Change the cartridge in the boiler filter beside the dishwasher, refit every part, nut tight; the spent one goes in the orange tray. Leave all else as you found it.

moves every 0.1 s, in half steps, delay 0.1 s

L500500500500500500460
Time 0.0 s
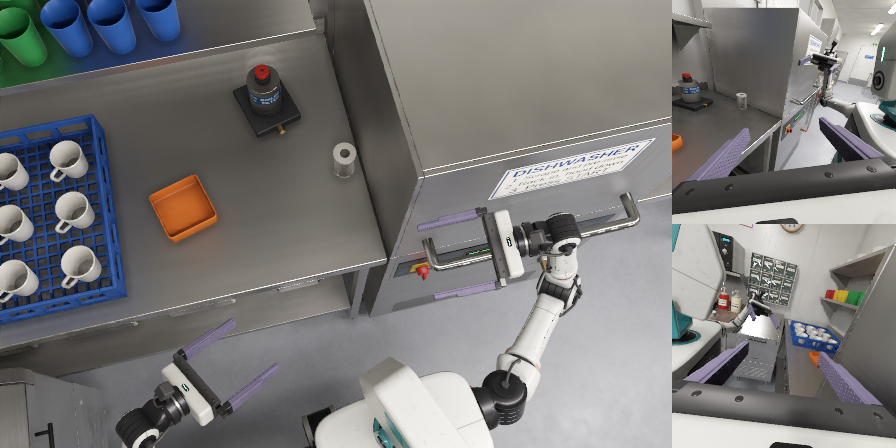C570 R553805341403517481480491597128e640864344 L469824304573527563568472432128e412870222

R504502498 L498502506500500500460
R507504493497500501500 L496504514503498499460
R515508484494500498500 L490506530506494499500
R525514476489498498500 L486508548510492499460
R536520466485498497500 L482512565513488499460
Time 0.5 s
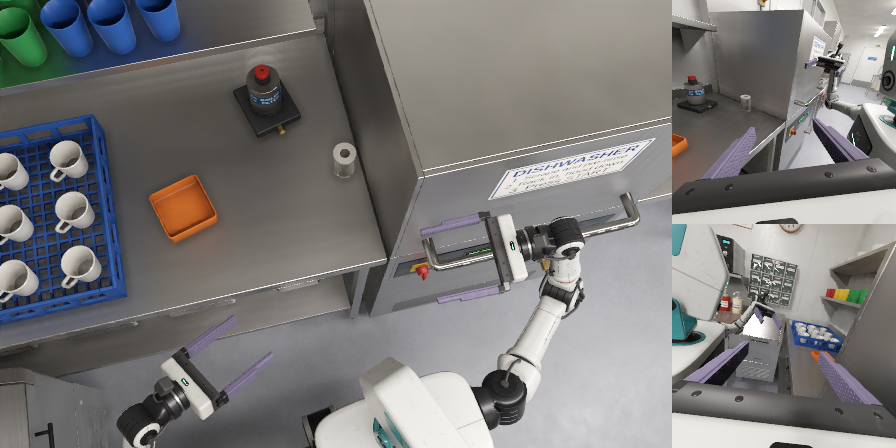C570 R556807338403517480479495598128e643867341 L467826310571524566570475434088e412871222

R543526459482496498500 L476516582517484496464
R549528453481496497500 L472516591517482496500
R553530451482496495500 L471516596516480498500
R554530449482496495500 L475510594514478500500
R553530448479496496500 L481504592512474500500
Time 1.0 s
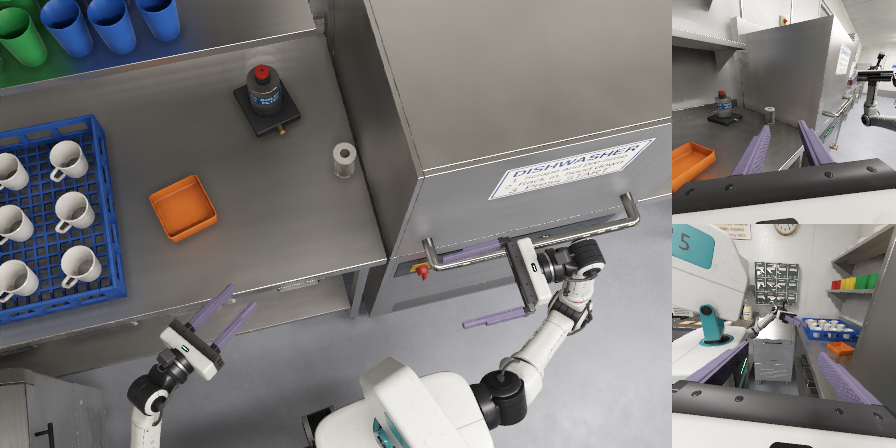C570 R570814325404515475477513597128e650877331 L460830335559513579580482443052e412870224

R551528450479494496500 L484500587508470503500e487452513
R550528452480494494500 L488494581504468505500e488470540
R549528453481494493500 L491490577502466504500e493490567
R551528450482494495500 L492486578501466503500e497502589
R554528449482494495500 L491484580501464503500
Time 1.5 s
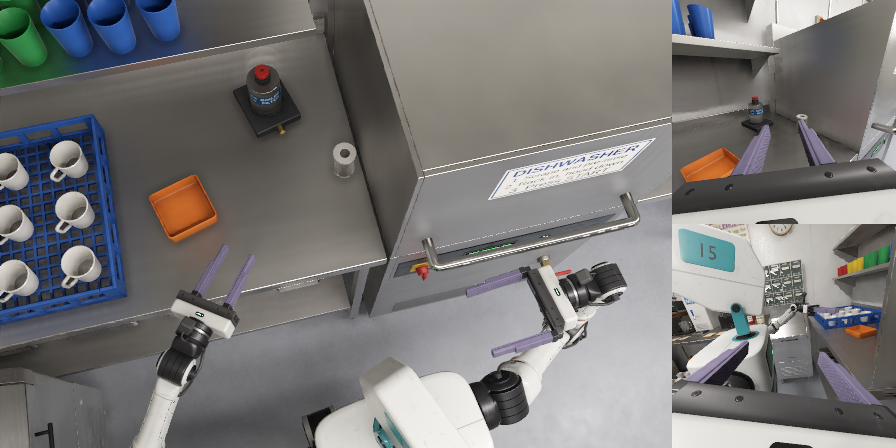C570 R584822311406514469475532591128e649888325 L457829357534512593594487468052e409865239

R554530449481494493500 L491484580500462504500
R553530451481494493500 L491484577500462504500
R553530451480496494500 L489484576501464503500
R548526455483496494500 L490486570501468503500e530484593
R538522463485494493500 L494488558501472503500e529480576
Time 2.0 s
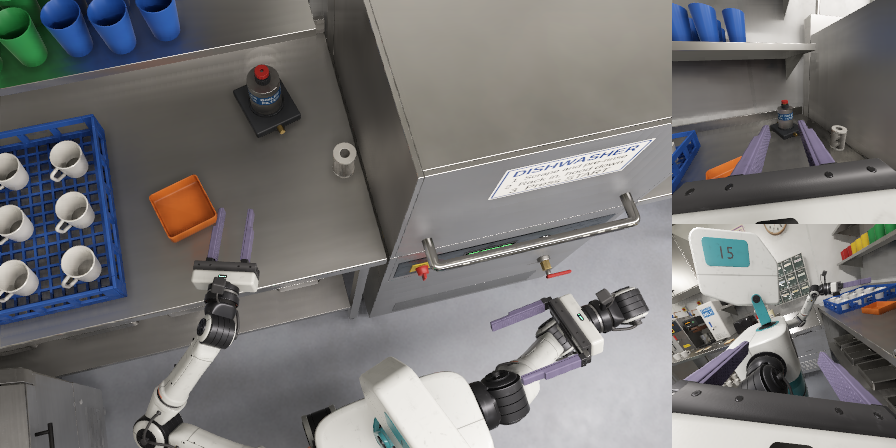C570 R598830298407513464475550583128e648895319 L455826379502513599600491499052e416865268

R530516472489494495500 L494488542502478501500e525486557
R519510481494496498500 L495492526500486500500
R510506488497498498500 L497496512500492500500
hold
hold
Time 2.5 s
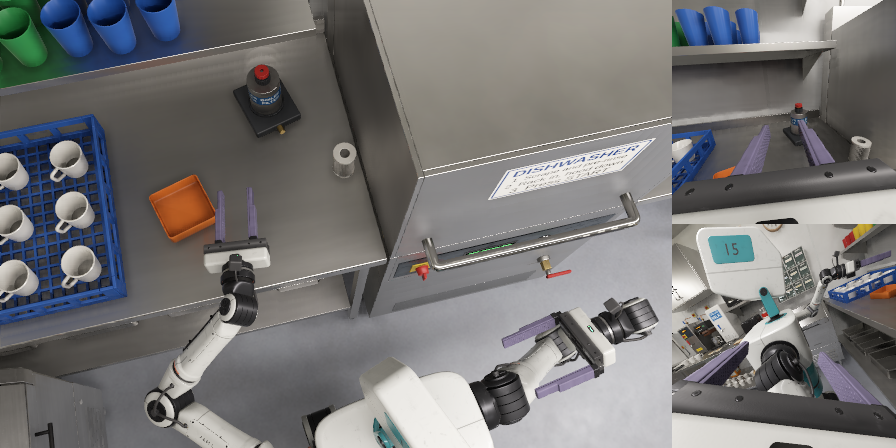C570 R603833293409513462474556579128e648897317 L454824385490513599599492511052e420862277

L500500500
hold
Le496490495
L502500501e483466479
Le476448470
Le479442470
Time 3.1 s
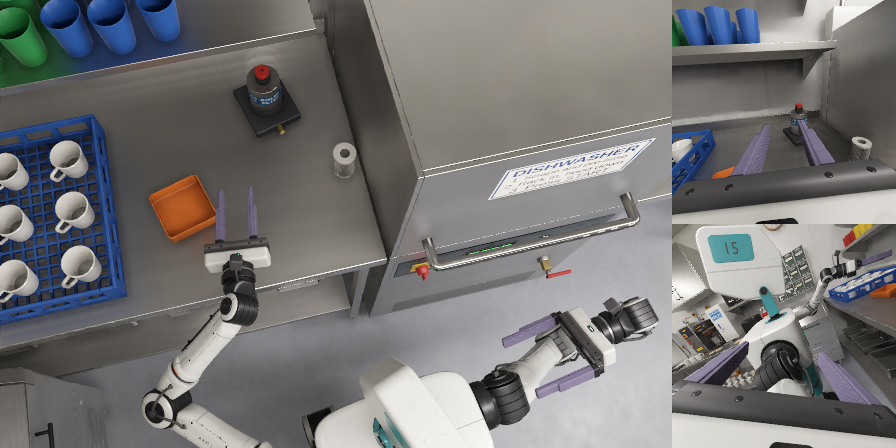C570 R603833293409513461474556579128e647897317 L454824386490512599599492511052e417856274

Re499500502 L500500500499500502500e483442470
Le489442474
Le491442473
Le495446475
Le498448477
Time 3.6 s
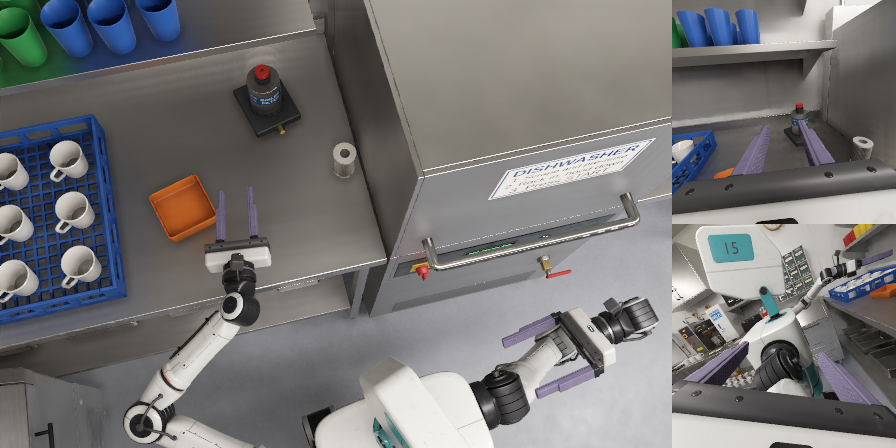C570 R603833293409513461474556579128e647897317 L454824386489512599599493512052e414840266

Le501446477
R502500501 Le504448479
L500500500e506450480
R500500500 Le509448482
Le512448482
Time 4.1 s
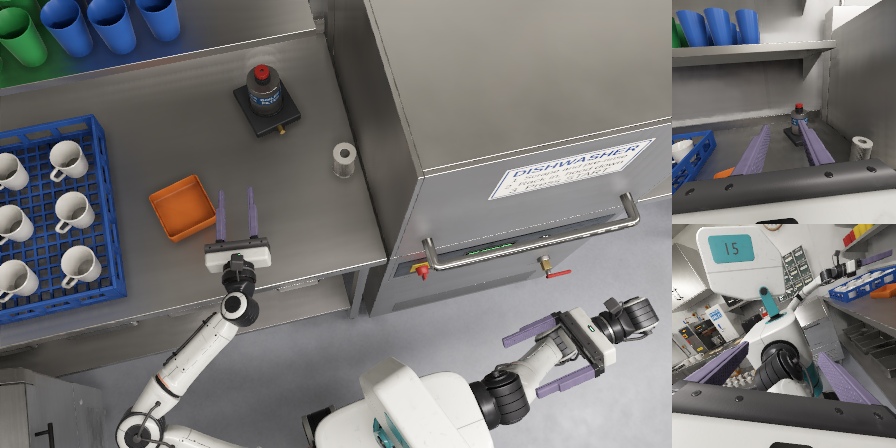C570 R603833293409513461474556579128e647897317 L454824386489512599599493512052e415826261

Le514450483
L500502500e518448483
Le520448484
Le523448486
Le528446487
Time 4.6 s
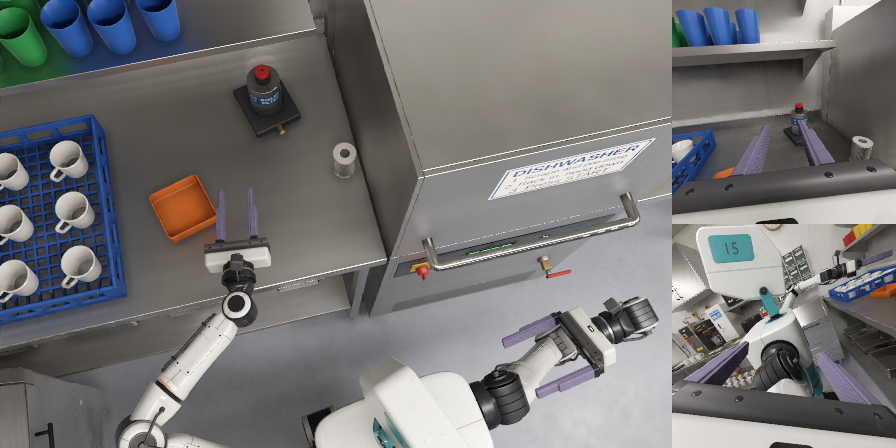C570 R603833293409513461474556579128e647897317 L454824386490512599599493511052e420812256

Le529450488
hold
hold
hold
L500500500
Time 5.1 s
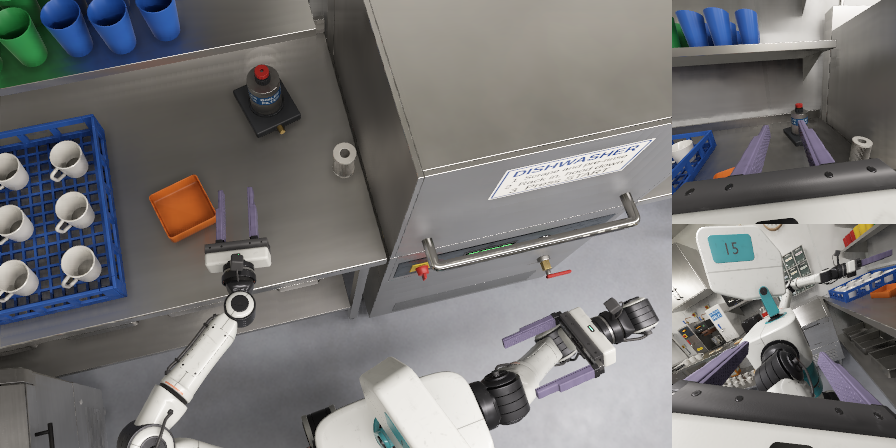C570 R603833293409513461474556579128e647897317 L454824386490513599599493511052e424806254

hold
R500502500 L500504500
R500514500e496516502 L500514500e503512499
R500532500e496534502 L500532500e503528499
R500542500e497544501 L500544500e500540500
R500544500e496544500 L500544500e499544502
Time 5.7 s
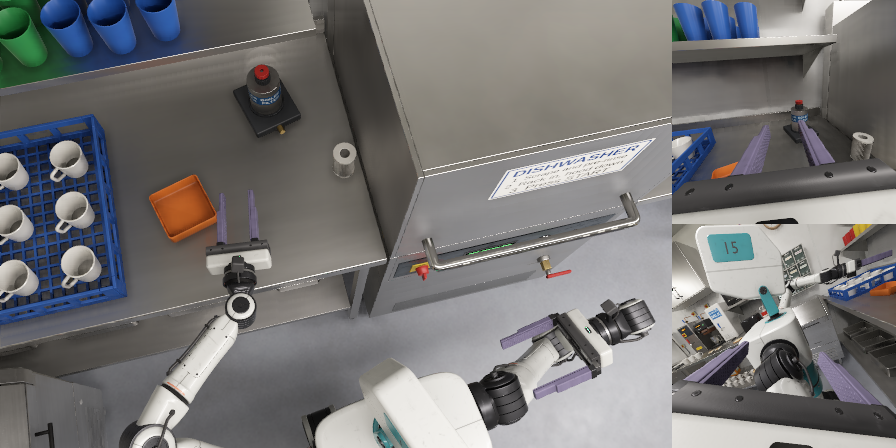C570 R603839293409513461474556579128e647903317 L454830385490513599599493511052e424811255

R500538500e500540500 L500536500e500540500
R500524500e504526500 L500522500e504526498
hold
hold
hold
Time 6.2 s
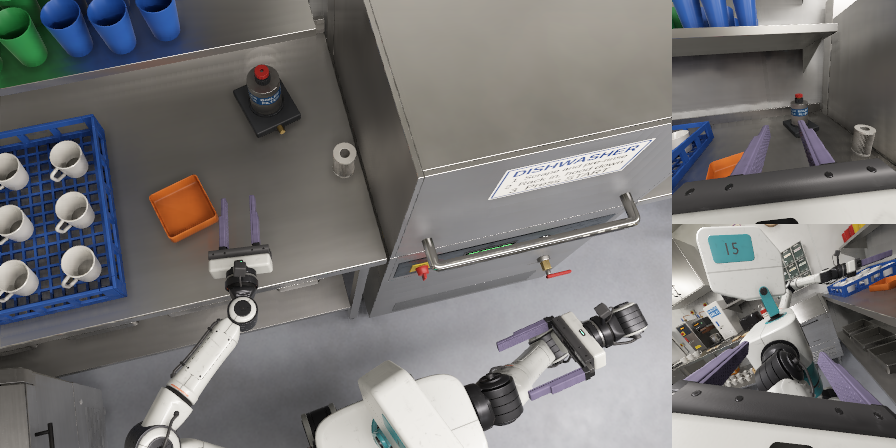C570 R603844293409513461474556579128e647909317 L454835385489513599599493511052e424817254

hold
R500500500
B503500497
B513500489
B528499476
L501504506 B542499464
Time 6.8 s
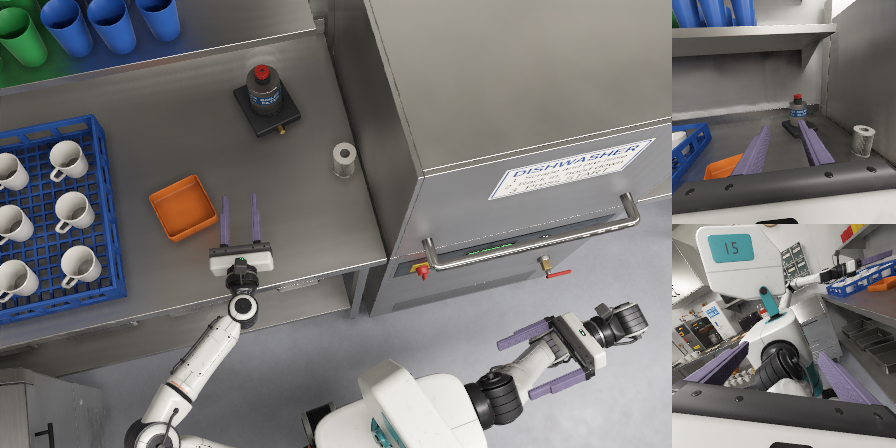C570 R603844295408513464476555580128e648909319 L456835391492512599599493509052e422817264

R501500503499500502500 B551498456
B555498454
L501500503 B553498455
B546498460
B535499470
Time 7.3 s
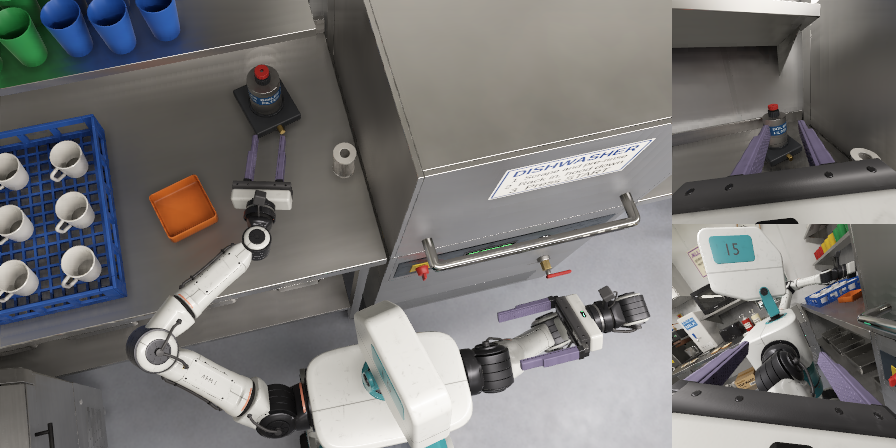C570 R602844312403512480490556582128e650909328 L473836432508513599599493493052e420817313

L500498496 B520499483
R498500499 L496498494
hold
R501500498
hold
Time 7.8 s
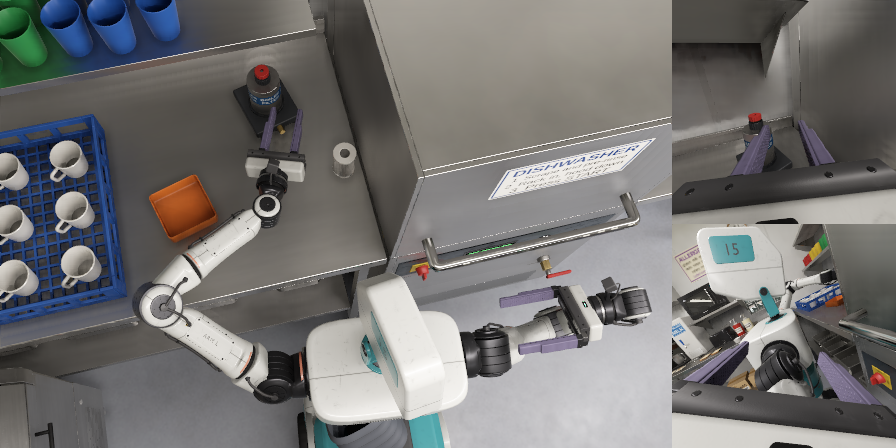C570 R603844317402512484493556583128e651909330 L479835441513513598599493488052e420817321

hold
hold
L495500507502496501500
L490500518504490501500e505508521
L480500533505482504500e509518539
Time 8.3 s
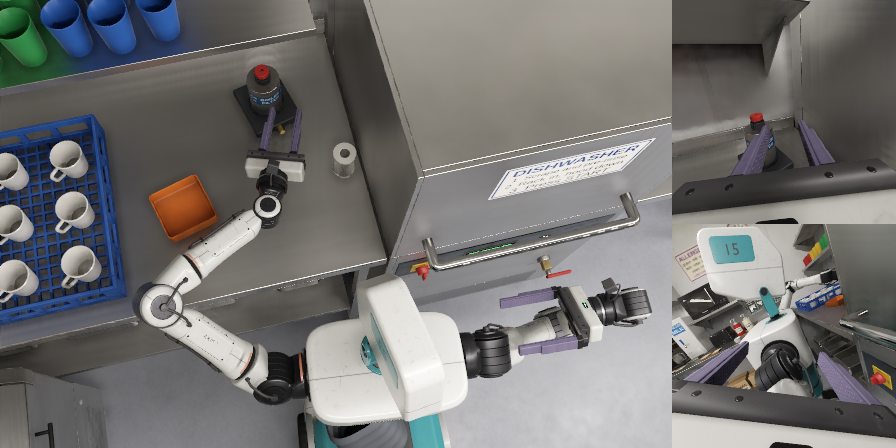C570 R603844317402512484493556583128e651909330 L478836443509512599599493492052e420818323

L469500546507474505500e519524555
L464502555509468505500
L460500558510464508500
L464498553510466508500
L469500546509470505500
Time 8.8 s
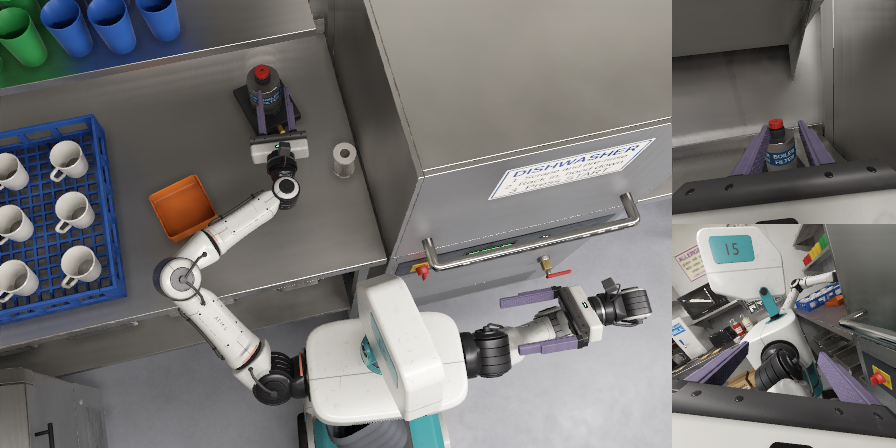C570 R603844317402512484493556583128e651909330 L468836458479504598598499521052e431821339

L475500534508478503500
L484500520504486501500
L493500508
hold
hold
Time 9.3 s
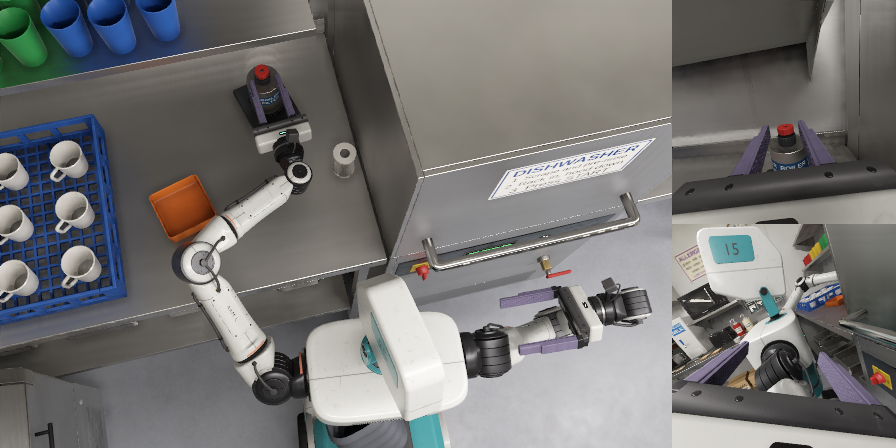C570 R603844317402512484493556583128e651909330 L465836463468500595595499532052e436822345

hold
hold
hold
L498500499
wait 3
L498502506e506496502
L498504512
L495506521
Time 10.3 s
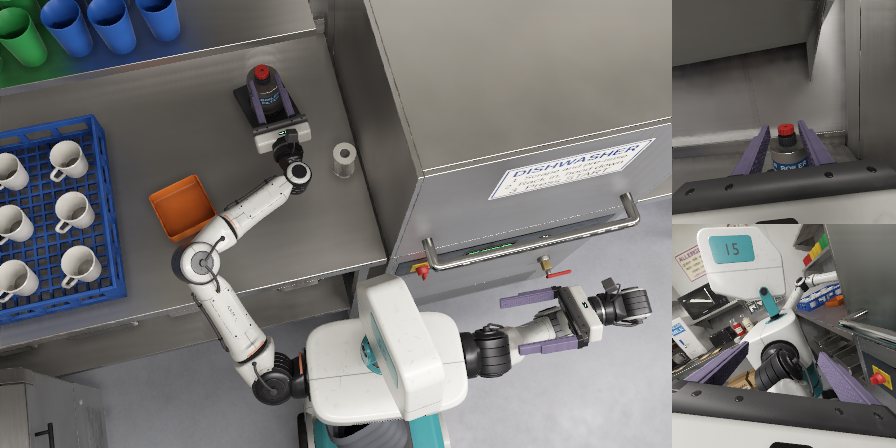C570 R603844317402512484493556583128e651909330 L464836464468500595595499532052e437822345

L494508530499500502500
L493506532
L493504527
L493500519
L495500513
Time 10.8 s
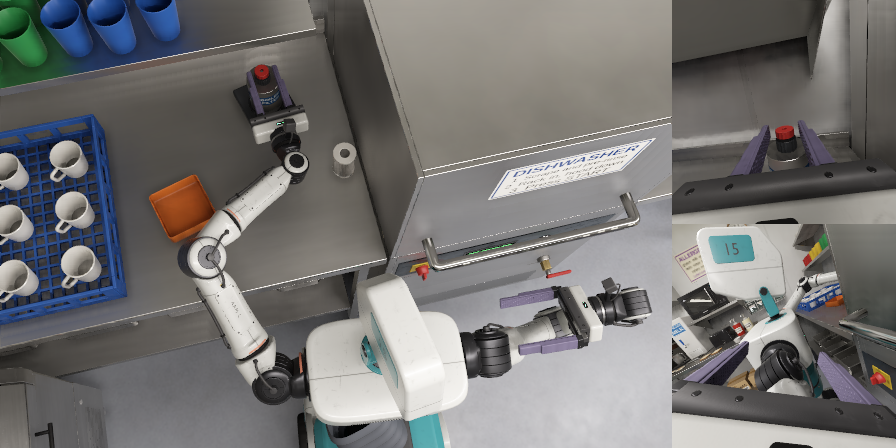C570 R603844317402512484493556583128e651909330 L462837471468500595595500532052e439825348

hold
hold
L500500500500500500460
L500500500500500500460
L500500500500500500460
hold
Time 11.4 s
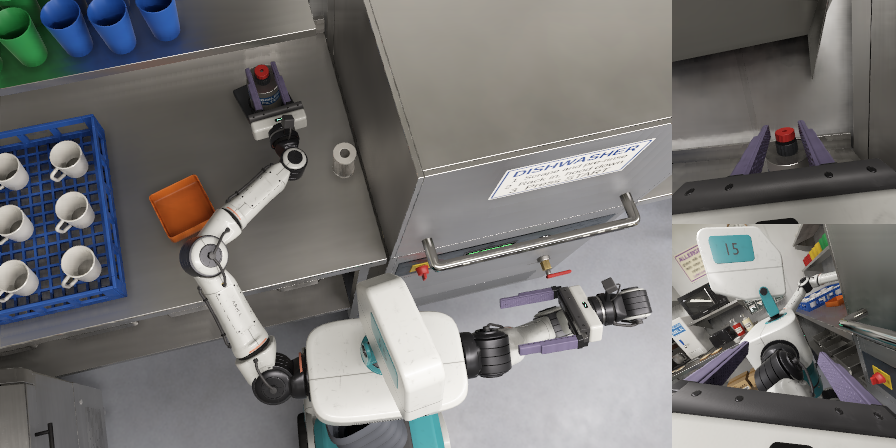C570 R603844317402512484493556583128e651909330 L462837472468500595595500532052e440825349

hold
L499500502500500500467
hold
hold
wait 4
L496500501500476500500e549494524
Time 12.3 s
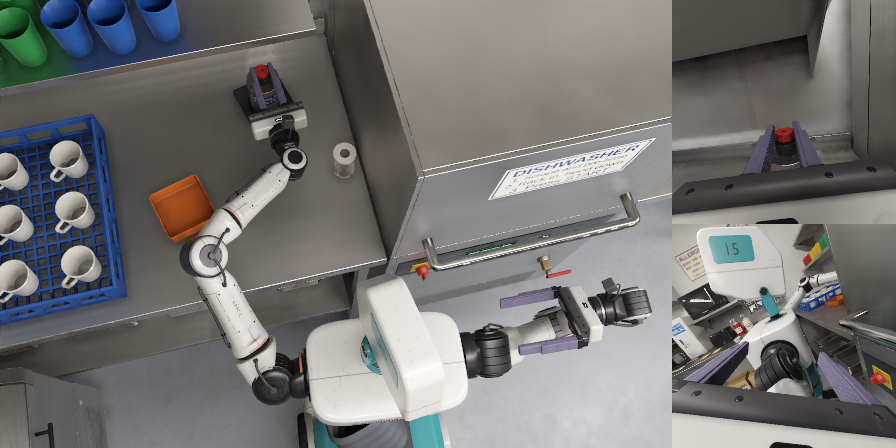C570 R603844317402512484493556583128e651909330 L462837472468500595595500532032e440825349

L494500500500452500500
L492500499502442501500
L494500500502448501514
L496500499500470500509
L496502499500492500500
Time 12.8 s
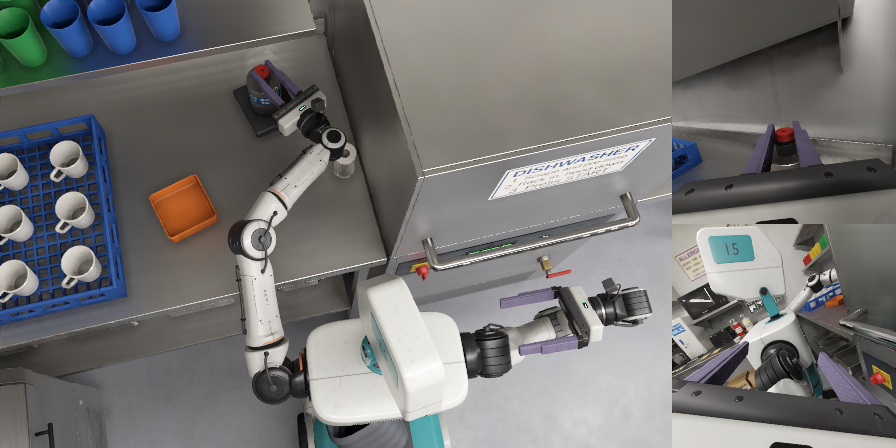C570 R603844317402512484493556583128e651909330 L461837472431500572572500569032e467830361

hold
hold
hold
L502500501
L494500494
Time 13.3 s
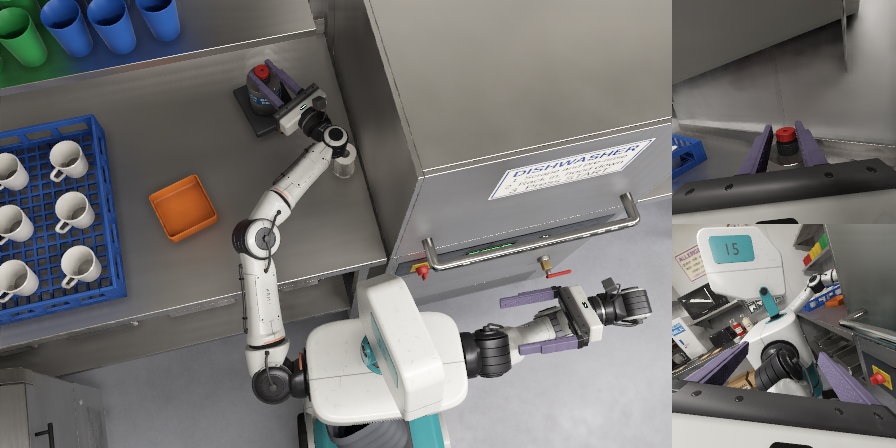C570 R603844317402512484493556583128e651909330 L460837472431500572572500569041e466830361

L484500490
L473498505
L460498522
L451498530
L450498529
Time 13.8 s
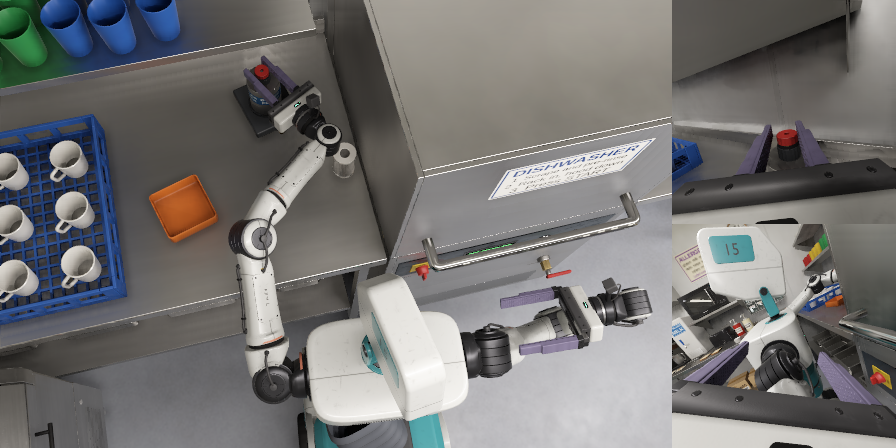C570 R603844317402512484493556583128e651909330 L456837476432500574574501568043e464831361

L447500530
L453500530
L479500531
L507500528
L532500507
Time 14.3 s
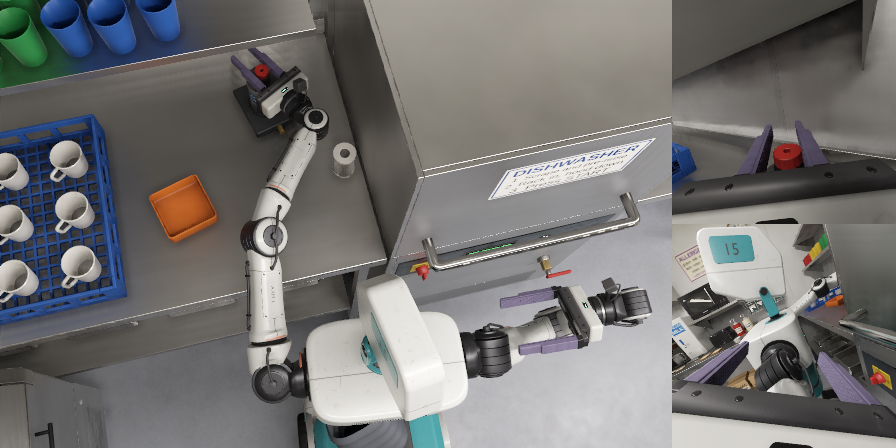C570 R603844317402512484493556583128e651909330 L450837484431500572572500569041e473839365

L540500478
L544500467
L544500467
L544500467
L539500467
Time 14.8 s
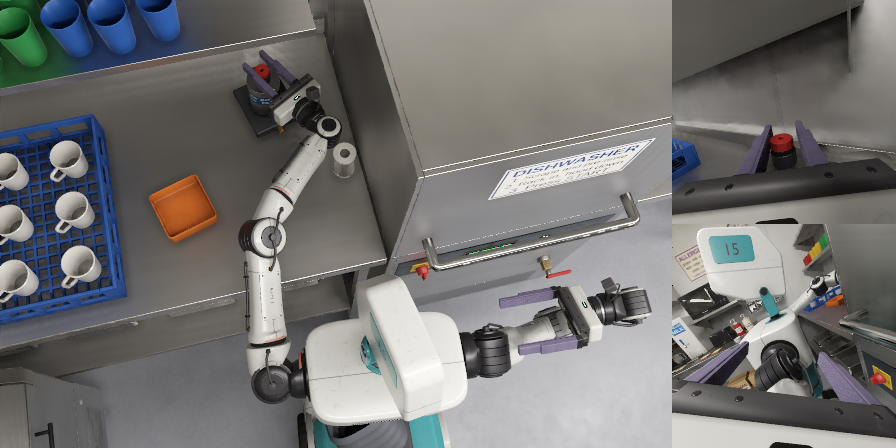C570 R603844317402512484493556583128e651909330 L459837476431500572572500569042e469833362

L514500467
L487500472e469474485
L468500495
L461500520
L451500530
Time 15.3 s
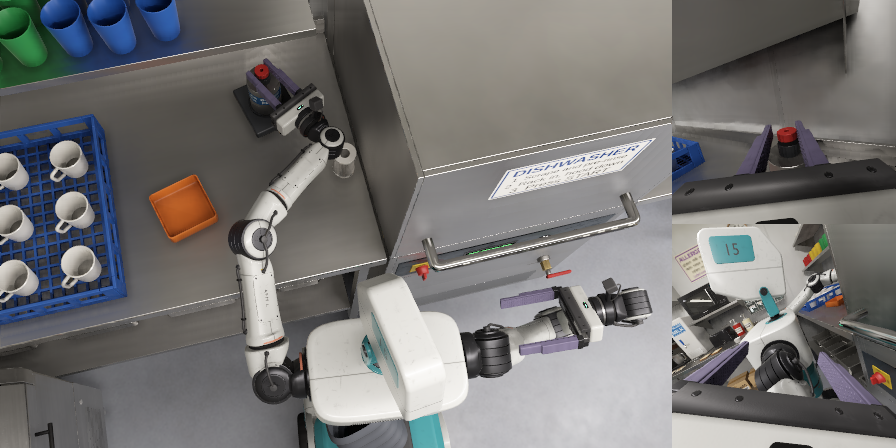C570 R604844317402512484493556583128e651909330 L458837474432500574574501568042e464830360

L449500531
L450500529
L453502530
L477502530
L505502527
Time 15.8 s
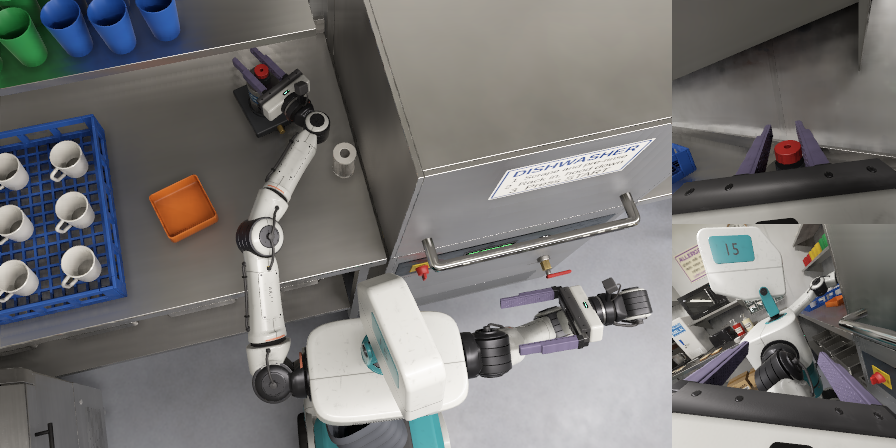C570 R603844317402512484493556583128e651909330 L449837483431500572572500569041e469837364

L530502506
L541500481
L541500468
L542500466
L544500465
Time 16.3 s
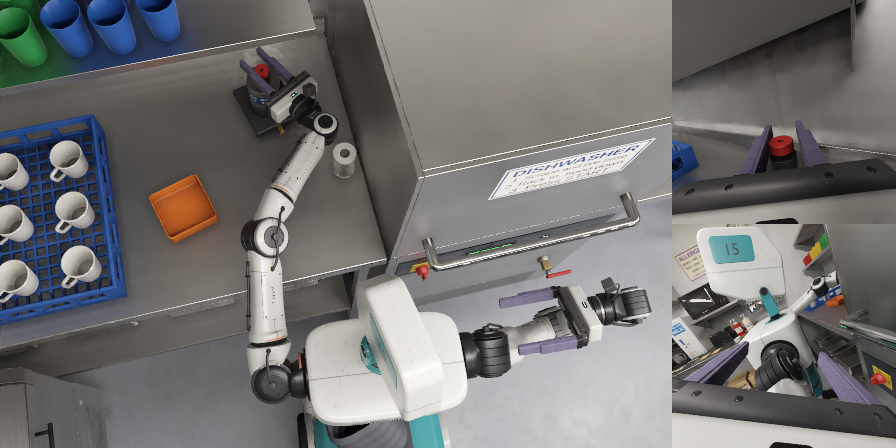C570 R603844317402512484493556583128e651909330 L457837478431500572572500569042e469834363

L540500465
L516500467
L487500472
L466500494
L461500520
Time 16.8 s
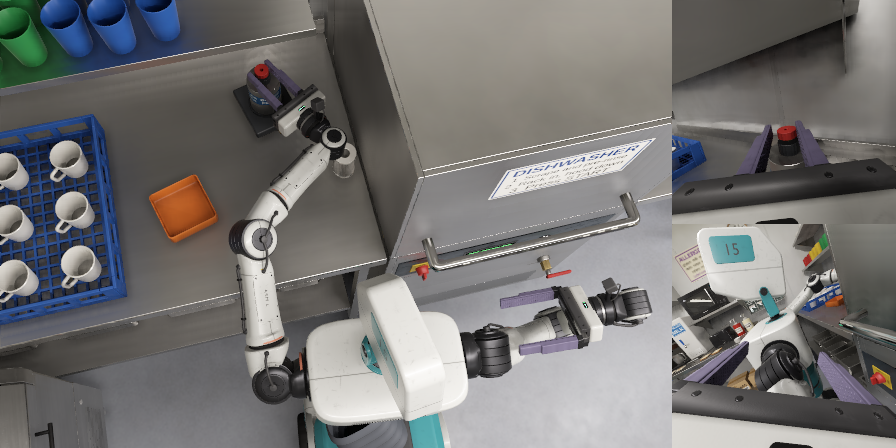C570 R603844317402512484493556583128e651909330 L460837472433500574574501567043e464829360

L449500531
L447500530
L449502531
L453502530
L479502531
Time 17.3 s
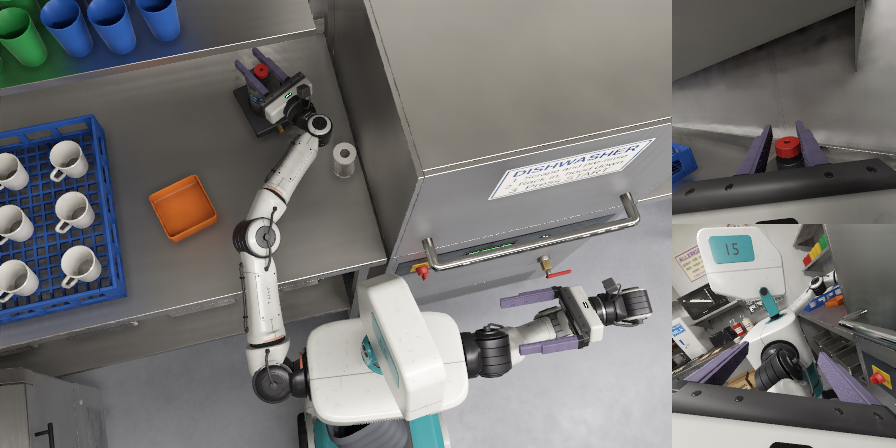C570 R604844317402512484493556583128e651909330 L451837481432500573573500568043e467835363

L506502525
L532502507
L539500480
L543500469
L542500466
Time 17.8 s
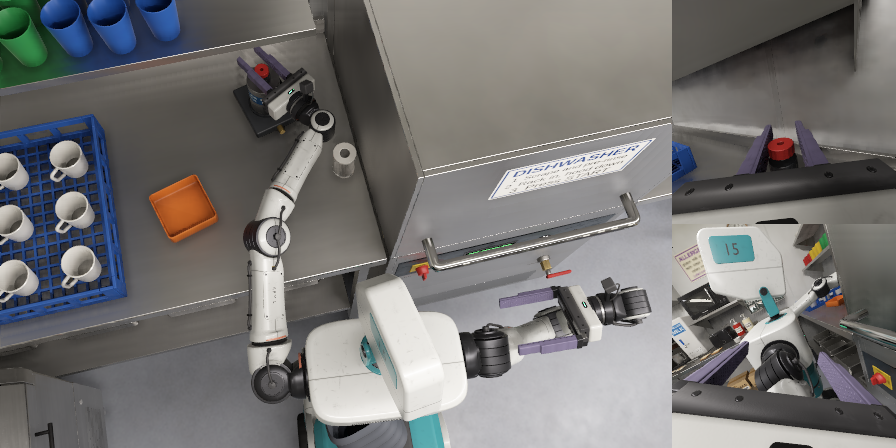C570 R603844317402512484493556583128e651909330 L455837480431500572572500569042e470835363

L541500468
L539500469499500497500
L522500474491500490500
L505500479481500481500e491468484
L496500488476500477500
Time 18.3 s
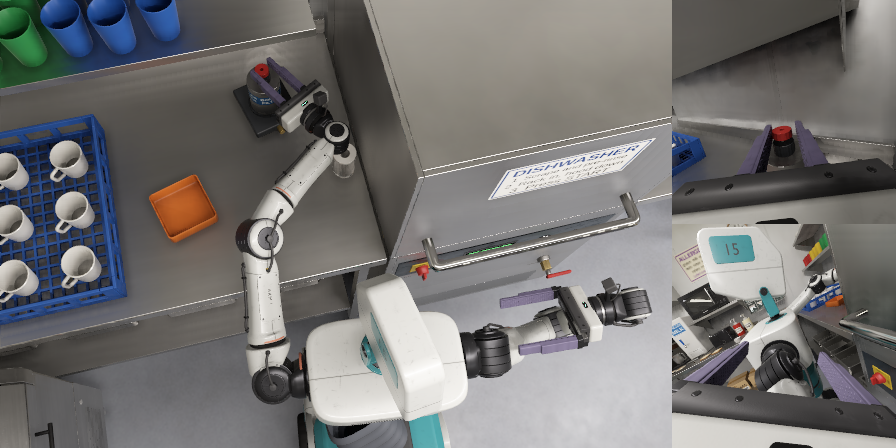C570 R603844317402512484493556583128e651909330 L462837472431510572572500569041e467828360

L497500497474500476500
L497502501474500476500
L499502502476500479500
L499502502486500486500
hold
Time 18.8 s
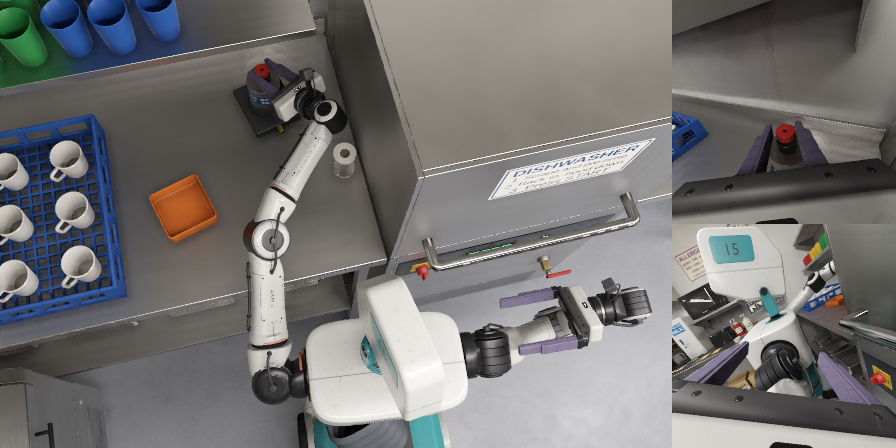C570 R603844317402512484493556583128e651909330 L461837472436538567572500569041e473827360

hold
hold
L499498502500500500460
L499500502
hold
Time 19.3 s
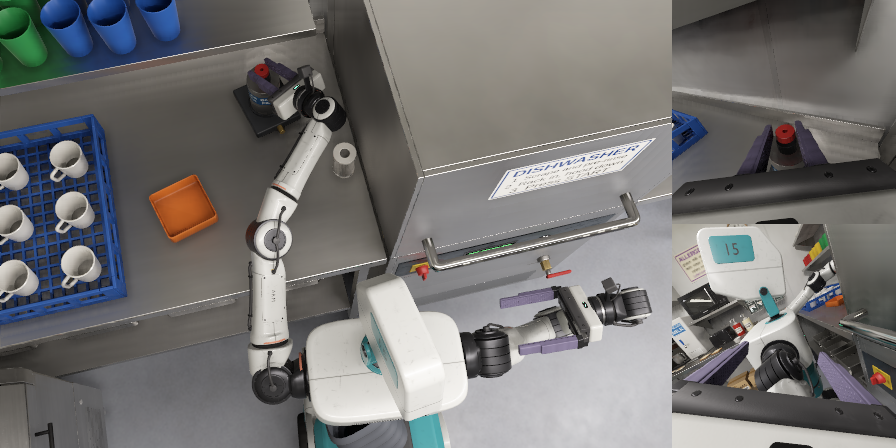C570 R603844317402512484493556583128e651909330 L461837472436538567572500569041e473828360

hold
hold
L499498502
L499494502
L498492499
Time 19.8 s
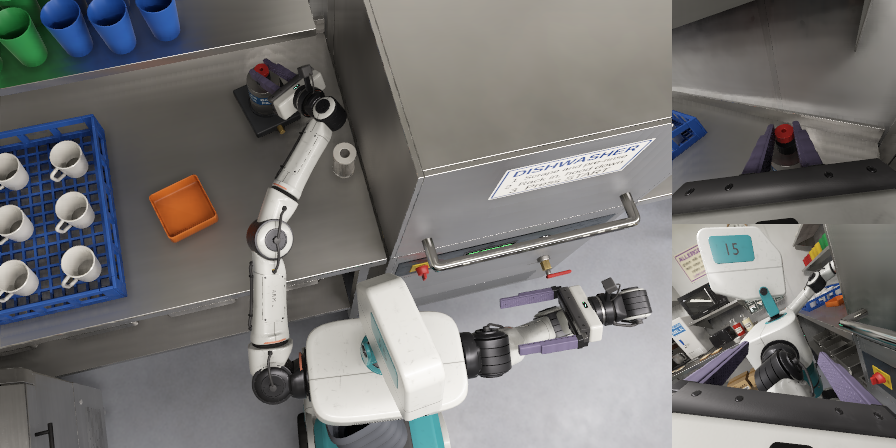C570 R603844317402512484493556583128e651909330 L461837472436538567572500569033e474828360

L498494499
hold
hold
L500496500
L500492500
L501486496500502500500
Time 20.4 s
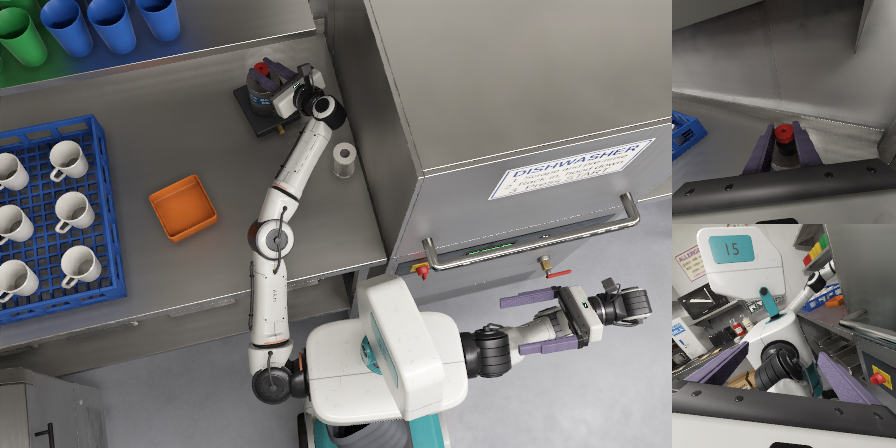C570 R603844317402512484493556583128e651909330 L461836472436538567572500569033e474827360

L505482491500506500500
L517488476500512500500
L527498461498520499500
L532516450497528497500
L534534446497532497500
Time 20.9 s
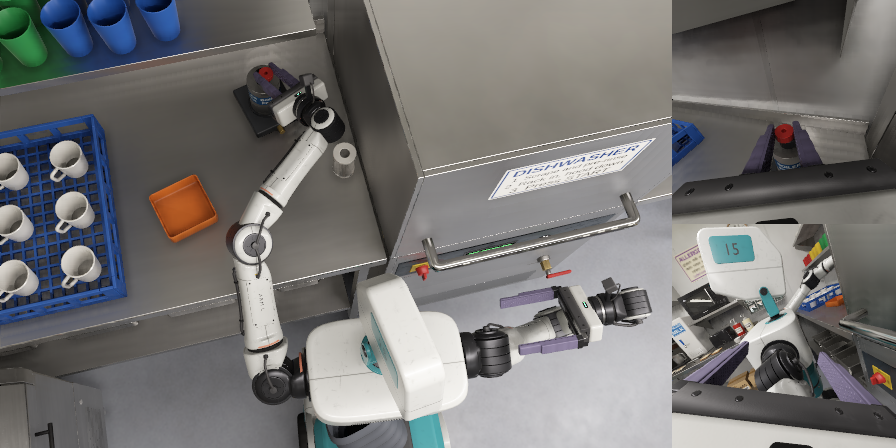C570 R603844317402512484493556583128e651909330 L466834464447539576582500557033e457820354

L536552447496534499500
L538568448496538499500
L539580448498540499500
L537586449498540499500
L536588451500540500500e427538466
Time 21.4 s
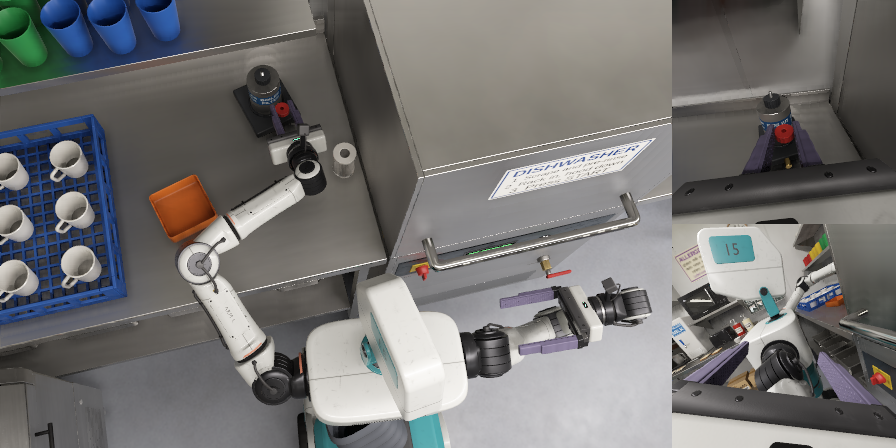C570 R603844317402512484493556583128e651909330 L476853449477539589597500525033e432825344

L535586455503538499500e437544469
L528582463500530500500e452544479
L519578477500520500500e469540491
L511564487500512500500e482532498
L504548495e492524504
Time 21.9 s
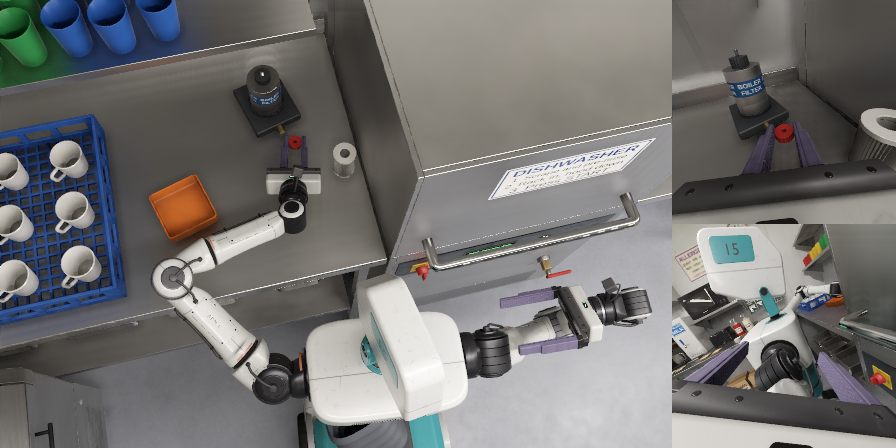C570 R603844317402512484493556583128e651909330 L483874441500538592600500500033e421836339

L500530500e498516506
L499518502e501508504
hold
L500502500
hold
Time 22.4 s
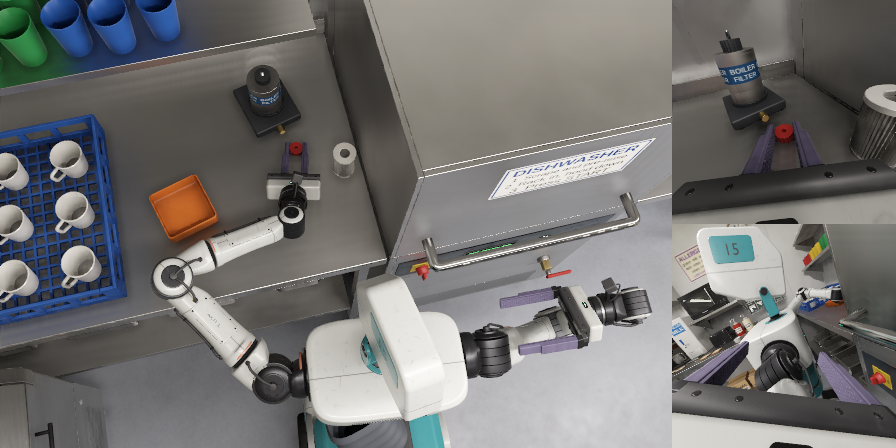C570 R603844317402512484493556583128e651909330 L483879441500538592600500500033e421838340

hold
L500500500500500500519
hold
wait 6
L498490493502498501540
L496476486504494501540
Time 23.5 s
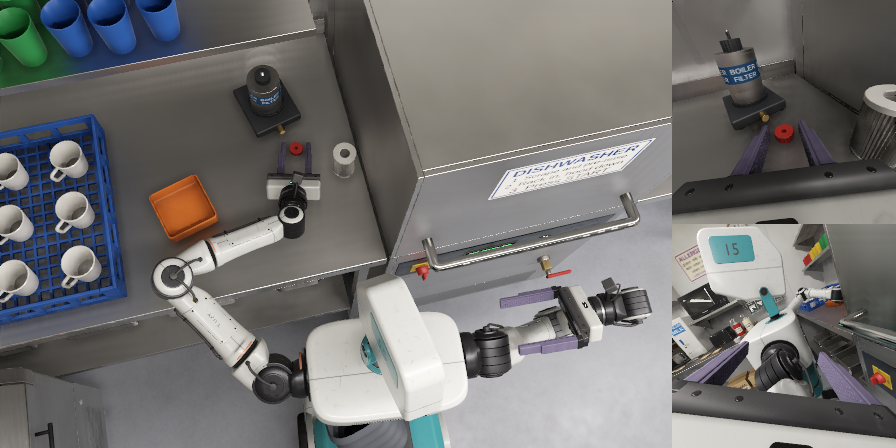C570 R603844317402512484493556583128e651909330 L483878440500538592600500500052e421838340

L492454487504488499540
L485438495506484500540e513470498
L474432519508482503540e518468502
L463430546508480503520e524474511
L455428562508480501500e526480516
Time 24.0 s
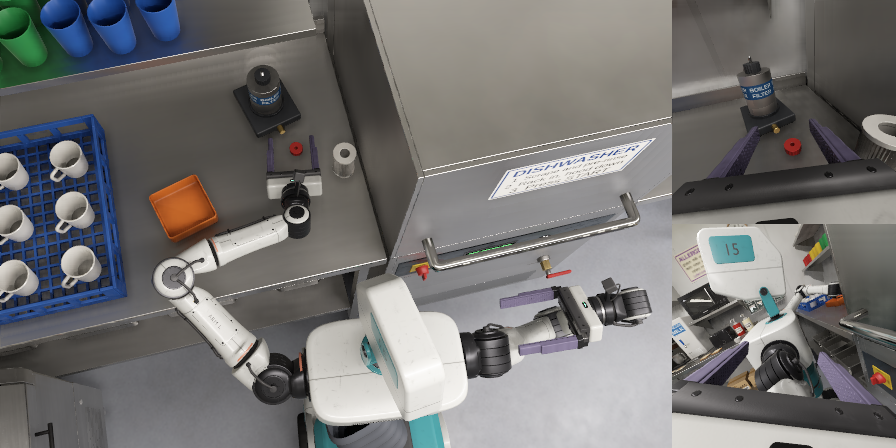C570 R603844317402512484493556583128e651909330 L478864442487533594599501514100e424831340

L455430569508480501500e529482519
L456442569510482501500e533488522
L461458569508486501500e532496524
L466488566506490502500e527508526
L474516563504496501500
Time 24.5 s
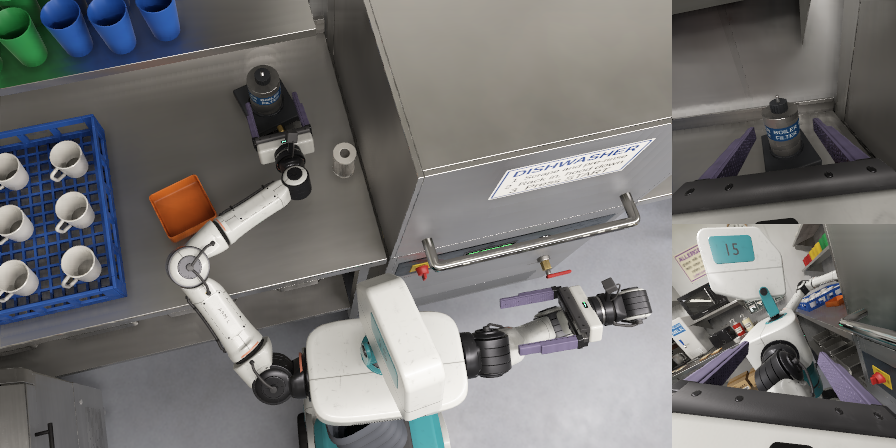C570 R603844317402512484493556583128e651909330 L466848460471526592595500530106e433829347

L479538560502498501500
L481546555
L486544546
L489536537
L494524523
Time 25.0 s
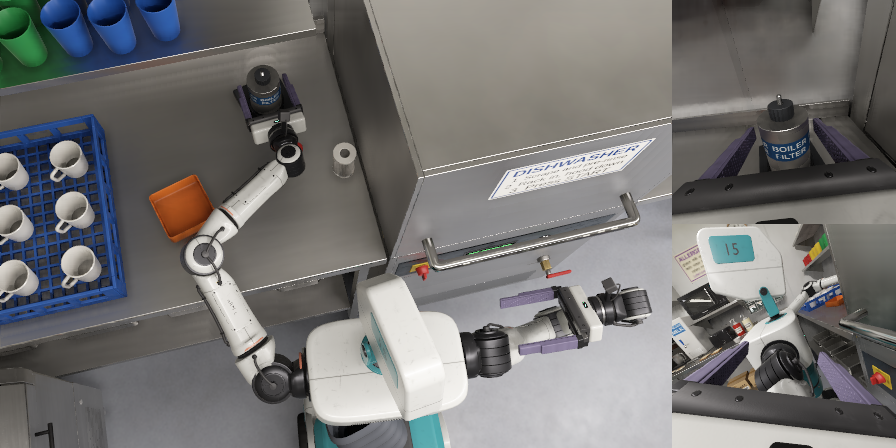C570 R603844317402512484493556583128e651909330 L461858475469525592595500532106e438837353

L496512511
L499504504
hold
hold
L500500500500500500460
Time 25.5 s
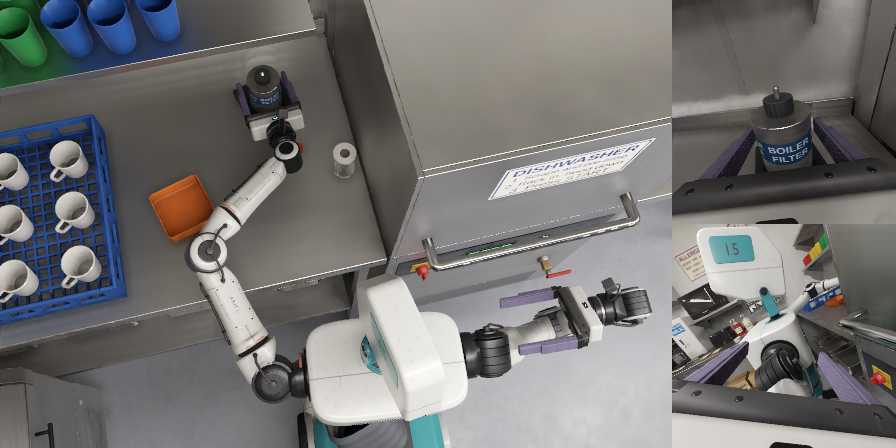C570 R603844317402512484493556583128e651909330 L460860478469525592595500532106e438838354

L499500502500500500460
L499502502500500500460
hold
L500500500500500500460
L500498500500500500460
L500500500500500500490
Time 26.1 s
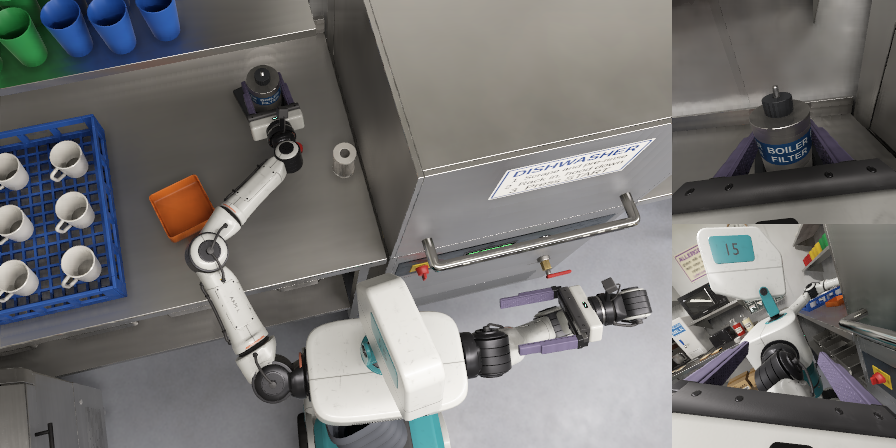C570 R603844317402512484493556583128e651909330 L460861478469525592595500532081e438838354

L500500500500500500490
L500500500500500500490
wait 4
L500488500
L500472500e504482495
L501444498e505470491
L501424498e508466490
L501410498e512464489
L500402500e518464491
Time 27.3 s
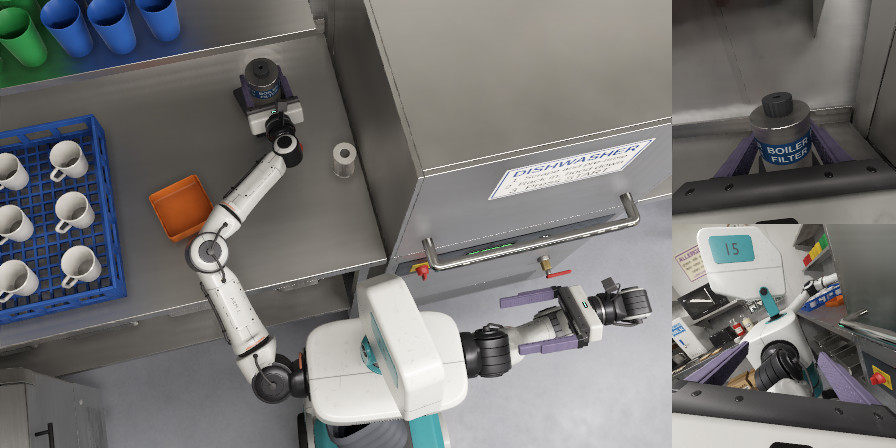C570 R603844317402512484493556583128e651909330 L460848478470525592595500531081e441831352

L501400498e520466492
L499404497e522468493
L484418492502498501500e512472491
L467438486502496501500
L442472478500494500500
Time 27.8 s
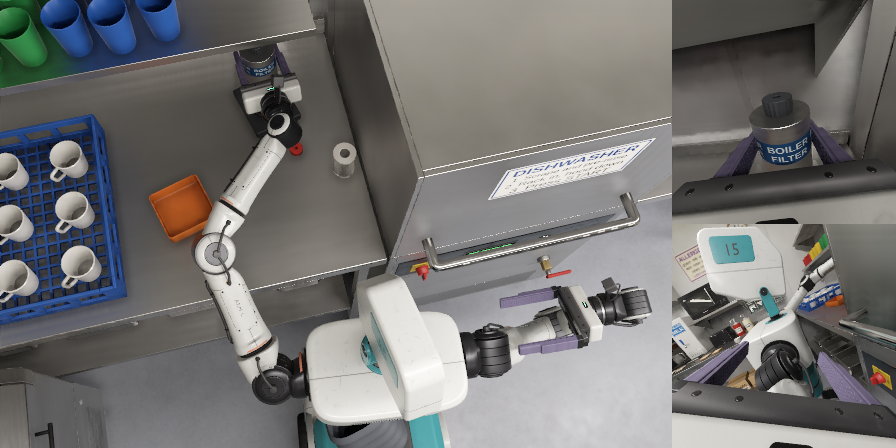C570 R603844317402512484493556583128e651909330 L458823477469525592595500532081e444823350

L426502470500490500500
L420532468500488500500
L424554469500488500500
L427570472500488500500
L431576474500488500500e457526478
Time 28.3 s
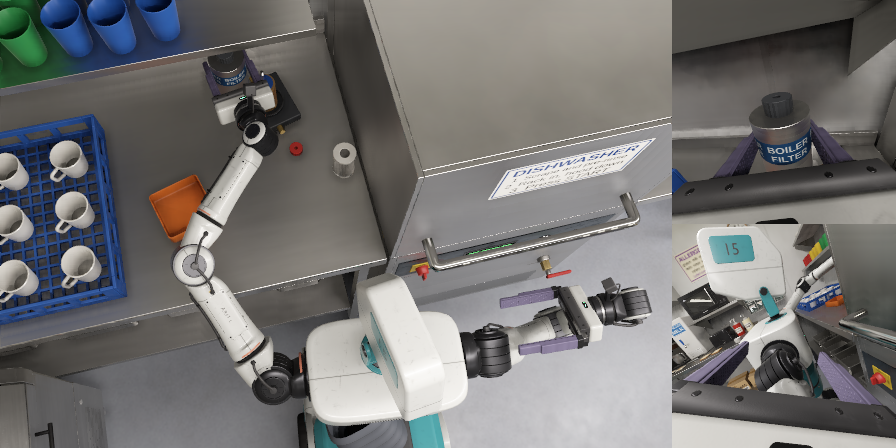C570 R603844317402512484493556583128e651909330 L437830469460525588591500541081e430828343

L433576472500488500500e461524478
L435576473500488500500
L439578474501488498500
L446578479500488500500
L461572484
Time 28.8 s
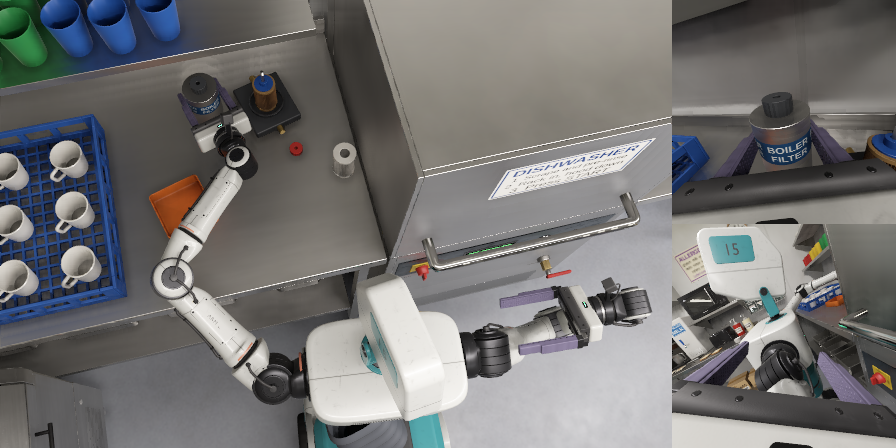C570 R603844317402512484493556583128e651909330 L420852461450524583586499551081e420837338

L478564490498496499500e489522496
L489550494e496514501
L498536499e499510504
L500522500
L503508499
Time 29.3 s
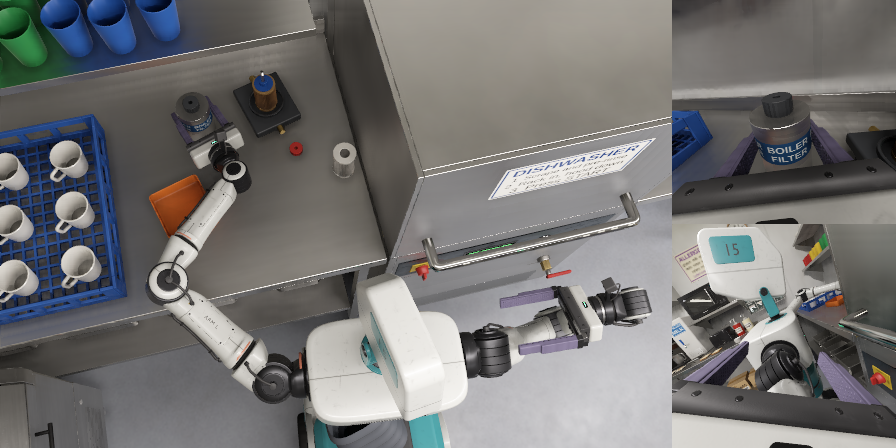C570 R603844317402512484493556583128e651909330 L415867460448525582584500554081e418841338

L503500499
hold
hold
L500500500500500500525
hold
hold
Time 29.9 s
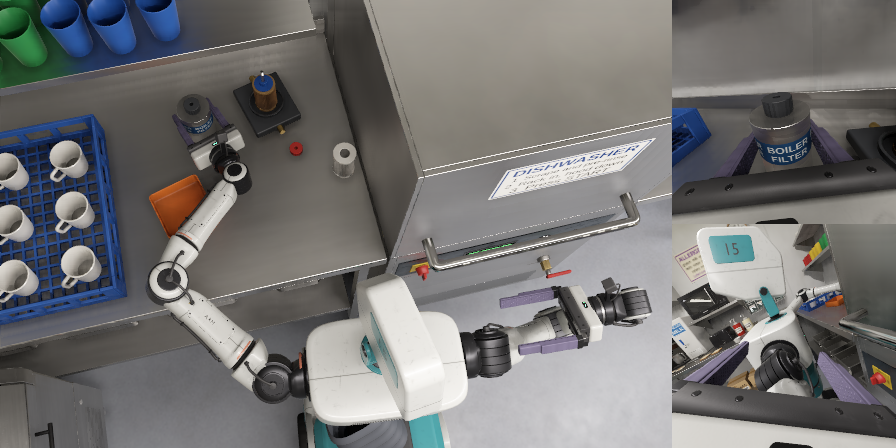C570 R603844317402512484493556583128e651909330 L415868460448525582584500554083e418841338

hold
hold
hold
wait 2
L505494491
L511482481
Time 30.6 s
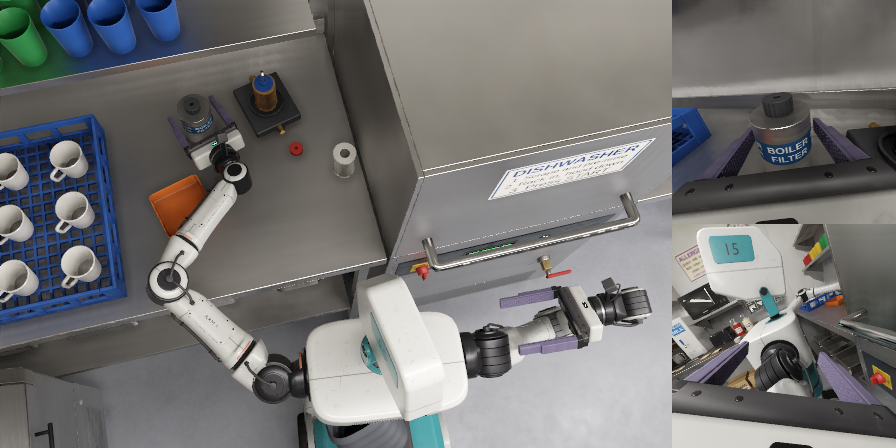C570 R603844317402512484493556583128e651909330 L416867459448525582584500554106e417841337

L520464467500502500500
L530452456498504499500
L537440454494510498500
L539432461492516497460
L545430482489522496460e495468471
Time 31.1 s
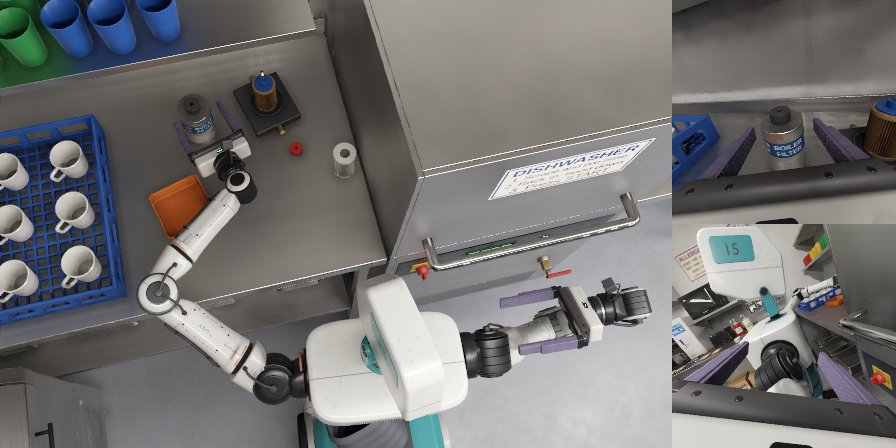C570 R603844317402512484493556583128e651909330 L424853448455528585588501547106e413836329

L556434505486526497460e510462489
L574446526488528498460e524466511
L588460539489530496460e535468527
L596472547489530496472
L598476547491528497500
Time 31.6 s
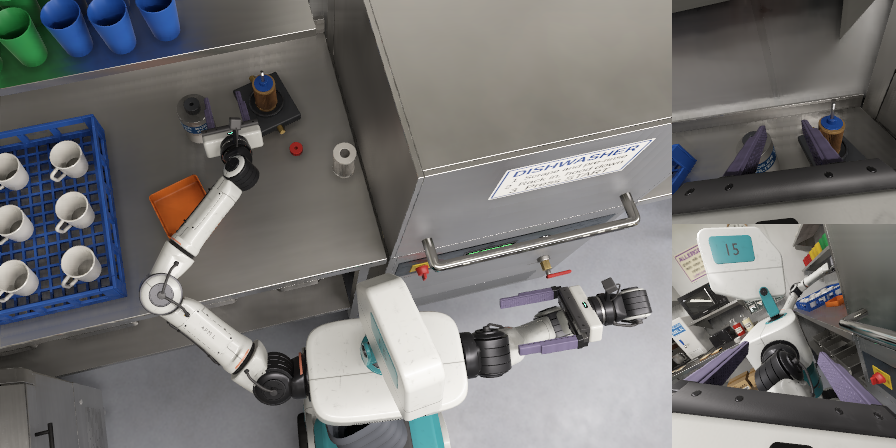C570 R603844317402512484493556583128e651909330 L445839455479540590598502522043e421827332

L588488546491526497500
L575500546493522495500
L549522543497514497500
L525542538498508499500
L510544533
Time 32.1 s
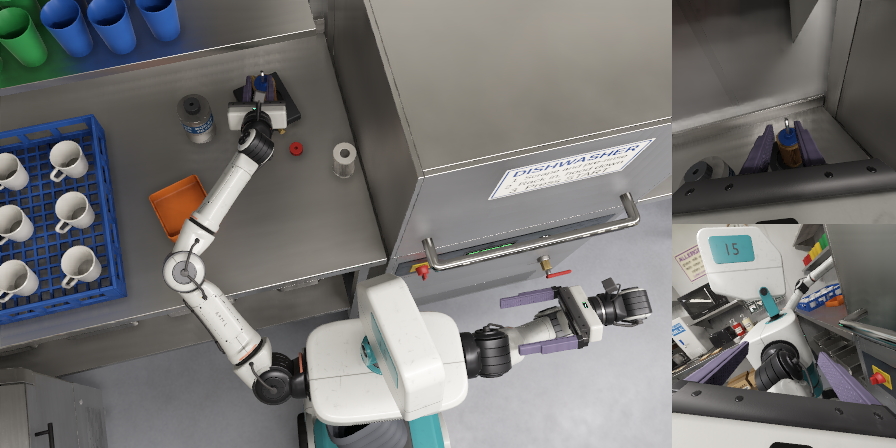C570 R603844317402512484493556583128e651909330 L462843468496546589600500505038e430828343

L501536528
L498522518
L499512508
hold
L499500502
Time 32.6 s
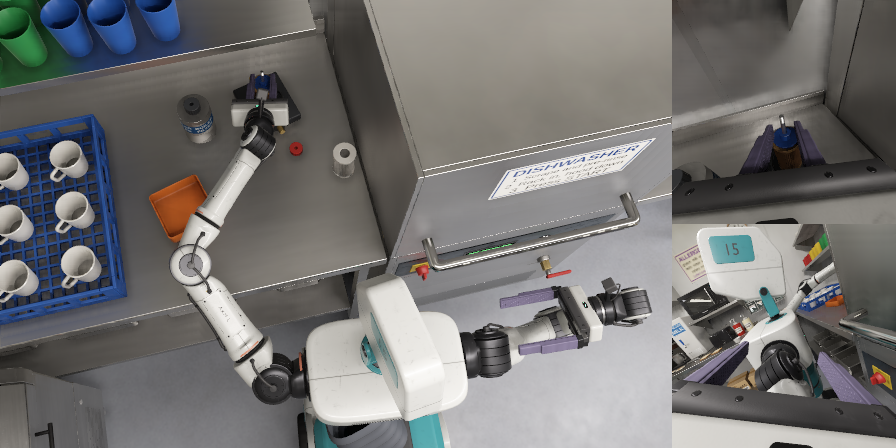C570 R603844317402512484493556583128e651909330 L462848472496545589600500505038e431830346

hold
L500500500500500500462
L500502500
hold
hold
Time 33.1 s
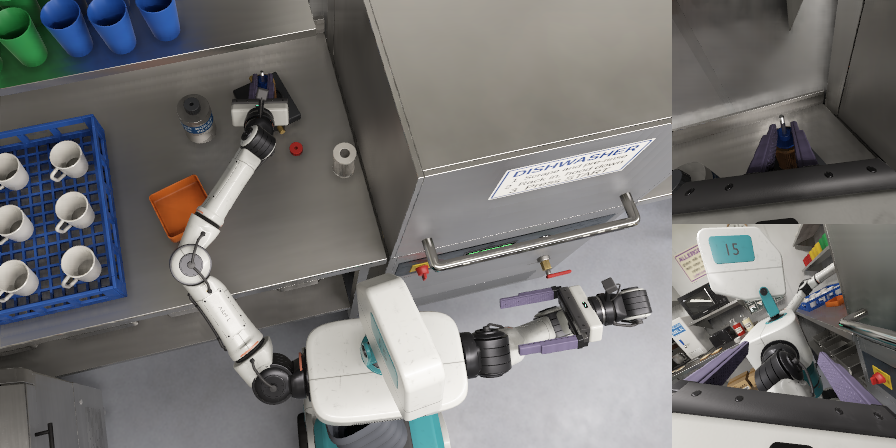C570 R603844317402512484493556583128e651909330 L462848472496545589600500505021e432830346

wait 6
L500494500
L500484500
L500466500
L500452500e513478498
L500444500e518476498
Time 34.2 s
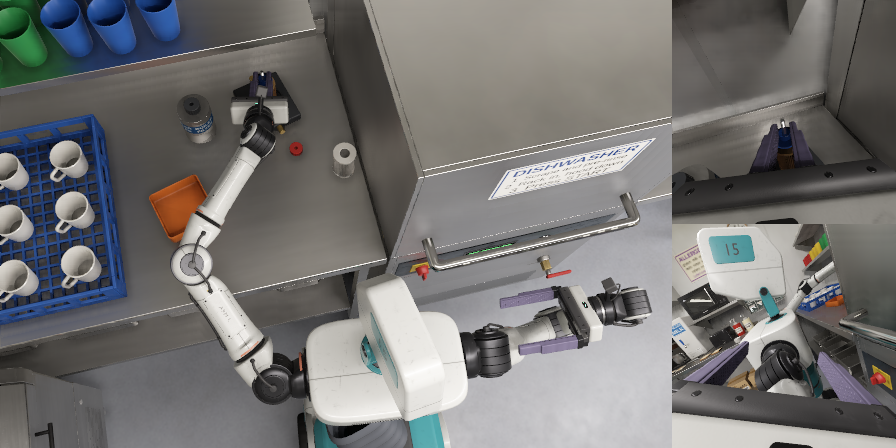C570 R603844317402512484493556583128e651909330 L462843472496545589600500505021e433828346

L501444498e517480500
L499452496e513482498
L498464489500498500500
L492480468500490500500
L488496445500484500500
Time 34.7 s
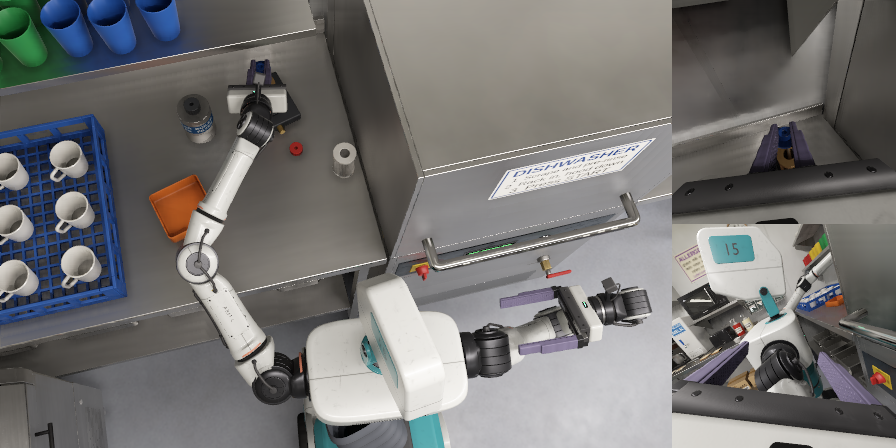C570 R603844317402512484493556583128e651909330 L462831470495545589600500506021e435823344

L482522430498478499500
L480546423498474499500
L480568423497472501500
L481580428497472501500
L482584430498470499500e486504486
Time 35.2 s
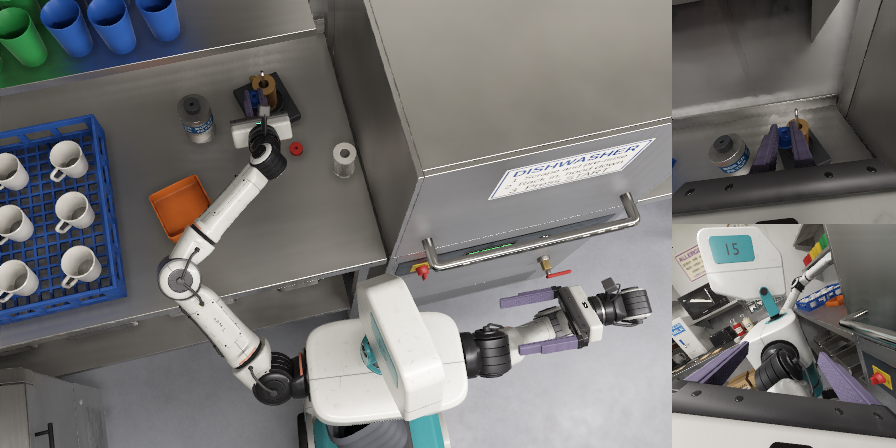C570 R603844317402512484493556583128e651909330 L458842450475545586596500528021e426822335

L482584430498470499500e492502493
L483582433500474500500e496508501
L485584440500476500500e497512508
L490580456500482500500
L494572475498488499500
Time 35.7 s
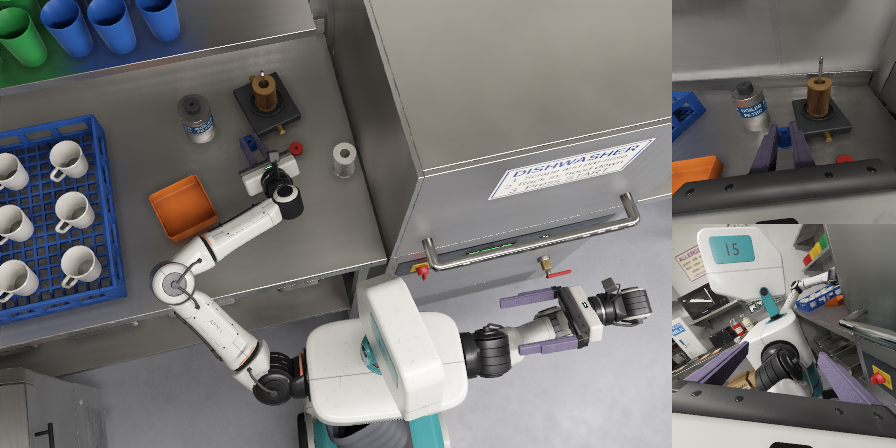C570 R603844317402512484493556583128e651909330 L453864432455544578587499550021e424825336

L496558488
L499540496
L500524500
L500512500
L500504500
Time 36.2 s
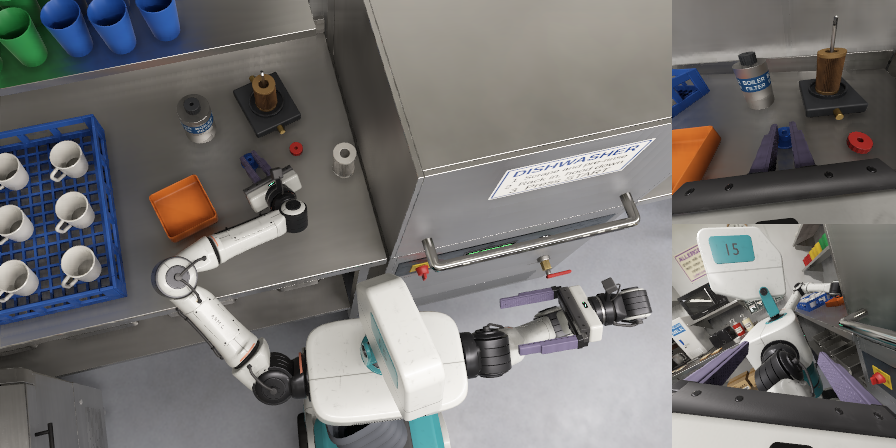C570 R603844317402512484493556583128e651909330 L453876430453545575585500553021e424828338

hold
hold
L500502500500500500517
hold
hold
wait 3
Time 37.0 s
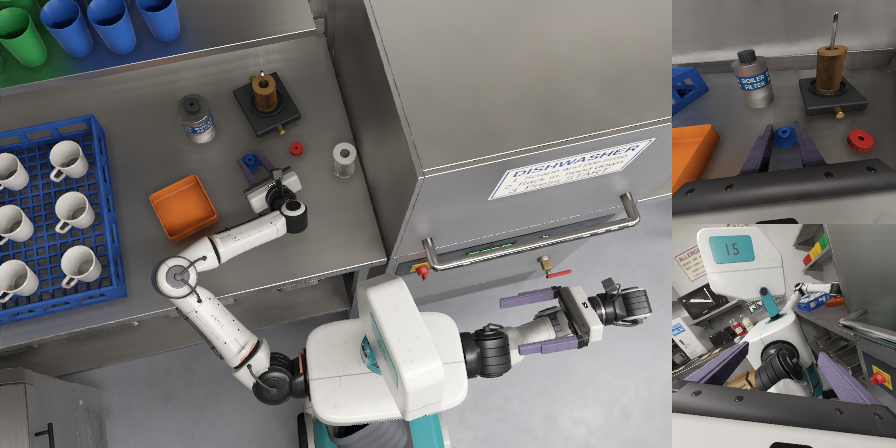C570 R603844317402512484493556583128e651909330 L453876430453545576585500553038e424828338

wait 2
L503488497502502501540
L509476493502506501540
L515462499504514501540e491486478
L520452516504520501540e488484474
L521446543506524502519
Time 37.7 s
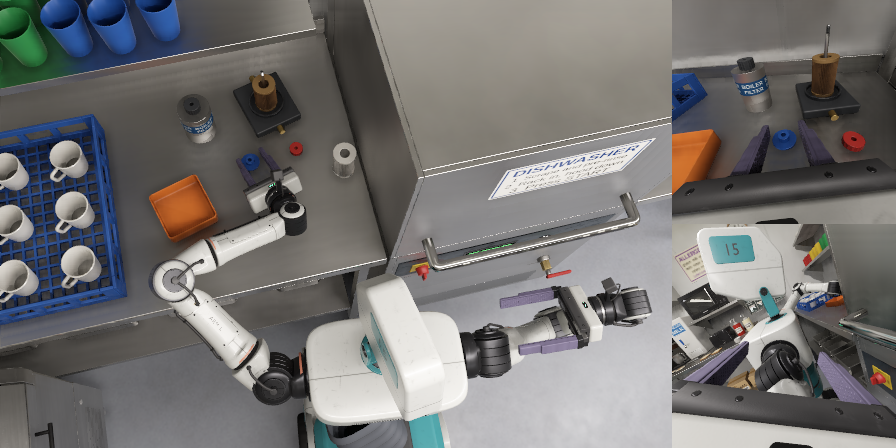C570 R603844317402512484493556583128e651909330 L455870430458543580589499547074e422826334

L521444567508526503500
L522446582508526503500
L521448590508526503500e511500512
L519454591509526503500e515500518
L517462589509524503500
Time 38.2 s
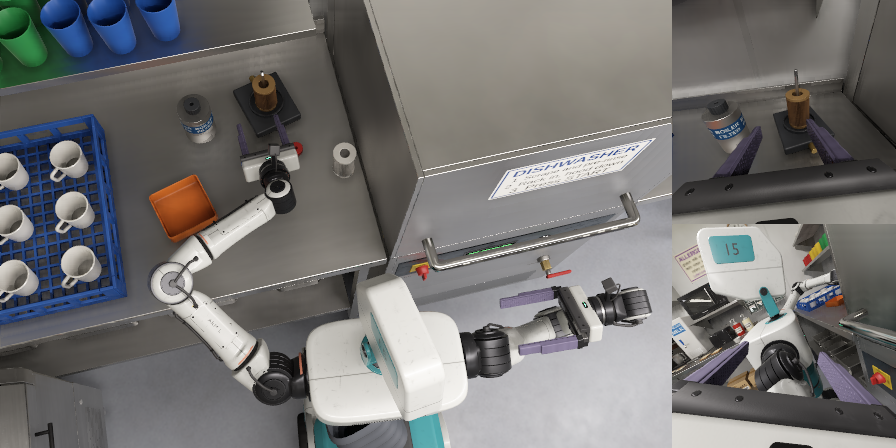C570 R603844317402512484493556583128e651909330 L461855451478537590597499524082e424826337

L512484581506518502500
L506506574504512501500
L500526566504508501500
L497540556e522524533
L495540545e522520529
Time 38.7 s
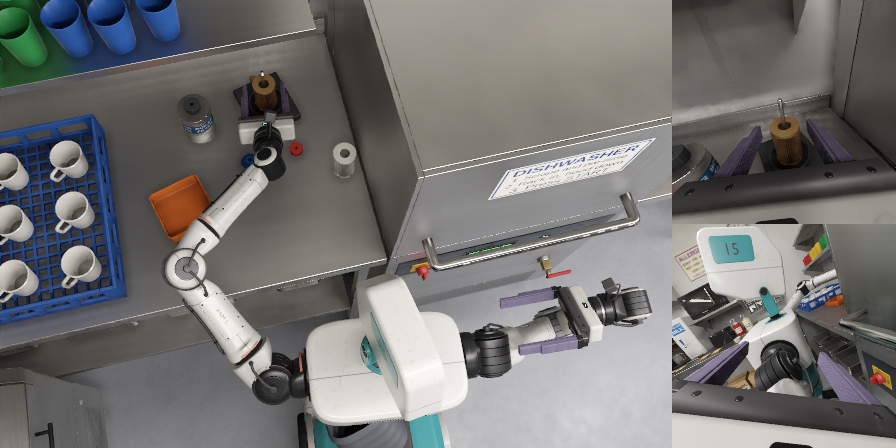C570 R603844317402512484493556583128e651909330 L462855471488533594599501512082e430831346

L496532535
L496520522
L499510510
L501504504
hold
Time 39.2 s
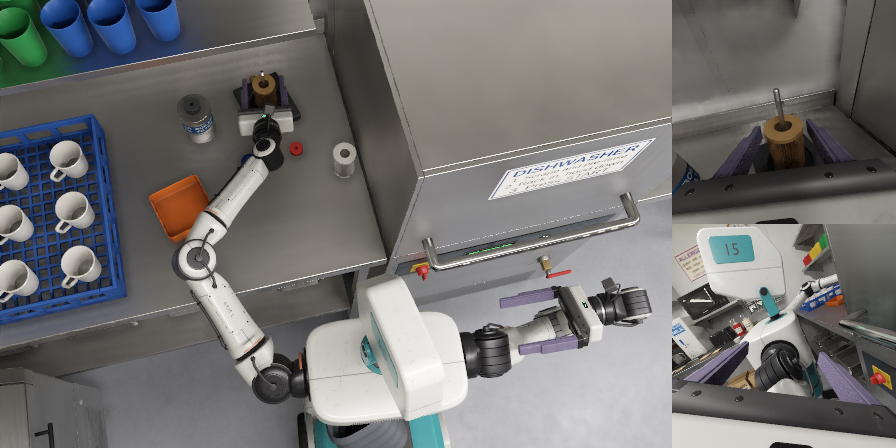C570 R603844317402512484493556583128e651909330 L461861478489533594599501512082e433834349

hold
L501500498501500498460
L500500500501500498460
L499500502500500500460
hold
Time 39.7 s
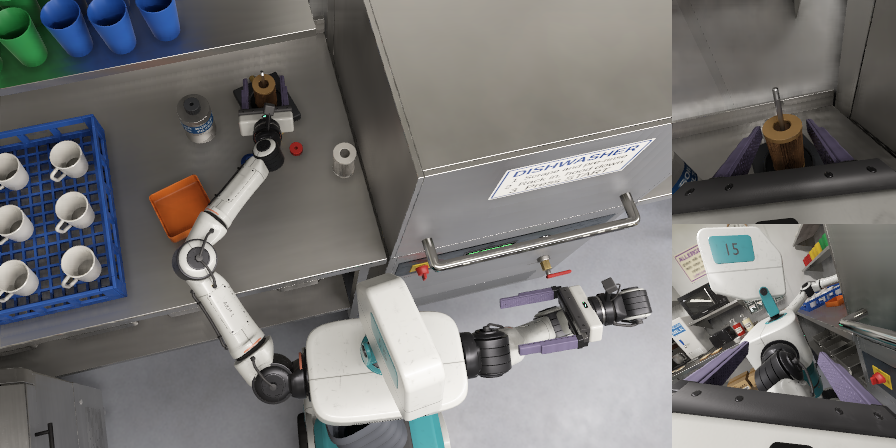C570 R603844317402512484493556583128e651909330 L461861478489533594599500512074e433834349

L500500500500500500460
L498500499500500500490
L498500499500500500490
L500500500500500500490
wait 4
L500490500
L500476500
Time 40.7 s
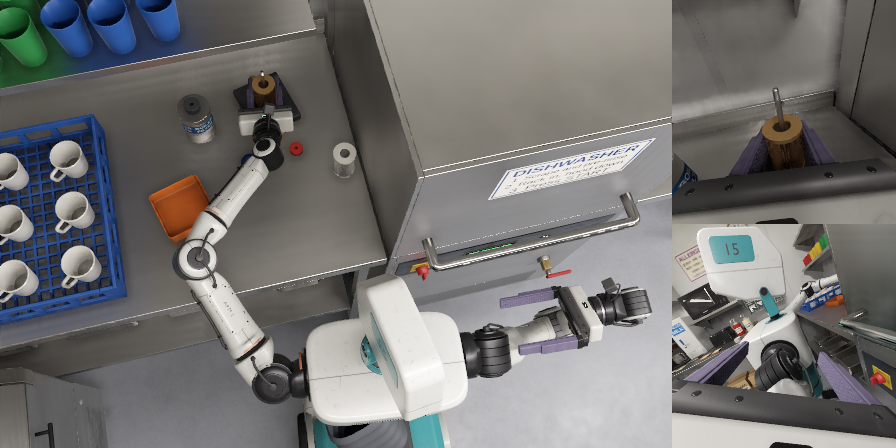C570 R603844317402512484493556583128e651909330 L461860478489533594599500512055e433834349

L501450498
L501428498
L500416500e518462491
L500410500e524460493
L500408500
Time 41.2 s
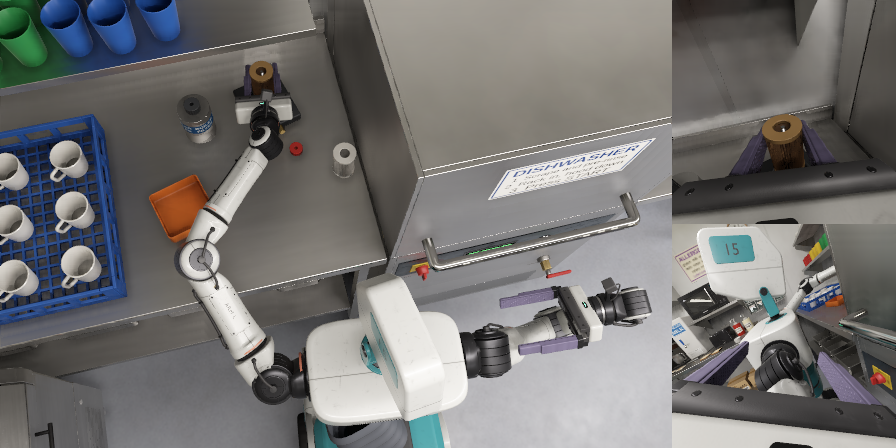C570 R603844317402512484493556583128e651909330 L462841478489533594599500512055e437826347

L500414500
L501426498
L498442495500498500500
L487460483500494500500
L477478469500490500500
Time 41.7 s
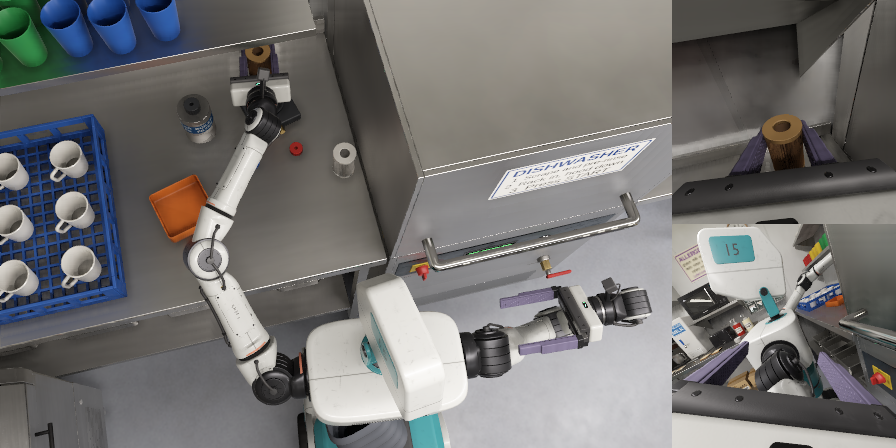C570 R603844317402512484493556583128e651909330 L461823476487533594599500514055e441820346

L462496446500484500500
L451512430498478499500
L443524421498476499500
L441532420496476499500e457488449
L441538420496474499500
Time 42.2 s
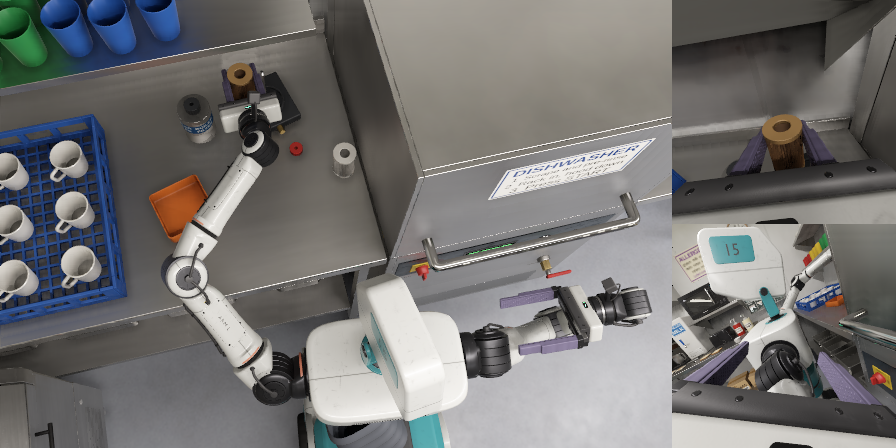C570 R603844317402512484493556583128e651909330 L447827457470534589595500532055e430817334

L444540419498474499500
L442542418498474499500
L442542418498474499500
L443542416498474499500
L443540416497474501500e475508464
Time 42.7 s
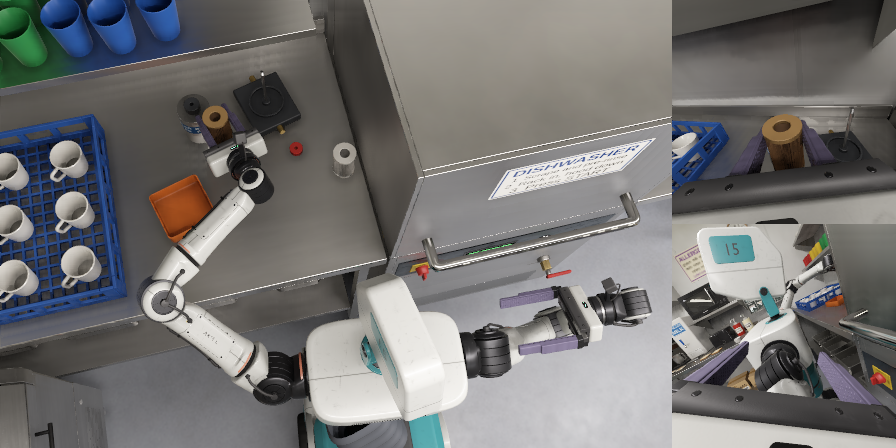C570 R603844317402512484493556583128e651909330 L432838435450534580585499553055e419819323

L442540418499472502500e477508464
L444540417500472500500e475514468
L444540417500474500500e473520469
L444540417500474500500e473522469
L447538422499474502500e478522473
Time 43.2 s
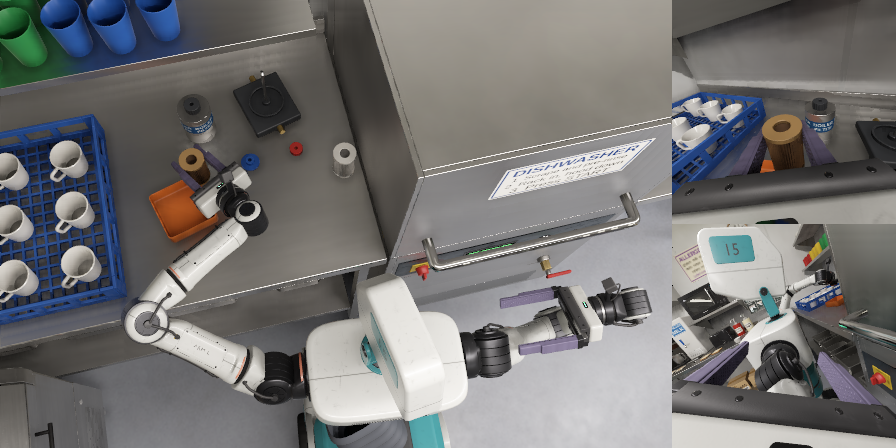C570 R603844317402512484493556583128e651909330 L417848411432534566569499572055e411824313

L454532431501478503500e481522474
L467524450500484500500
L479514469500490500500
L490508486
hold
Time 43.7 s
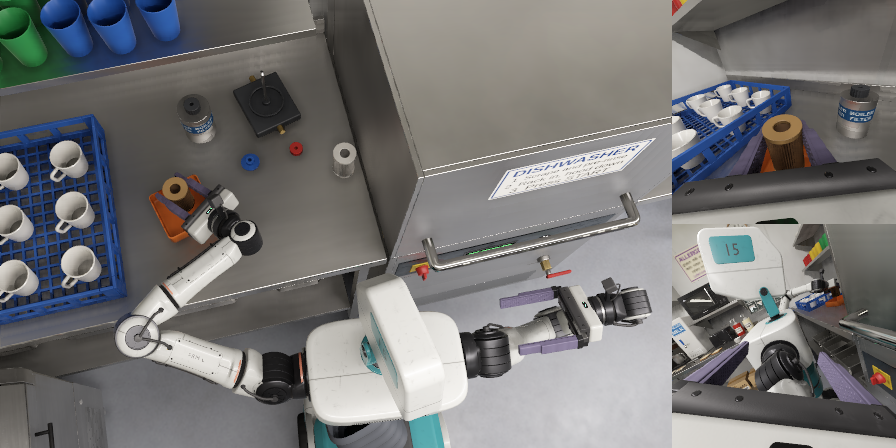C570 R603844317402512484493556583128e651909330 L409854400424532557560500580055e407829308

L500500500500498500500
hold
hold
L501510498
L501522498
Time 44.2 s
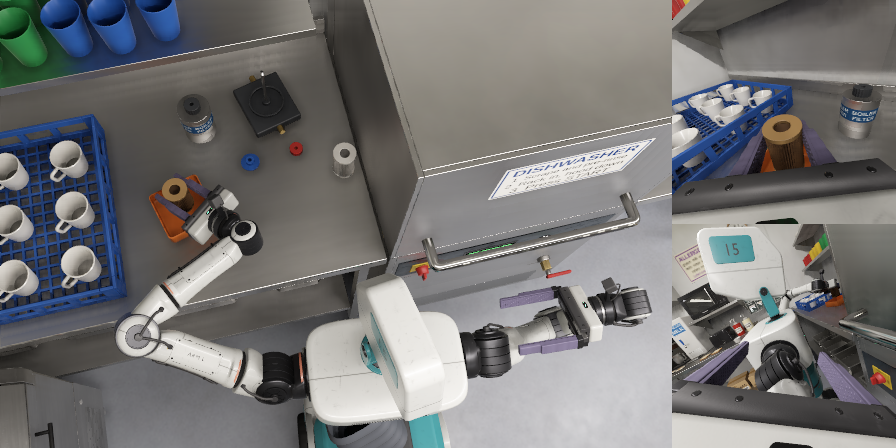C570 R603844317402512484493556583128e651909330 L409855399424532556559500581055e408829308

L499538496
L502548494
L501544496
L501534498
L501520498498500499500
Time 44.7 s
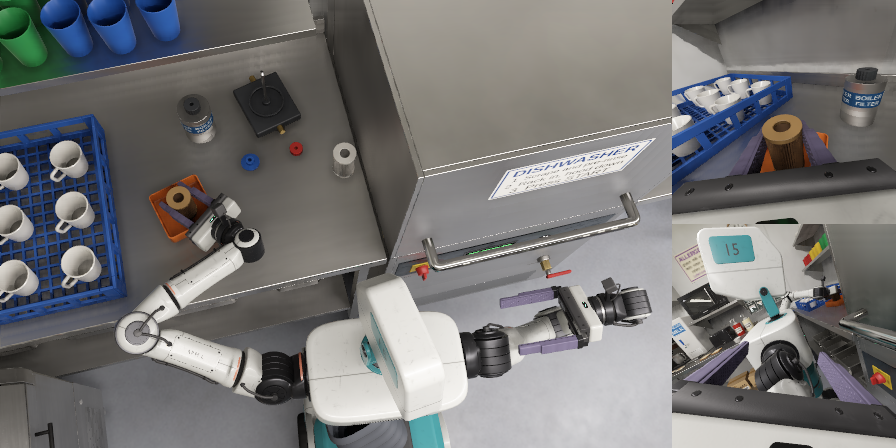C570 R603844317402512484493556583128e651909330 L409866399424532556559500581055e406833310

L501510498
L500504500
hold
L500500500
hold
L500500500500500500519
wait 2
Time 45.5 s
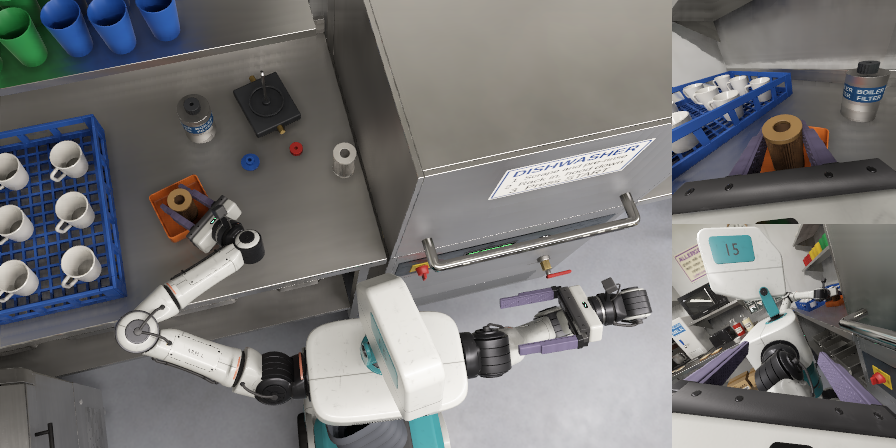C570 R603844317402512484493556583128e651909330 L409867398424533556559500581055e406833310

hold
hold
hold
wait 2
L506494494
L515484486500500500503e505486498
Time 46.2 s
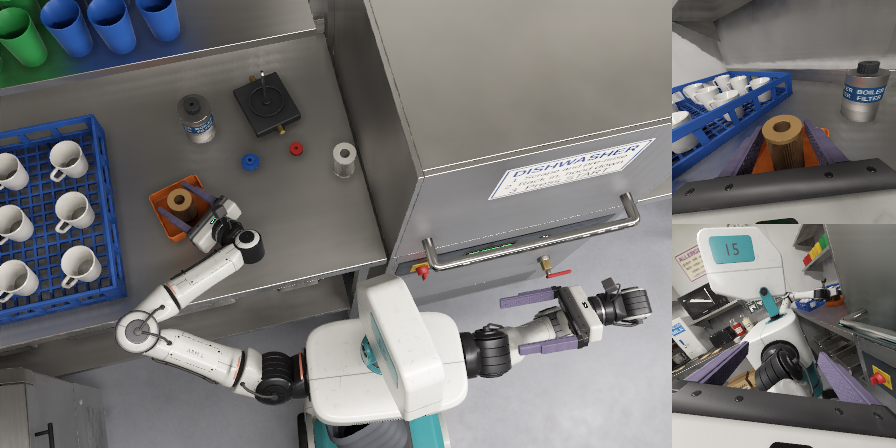C570 R603844317402512484493556583128e651909330 L409867398424533556559500581074e406833310

L529470478500502500500e508478494
L542460472498506499500e508476490
L546458472492514497500
L548460479489520494500
L550470490487528493500
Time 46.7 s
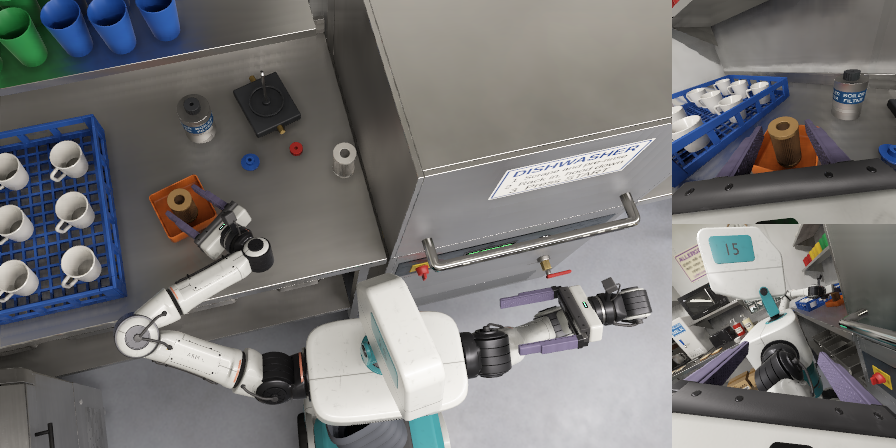C570 R603844317402512484493556583128e651909330 L419858392429536561566502576077e407828305

L554480504487534493500e486520478
L557490518487536493500
L560500528487538495500
L563502531487540495500
L564504529489540494500
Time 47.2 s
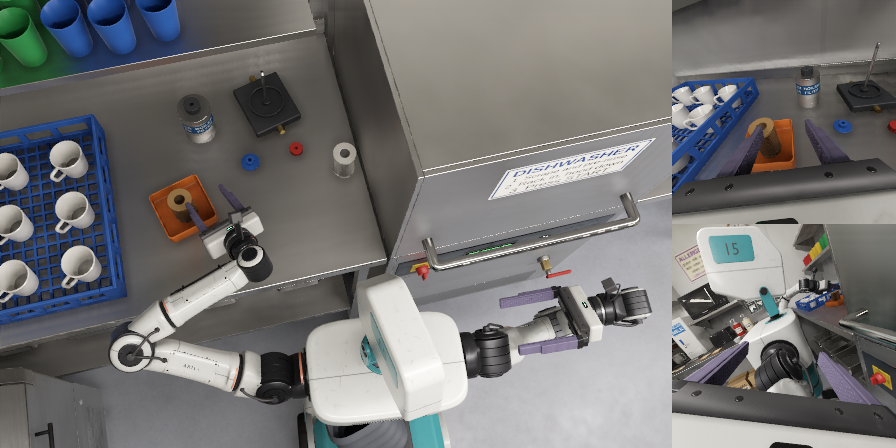C570 R603844317402512484493556583128e651909330 L435854395455548575587506549077e405832302

L566506530491540495500
L566508530493540495500
L567506528493540495500e498506499
L565506527496540494500e499504497
L567506528498540495500
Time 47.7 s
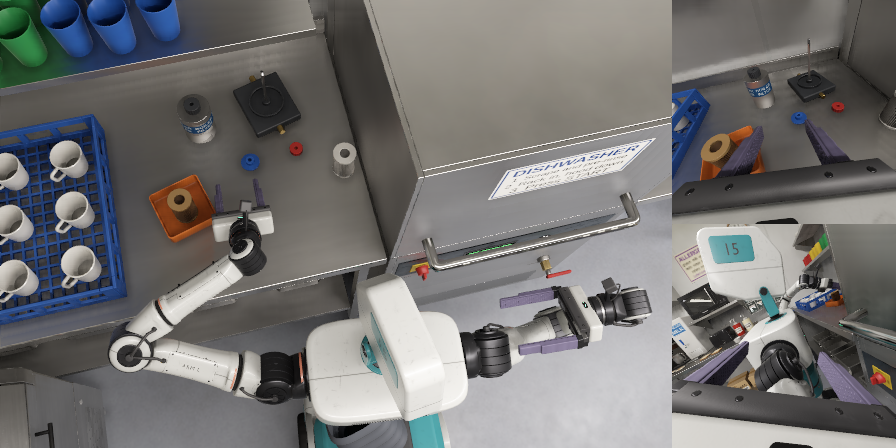C570 R603844317402512484493556583128e651909330 L454855403487555582599504513077e404833303

L567508526498542495500
L567504526499542496500
L565504525499540496500
L566504523501540496500
L566504523504542495500
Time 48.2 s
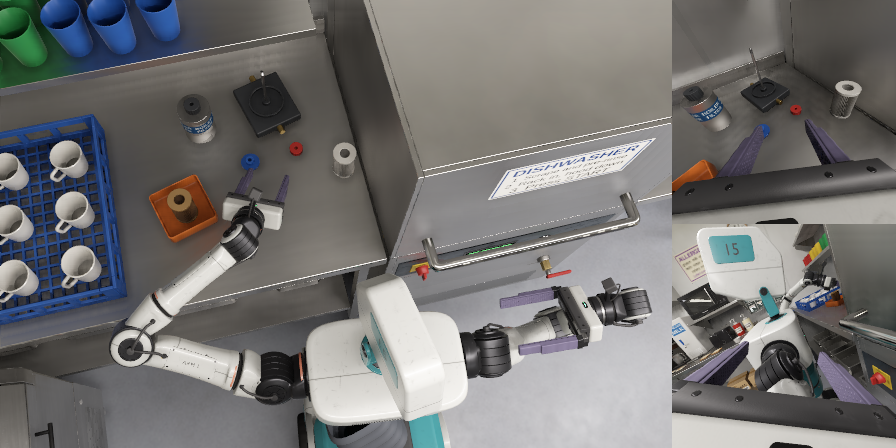C570 R603844317402512484493556583128e651909330 L472857411521557580597500474077e405835307

L566504523505542493500e505504523
L566504523506540494500
L565502521508540494500
L565502521509540493500
L563502520509538493500
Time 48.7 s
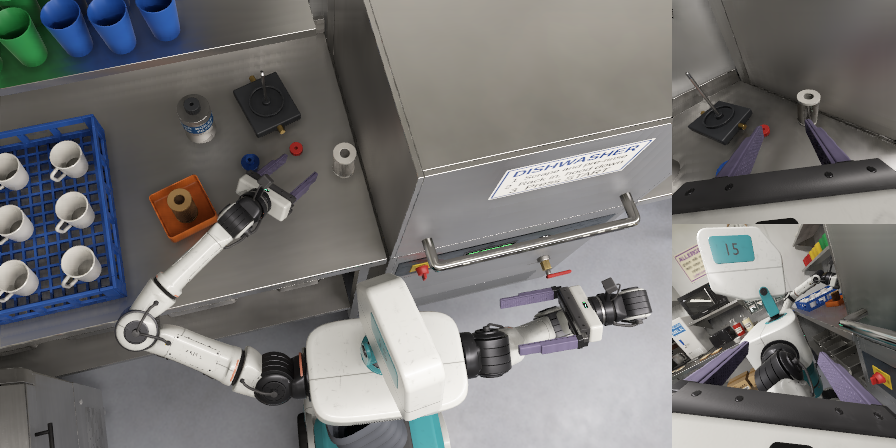C570 R603844317402512484493556583128e651909330 L490858417553550568579498439077e407837317

L563502520509538493500
L559502519512536491500
L552502516512532491500
L537500511508522494500
L521498505506514496500
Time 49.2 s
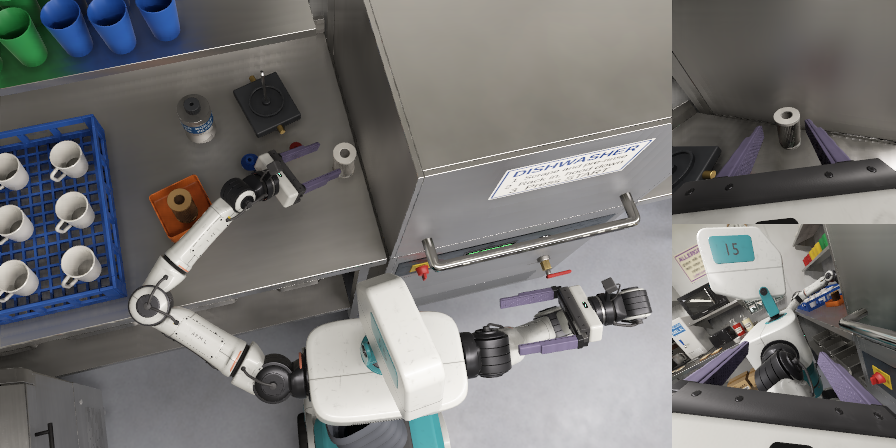C570 R603844317402512484493556583128e651909330 L506858422576540551556499417077e411845330

L510498501
hold
hold
hold
L507508505
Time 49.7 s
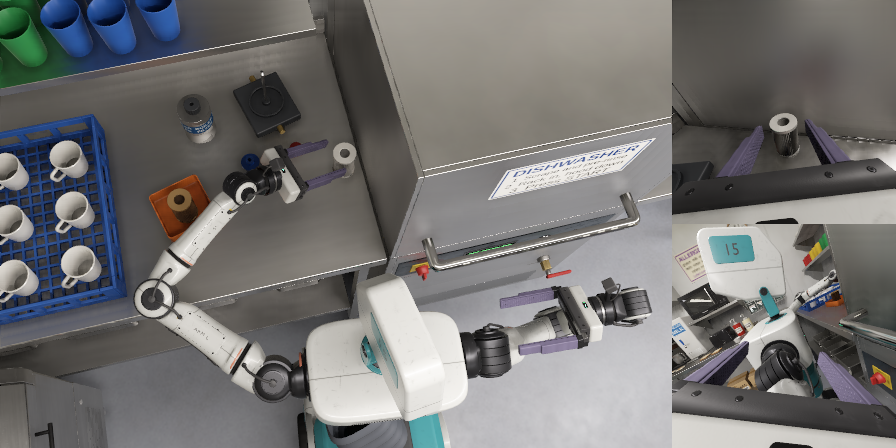C570 R603844317402512484493556583128e651909330 L508858423579538548552500415077e412846331

L516516510
L526526516
L533532522e519498526
L533532522
L528526518
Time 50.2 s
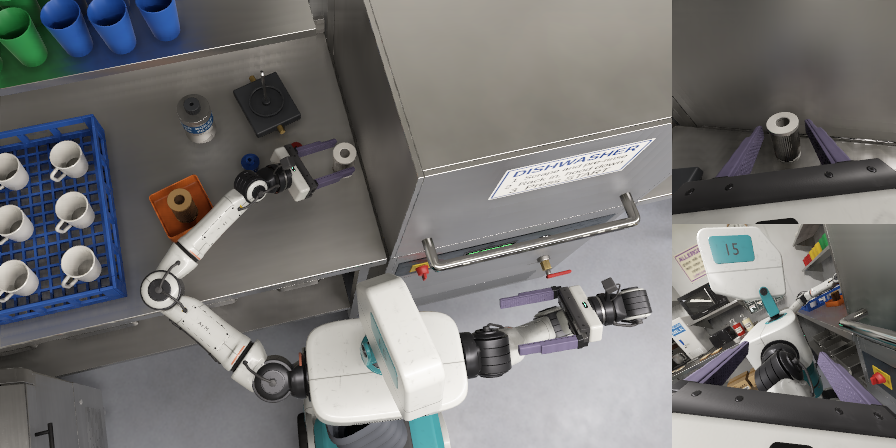C570 R603844317402512484493556583128e651909330 L515865427579539548552500415077e416847337

L518518510
L509510505
L504504501500500500500
hold
hold
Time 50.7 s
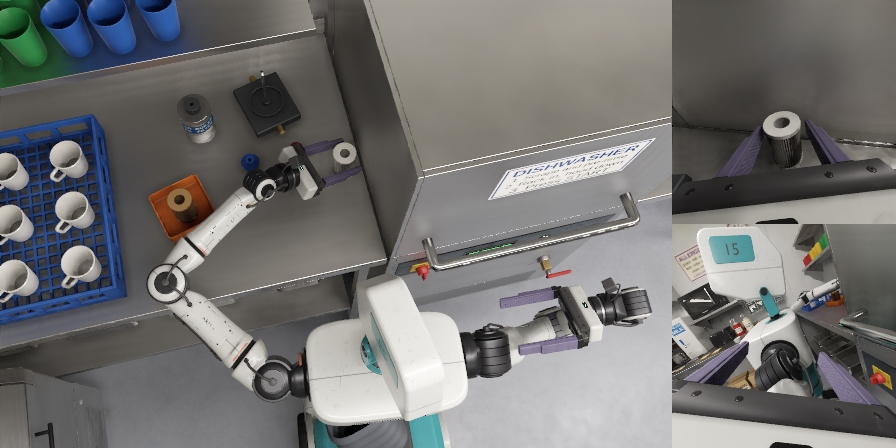C570 R603844317402512484493556583128e651909330 L518867429579539548552500415077e417847339

L500500500500500500460
L499500502500500500460
L499500502500500500460
L500500500500500500460
L500500500500500500490
L500500500500500500490
L500500500500500500490
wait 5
L499492502500496500500
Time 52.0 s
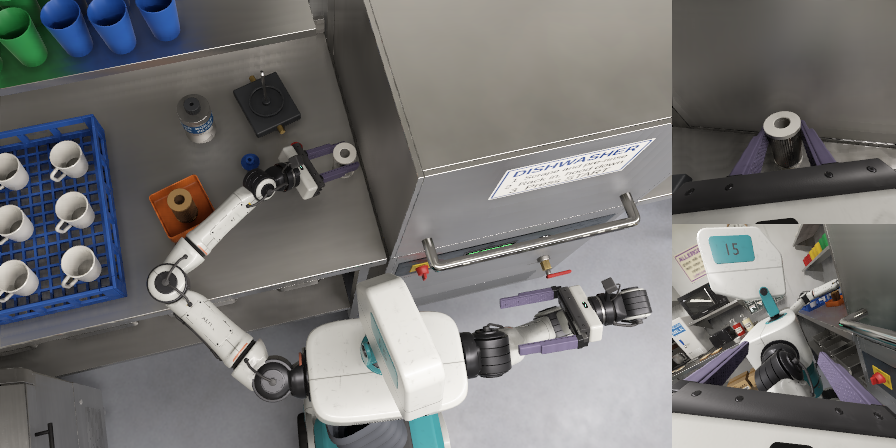C570 R603844317402512484493556583128e651909330 L518868429579539548552500415054e417847339

L497480503497488501500
L487460512497478503500
L474444527496470505500
L454436541496464505500
L437434552496460505500
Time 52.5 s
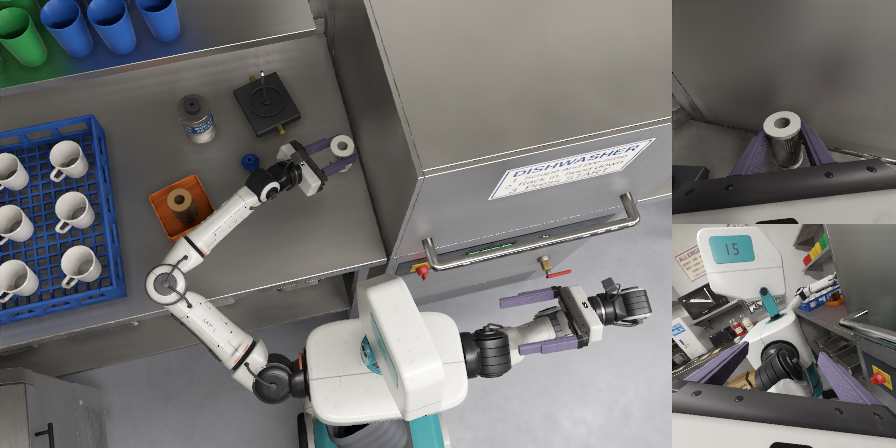C570 R603844317402512484493556583128e651909330 L514858433568542561567499426054e420831335

L430434560497460503500
L427436563499458502500e537434485
L425436563501458503500e543436487
L426432561501458503500e544444494
L426434561502458501500e548452502
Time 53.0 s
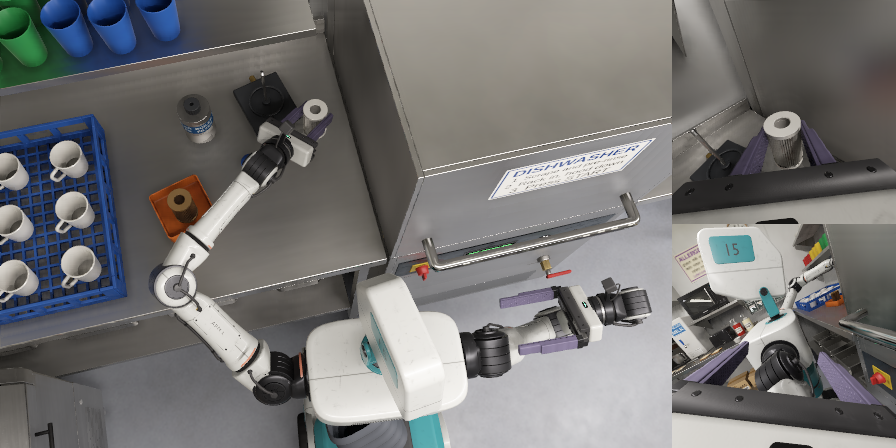C570 R603844317402512484493556583128e651909330 L494840450539544581590500456054e430815332

L426436561503458499500e552460508
L423438562504460499500e553472517
L423444562506460500500e549490528
L426462561506462500500e542504536
L431480556506466500500e537514540
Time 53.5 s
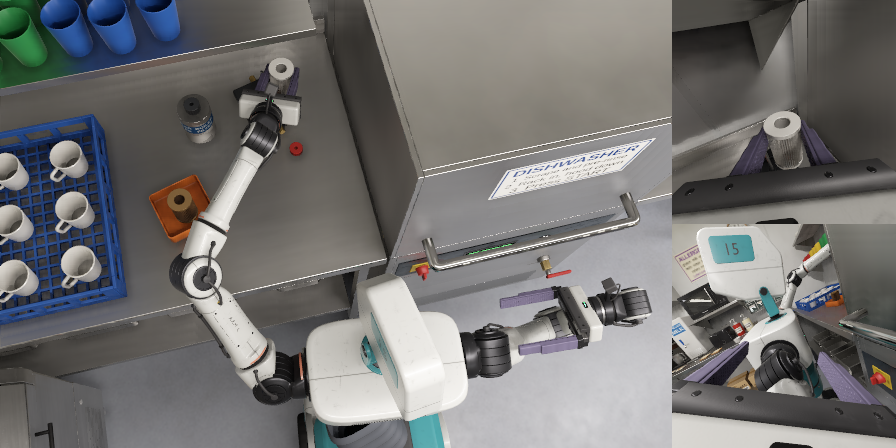C570 R603844317402512484493556583128e651909330 L472823467506542591600500493054e443810338

L447492543506474500500e527516533
L467500527504484501500
L485502514
L496502505500498500500
L500502500
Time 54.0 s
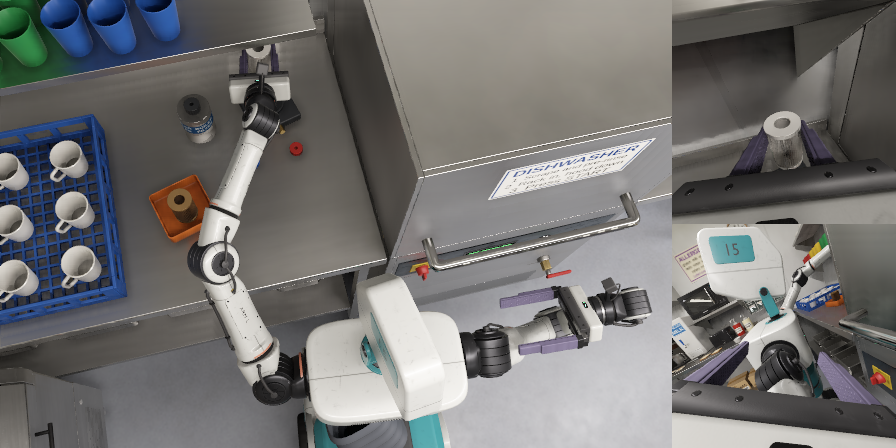C570 R603844317402512484493556583128e651909330 L462821475490539592599500510054e447812343

hold
L500502500
L500510500
L500524500
L500546500e478512501
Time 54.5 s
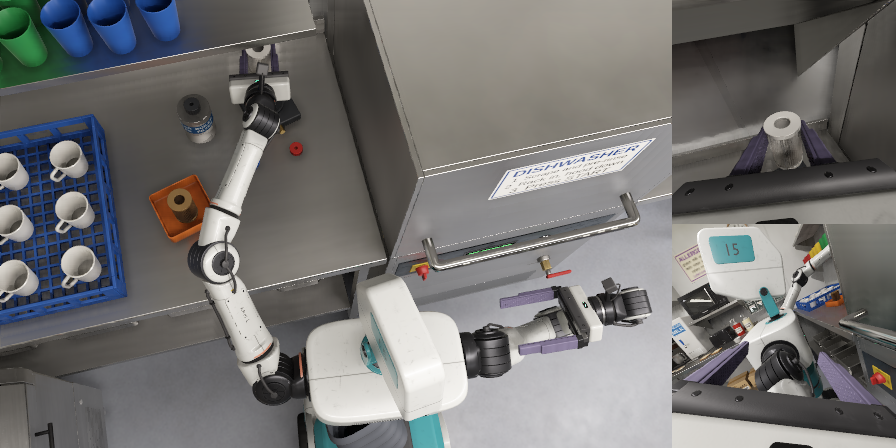C570 R603844317402512484493556583128e651909330 L462823475490539592599500511054e446812343

L500566500e471520503
L499580502e469526504
L500586500e470532506
L500588500e474532508
L500584500e473540510
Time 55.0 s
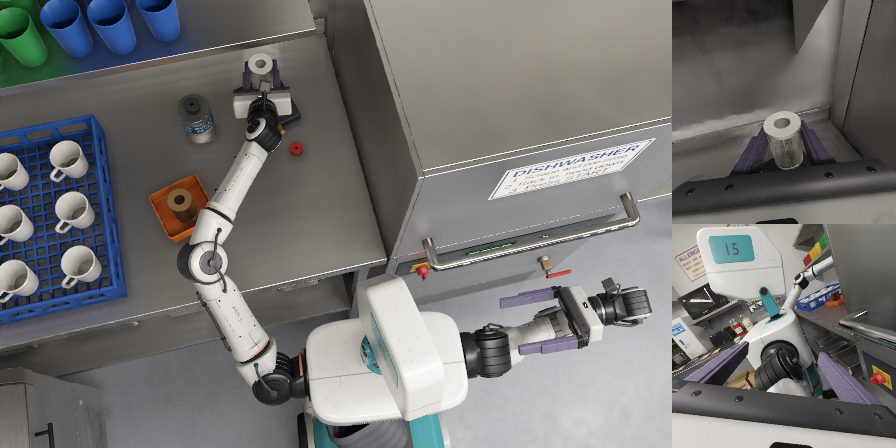C570 R603844317402512484493556583128e651909330 L462843475490539592599500511054e439820344

L500570500e478536509
L500552500
L501536498
L500526500
L500520500
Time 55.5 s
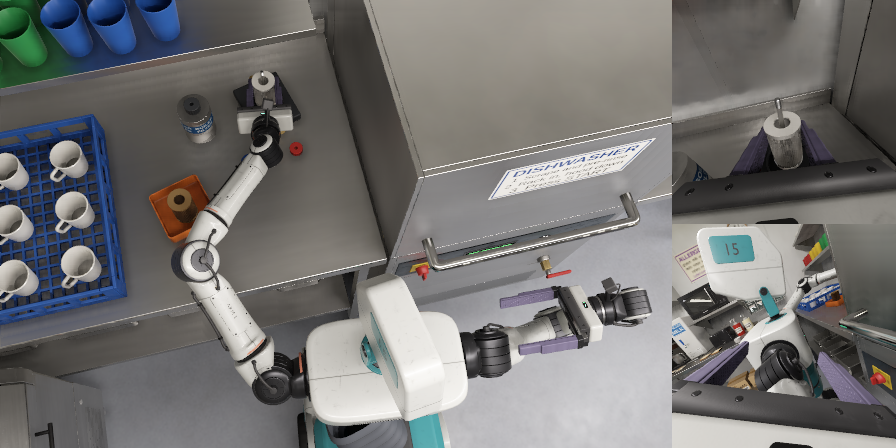C570 R603844317402512484493556583128e651909330 L462859475490539592599500511054e435826346

L500512500
hold
hold
L500502500500500500522
hold
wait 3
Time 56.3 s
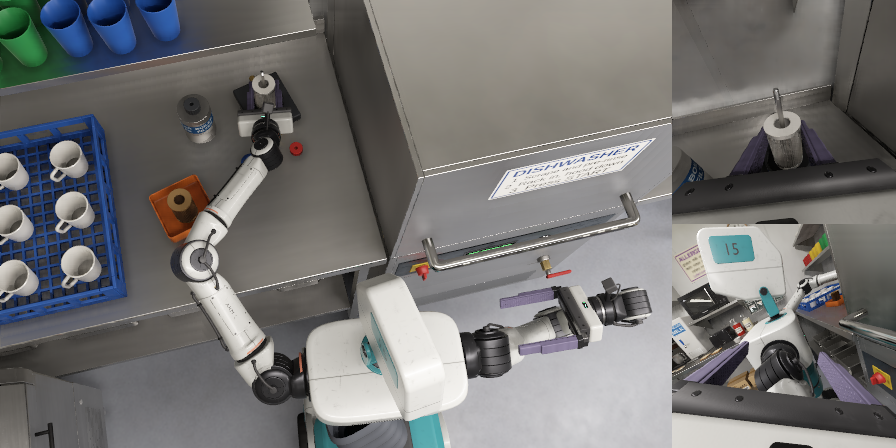C570 R603844317402512484493556583128e651909330 L462860475490539592599500510054e435827347

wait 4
L500500500
hold
hold
L499492491500498500500
L499482478500494500500
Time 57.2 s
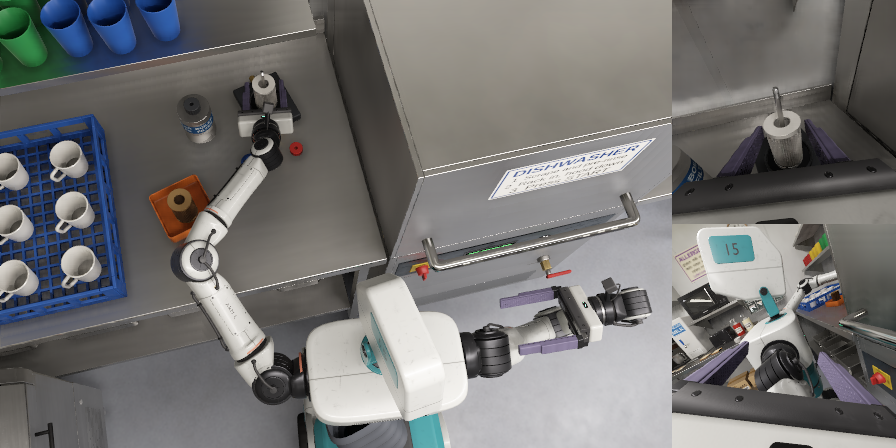C570 R603844317402512484493556583128e651909330 L462861475490539592599500511076e434827346

L501466460498488499500
L500456445496484499462e503460473
L495458435496480499500e502456469
L492474427494478498500e500464470
L486506421494476498500e493476472
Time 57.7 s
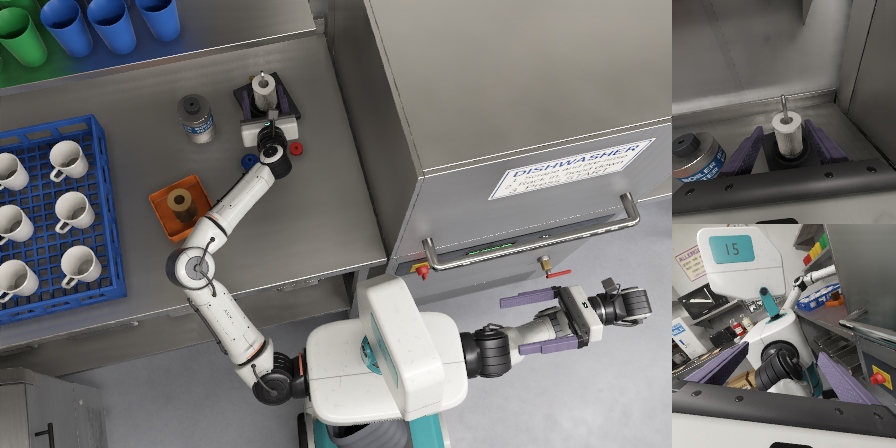C570 R603844317402512484493556583128e651909330 L462851461478541589597499524057e434817339

L483534416496476501500e490486475
L480550412496476501500e488490479
L480558412496476499500e488496485
L481558415496478499500e491498490
L484554424496480499500e496500494
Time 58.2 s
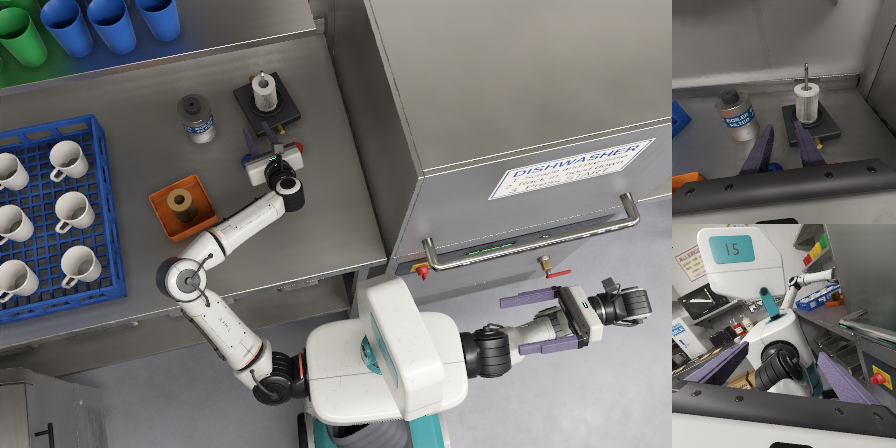C570 R603844317402512484493556583128e651909330 L457862437460544581590499544038e430815333

L488538445498484499500e501500498
L492524468497490501500
L496512486
L499506496498498499500
hold
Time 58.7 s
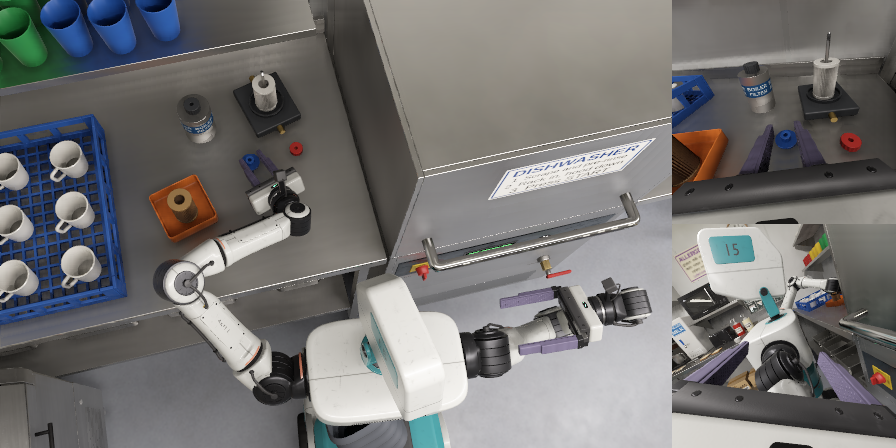C570 R603844317402512484493556583128e651909330 L455869426453545576585500553038e430815333

hold
L499508504
L495518509
L491526514e491522514
L490528516e485532518
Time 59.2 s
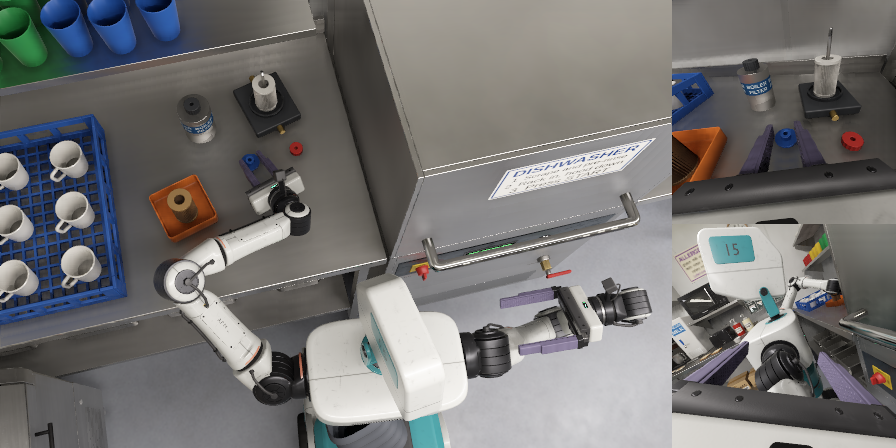C570 R603844317402512484493556583128e651909330 L454872428452545576585500553038e429818335

L492520512e489526513
L493510508
hold
hold
L500502500500500500462
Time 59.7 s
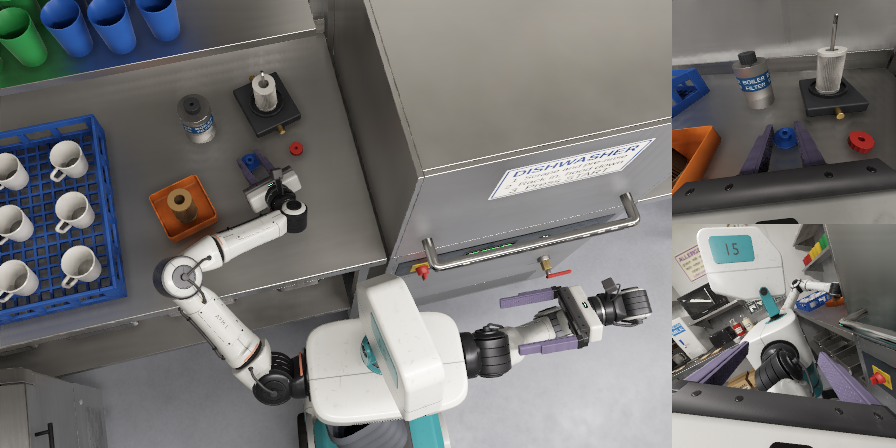C570 R603844317402512484493556583128e651909330 L452876430452545576585500553038e428821336

hold
hold
hold
hold
hold
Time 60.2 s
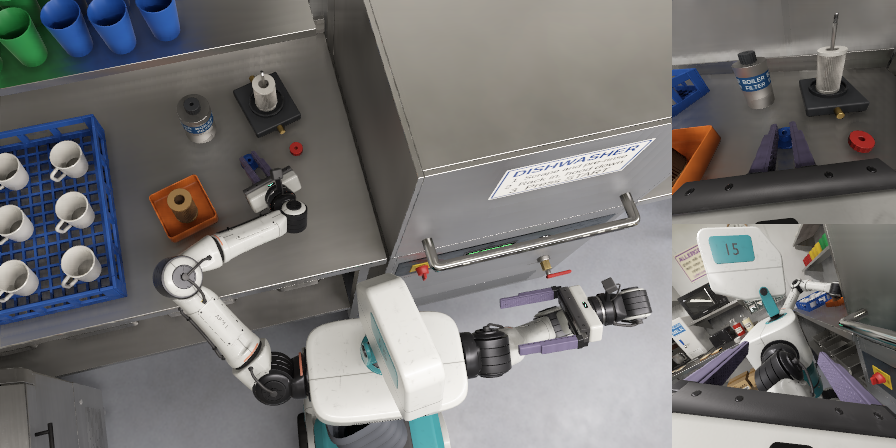C570 R603844317402512484493556583128e651909330 L452876430452545576585500553021e428821337

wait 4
L501492503500502500500
L501480503500506500500
L503458510498512499500
L507442522498516499500
L510430537499520497500e493484476
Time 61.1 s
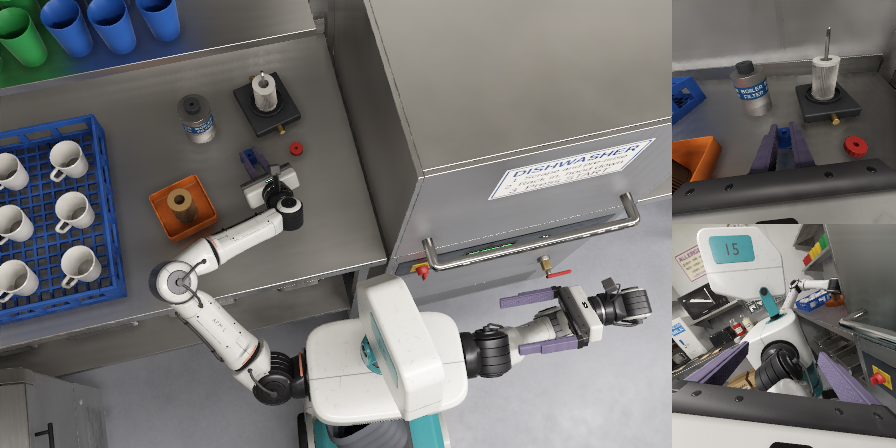C570 R603844317402512484493556583128e651909330 L453867433459546579589501546021e425820333

L514422551501522498500
L514420558500522500500
L514420562500522500500
L516420563502522501500
L516422563502522501500
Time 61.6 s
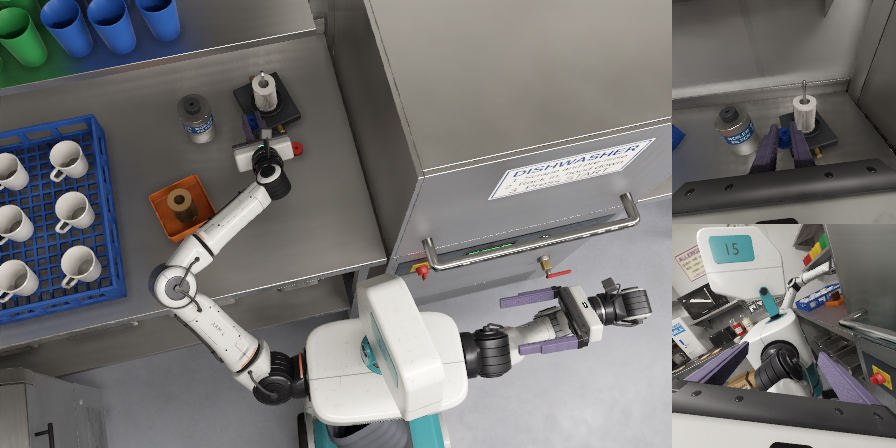C570 R603844317402512484493556583128e651909330 L457845449476547585596500527021e427817332

L517426565502522501500
L517432567502522501500e532496528
L516452569502520501500
L516470569504518501500
L512490555504514501500
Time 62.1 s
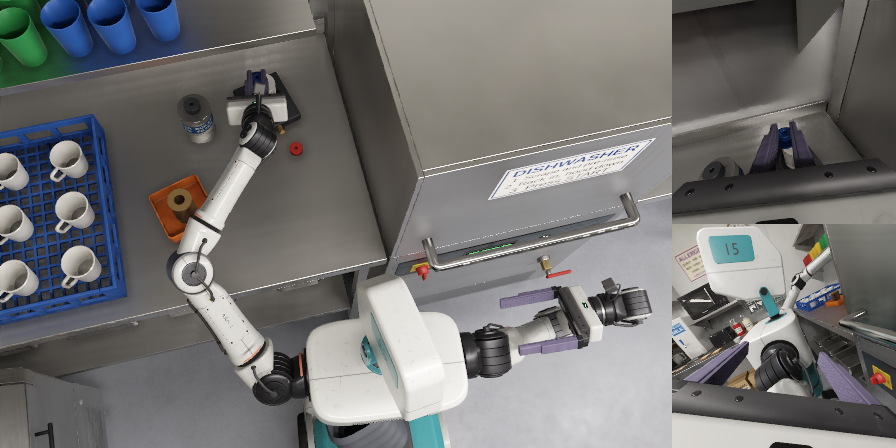C570 R603844317402512484493556583128e651909330 L461830467493546588600500508021e437818342

L507498534503508499500
L503500516
hold
hold
hold
L500504500
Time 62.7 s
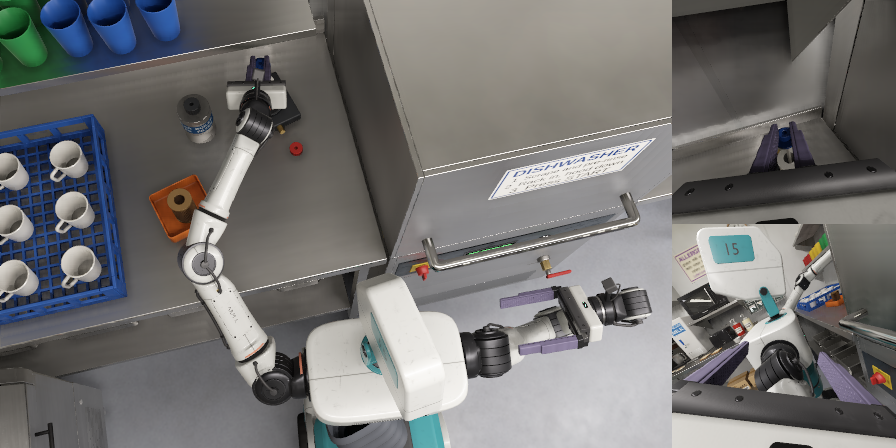C570 R603844317402512484493556583128e651909330 L462829472496545589600500504021e439820345

L500508500
L500514500
L500520500
L500524500
L500528500499502502500
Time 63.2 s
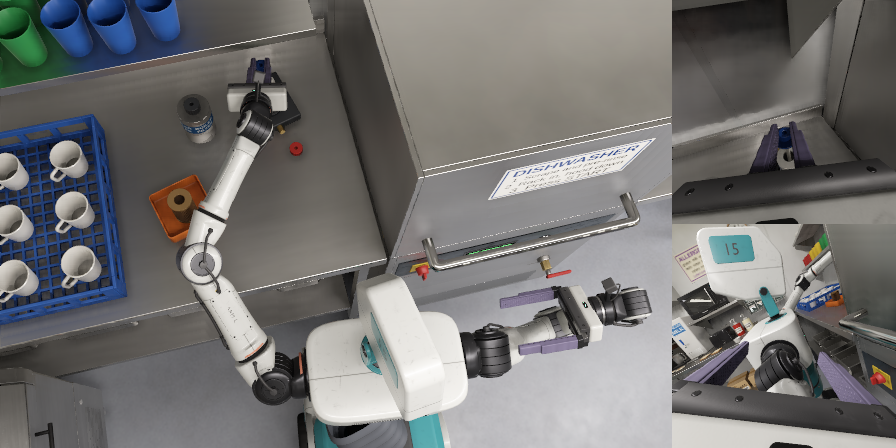C570 R603844317402512484493556583128e651909330 L462833472496545589600500504021e437821345

L500536500
L500544500500500500500
L500544500
L500540500
L498532499
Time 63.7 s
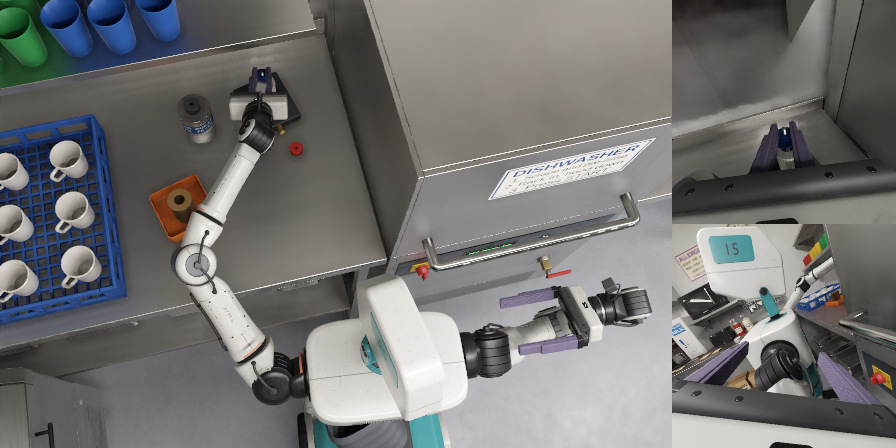C570 R603844317402512484493556583128e651909330 L463843472496545589600500504021e434824345

L500524500
L500516500e501498498
L500510500
hold
L500504500
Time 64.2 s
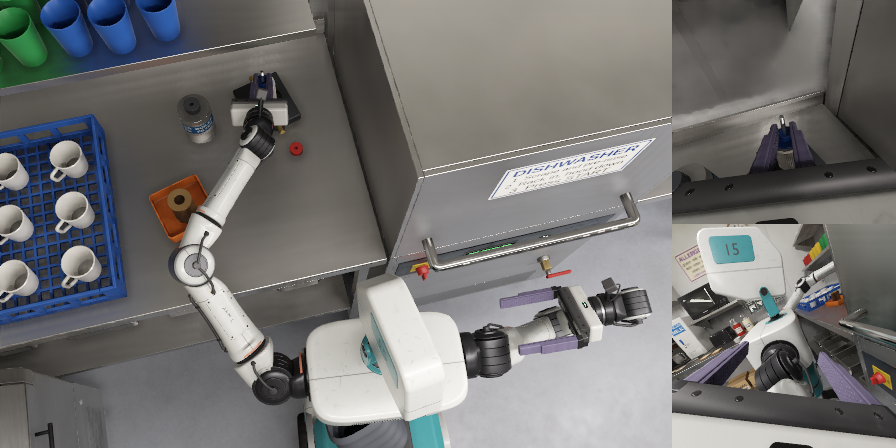C570 R603844317402512484493556583128e651909330 L462848472496545589600500504021e434825344

hold
hold
L500504500498500499517
hold
hold
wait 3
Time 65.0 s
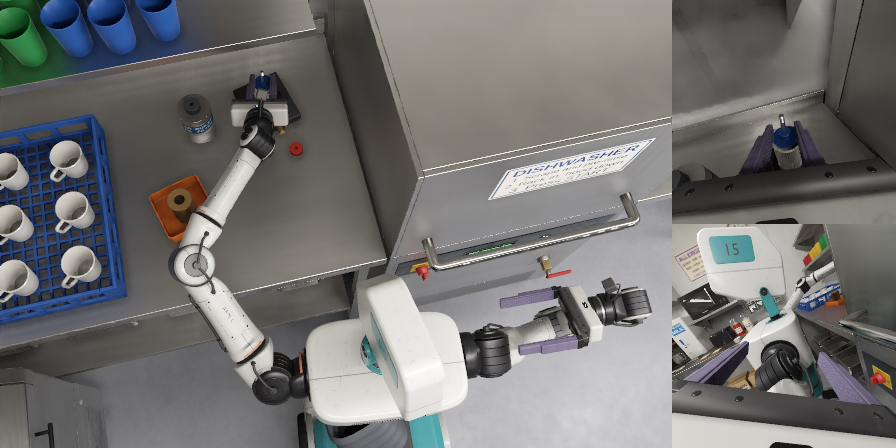C570 R603844317402512484493556583128e651909330 L462849472496545589600500504038e434825344

hold
hold
L500490494502496501540
L496478486504492501540
L491462471504486501540
L482454462506480502540
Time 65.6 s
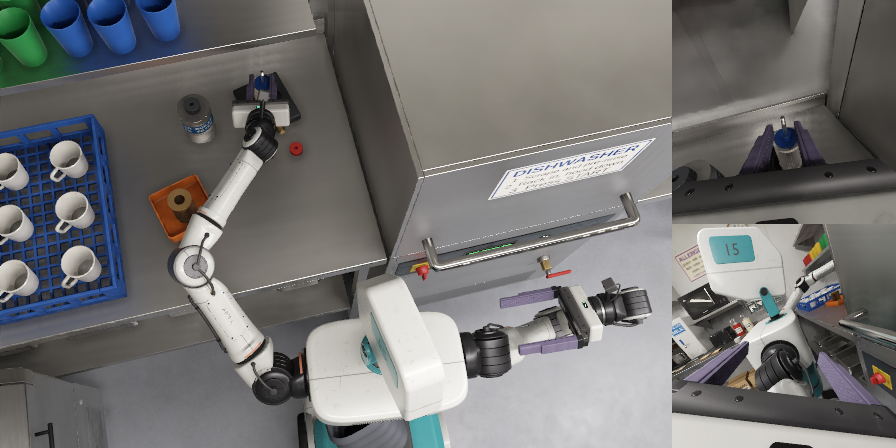C570 R603844317402512484493556583128e651909330 L461844469491543590599501510038e434822342

L463464455508476503540
L441484452509474503540
L418502450509474503528
L407516450509474503500e458506462
L404528453511474504500e459512465
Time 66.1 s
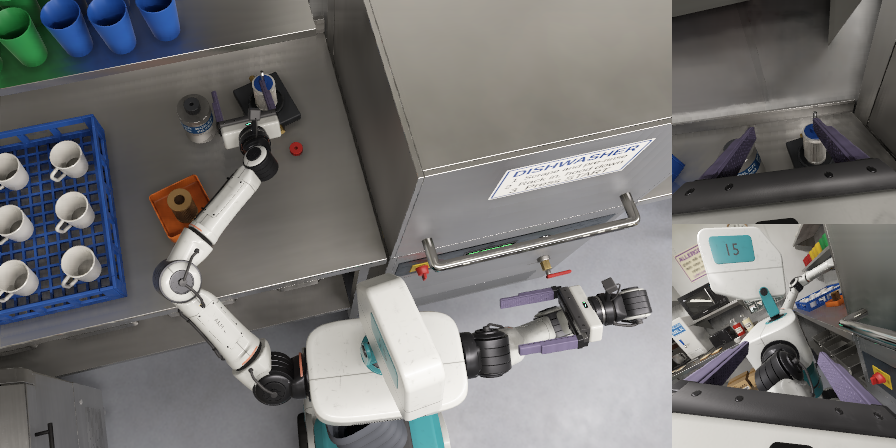C570 R603844317402512484493556583128e651909330 L444841455468535588594502533106e426819332

L410534455511474504500e464518470
L425542461509476503500e472522482
L441546469509478503500e479522493
L462540482506484502500
L480528491504490501500
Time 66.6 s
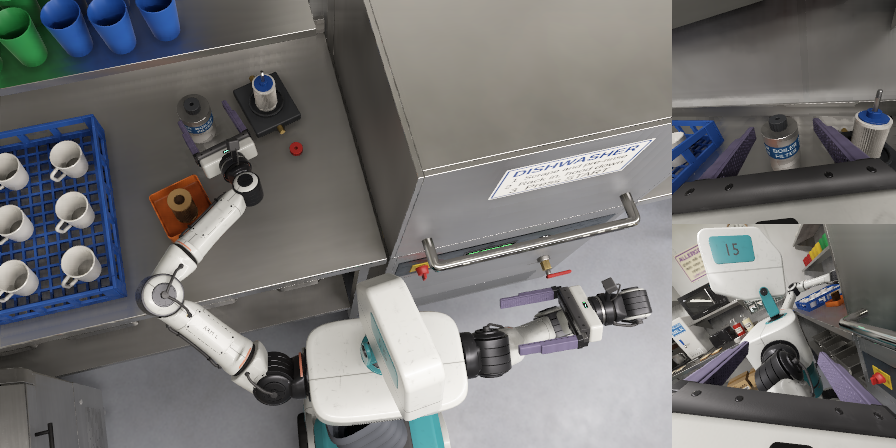C570 R603844317402512484493556583128e651909330 L425851446450525583585500552106e418825328

L493514495
hold
L500500500
hold
L499502502
L495506507
L490514516
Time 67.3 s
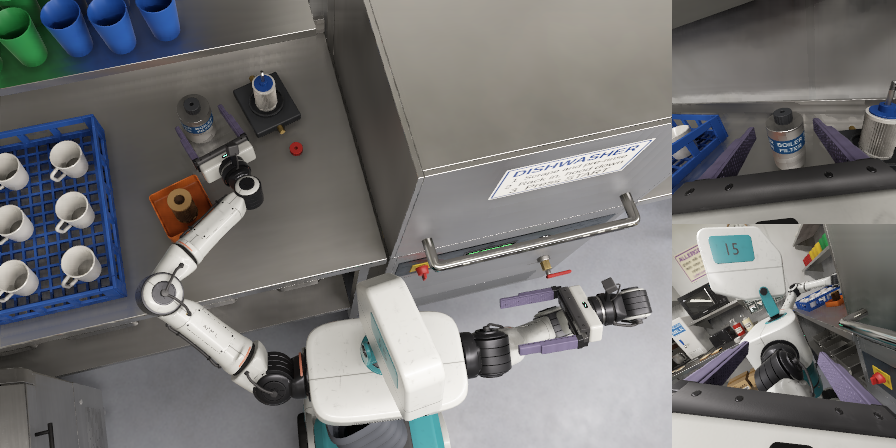C570 R603844317402512484493556583128e651909330 L424854445448525582584500554106e418826329

L484526526
L479536535
L478538539
L478538537
L480532531e510512520
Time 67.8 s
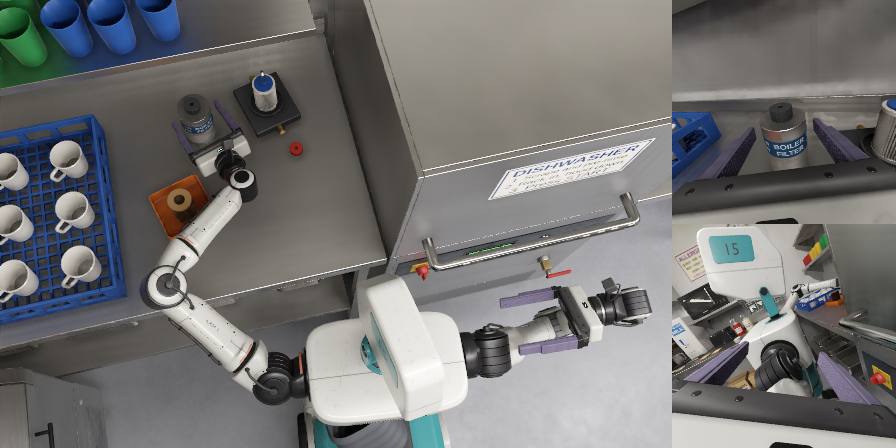C570 R603844317402512484493556583128e651909330 L419862454448525582584500554106e420831335

L482526526
L488518517
L492510510
hold
hold
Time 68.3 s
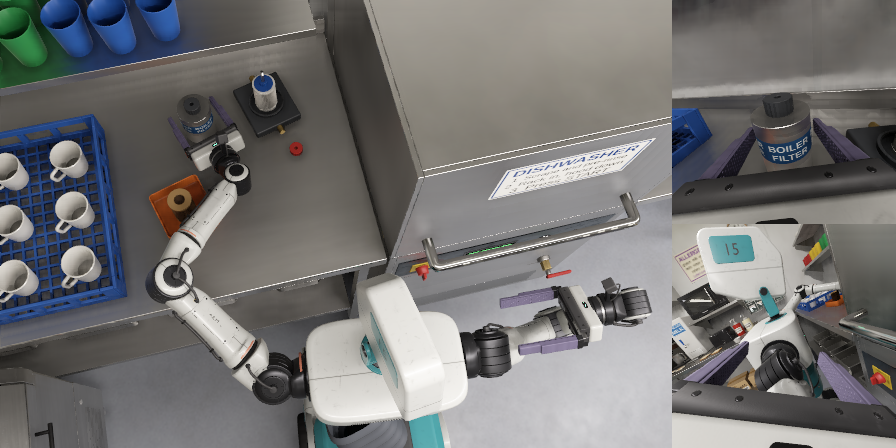C570 R603844317402512484493556583128e651909330 L415867459448525582584500554106e421833338

L500500500500500500460
L500500500500500500460
L499500502500500500460
L500500500500500500460
L500500500500500500460
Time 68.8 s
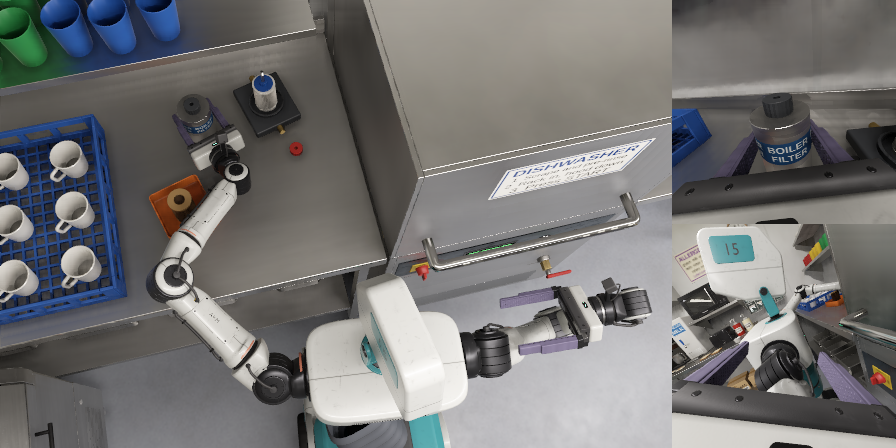C570 R603844317402512484493556583128e651909330 L415867459448525582584500554081e421833338

L500500500500500500490
L500500500500500500490
L500500500500500500490
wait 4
L500490500
L504478501500502500500
L513452505500506500500
L525432509500508500500
L539418516500510500500e520464498
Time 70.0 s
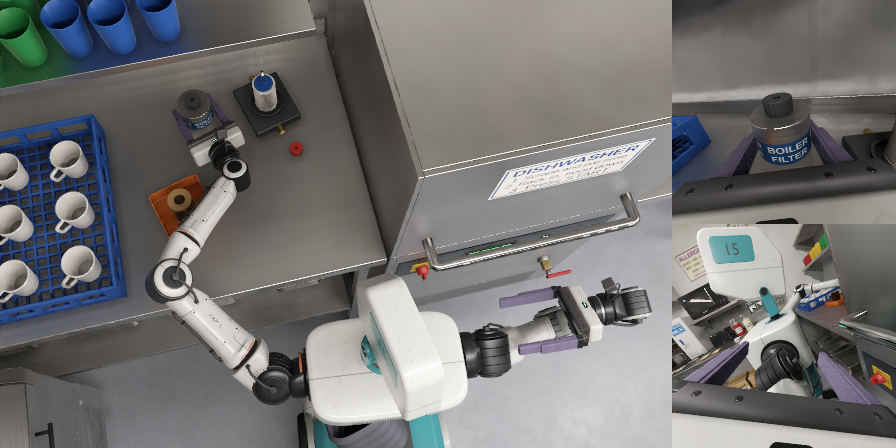C570 R603844317402512484493556583128e651909330 L418859461451525583586500551081e421830336

L554414521500510500500e532460507
L562414524500510500500e537464511
L565414525502510501500e540468514
L565412527502510501500e543468515
L565416525500510500500
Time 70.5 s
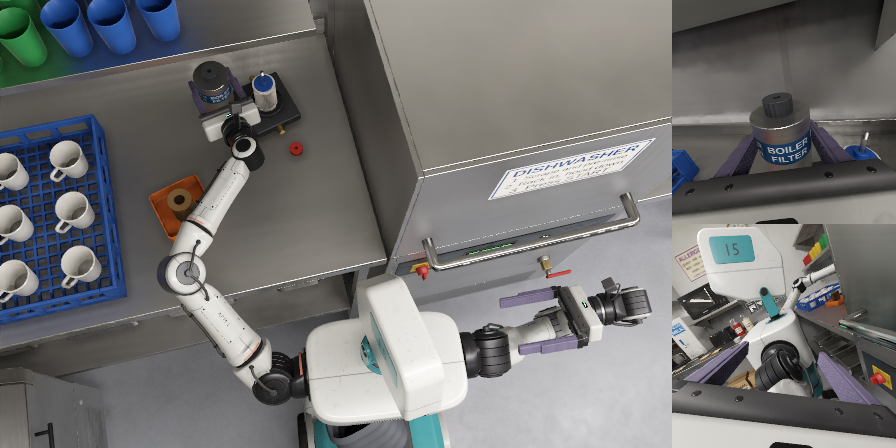C570 R603844317402512484493556583128e651909330 L434835468459525588591500542081e432820340

L571424527500512500500
L574438530502512501500
L578462532502510501500
L576480531502508501500
L560490523502506501500
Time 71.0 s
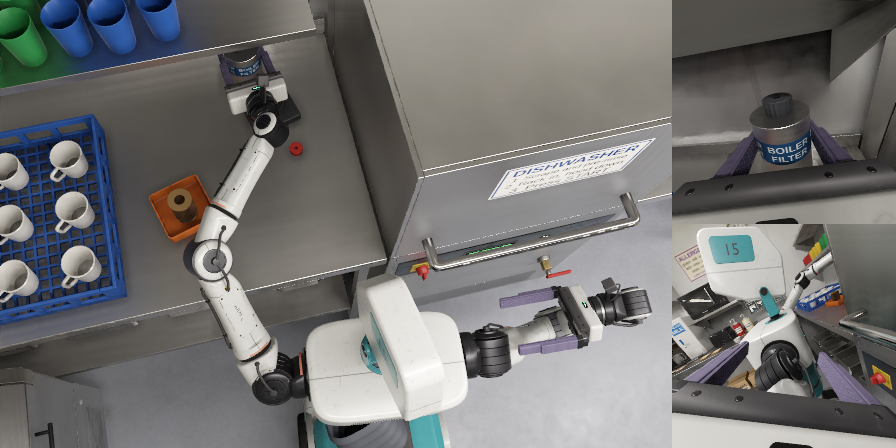C570 R603844317402512484493556583128e651909330 L455821476468525591594500533081e446817347

L538498513
L515498505
L504498501500502500500
hold
hold
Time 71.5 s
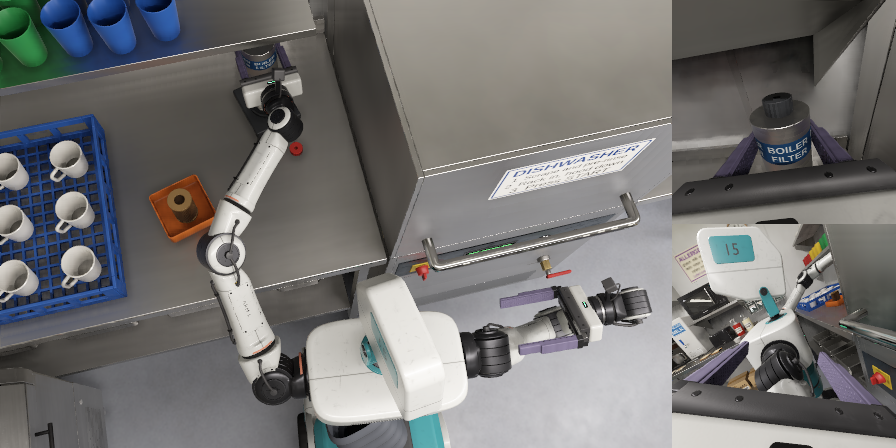C570 R603844317402512484493556583128e651909330 L460821478470525592595500531081e449818349

L501512498
L501528498e492500497
L498550499e488506498
L500568500e484514503
L500582500e483522507
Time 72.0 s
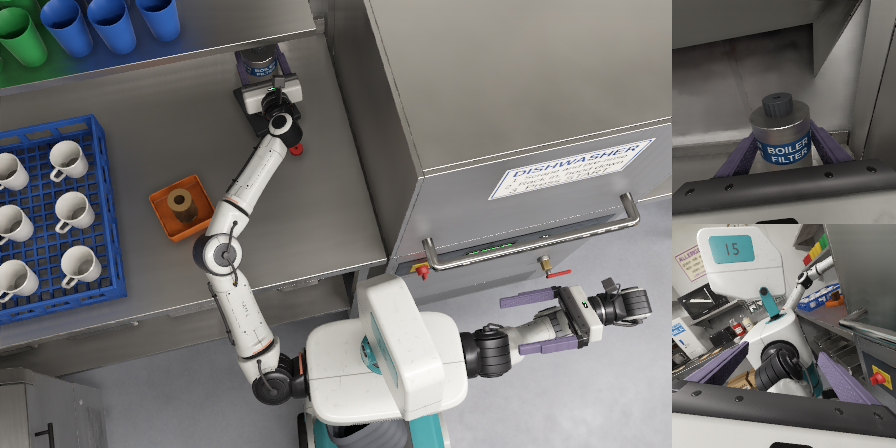C570 R603844317402512484493556583128e651909330 L460832478470525592595500531081e447820349

L498580499e485524507
L501570498e487522508
L501558498e490520509
L501544498e494516506
L500534500e496512505
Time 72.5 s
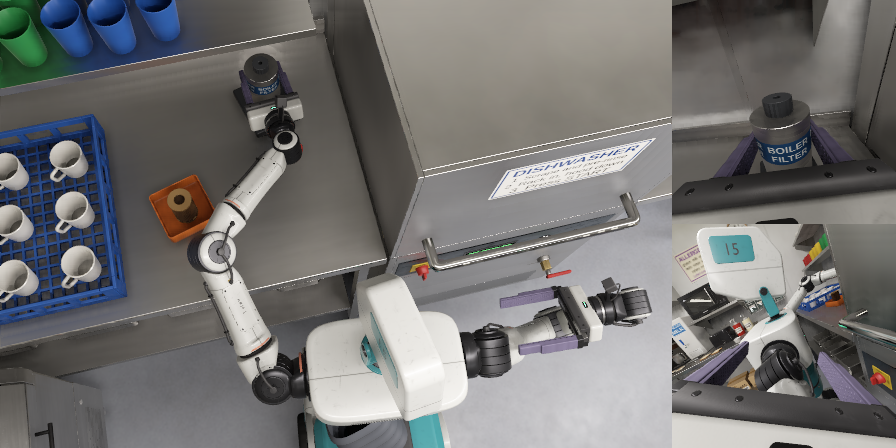C570 R603844317402512484493556583128e651909330 L460850478470525592595500531081e443825351

L500532500e498510506
L500538500
L500532500
L500528500
L500516500
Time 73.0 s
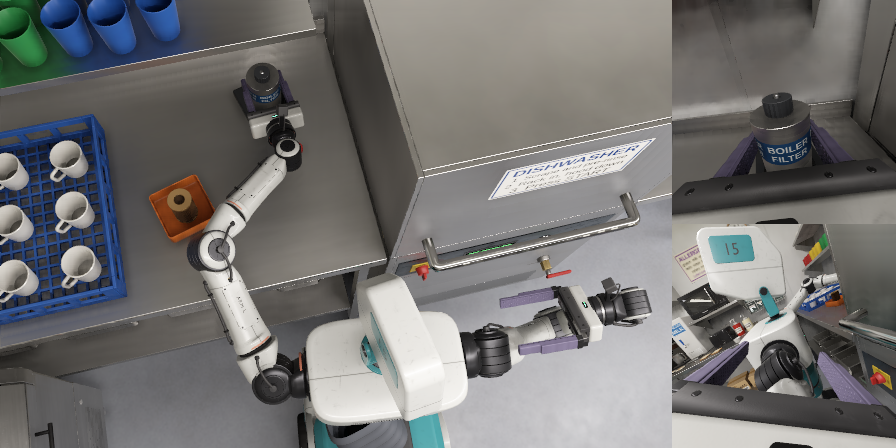C570 R603844317402512484493556583128e651909330 L460860478470525592595500531081e442829353

L500508500
hold
hold
L500504500500500500525
hold
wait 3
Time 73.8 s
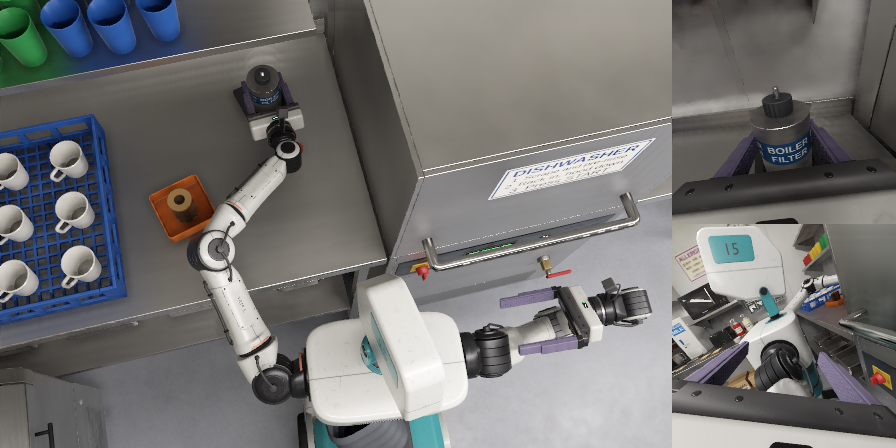C570 R603844317402512484493556583128e651909330 L460861478470525592595500531093e442830353

hold
hold
hold
L503492492500502500500
L507482481498504499500
L513468462496506499500
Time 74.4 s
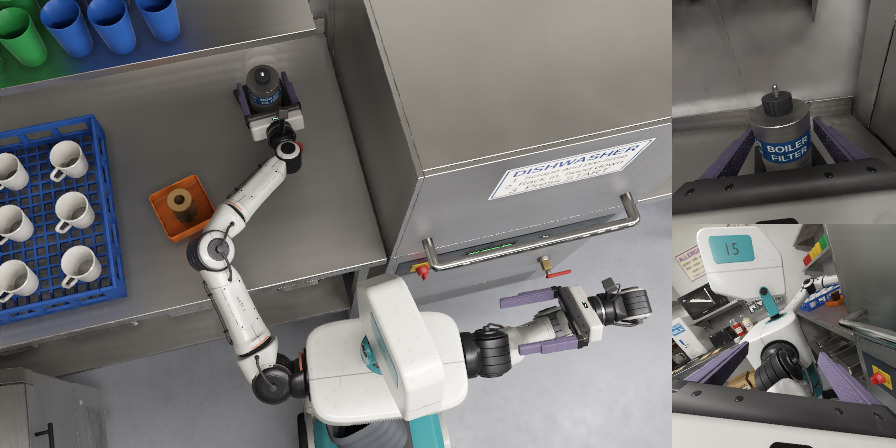C570 R603844317402512484493556583128e651909330 L460860477471525592595500530106e441828351

L520456450496508499500e476460460
L522444442494510498500
L525442441492512499460
L527458442494514500460
L533484444494514500460
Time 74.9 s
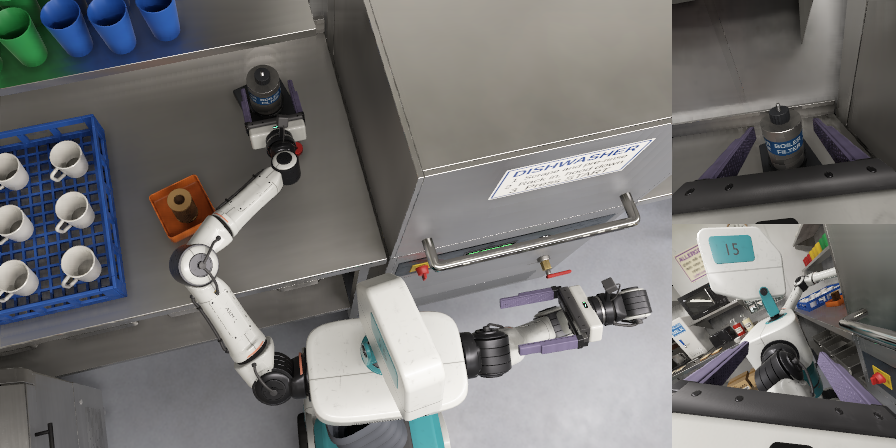C570 R603844317402512484493556583128e651909330 L466846462480530593598500521106e433819339

L534520444494514500500e476492471
L537552443494512500460e476502479
L538572441494512498473e475514487
L537578443494514498500e475520491
L534574446494512498500
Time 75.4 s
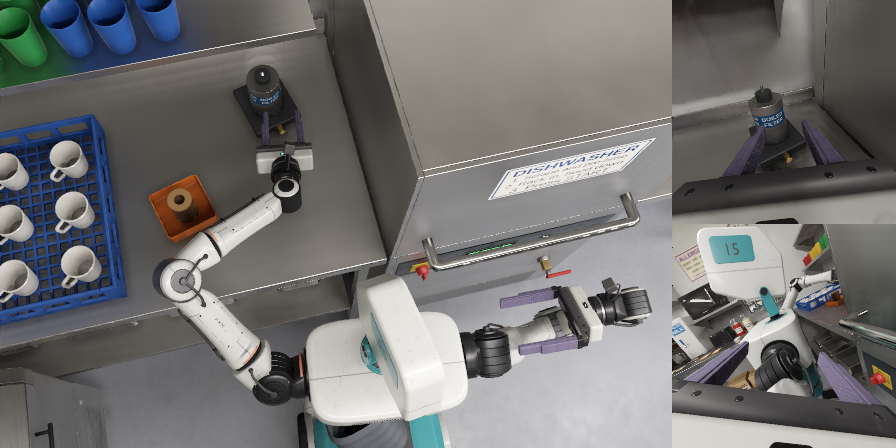C570 R603844317402512484493556583128e651909330 L477857446492534594600500508066e426820334

L532568452494510498500
L523548466496508501500
L514528479497506501500
L507514492
hold
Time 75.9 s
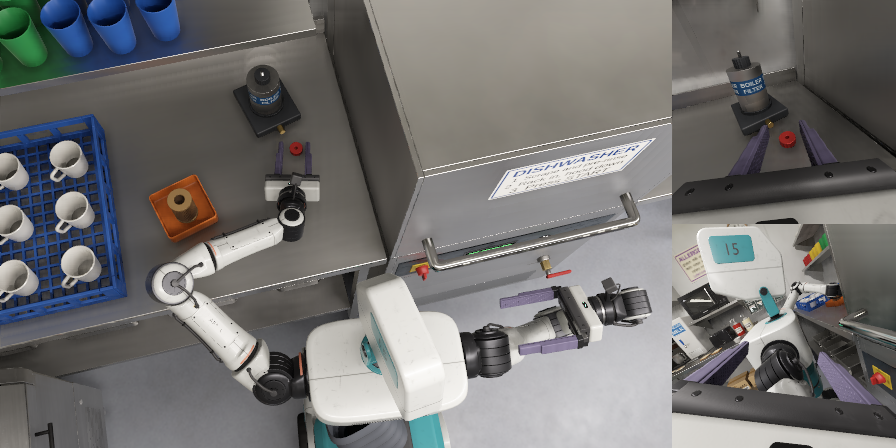C570 R603844317402512484493556583128e651909330 L483871436500538593600500500052e423825334

L500500500
hold
hold
hold
L500510506
L499522510e505506510
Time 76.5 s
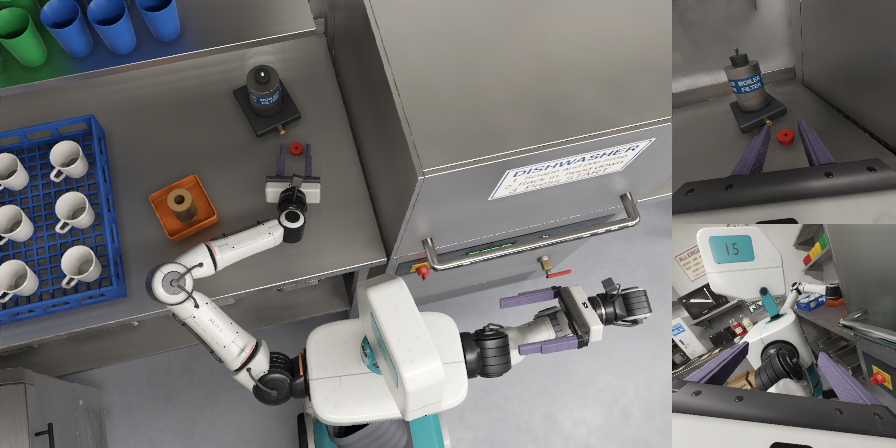C570 R603844317402512484493556583128e651909330 L483872436500538593600500500052e423825335

L498530516e507510515
L502530520e507514517
L501524515
L500512511
hold
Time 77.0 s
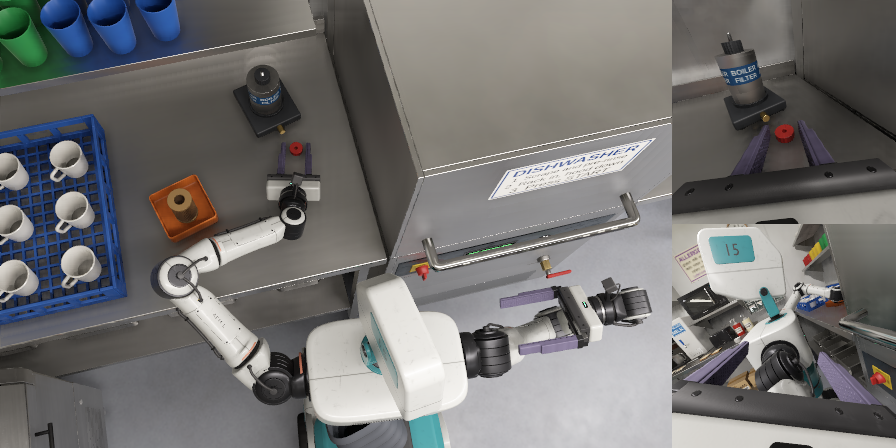C570 R603844317402512484493556583128e651909330 L483878440500538593600500500052e425828338

hold
L500500500500500500460
L499500502500500500460
L499500502500500500460
hold
L500500500500500500461
hold
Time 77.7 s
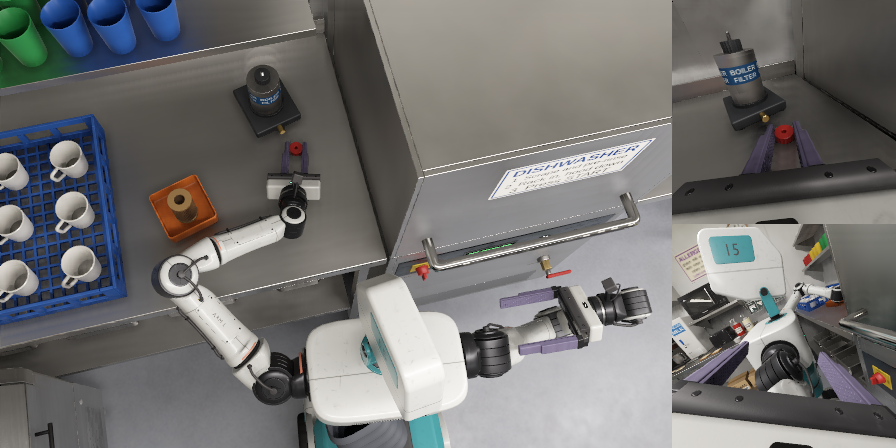C570 R603844317402512484493556583128e651909330 L483878441500538593600500500033e425828338

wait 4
L498492499498496499500
L498480499498492499500
L494460506498484499500
L486444514498476499500e538460507
L479430524498472499500e548454508
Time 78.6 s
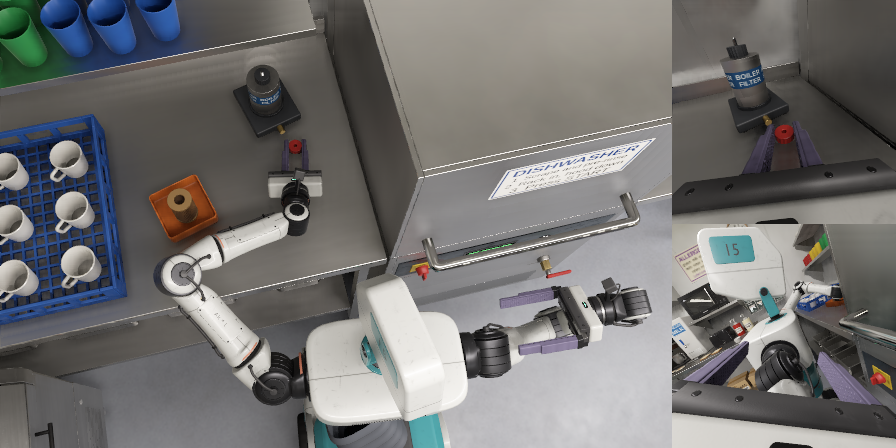C570 R603844317402512484493556583128e651909330 L482872442492539592600500509033e430823339

L474420533498468499500
L472418539498468499500
L471418541499468502500
L468416544499468502500
L467418546502470501500
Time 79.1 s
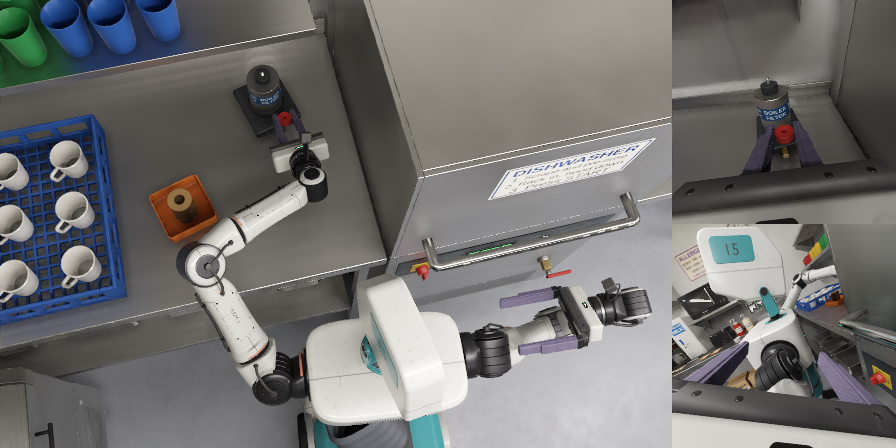C570 R603844317402512484493556583128e651909330 L474850452465541584592500539033e446814344

L465426551504470501500e577492529
L463436557504468501500
L466454556503472503500
L466474554503478503500
L470486544506482502500
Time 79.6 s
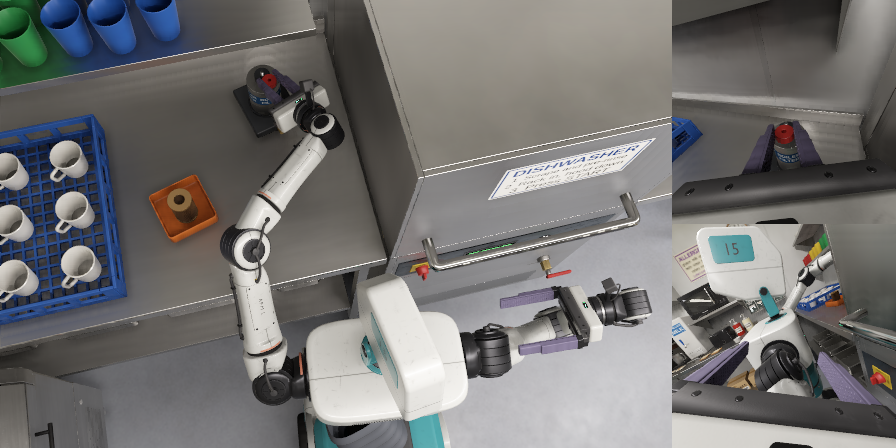C570 R603844317402512484493556583128e651909330 L465833466443540571578501563033e469819355

L478494533506488502500
L487498519503492503500
hold
hold
hold
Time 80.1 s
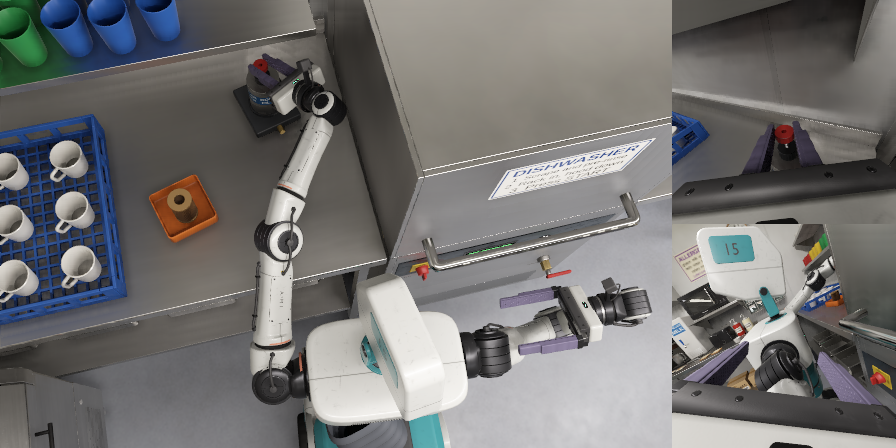C570 R603844317402512484493556583128e651909330 L461832472436538567572500569033e478825359

L499504502
L499508502
L500514500
L498516499
L498518499
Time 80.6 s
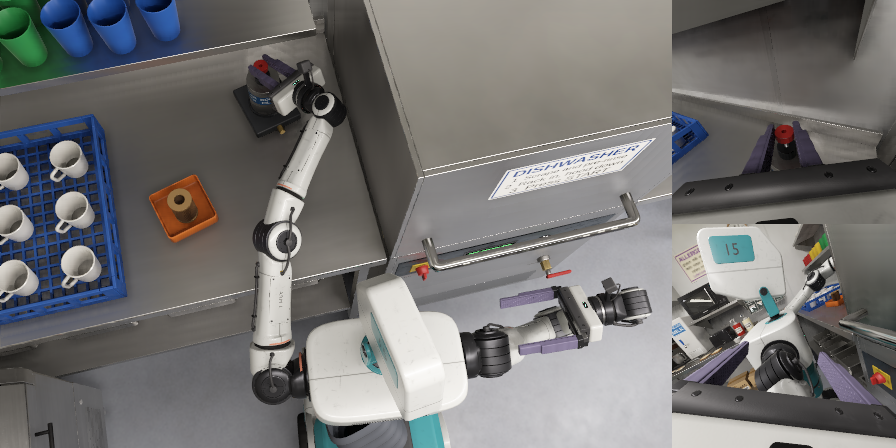C570 R603844317402512484493556583128e651909330 L461834472436538567572500569033e476825359

L500518500
L497518501
L498508499
L497504501
hold
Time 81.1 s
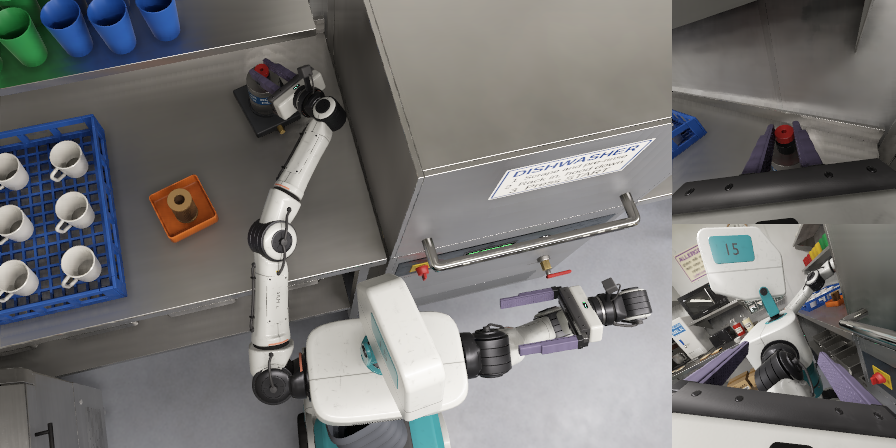C570 R603844317402512484493556583128e651909330 L461837472436538567572500569033e475825359

hold
L499504504500520500500
L499504504500538500500
L501504504498546499500
L501504504498550499500
L501504503500544500515
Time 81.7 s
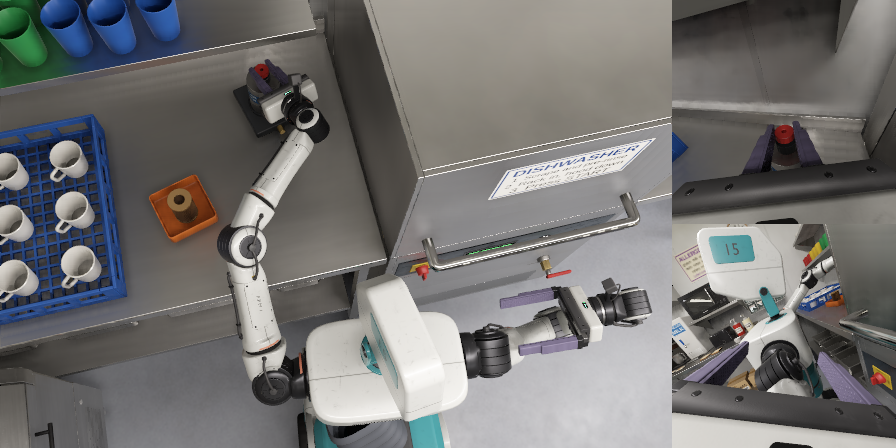C570 R603844317402512484493556583128e651909330 L461837473458538582589500546033e451819350

L499504502500522500508
hold
L499502502
hold
hold
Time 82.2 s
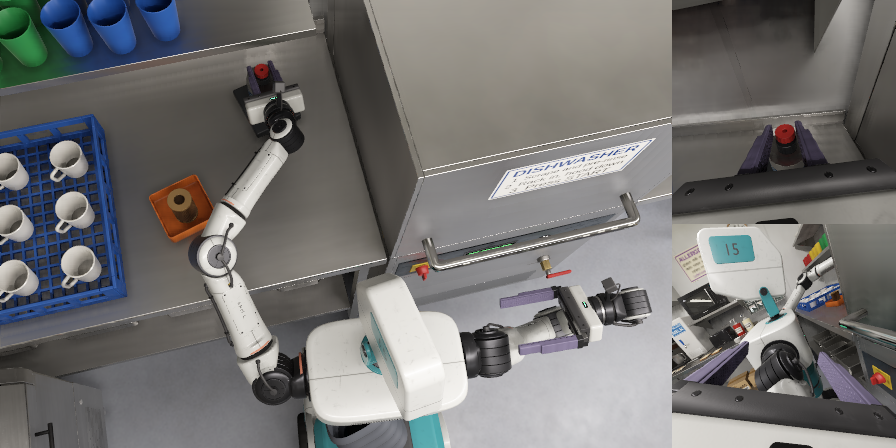C570 R603844317402512484493556583128e651909330 L461838473471538588595500532041e445819348

L501500498503494503500
L499498497513484507500
L501496498520476509500
L499498497524472511500
L499500496523472512500
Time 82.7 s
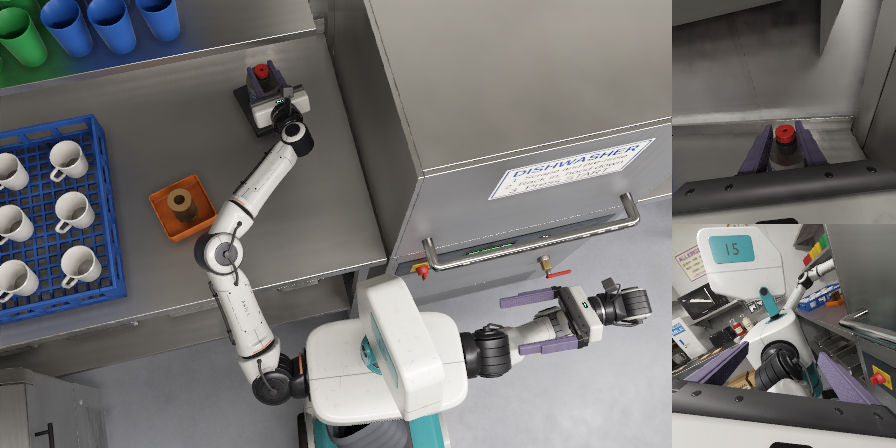C570 R603844317402512484493556583128e651909330 L461837472457527586590500544041e452819351

L499500496521472514500
L501500498521470514500e570520531
L501500498520470516500
L504500501516478514500
L506500513508490507500
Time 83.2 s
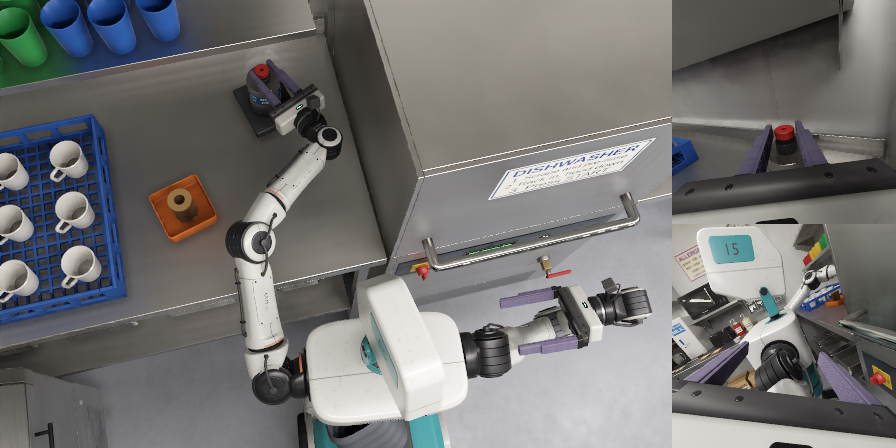C570 R603844317402512484493556583128e651909330 L461837472433503574574500567041e469826359

L498500525
L486500533500500500500
L478500539
L475500542
L476500543
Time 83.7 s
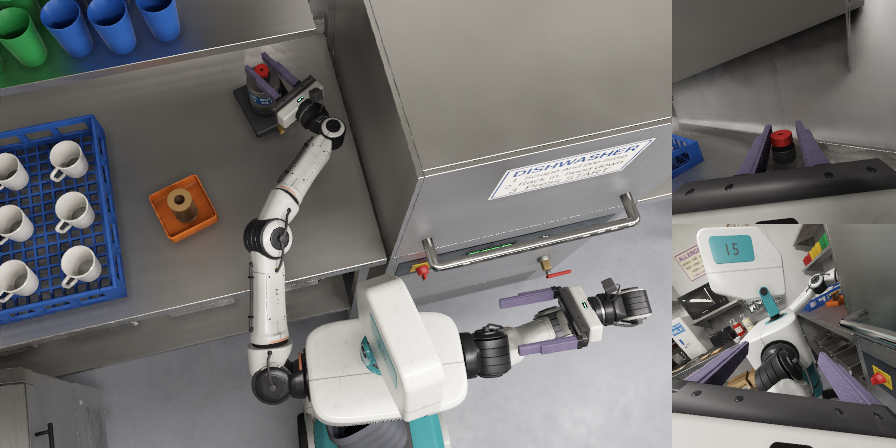C570 R603844317402512484493556583128e651909330 L456837478430500571571500570042e473833363

L478500543
L477500530
L474500501
L483500477
L502500465
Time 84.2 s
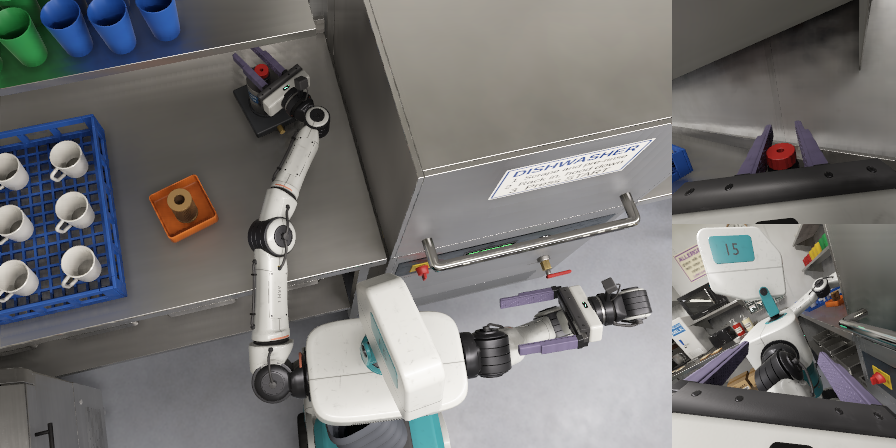C570 R603844317402512484493556583128e651909330 L449838483431500573573500569041e470834363

L520500460
L522500457
L519500458
L519498458
L521498471
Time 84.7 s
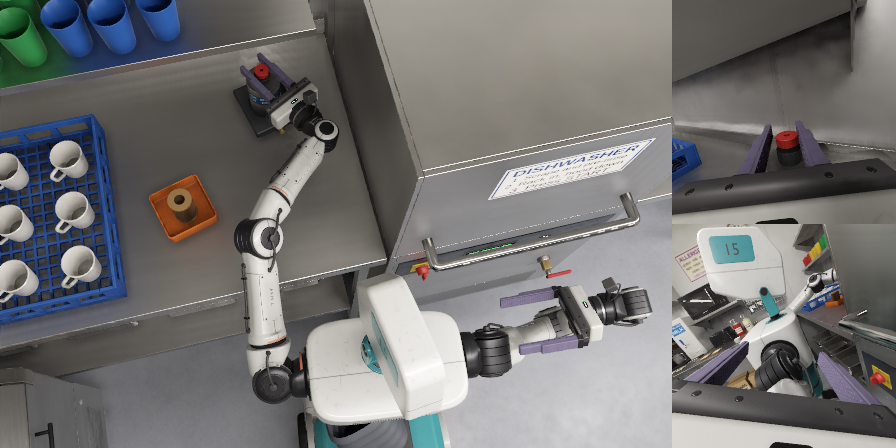C570 R603844317402512484493556583128e651909330 L457838474432500573573500568043e467827359

L522498497
L517498523
L498502535
L478504539
L475504542
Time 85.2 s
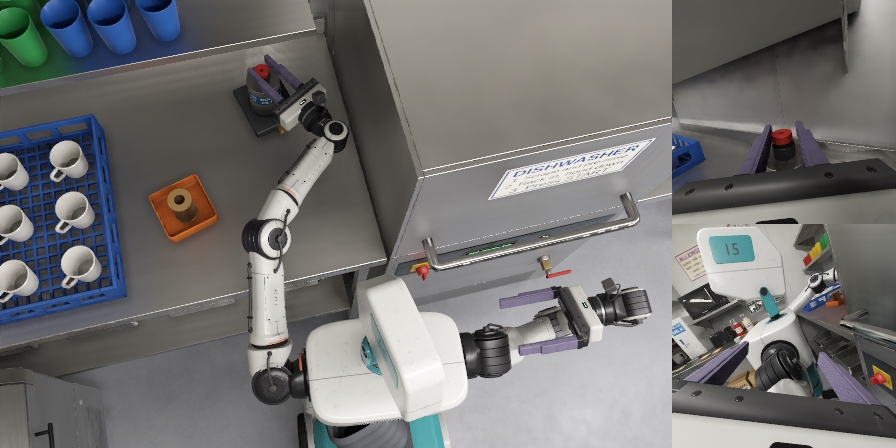C570 R603844317402512484493556583128e651909330 L458837476430500571571500570042e472832362

L475504542
L476504543
L477502530
L477502500
L483502475
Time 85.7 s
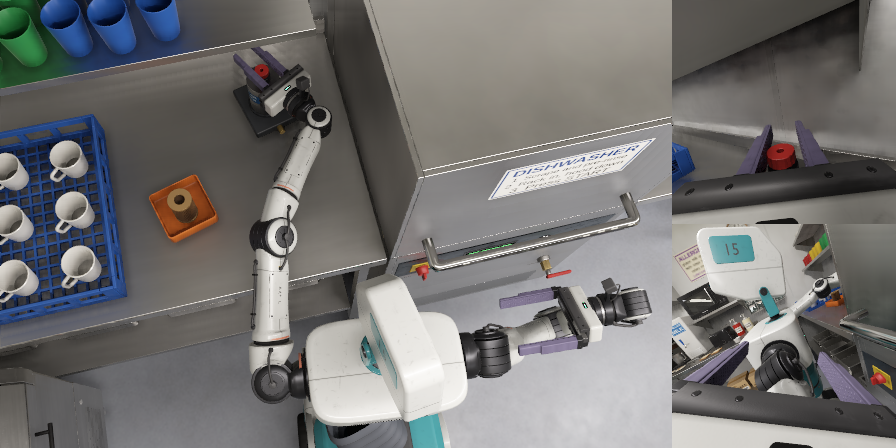C570 R603844317402512484493556583128e651909330 L450837485431500573573500569041e472836364

L502498465
L518498462e486464485
L521498459
R498500499 L522498457
L520498456
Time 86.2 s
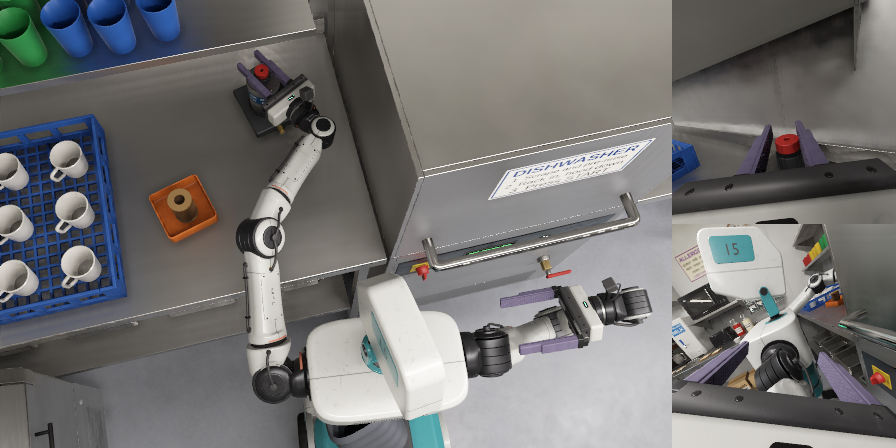C570 R603844317402512484493556583128e651909330 L455838476432500573573500568043e467828360

L521498471
L522498499
L515498522
L499500534
R500500500 L478500537
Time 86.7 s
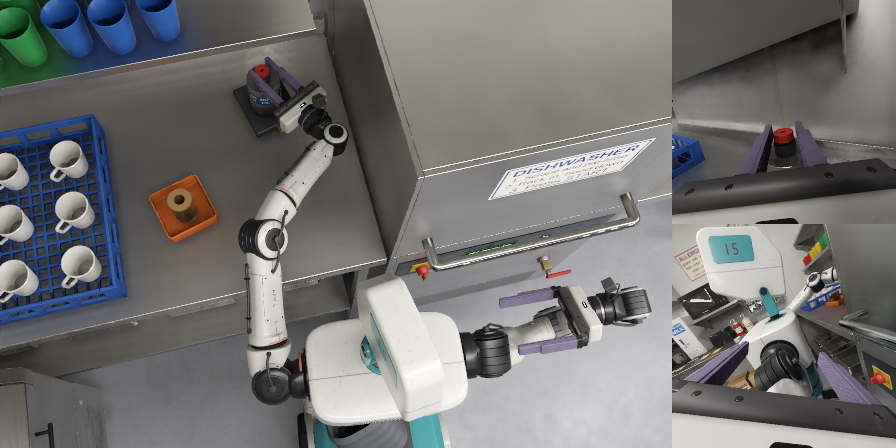C570 R603844317402512484493556583128e651909330 L460837475430500572572500570042e472830361

L475500542
R502500501 L475500542
L476500543
L477500528
L477500500
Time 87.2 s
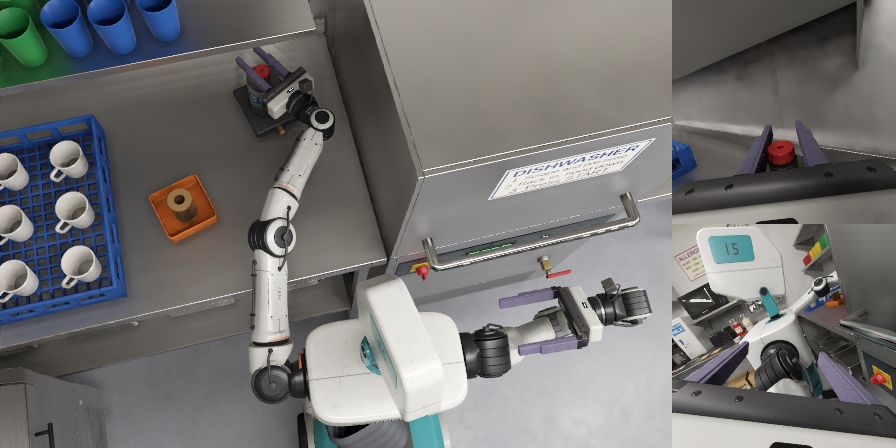C570 R603844317402512484493556583128e651909330 L451837484430500572572500570042e474838364

L483500477
L502500465
L521498459
L525498454
L529500455
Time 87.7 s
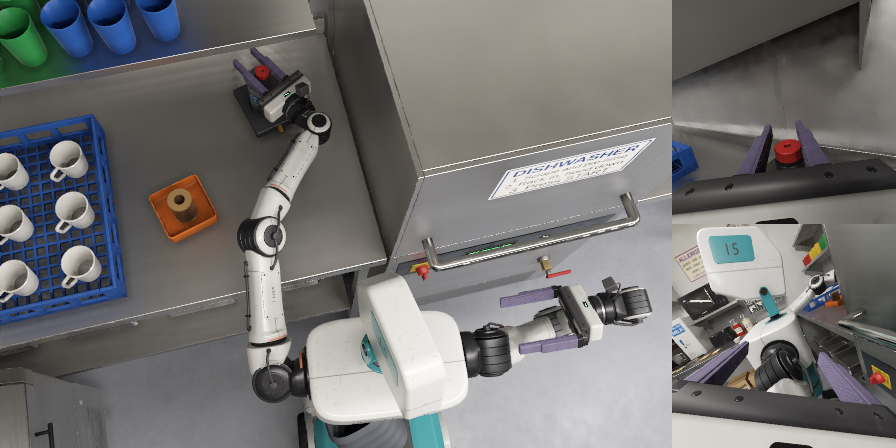C570 R603844317402512484493556583128e651909330 L452838478431500572572500569043e468830361

L529498455
L523496464500500500460
L516496484500500500460
L508498496500498500460
L499494497
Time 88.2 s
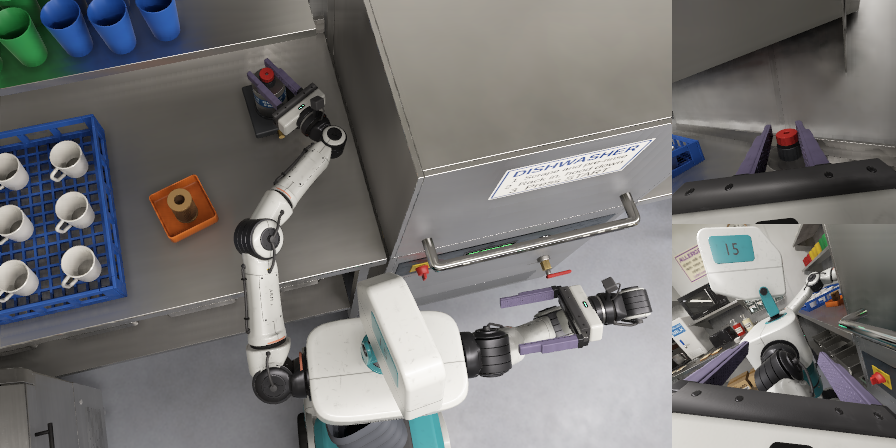C570 R603844317402512484493556583128e651909330 L461839473432500573573500568043e469827360

L492494493500498500465
hold
hold
hold
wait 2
L489490494503522499500e445466474
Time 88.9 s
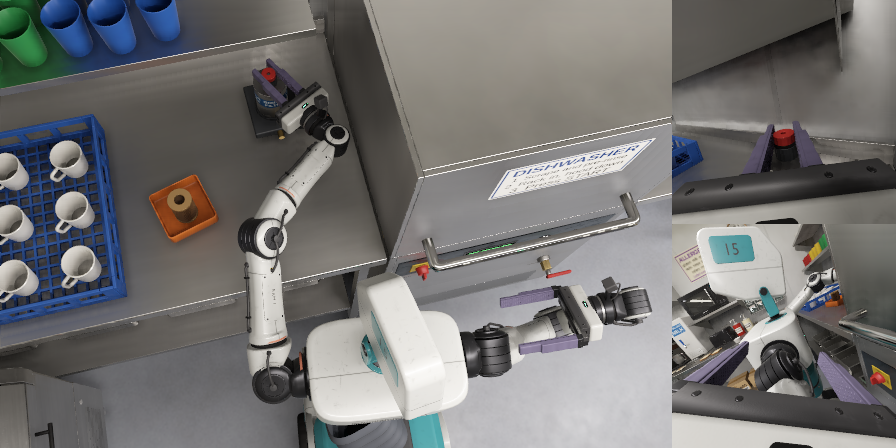C570 R603844317402512484493556583128e651909330 L462838474432500573573501568033e469828360

L491490495503546499500e395448450
L489490494501556498500e379458440
L492494493498552499500
L491496490499530502500
L489496490499510502500
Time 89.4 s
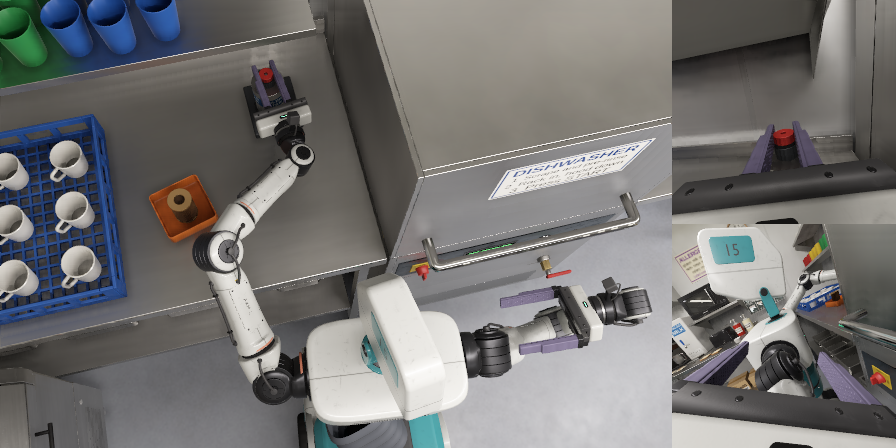C570 R603844317402512484493556583128e651909330 L463838474467500595595499533032e445820349

hold
hold
L493498495499504502500
L500500500499508502500
L499500502498514499500
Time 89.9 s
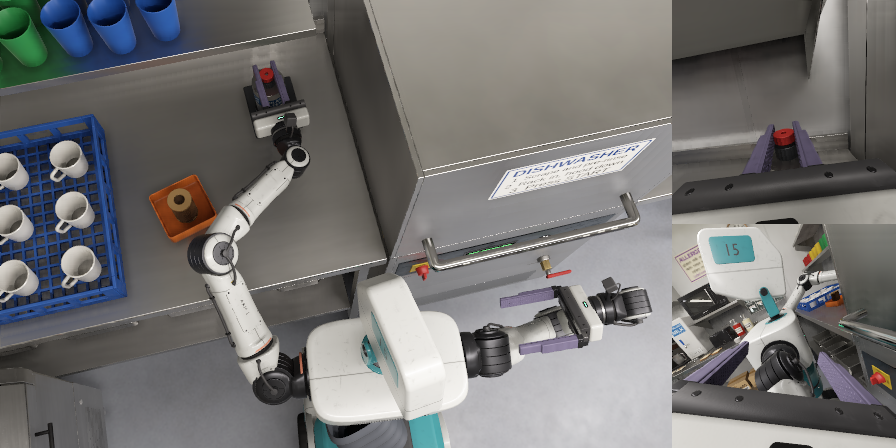C570 R603844317402512484493556583128e651909330 L464838475471500596596501529032e445821349

L494498498499518497500
L489494496501516496500e455514484
L491494497501514498500e458518487
hold
hold
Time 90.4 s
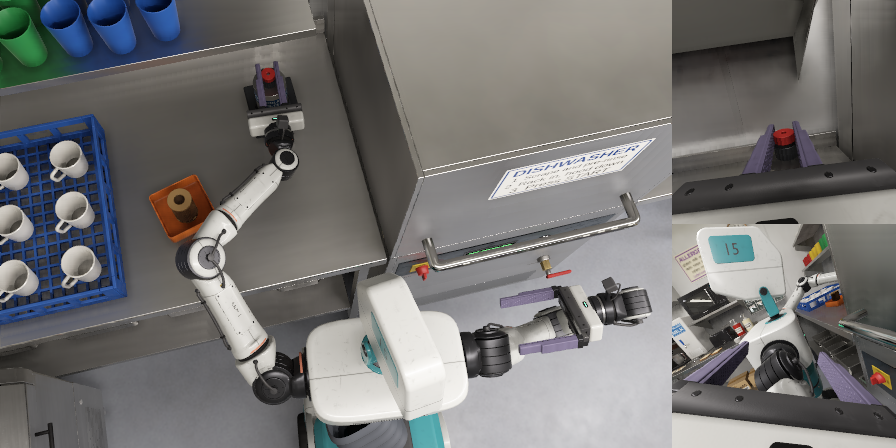C570 R603844317402512484493556583128e651909330 L465839475482500598598501518032e438823347

L492496497501504498514
L494494498501502498500
L496494499
L500496500499496497500
L501498498499476497500
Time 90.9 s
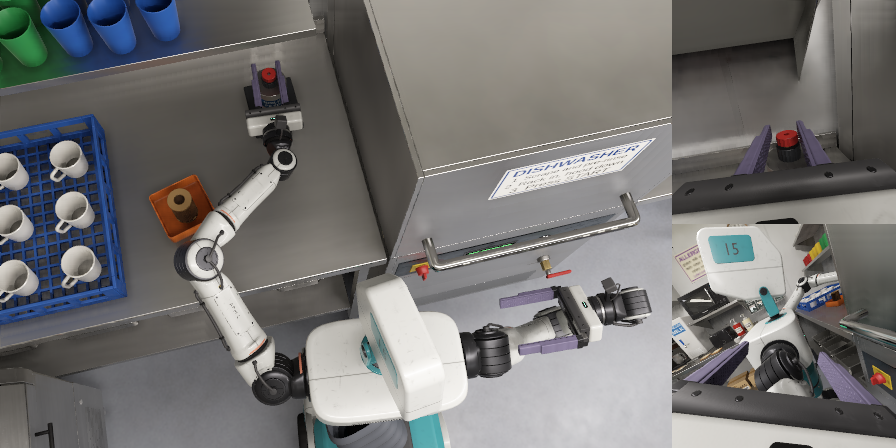C570 R603844317402512484493556583128e651909330 L465838475481500598598500519046e438823347

L496498492500456500500
L496500488500446500500
L496500488500448500500
L499502491500468500500e568508524
hold
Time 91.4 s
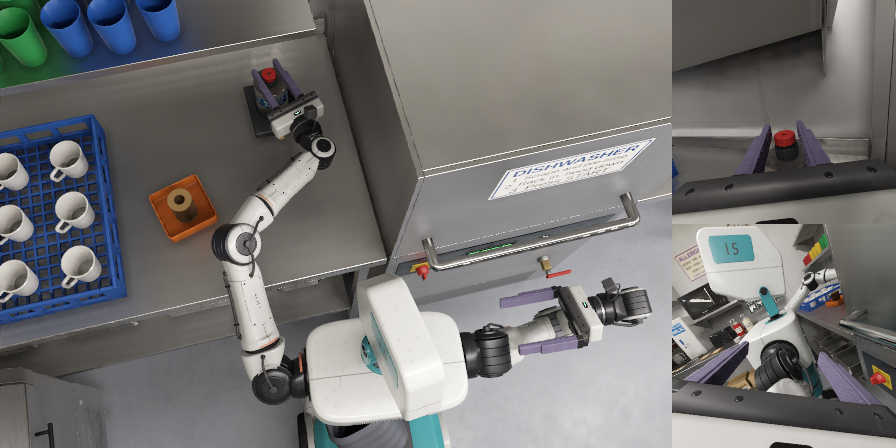C570 R603844317402512484493556583128e651909330 L464838473444500583583500556046e459824356

L499498497500498500500
hold
L502500501500500500460
L500500500500500500460
L500502500500500500460
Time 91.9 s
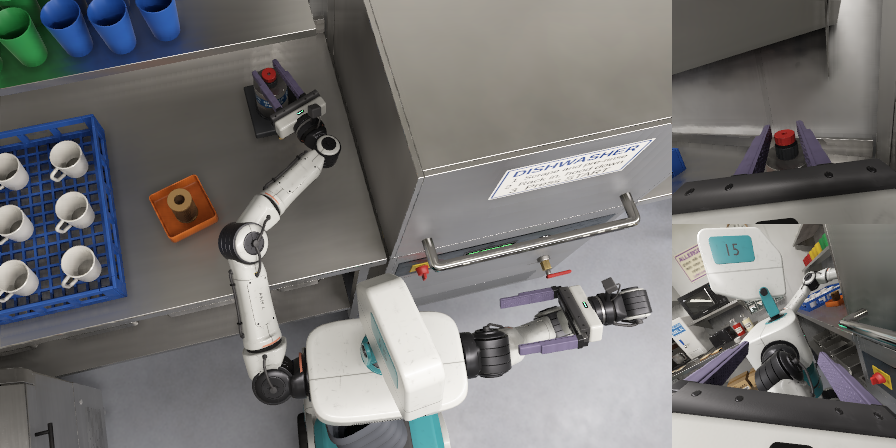C570 R603844317402512484493556583128e651909330 L464837472443500582582500557046e460824356

hold
L498500499500500500467
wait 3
L498500499500502500500
L500500500500516500500
L503500503500530500500
L504500501500538500500
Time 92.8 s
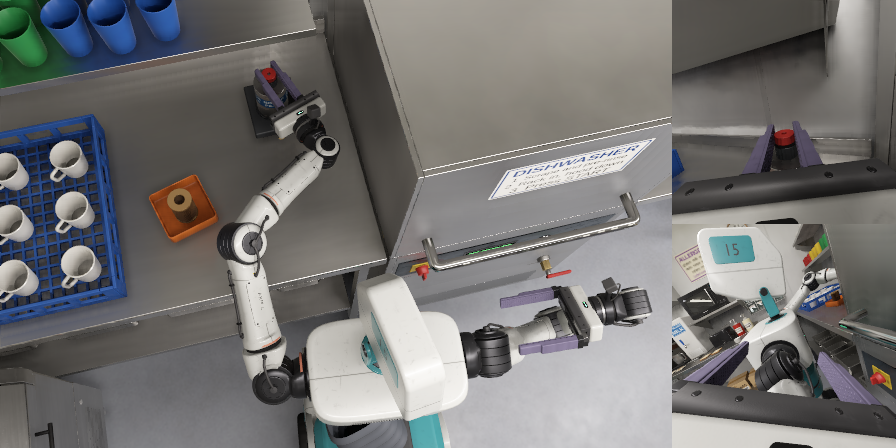C570 R603844317402512484493556583128e651909330 L464837473449500586586500551033e454822354

L504500499500536500500
L503500499500522500500
hold
hold
L501500498500512500500
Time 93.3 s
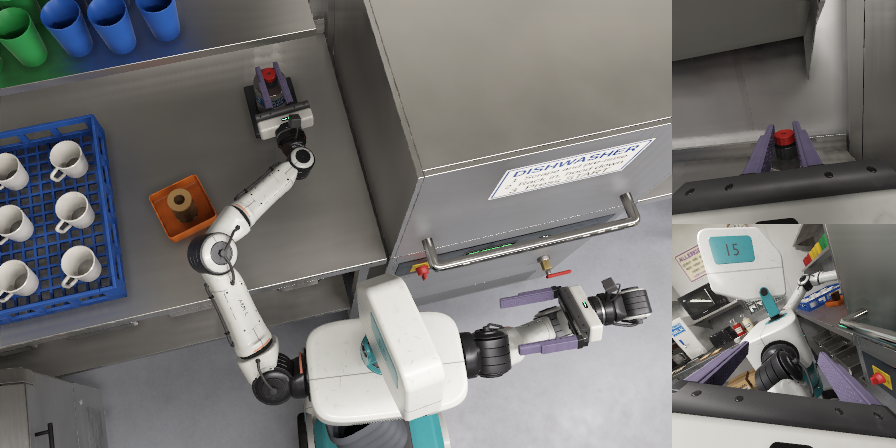C570 R603844317402512484493556583128e651909330 L465838473468500595595500532032e444822349

L503500499500520500500
L503500499500524500500e463500478
L502500501500522500500
L503500499500516500500
L501500498
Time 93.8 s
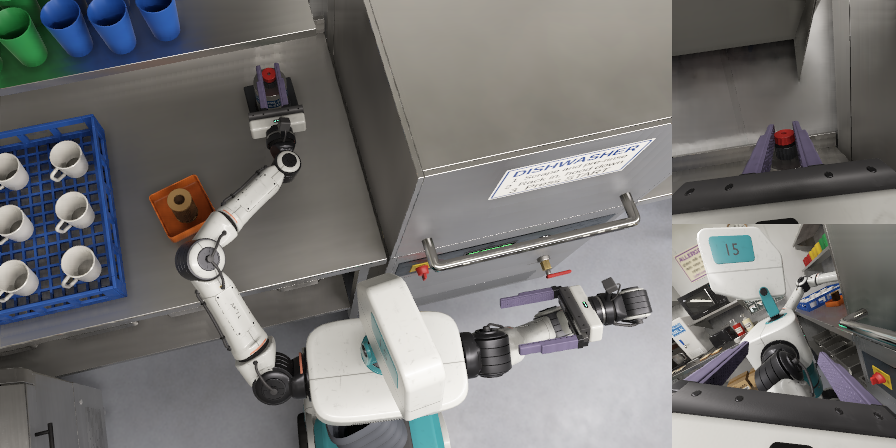C570 R603844317402512484493556583128e651909330 L466838473483500599599500517032e437823345

hold
hold
L499500497498504499520
hold
hold
L499500497500502500500
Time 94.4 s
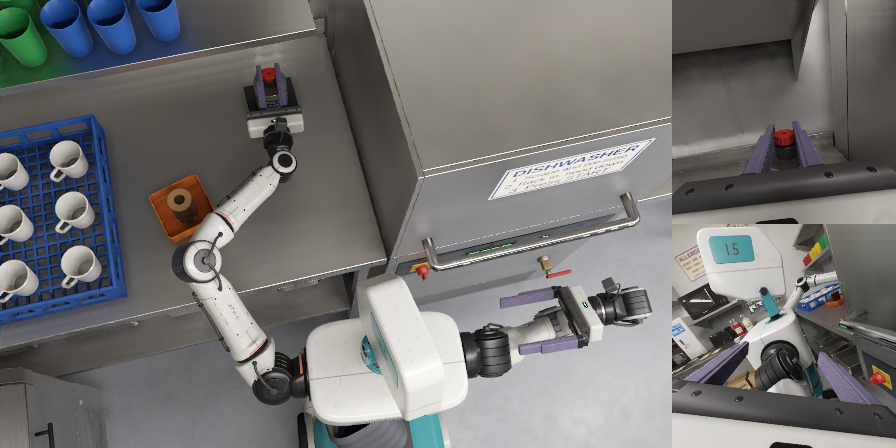C570 R603844317402512484493556583128e651909330 L466838473484500599599500516038e436823345

hold
hold
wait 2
L501500498
L501498492
L504498478
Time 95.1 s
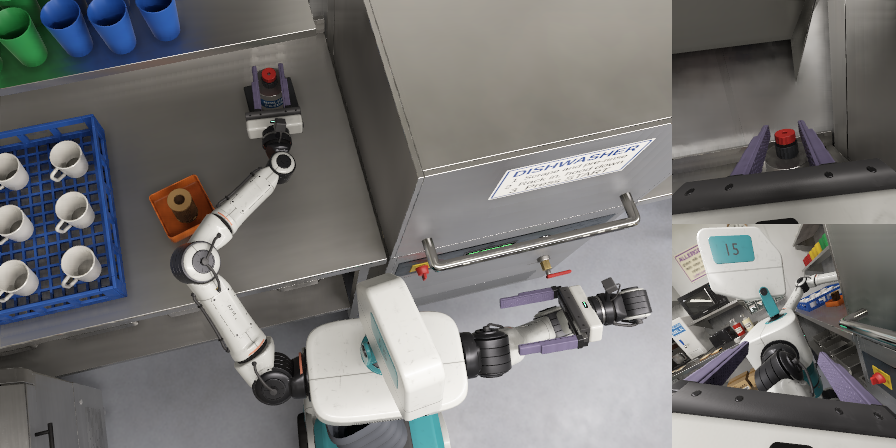C570 R603844317402512484493556583128e651909330 L466838472485500599599500515052e435822344

L506498464498500499500
L507496451492502499500
L508492441485502499500e472482460
L509488433477502498500
L510486429469504498500
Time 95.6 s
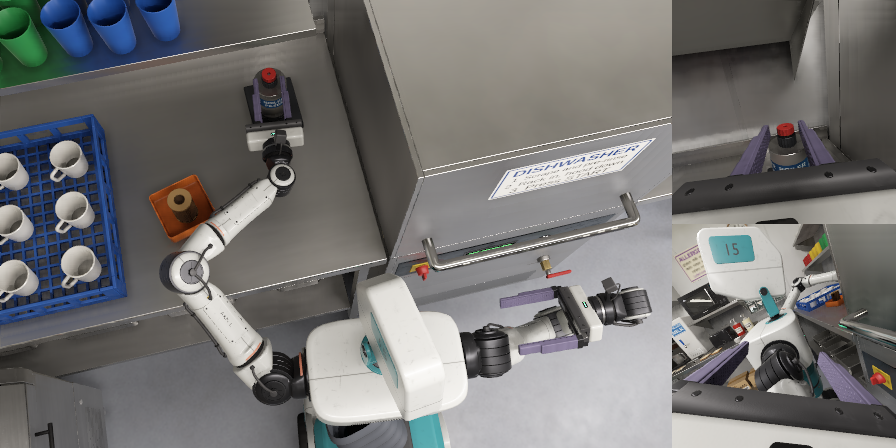C570 R603844317402512484493556583128e651909330 L468836460486508599599500514052e429818335

L511482427465504496500
L511480426463504496500e493466447
L511482427463504496500e491480459
L509484431465504496500
L509488446473504497500
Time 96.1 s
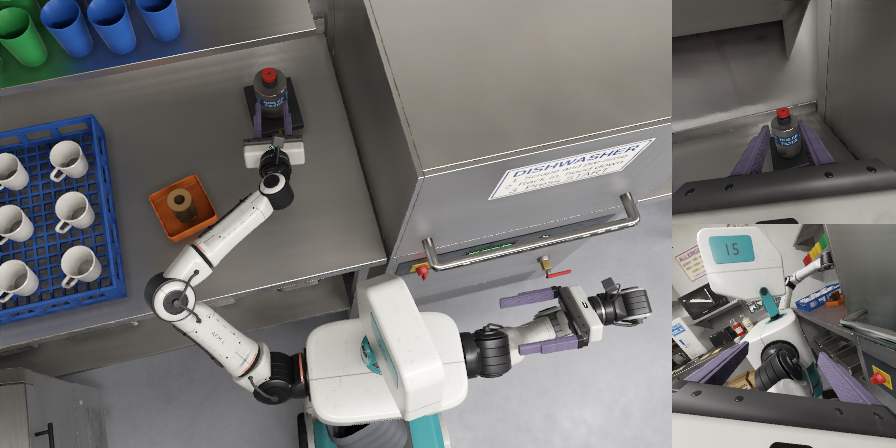C570 R603844317402512484493556583128e651909330 L471831439491539592600500510052e427810321

L506492464482502498500
L502496482490500499500
hold
L500500500498500499500
hold
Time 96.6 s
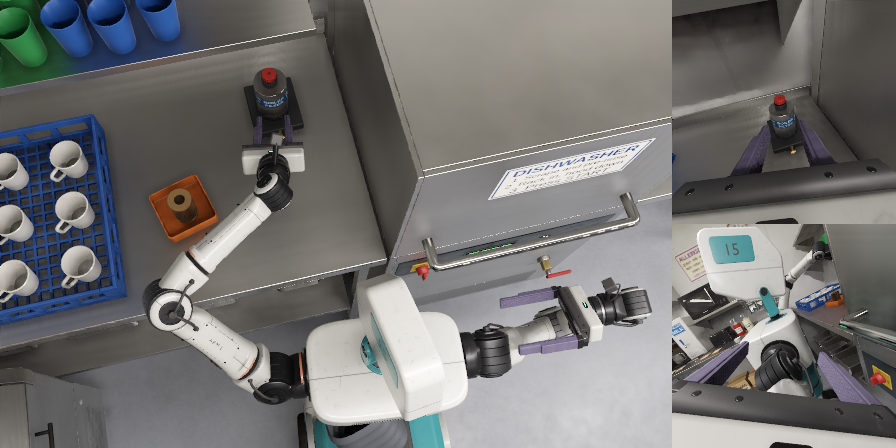C570 R603844317402512484493556583128e651909330 L472829432493550586600500508052e427809320

hold
hold
hold
hold
hold
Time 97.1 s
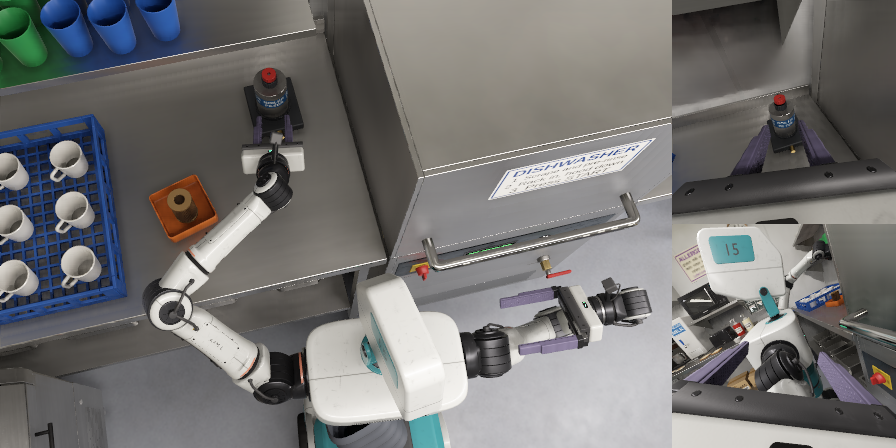C570 R603844317402512484493556583128e651909330 L472829432493550586600500508052e427809320

hold
hold
hold
hold
hold
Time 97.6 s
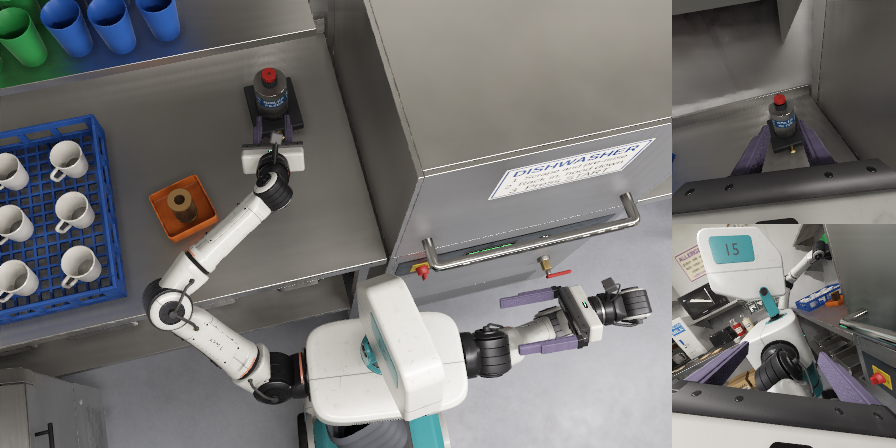C570 R603844317402512484493556583128e651909330 L472829432493550586600500508052e427809320

done
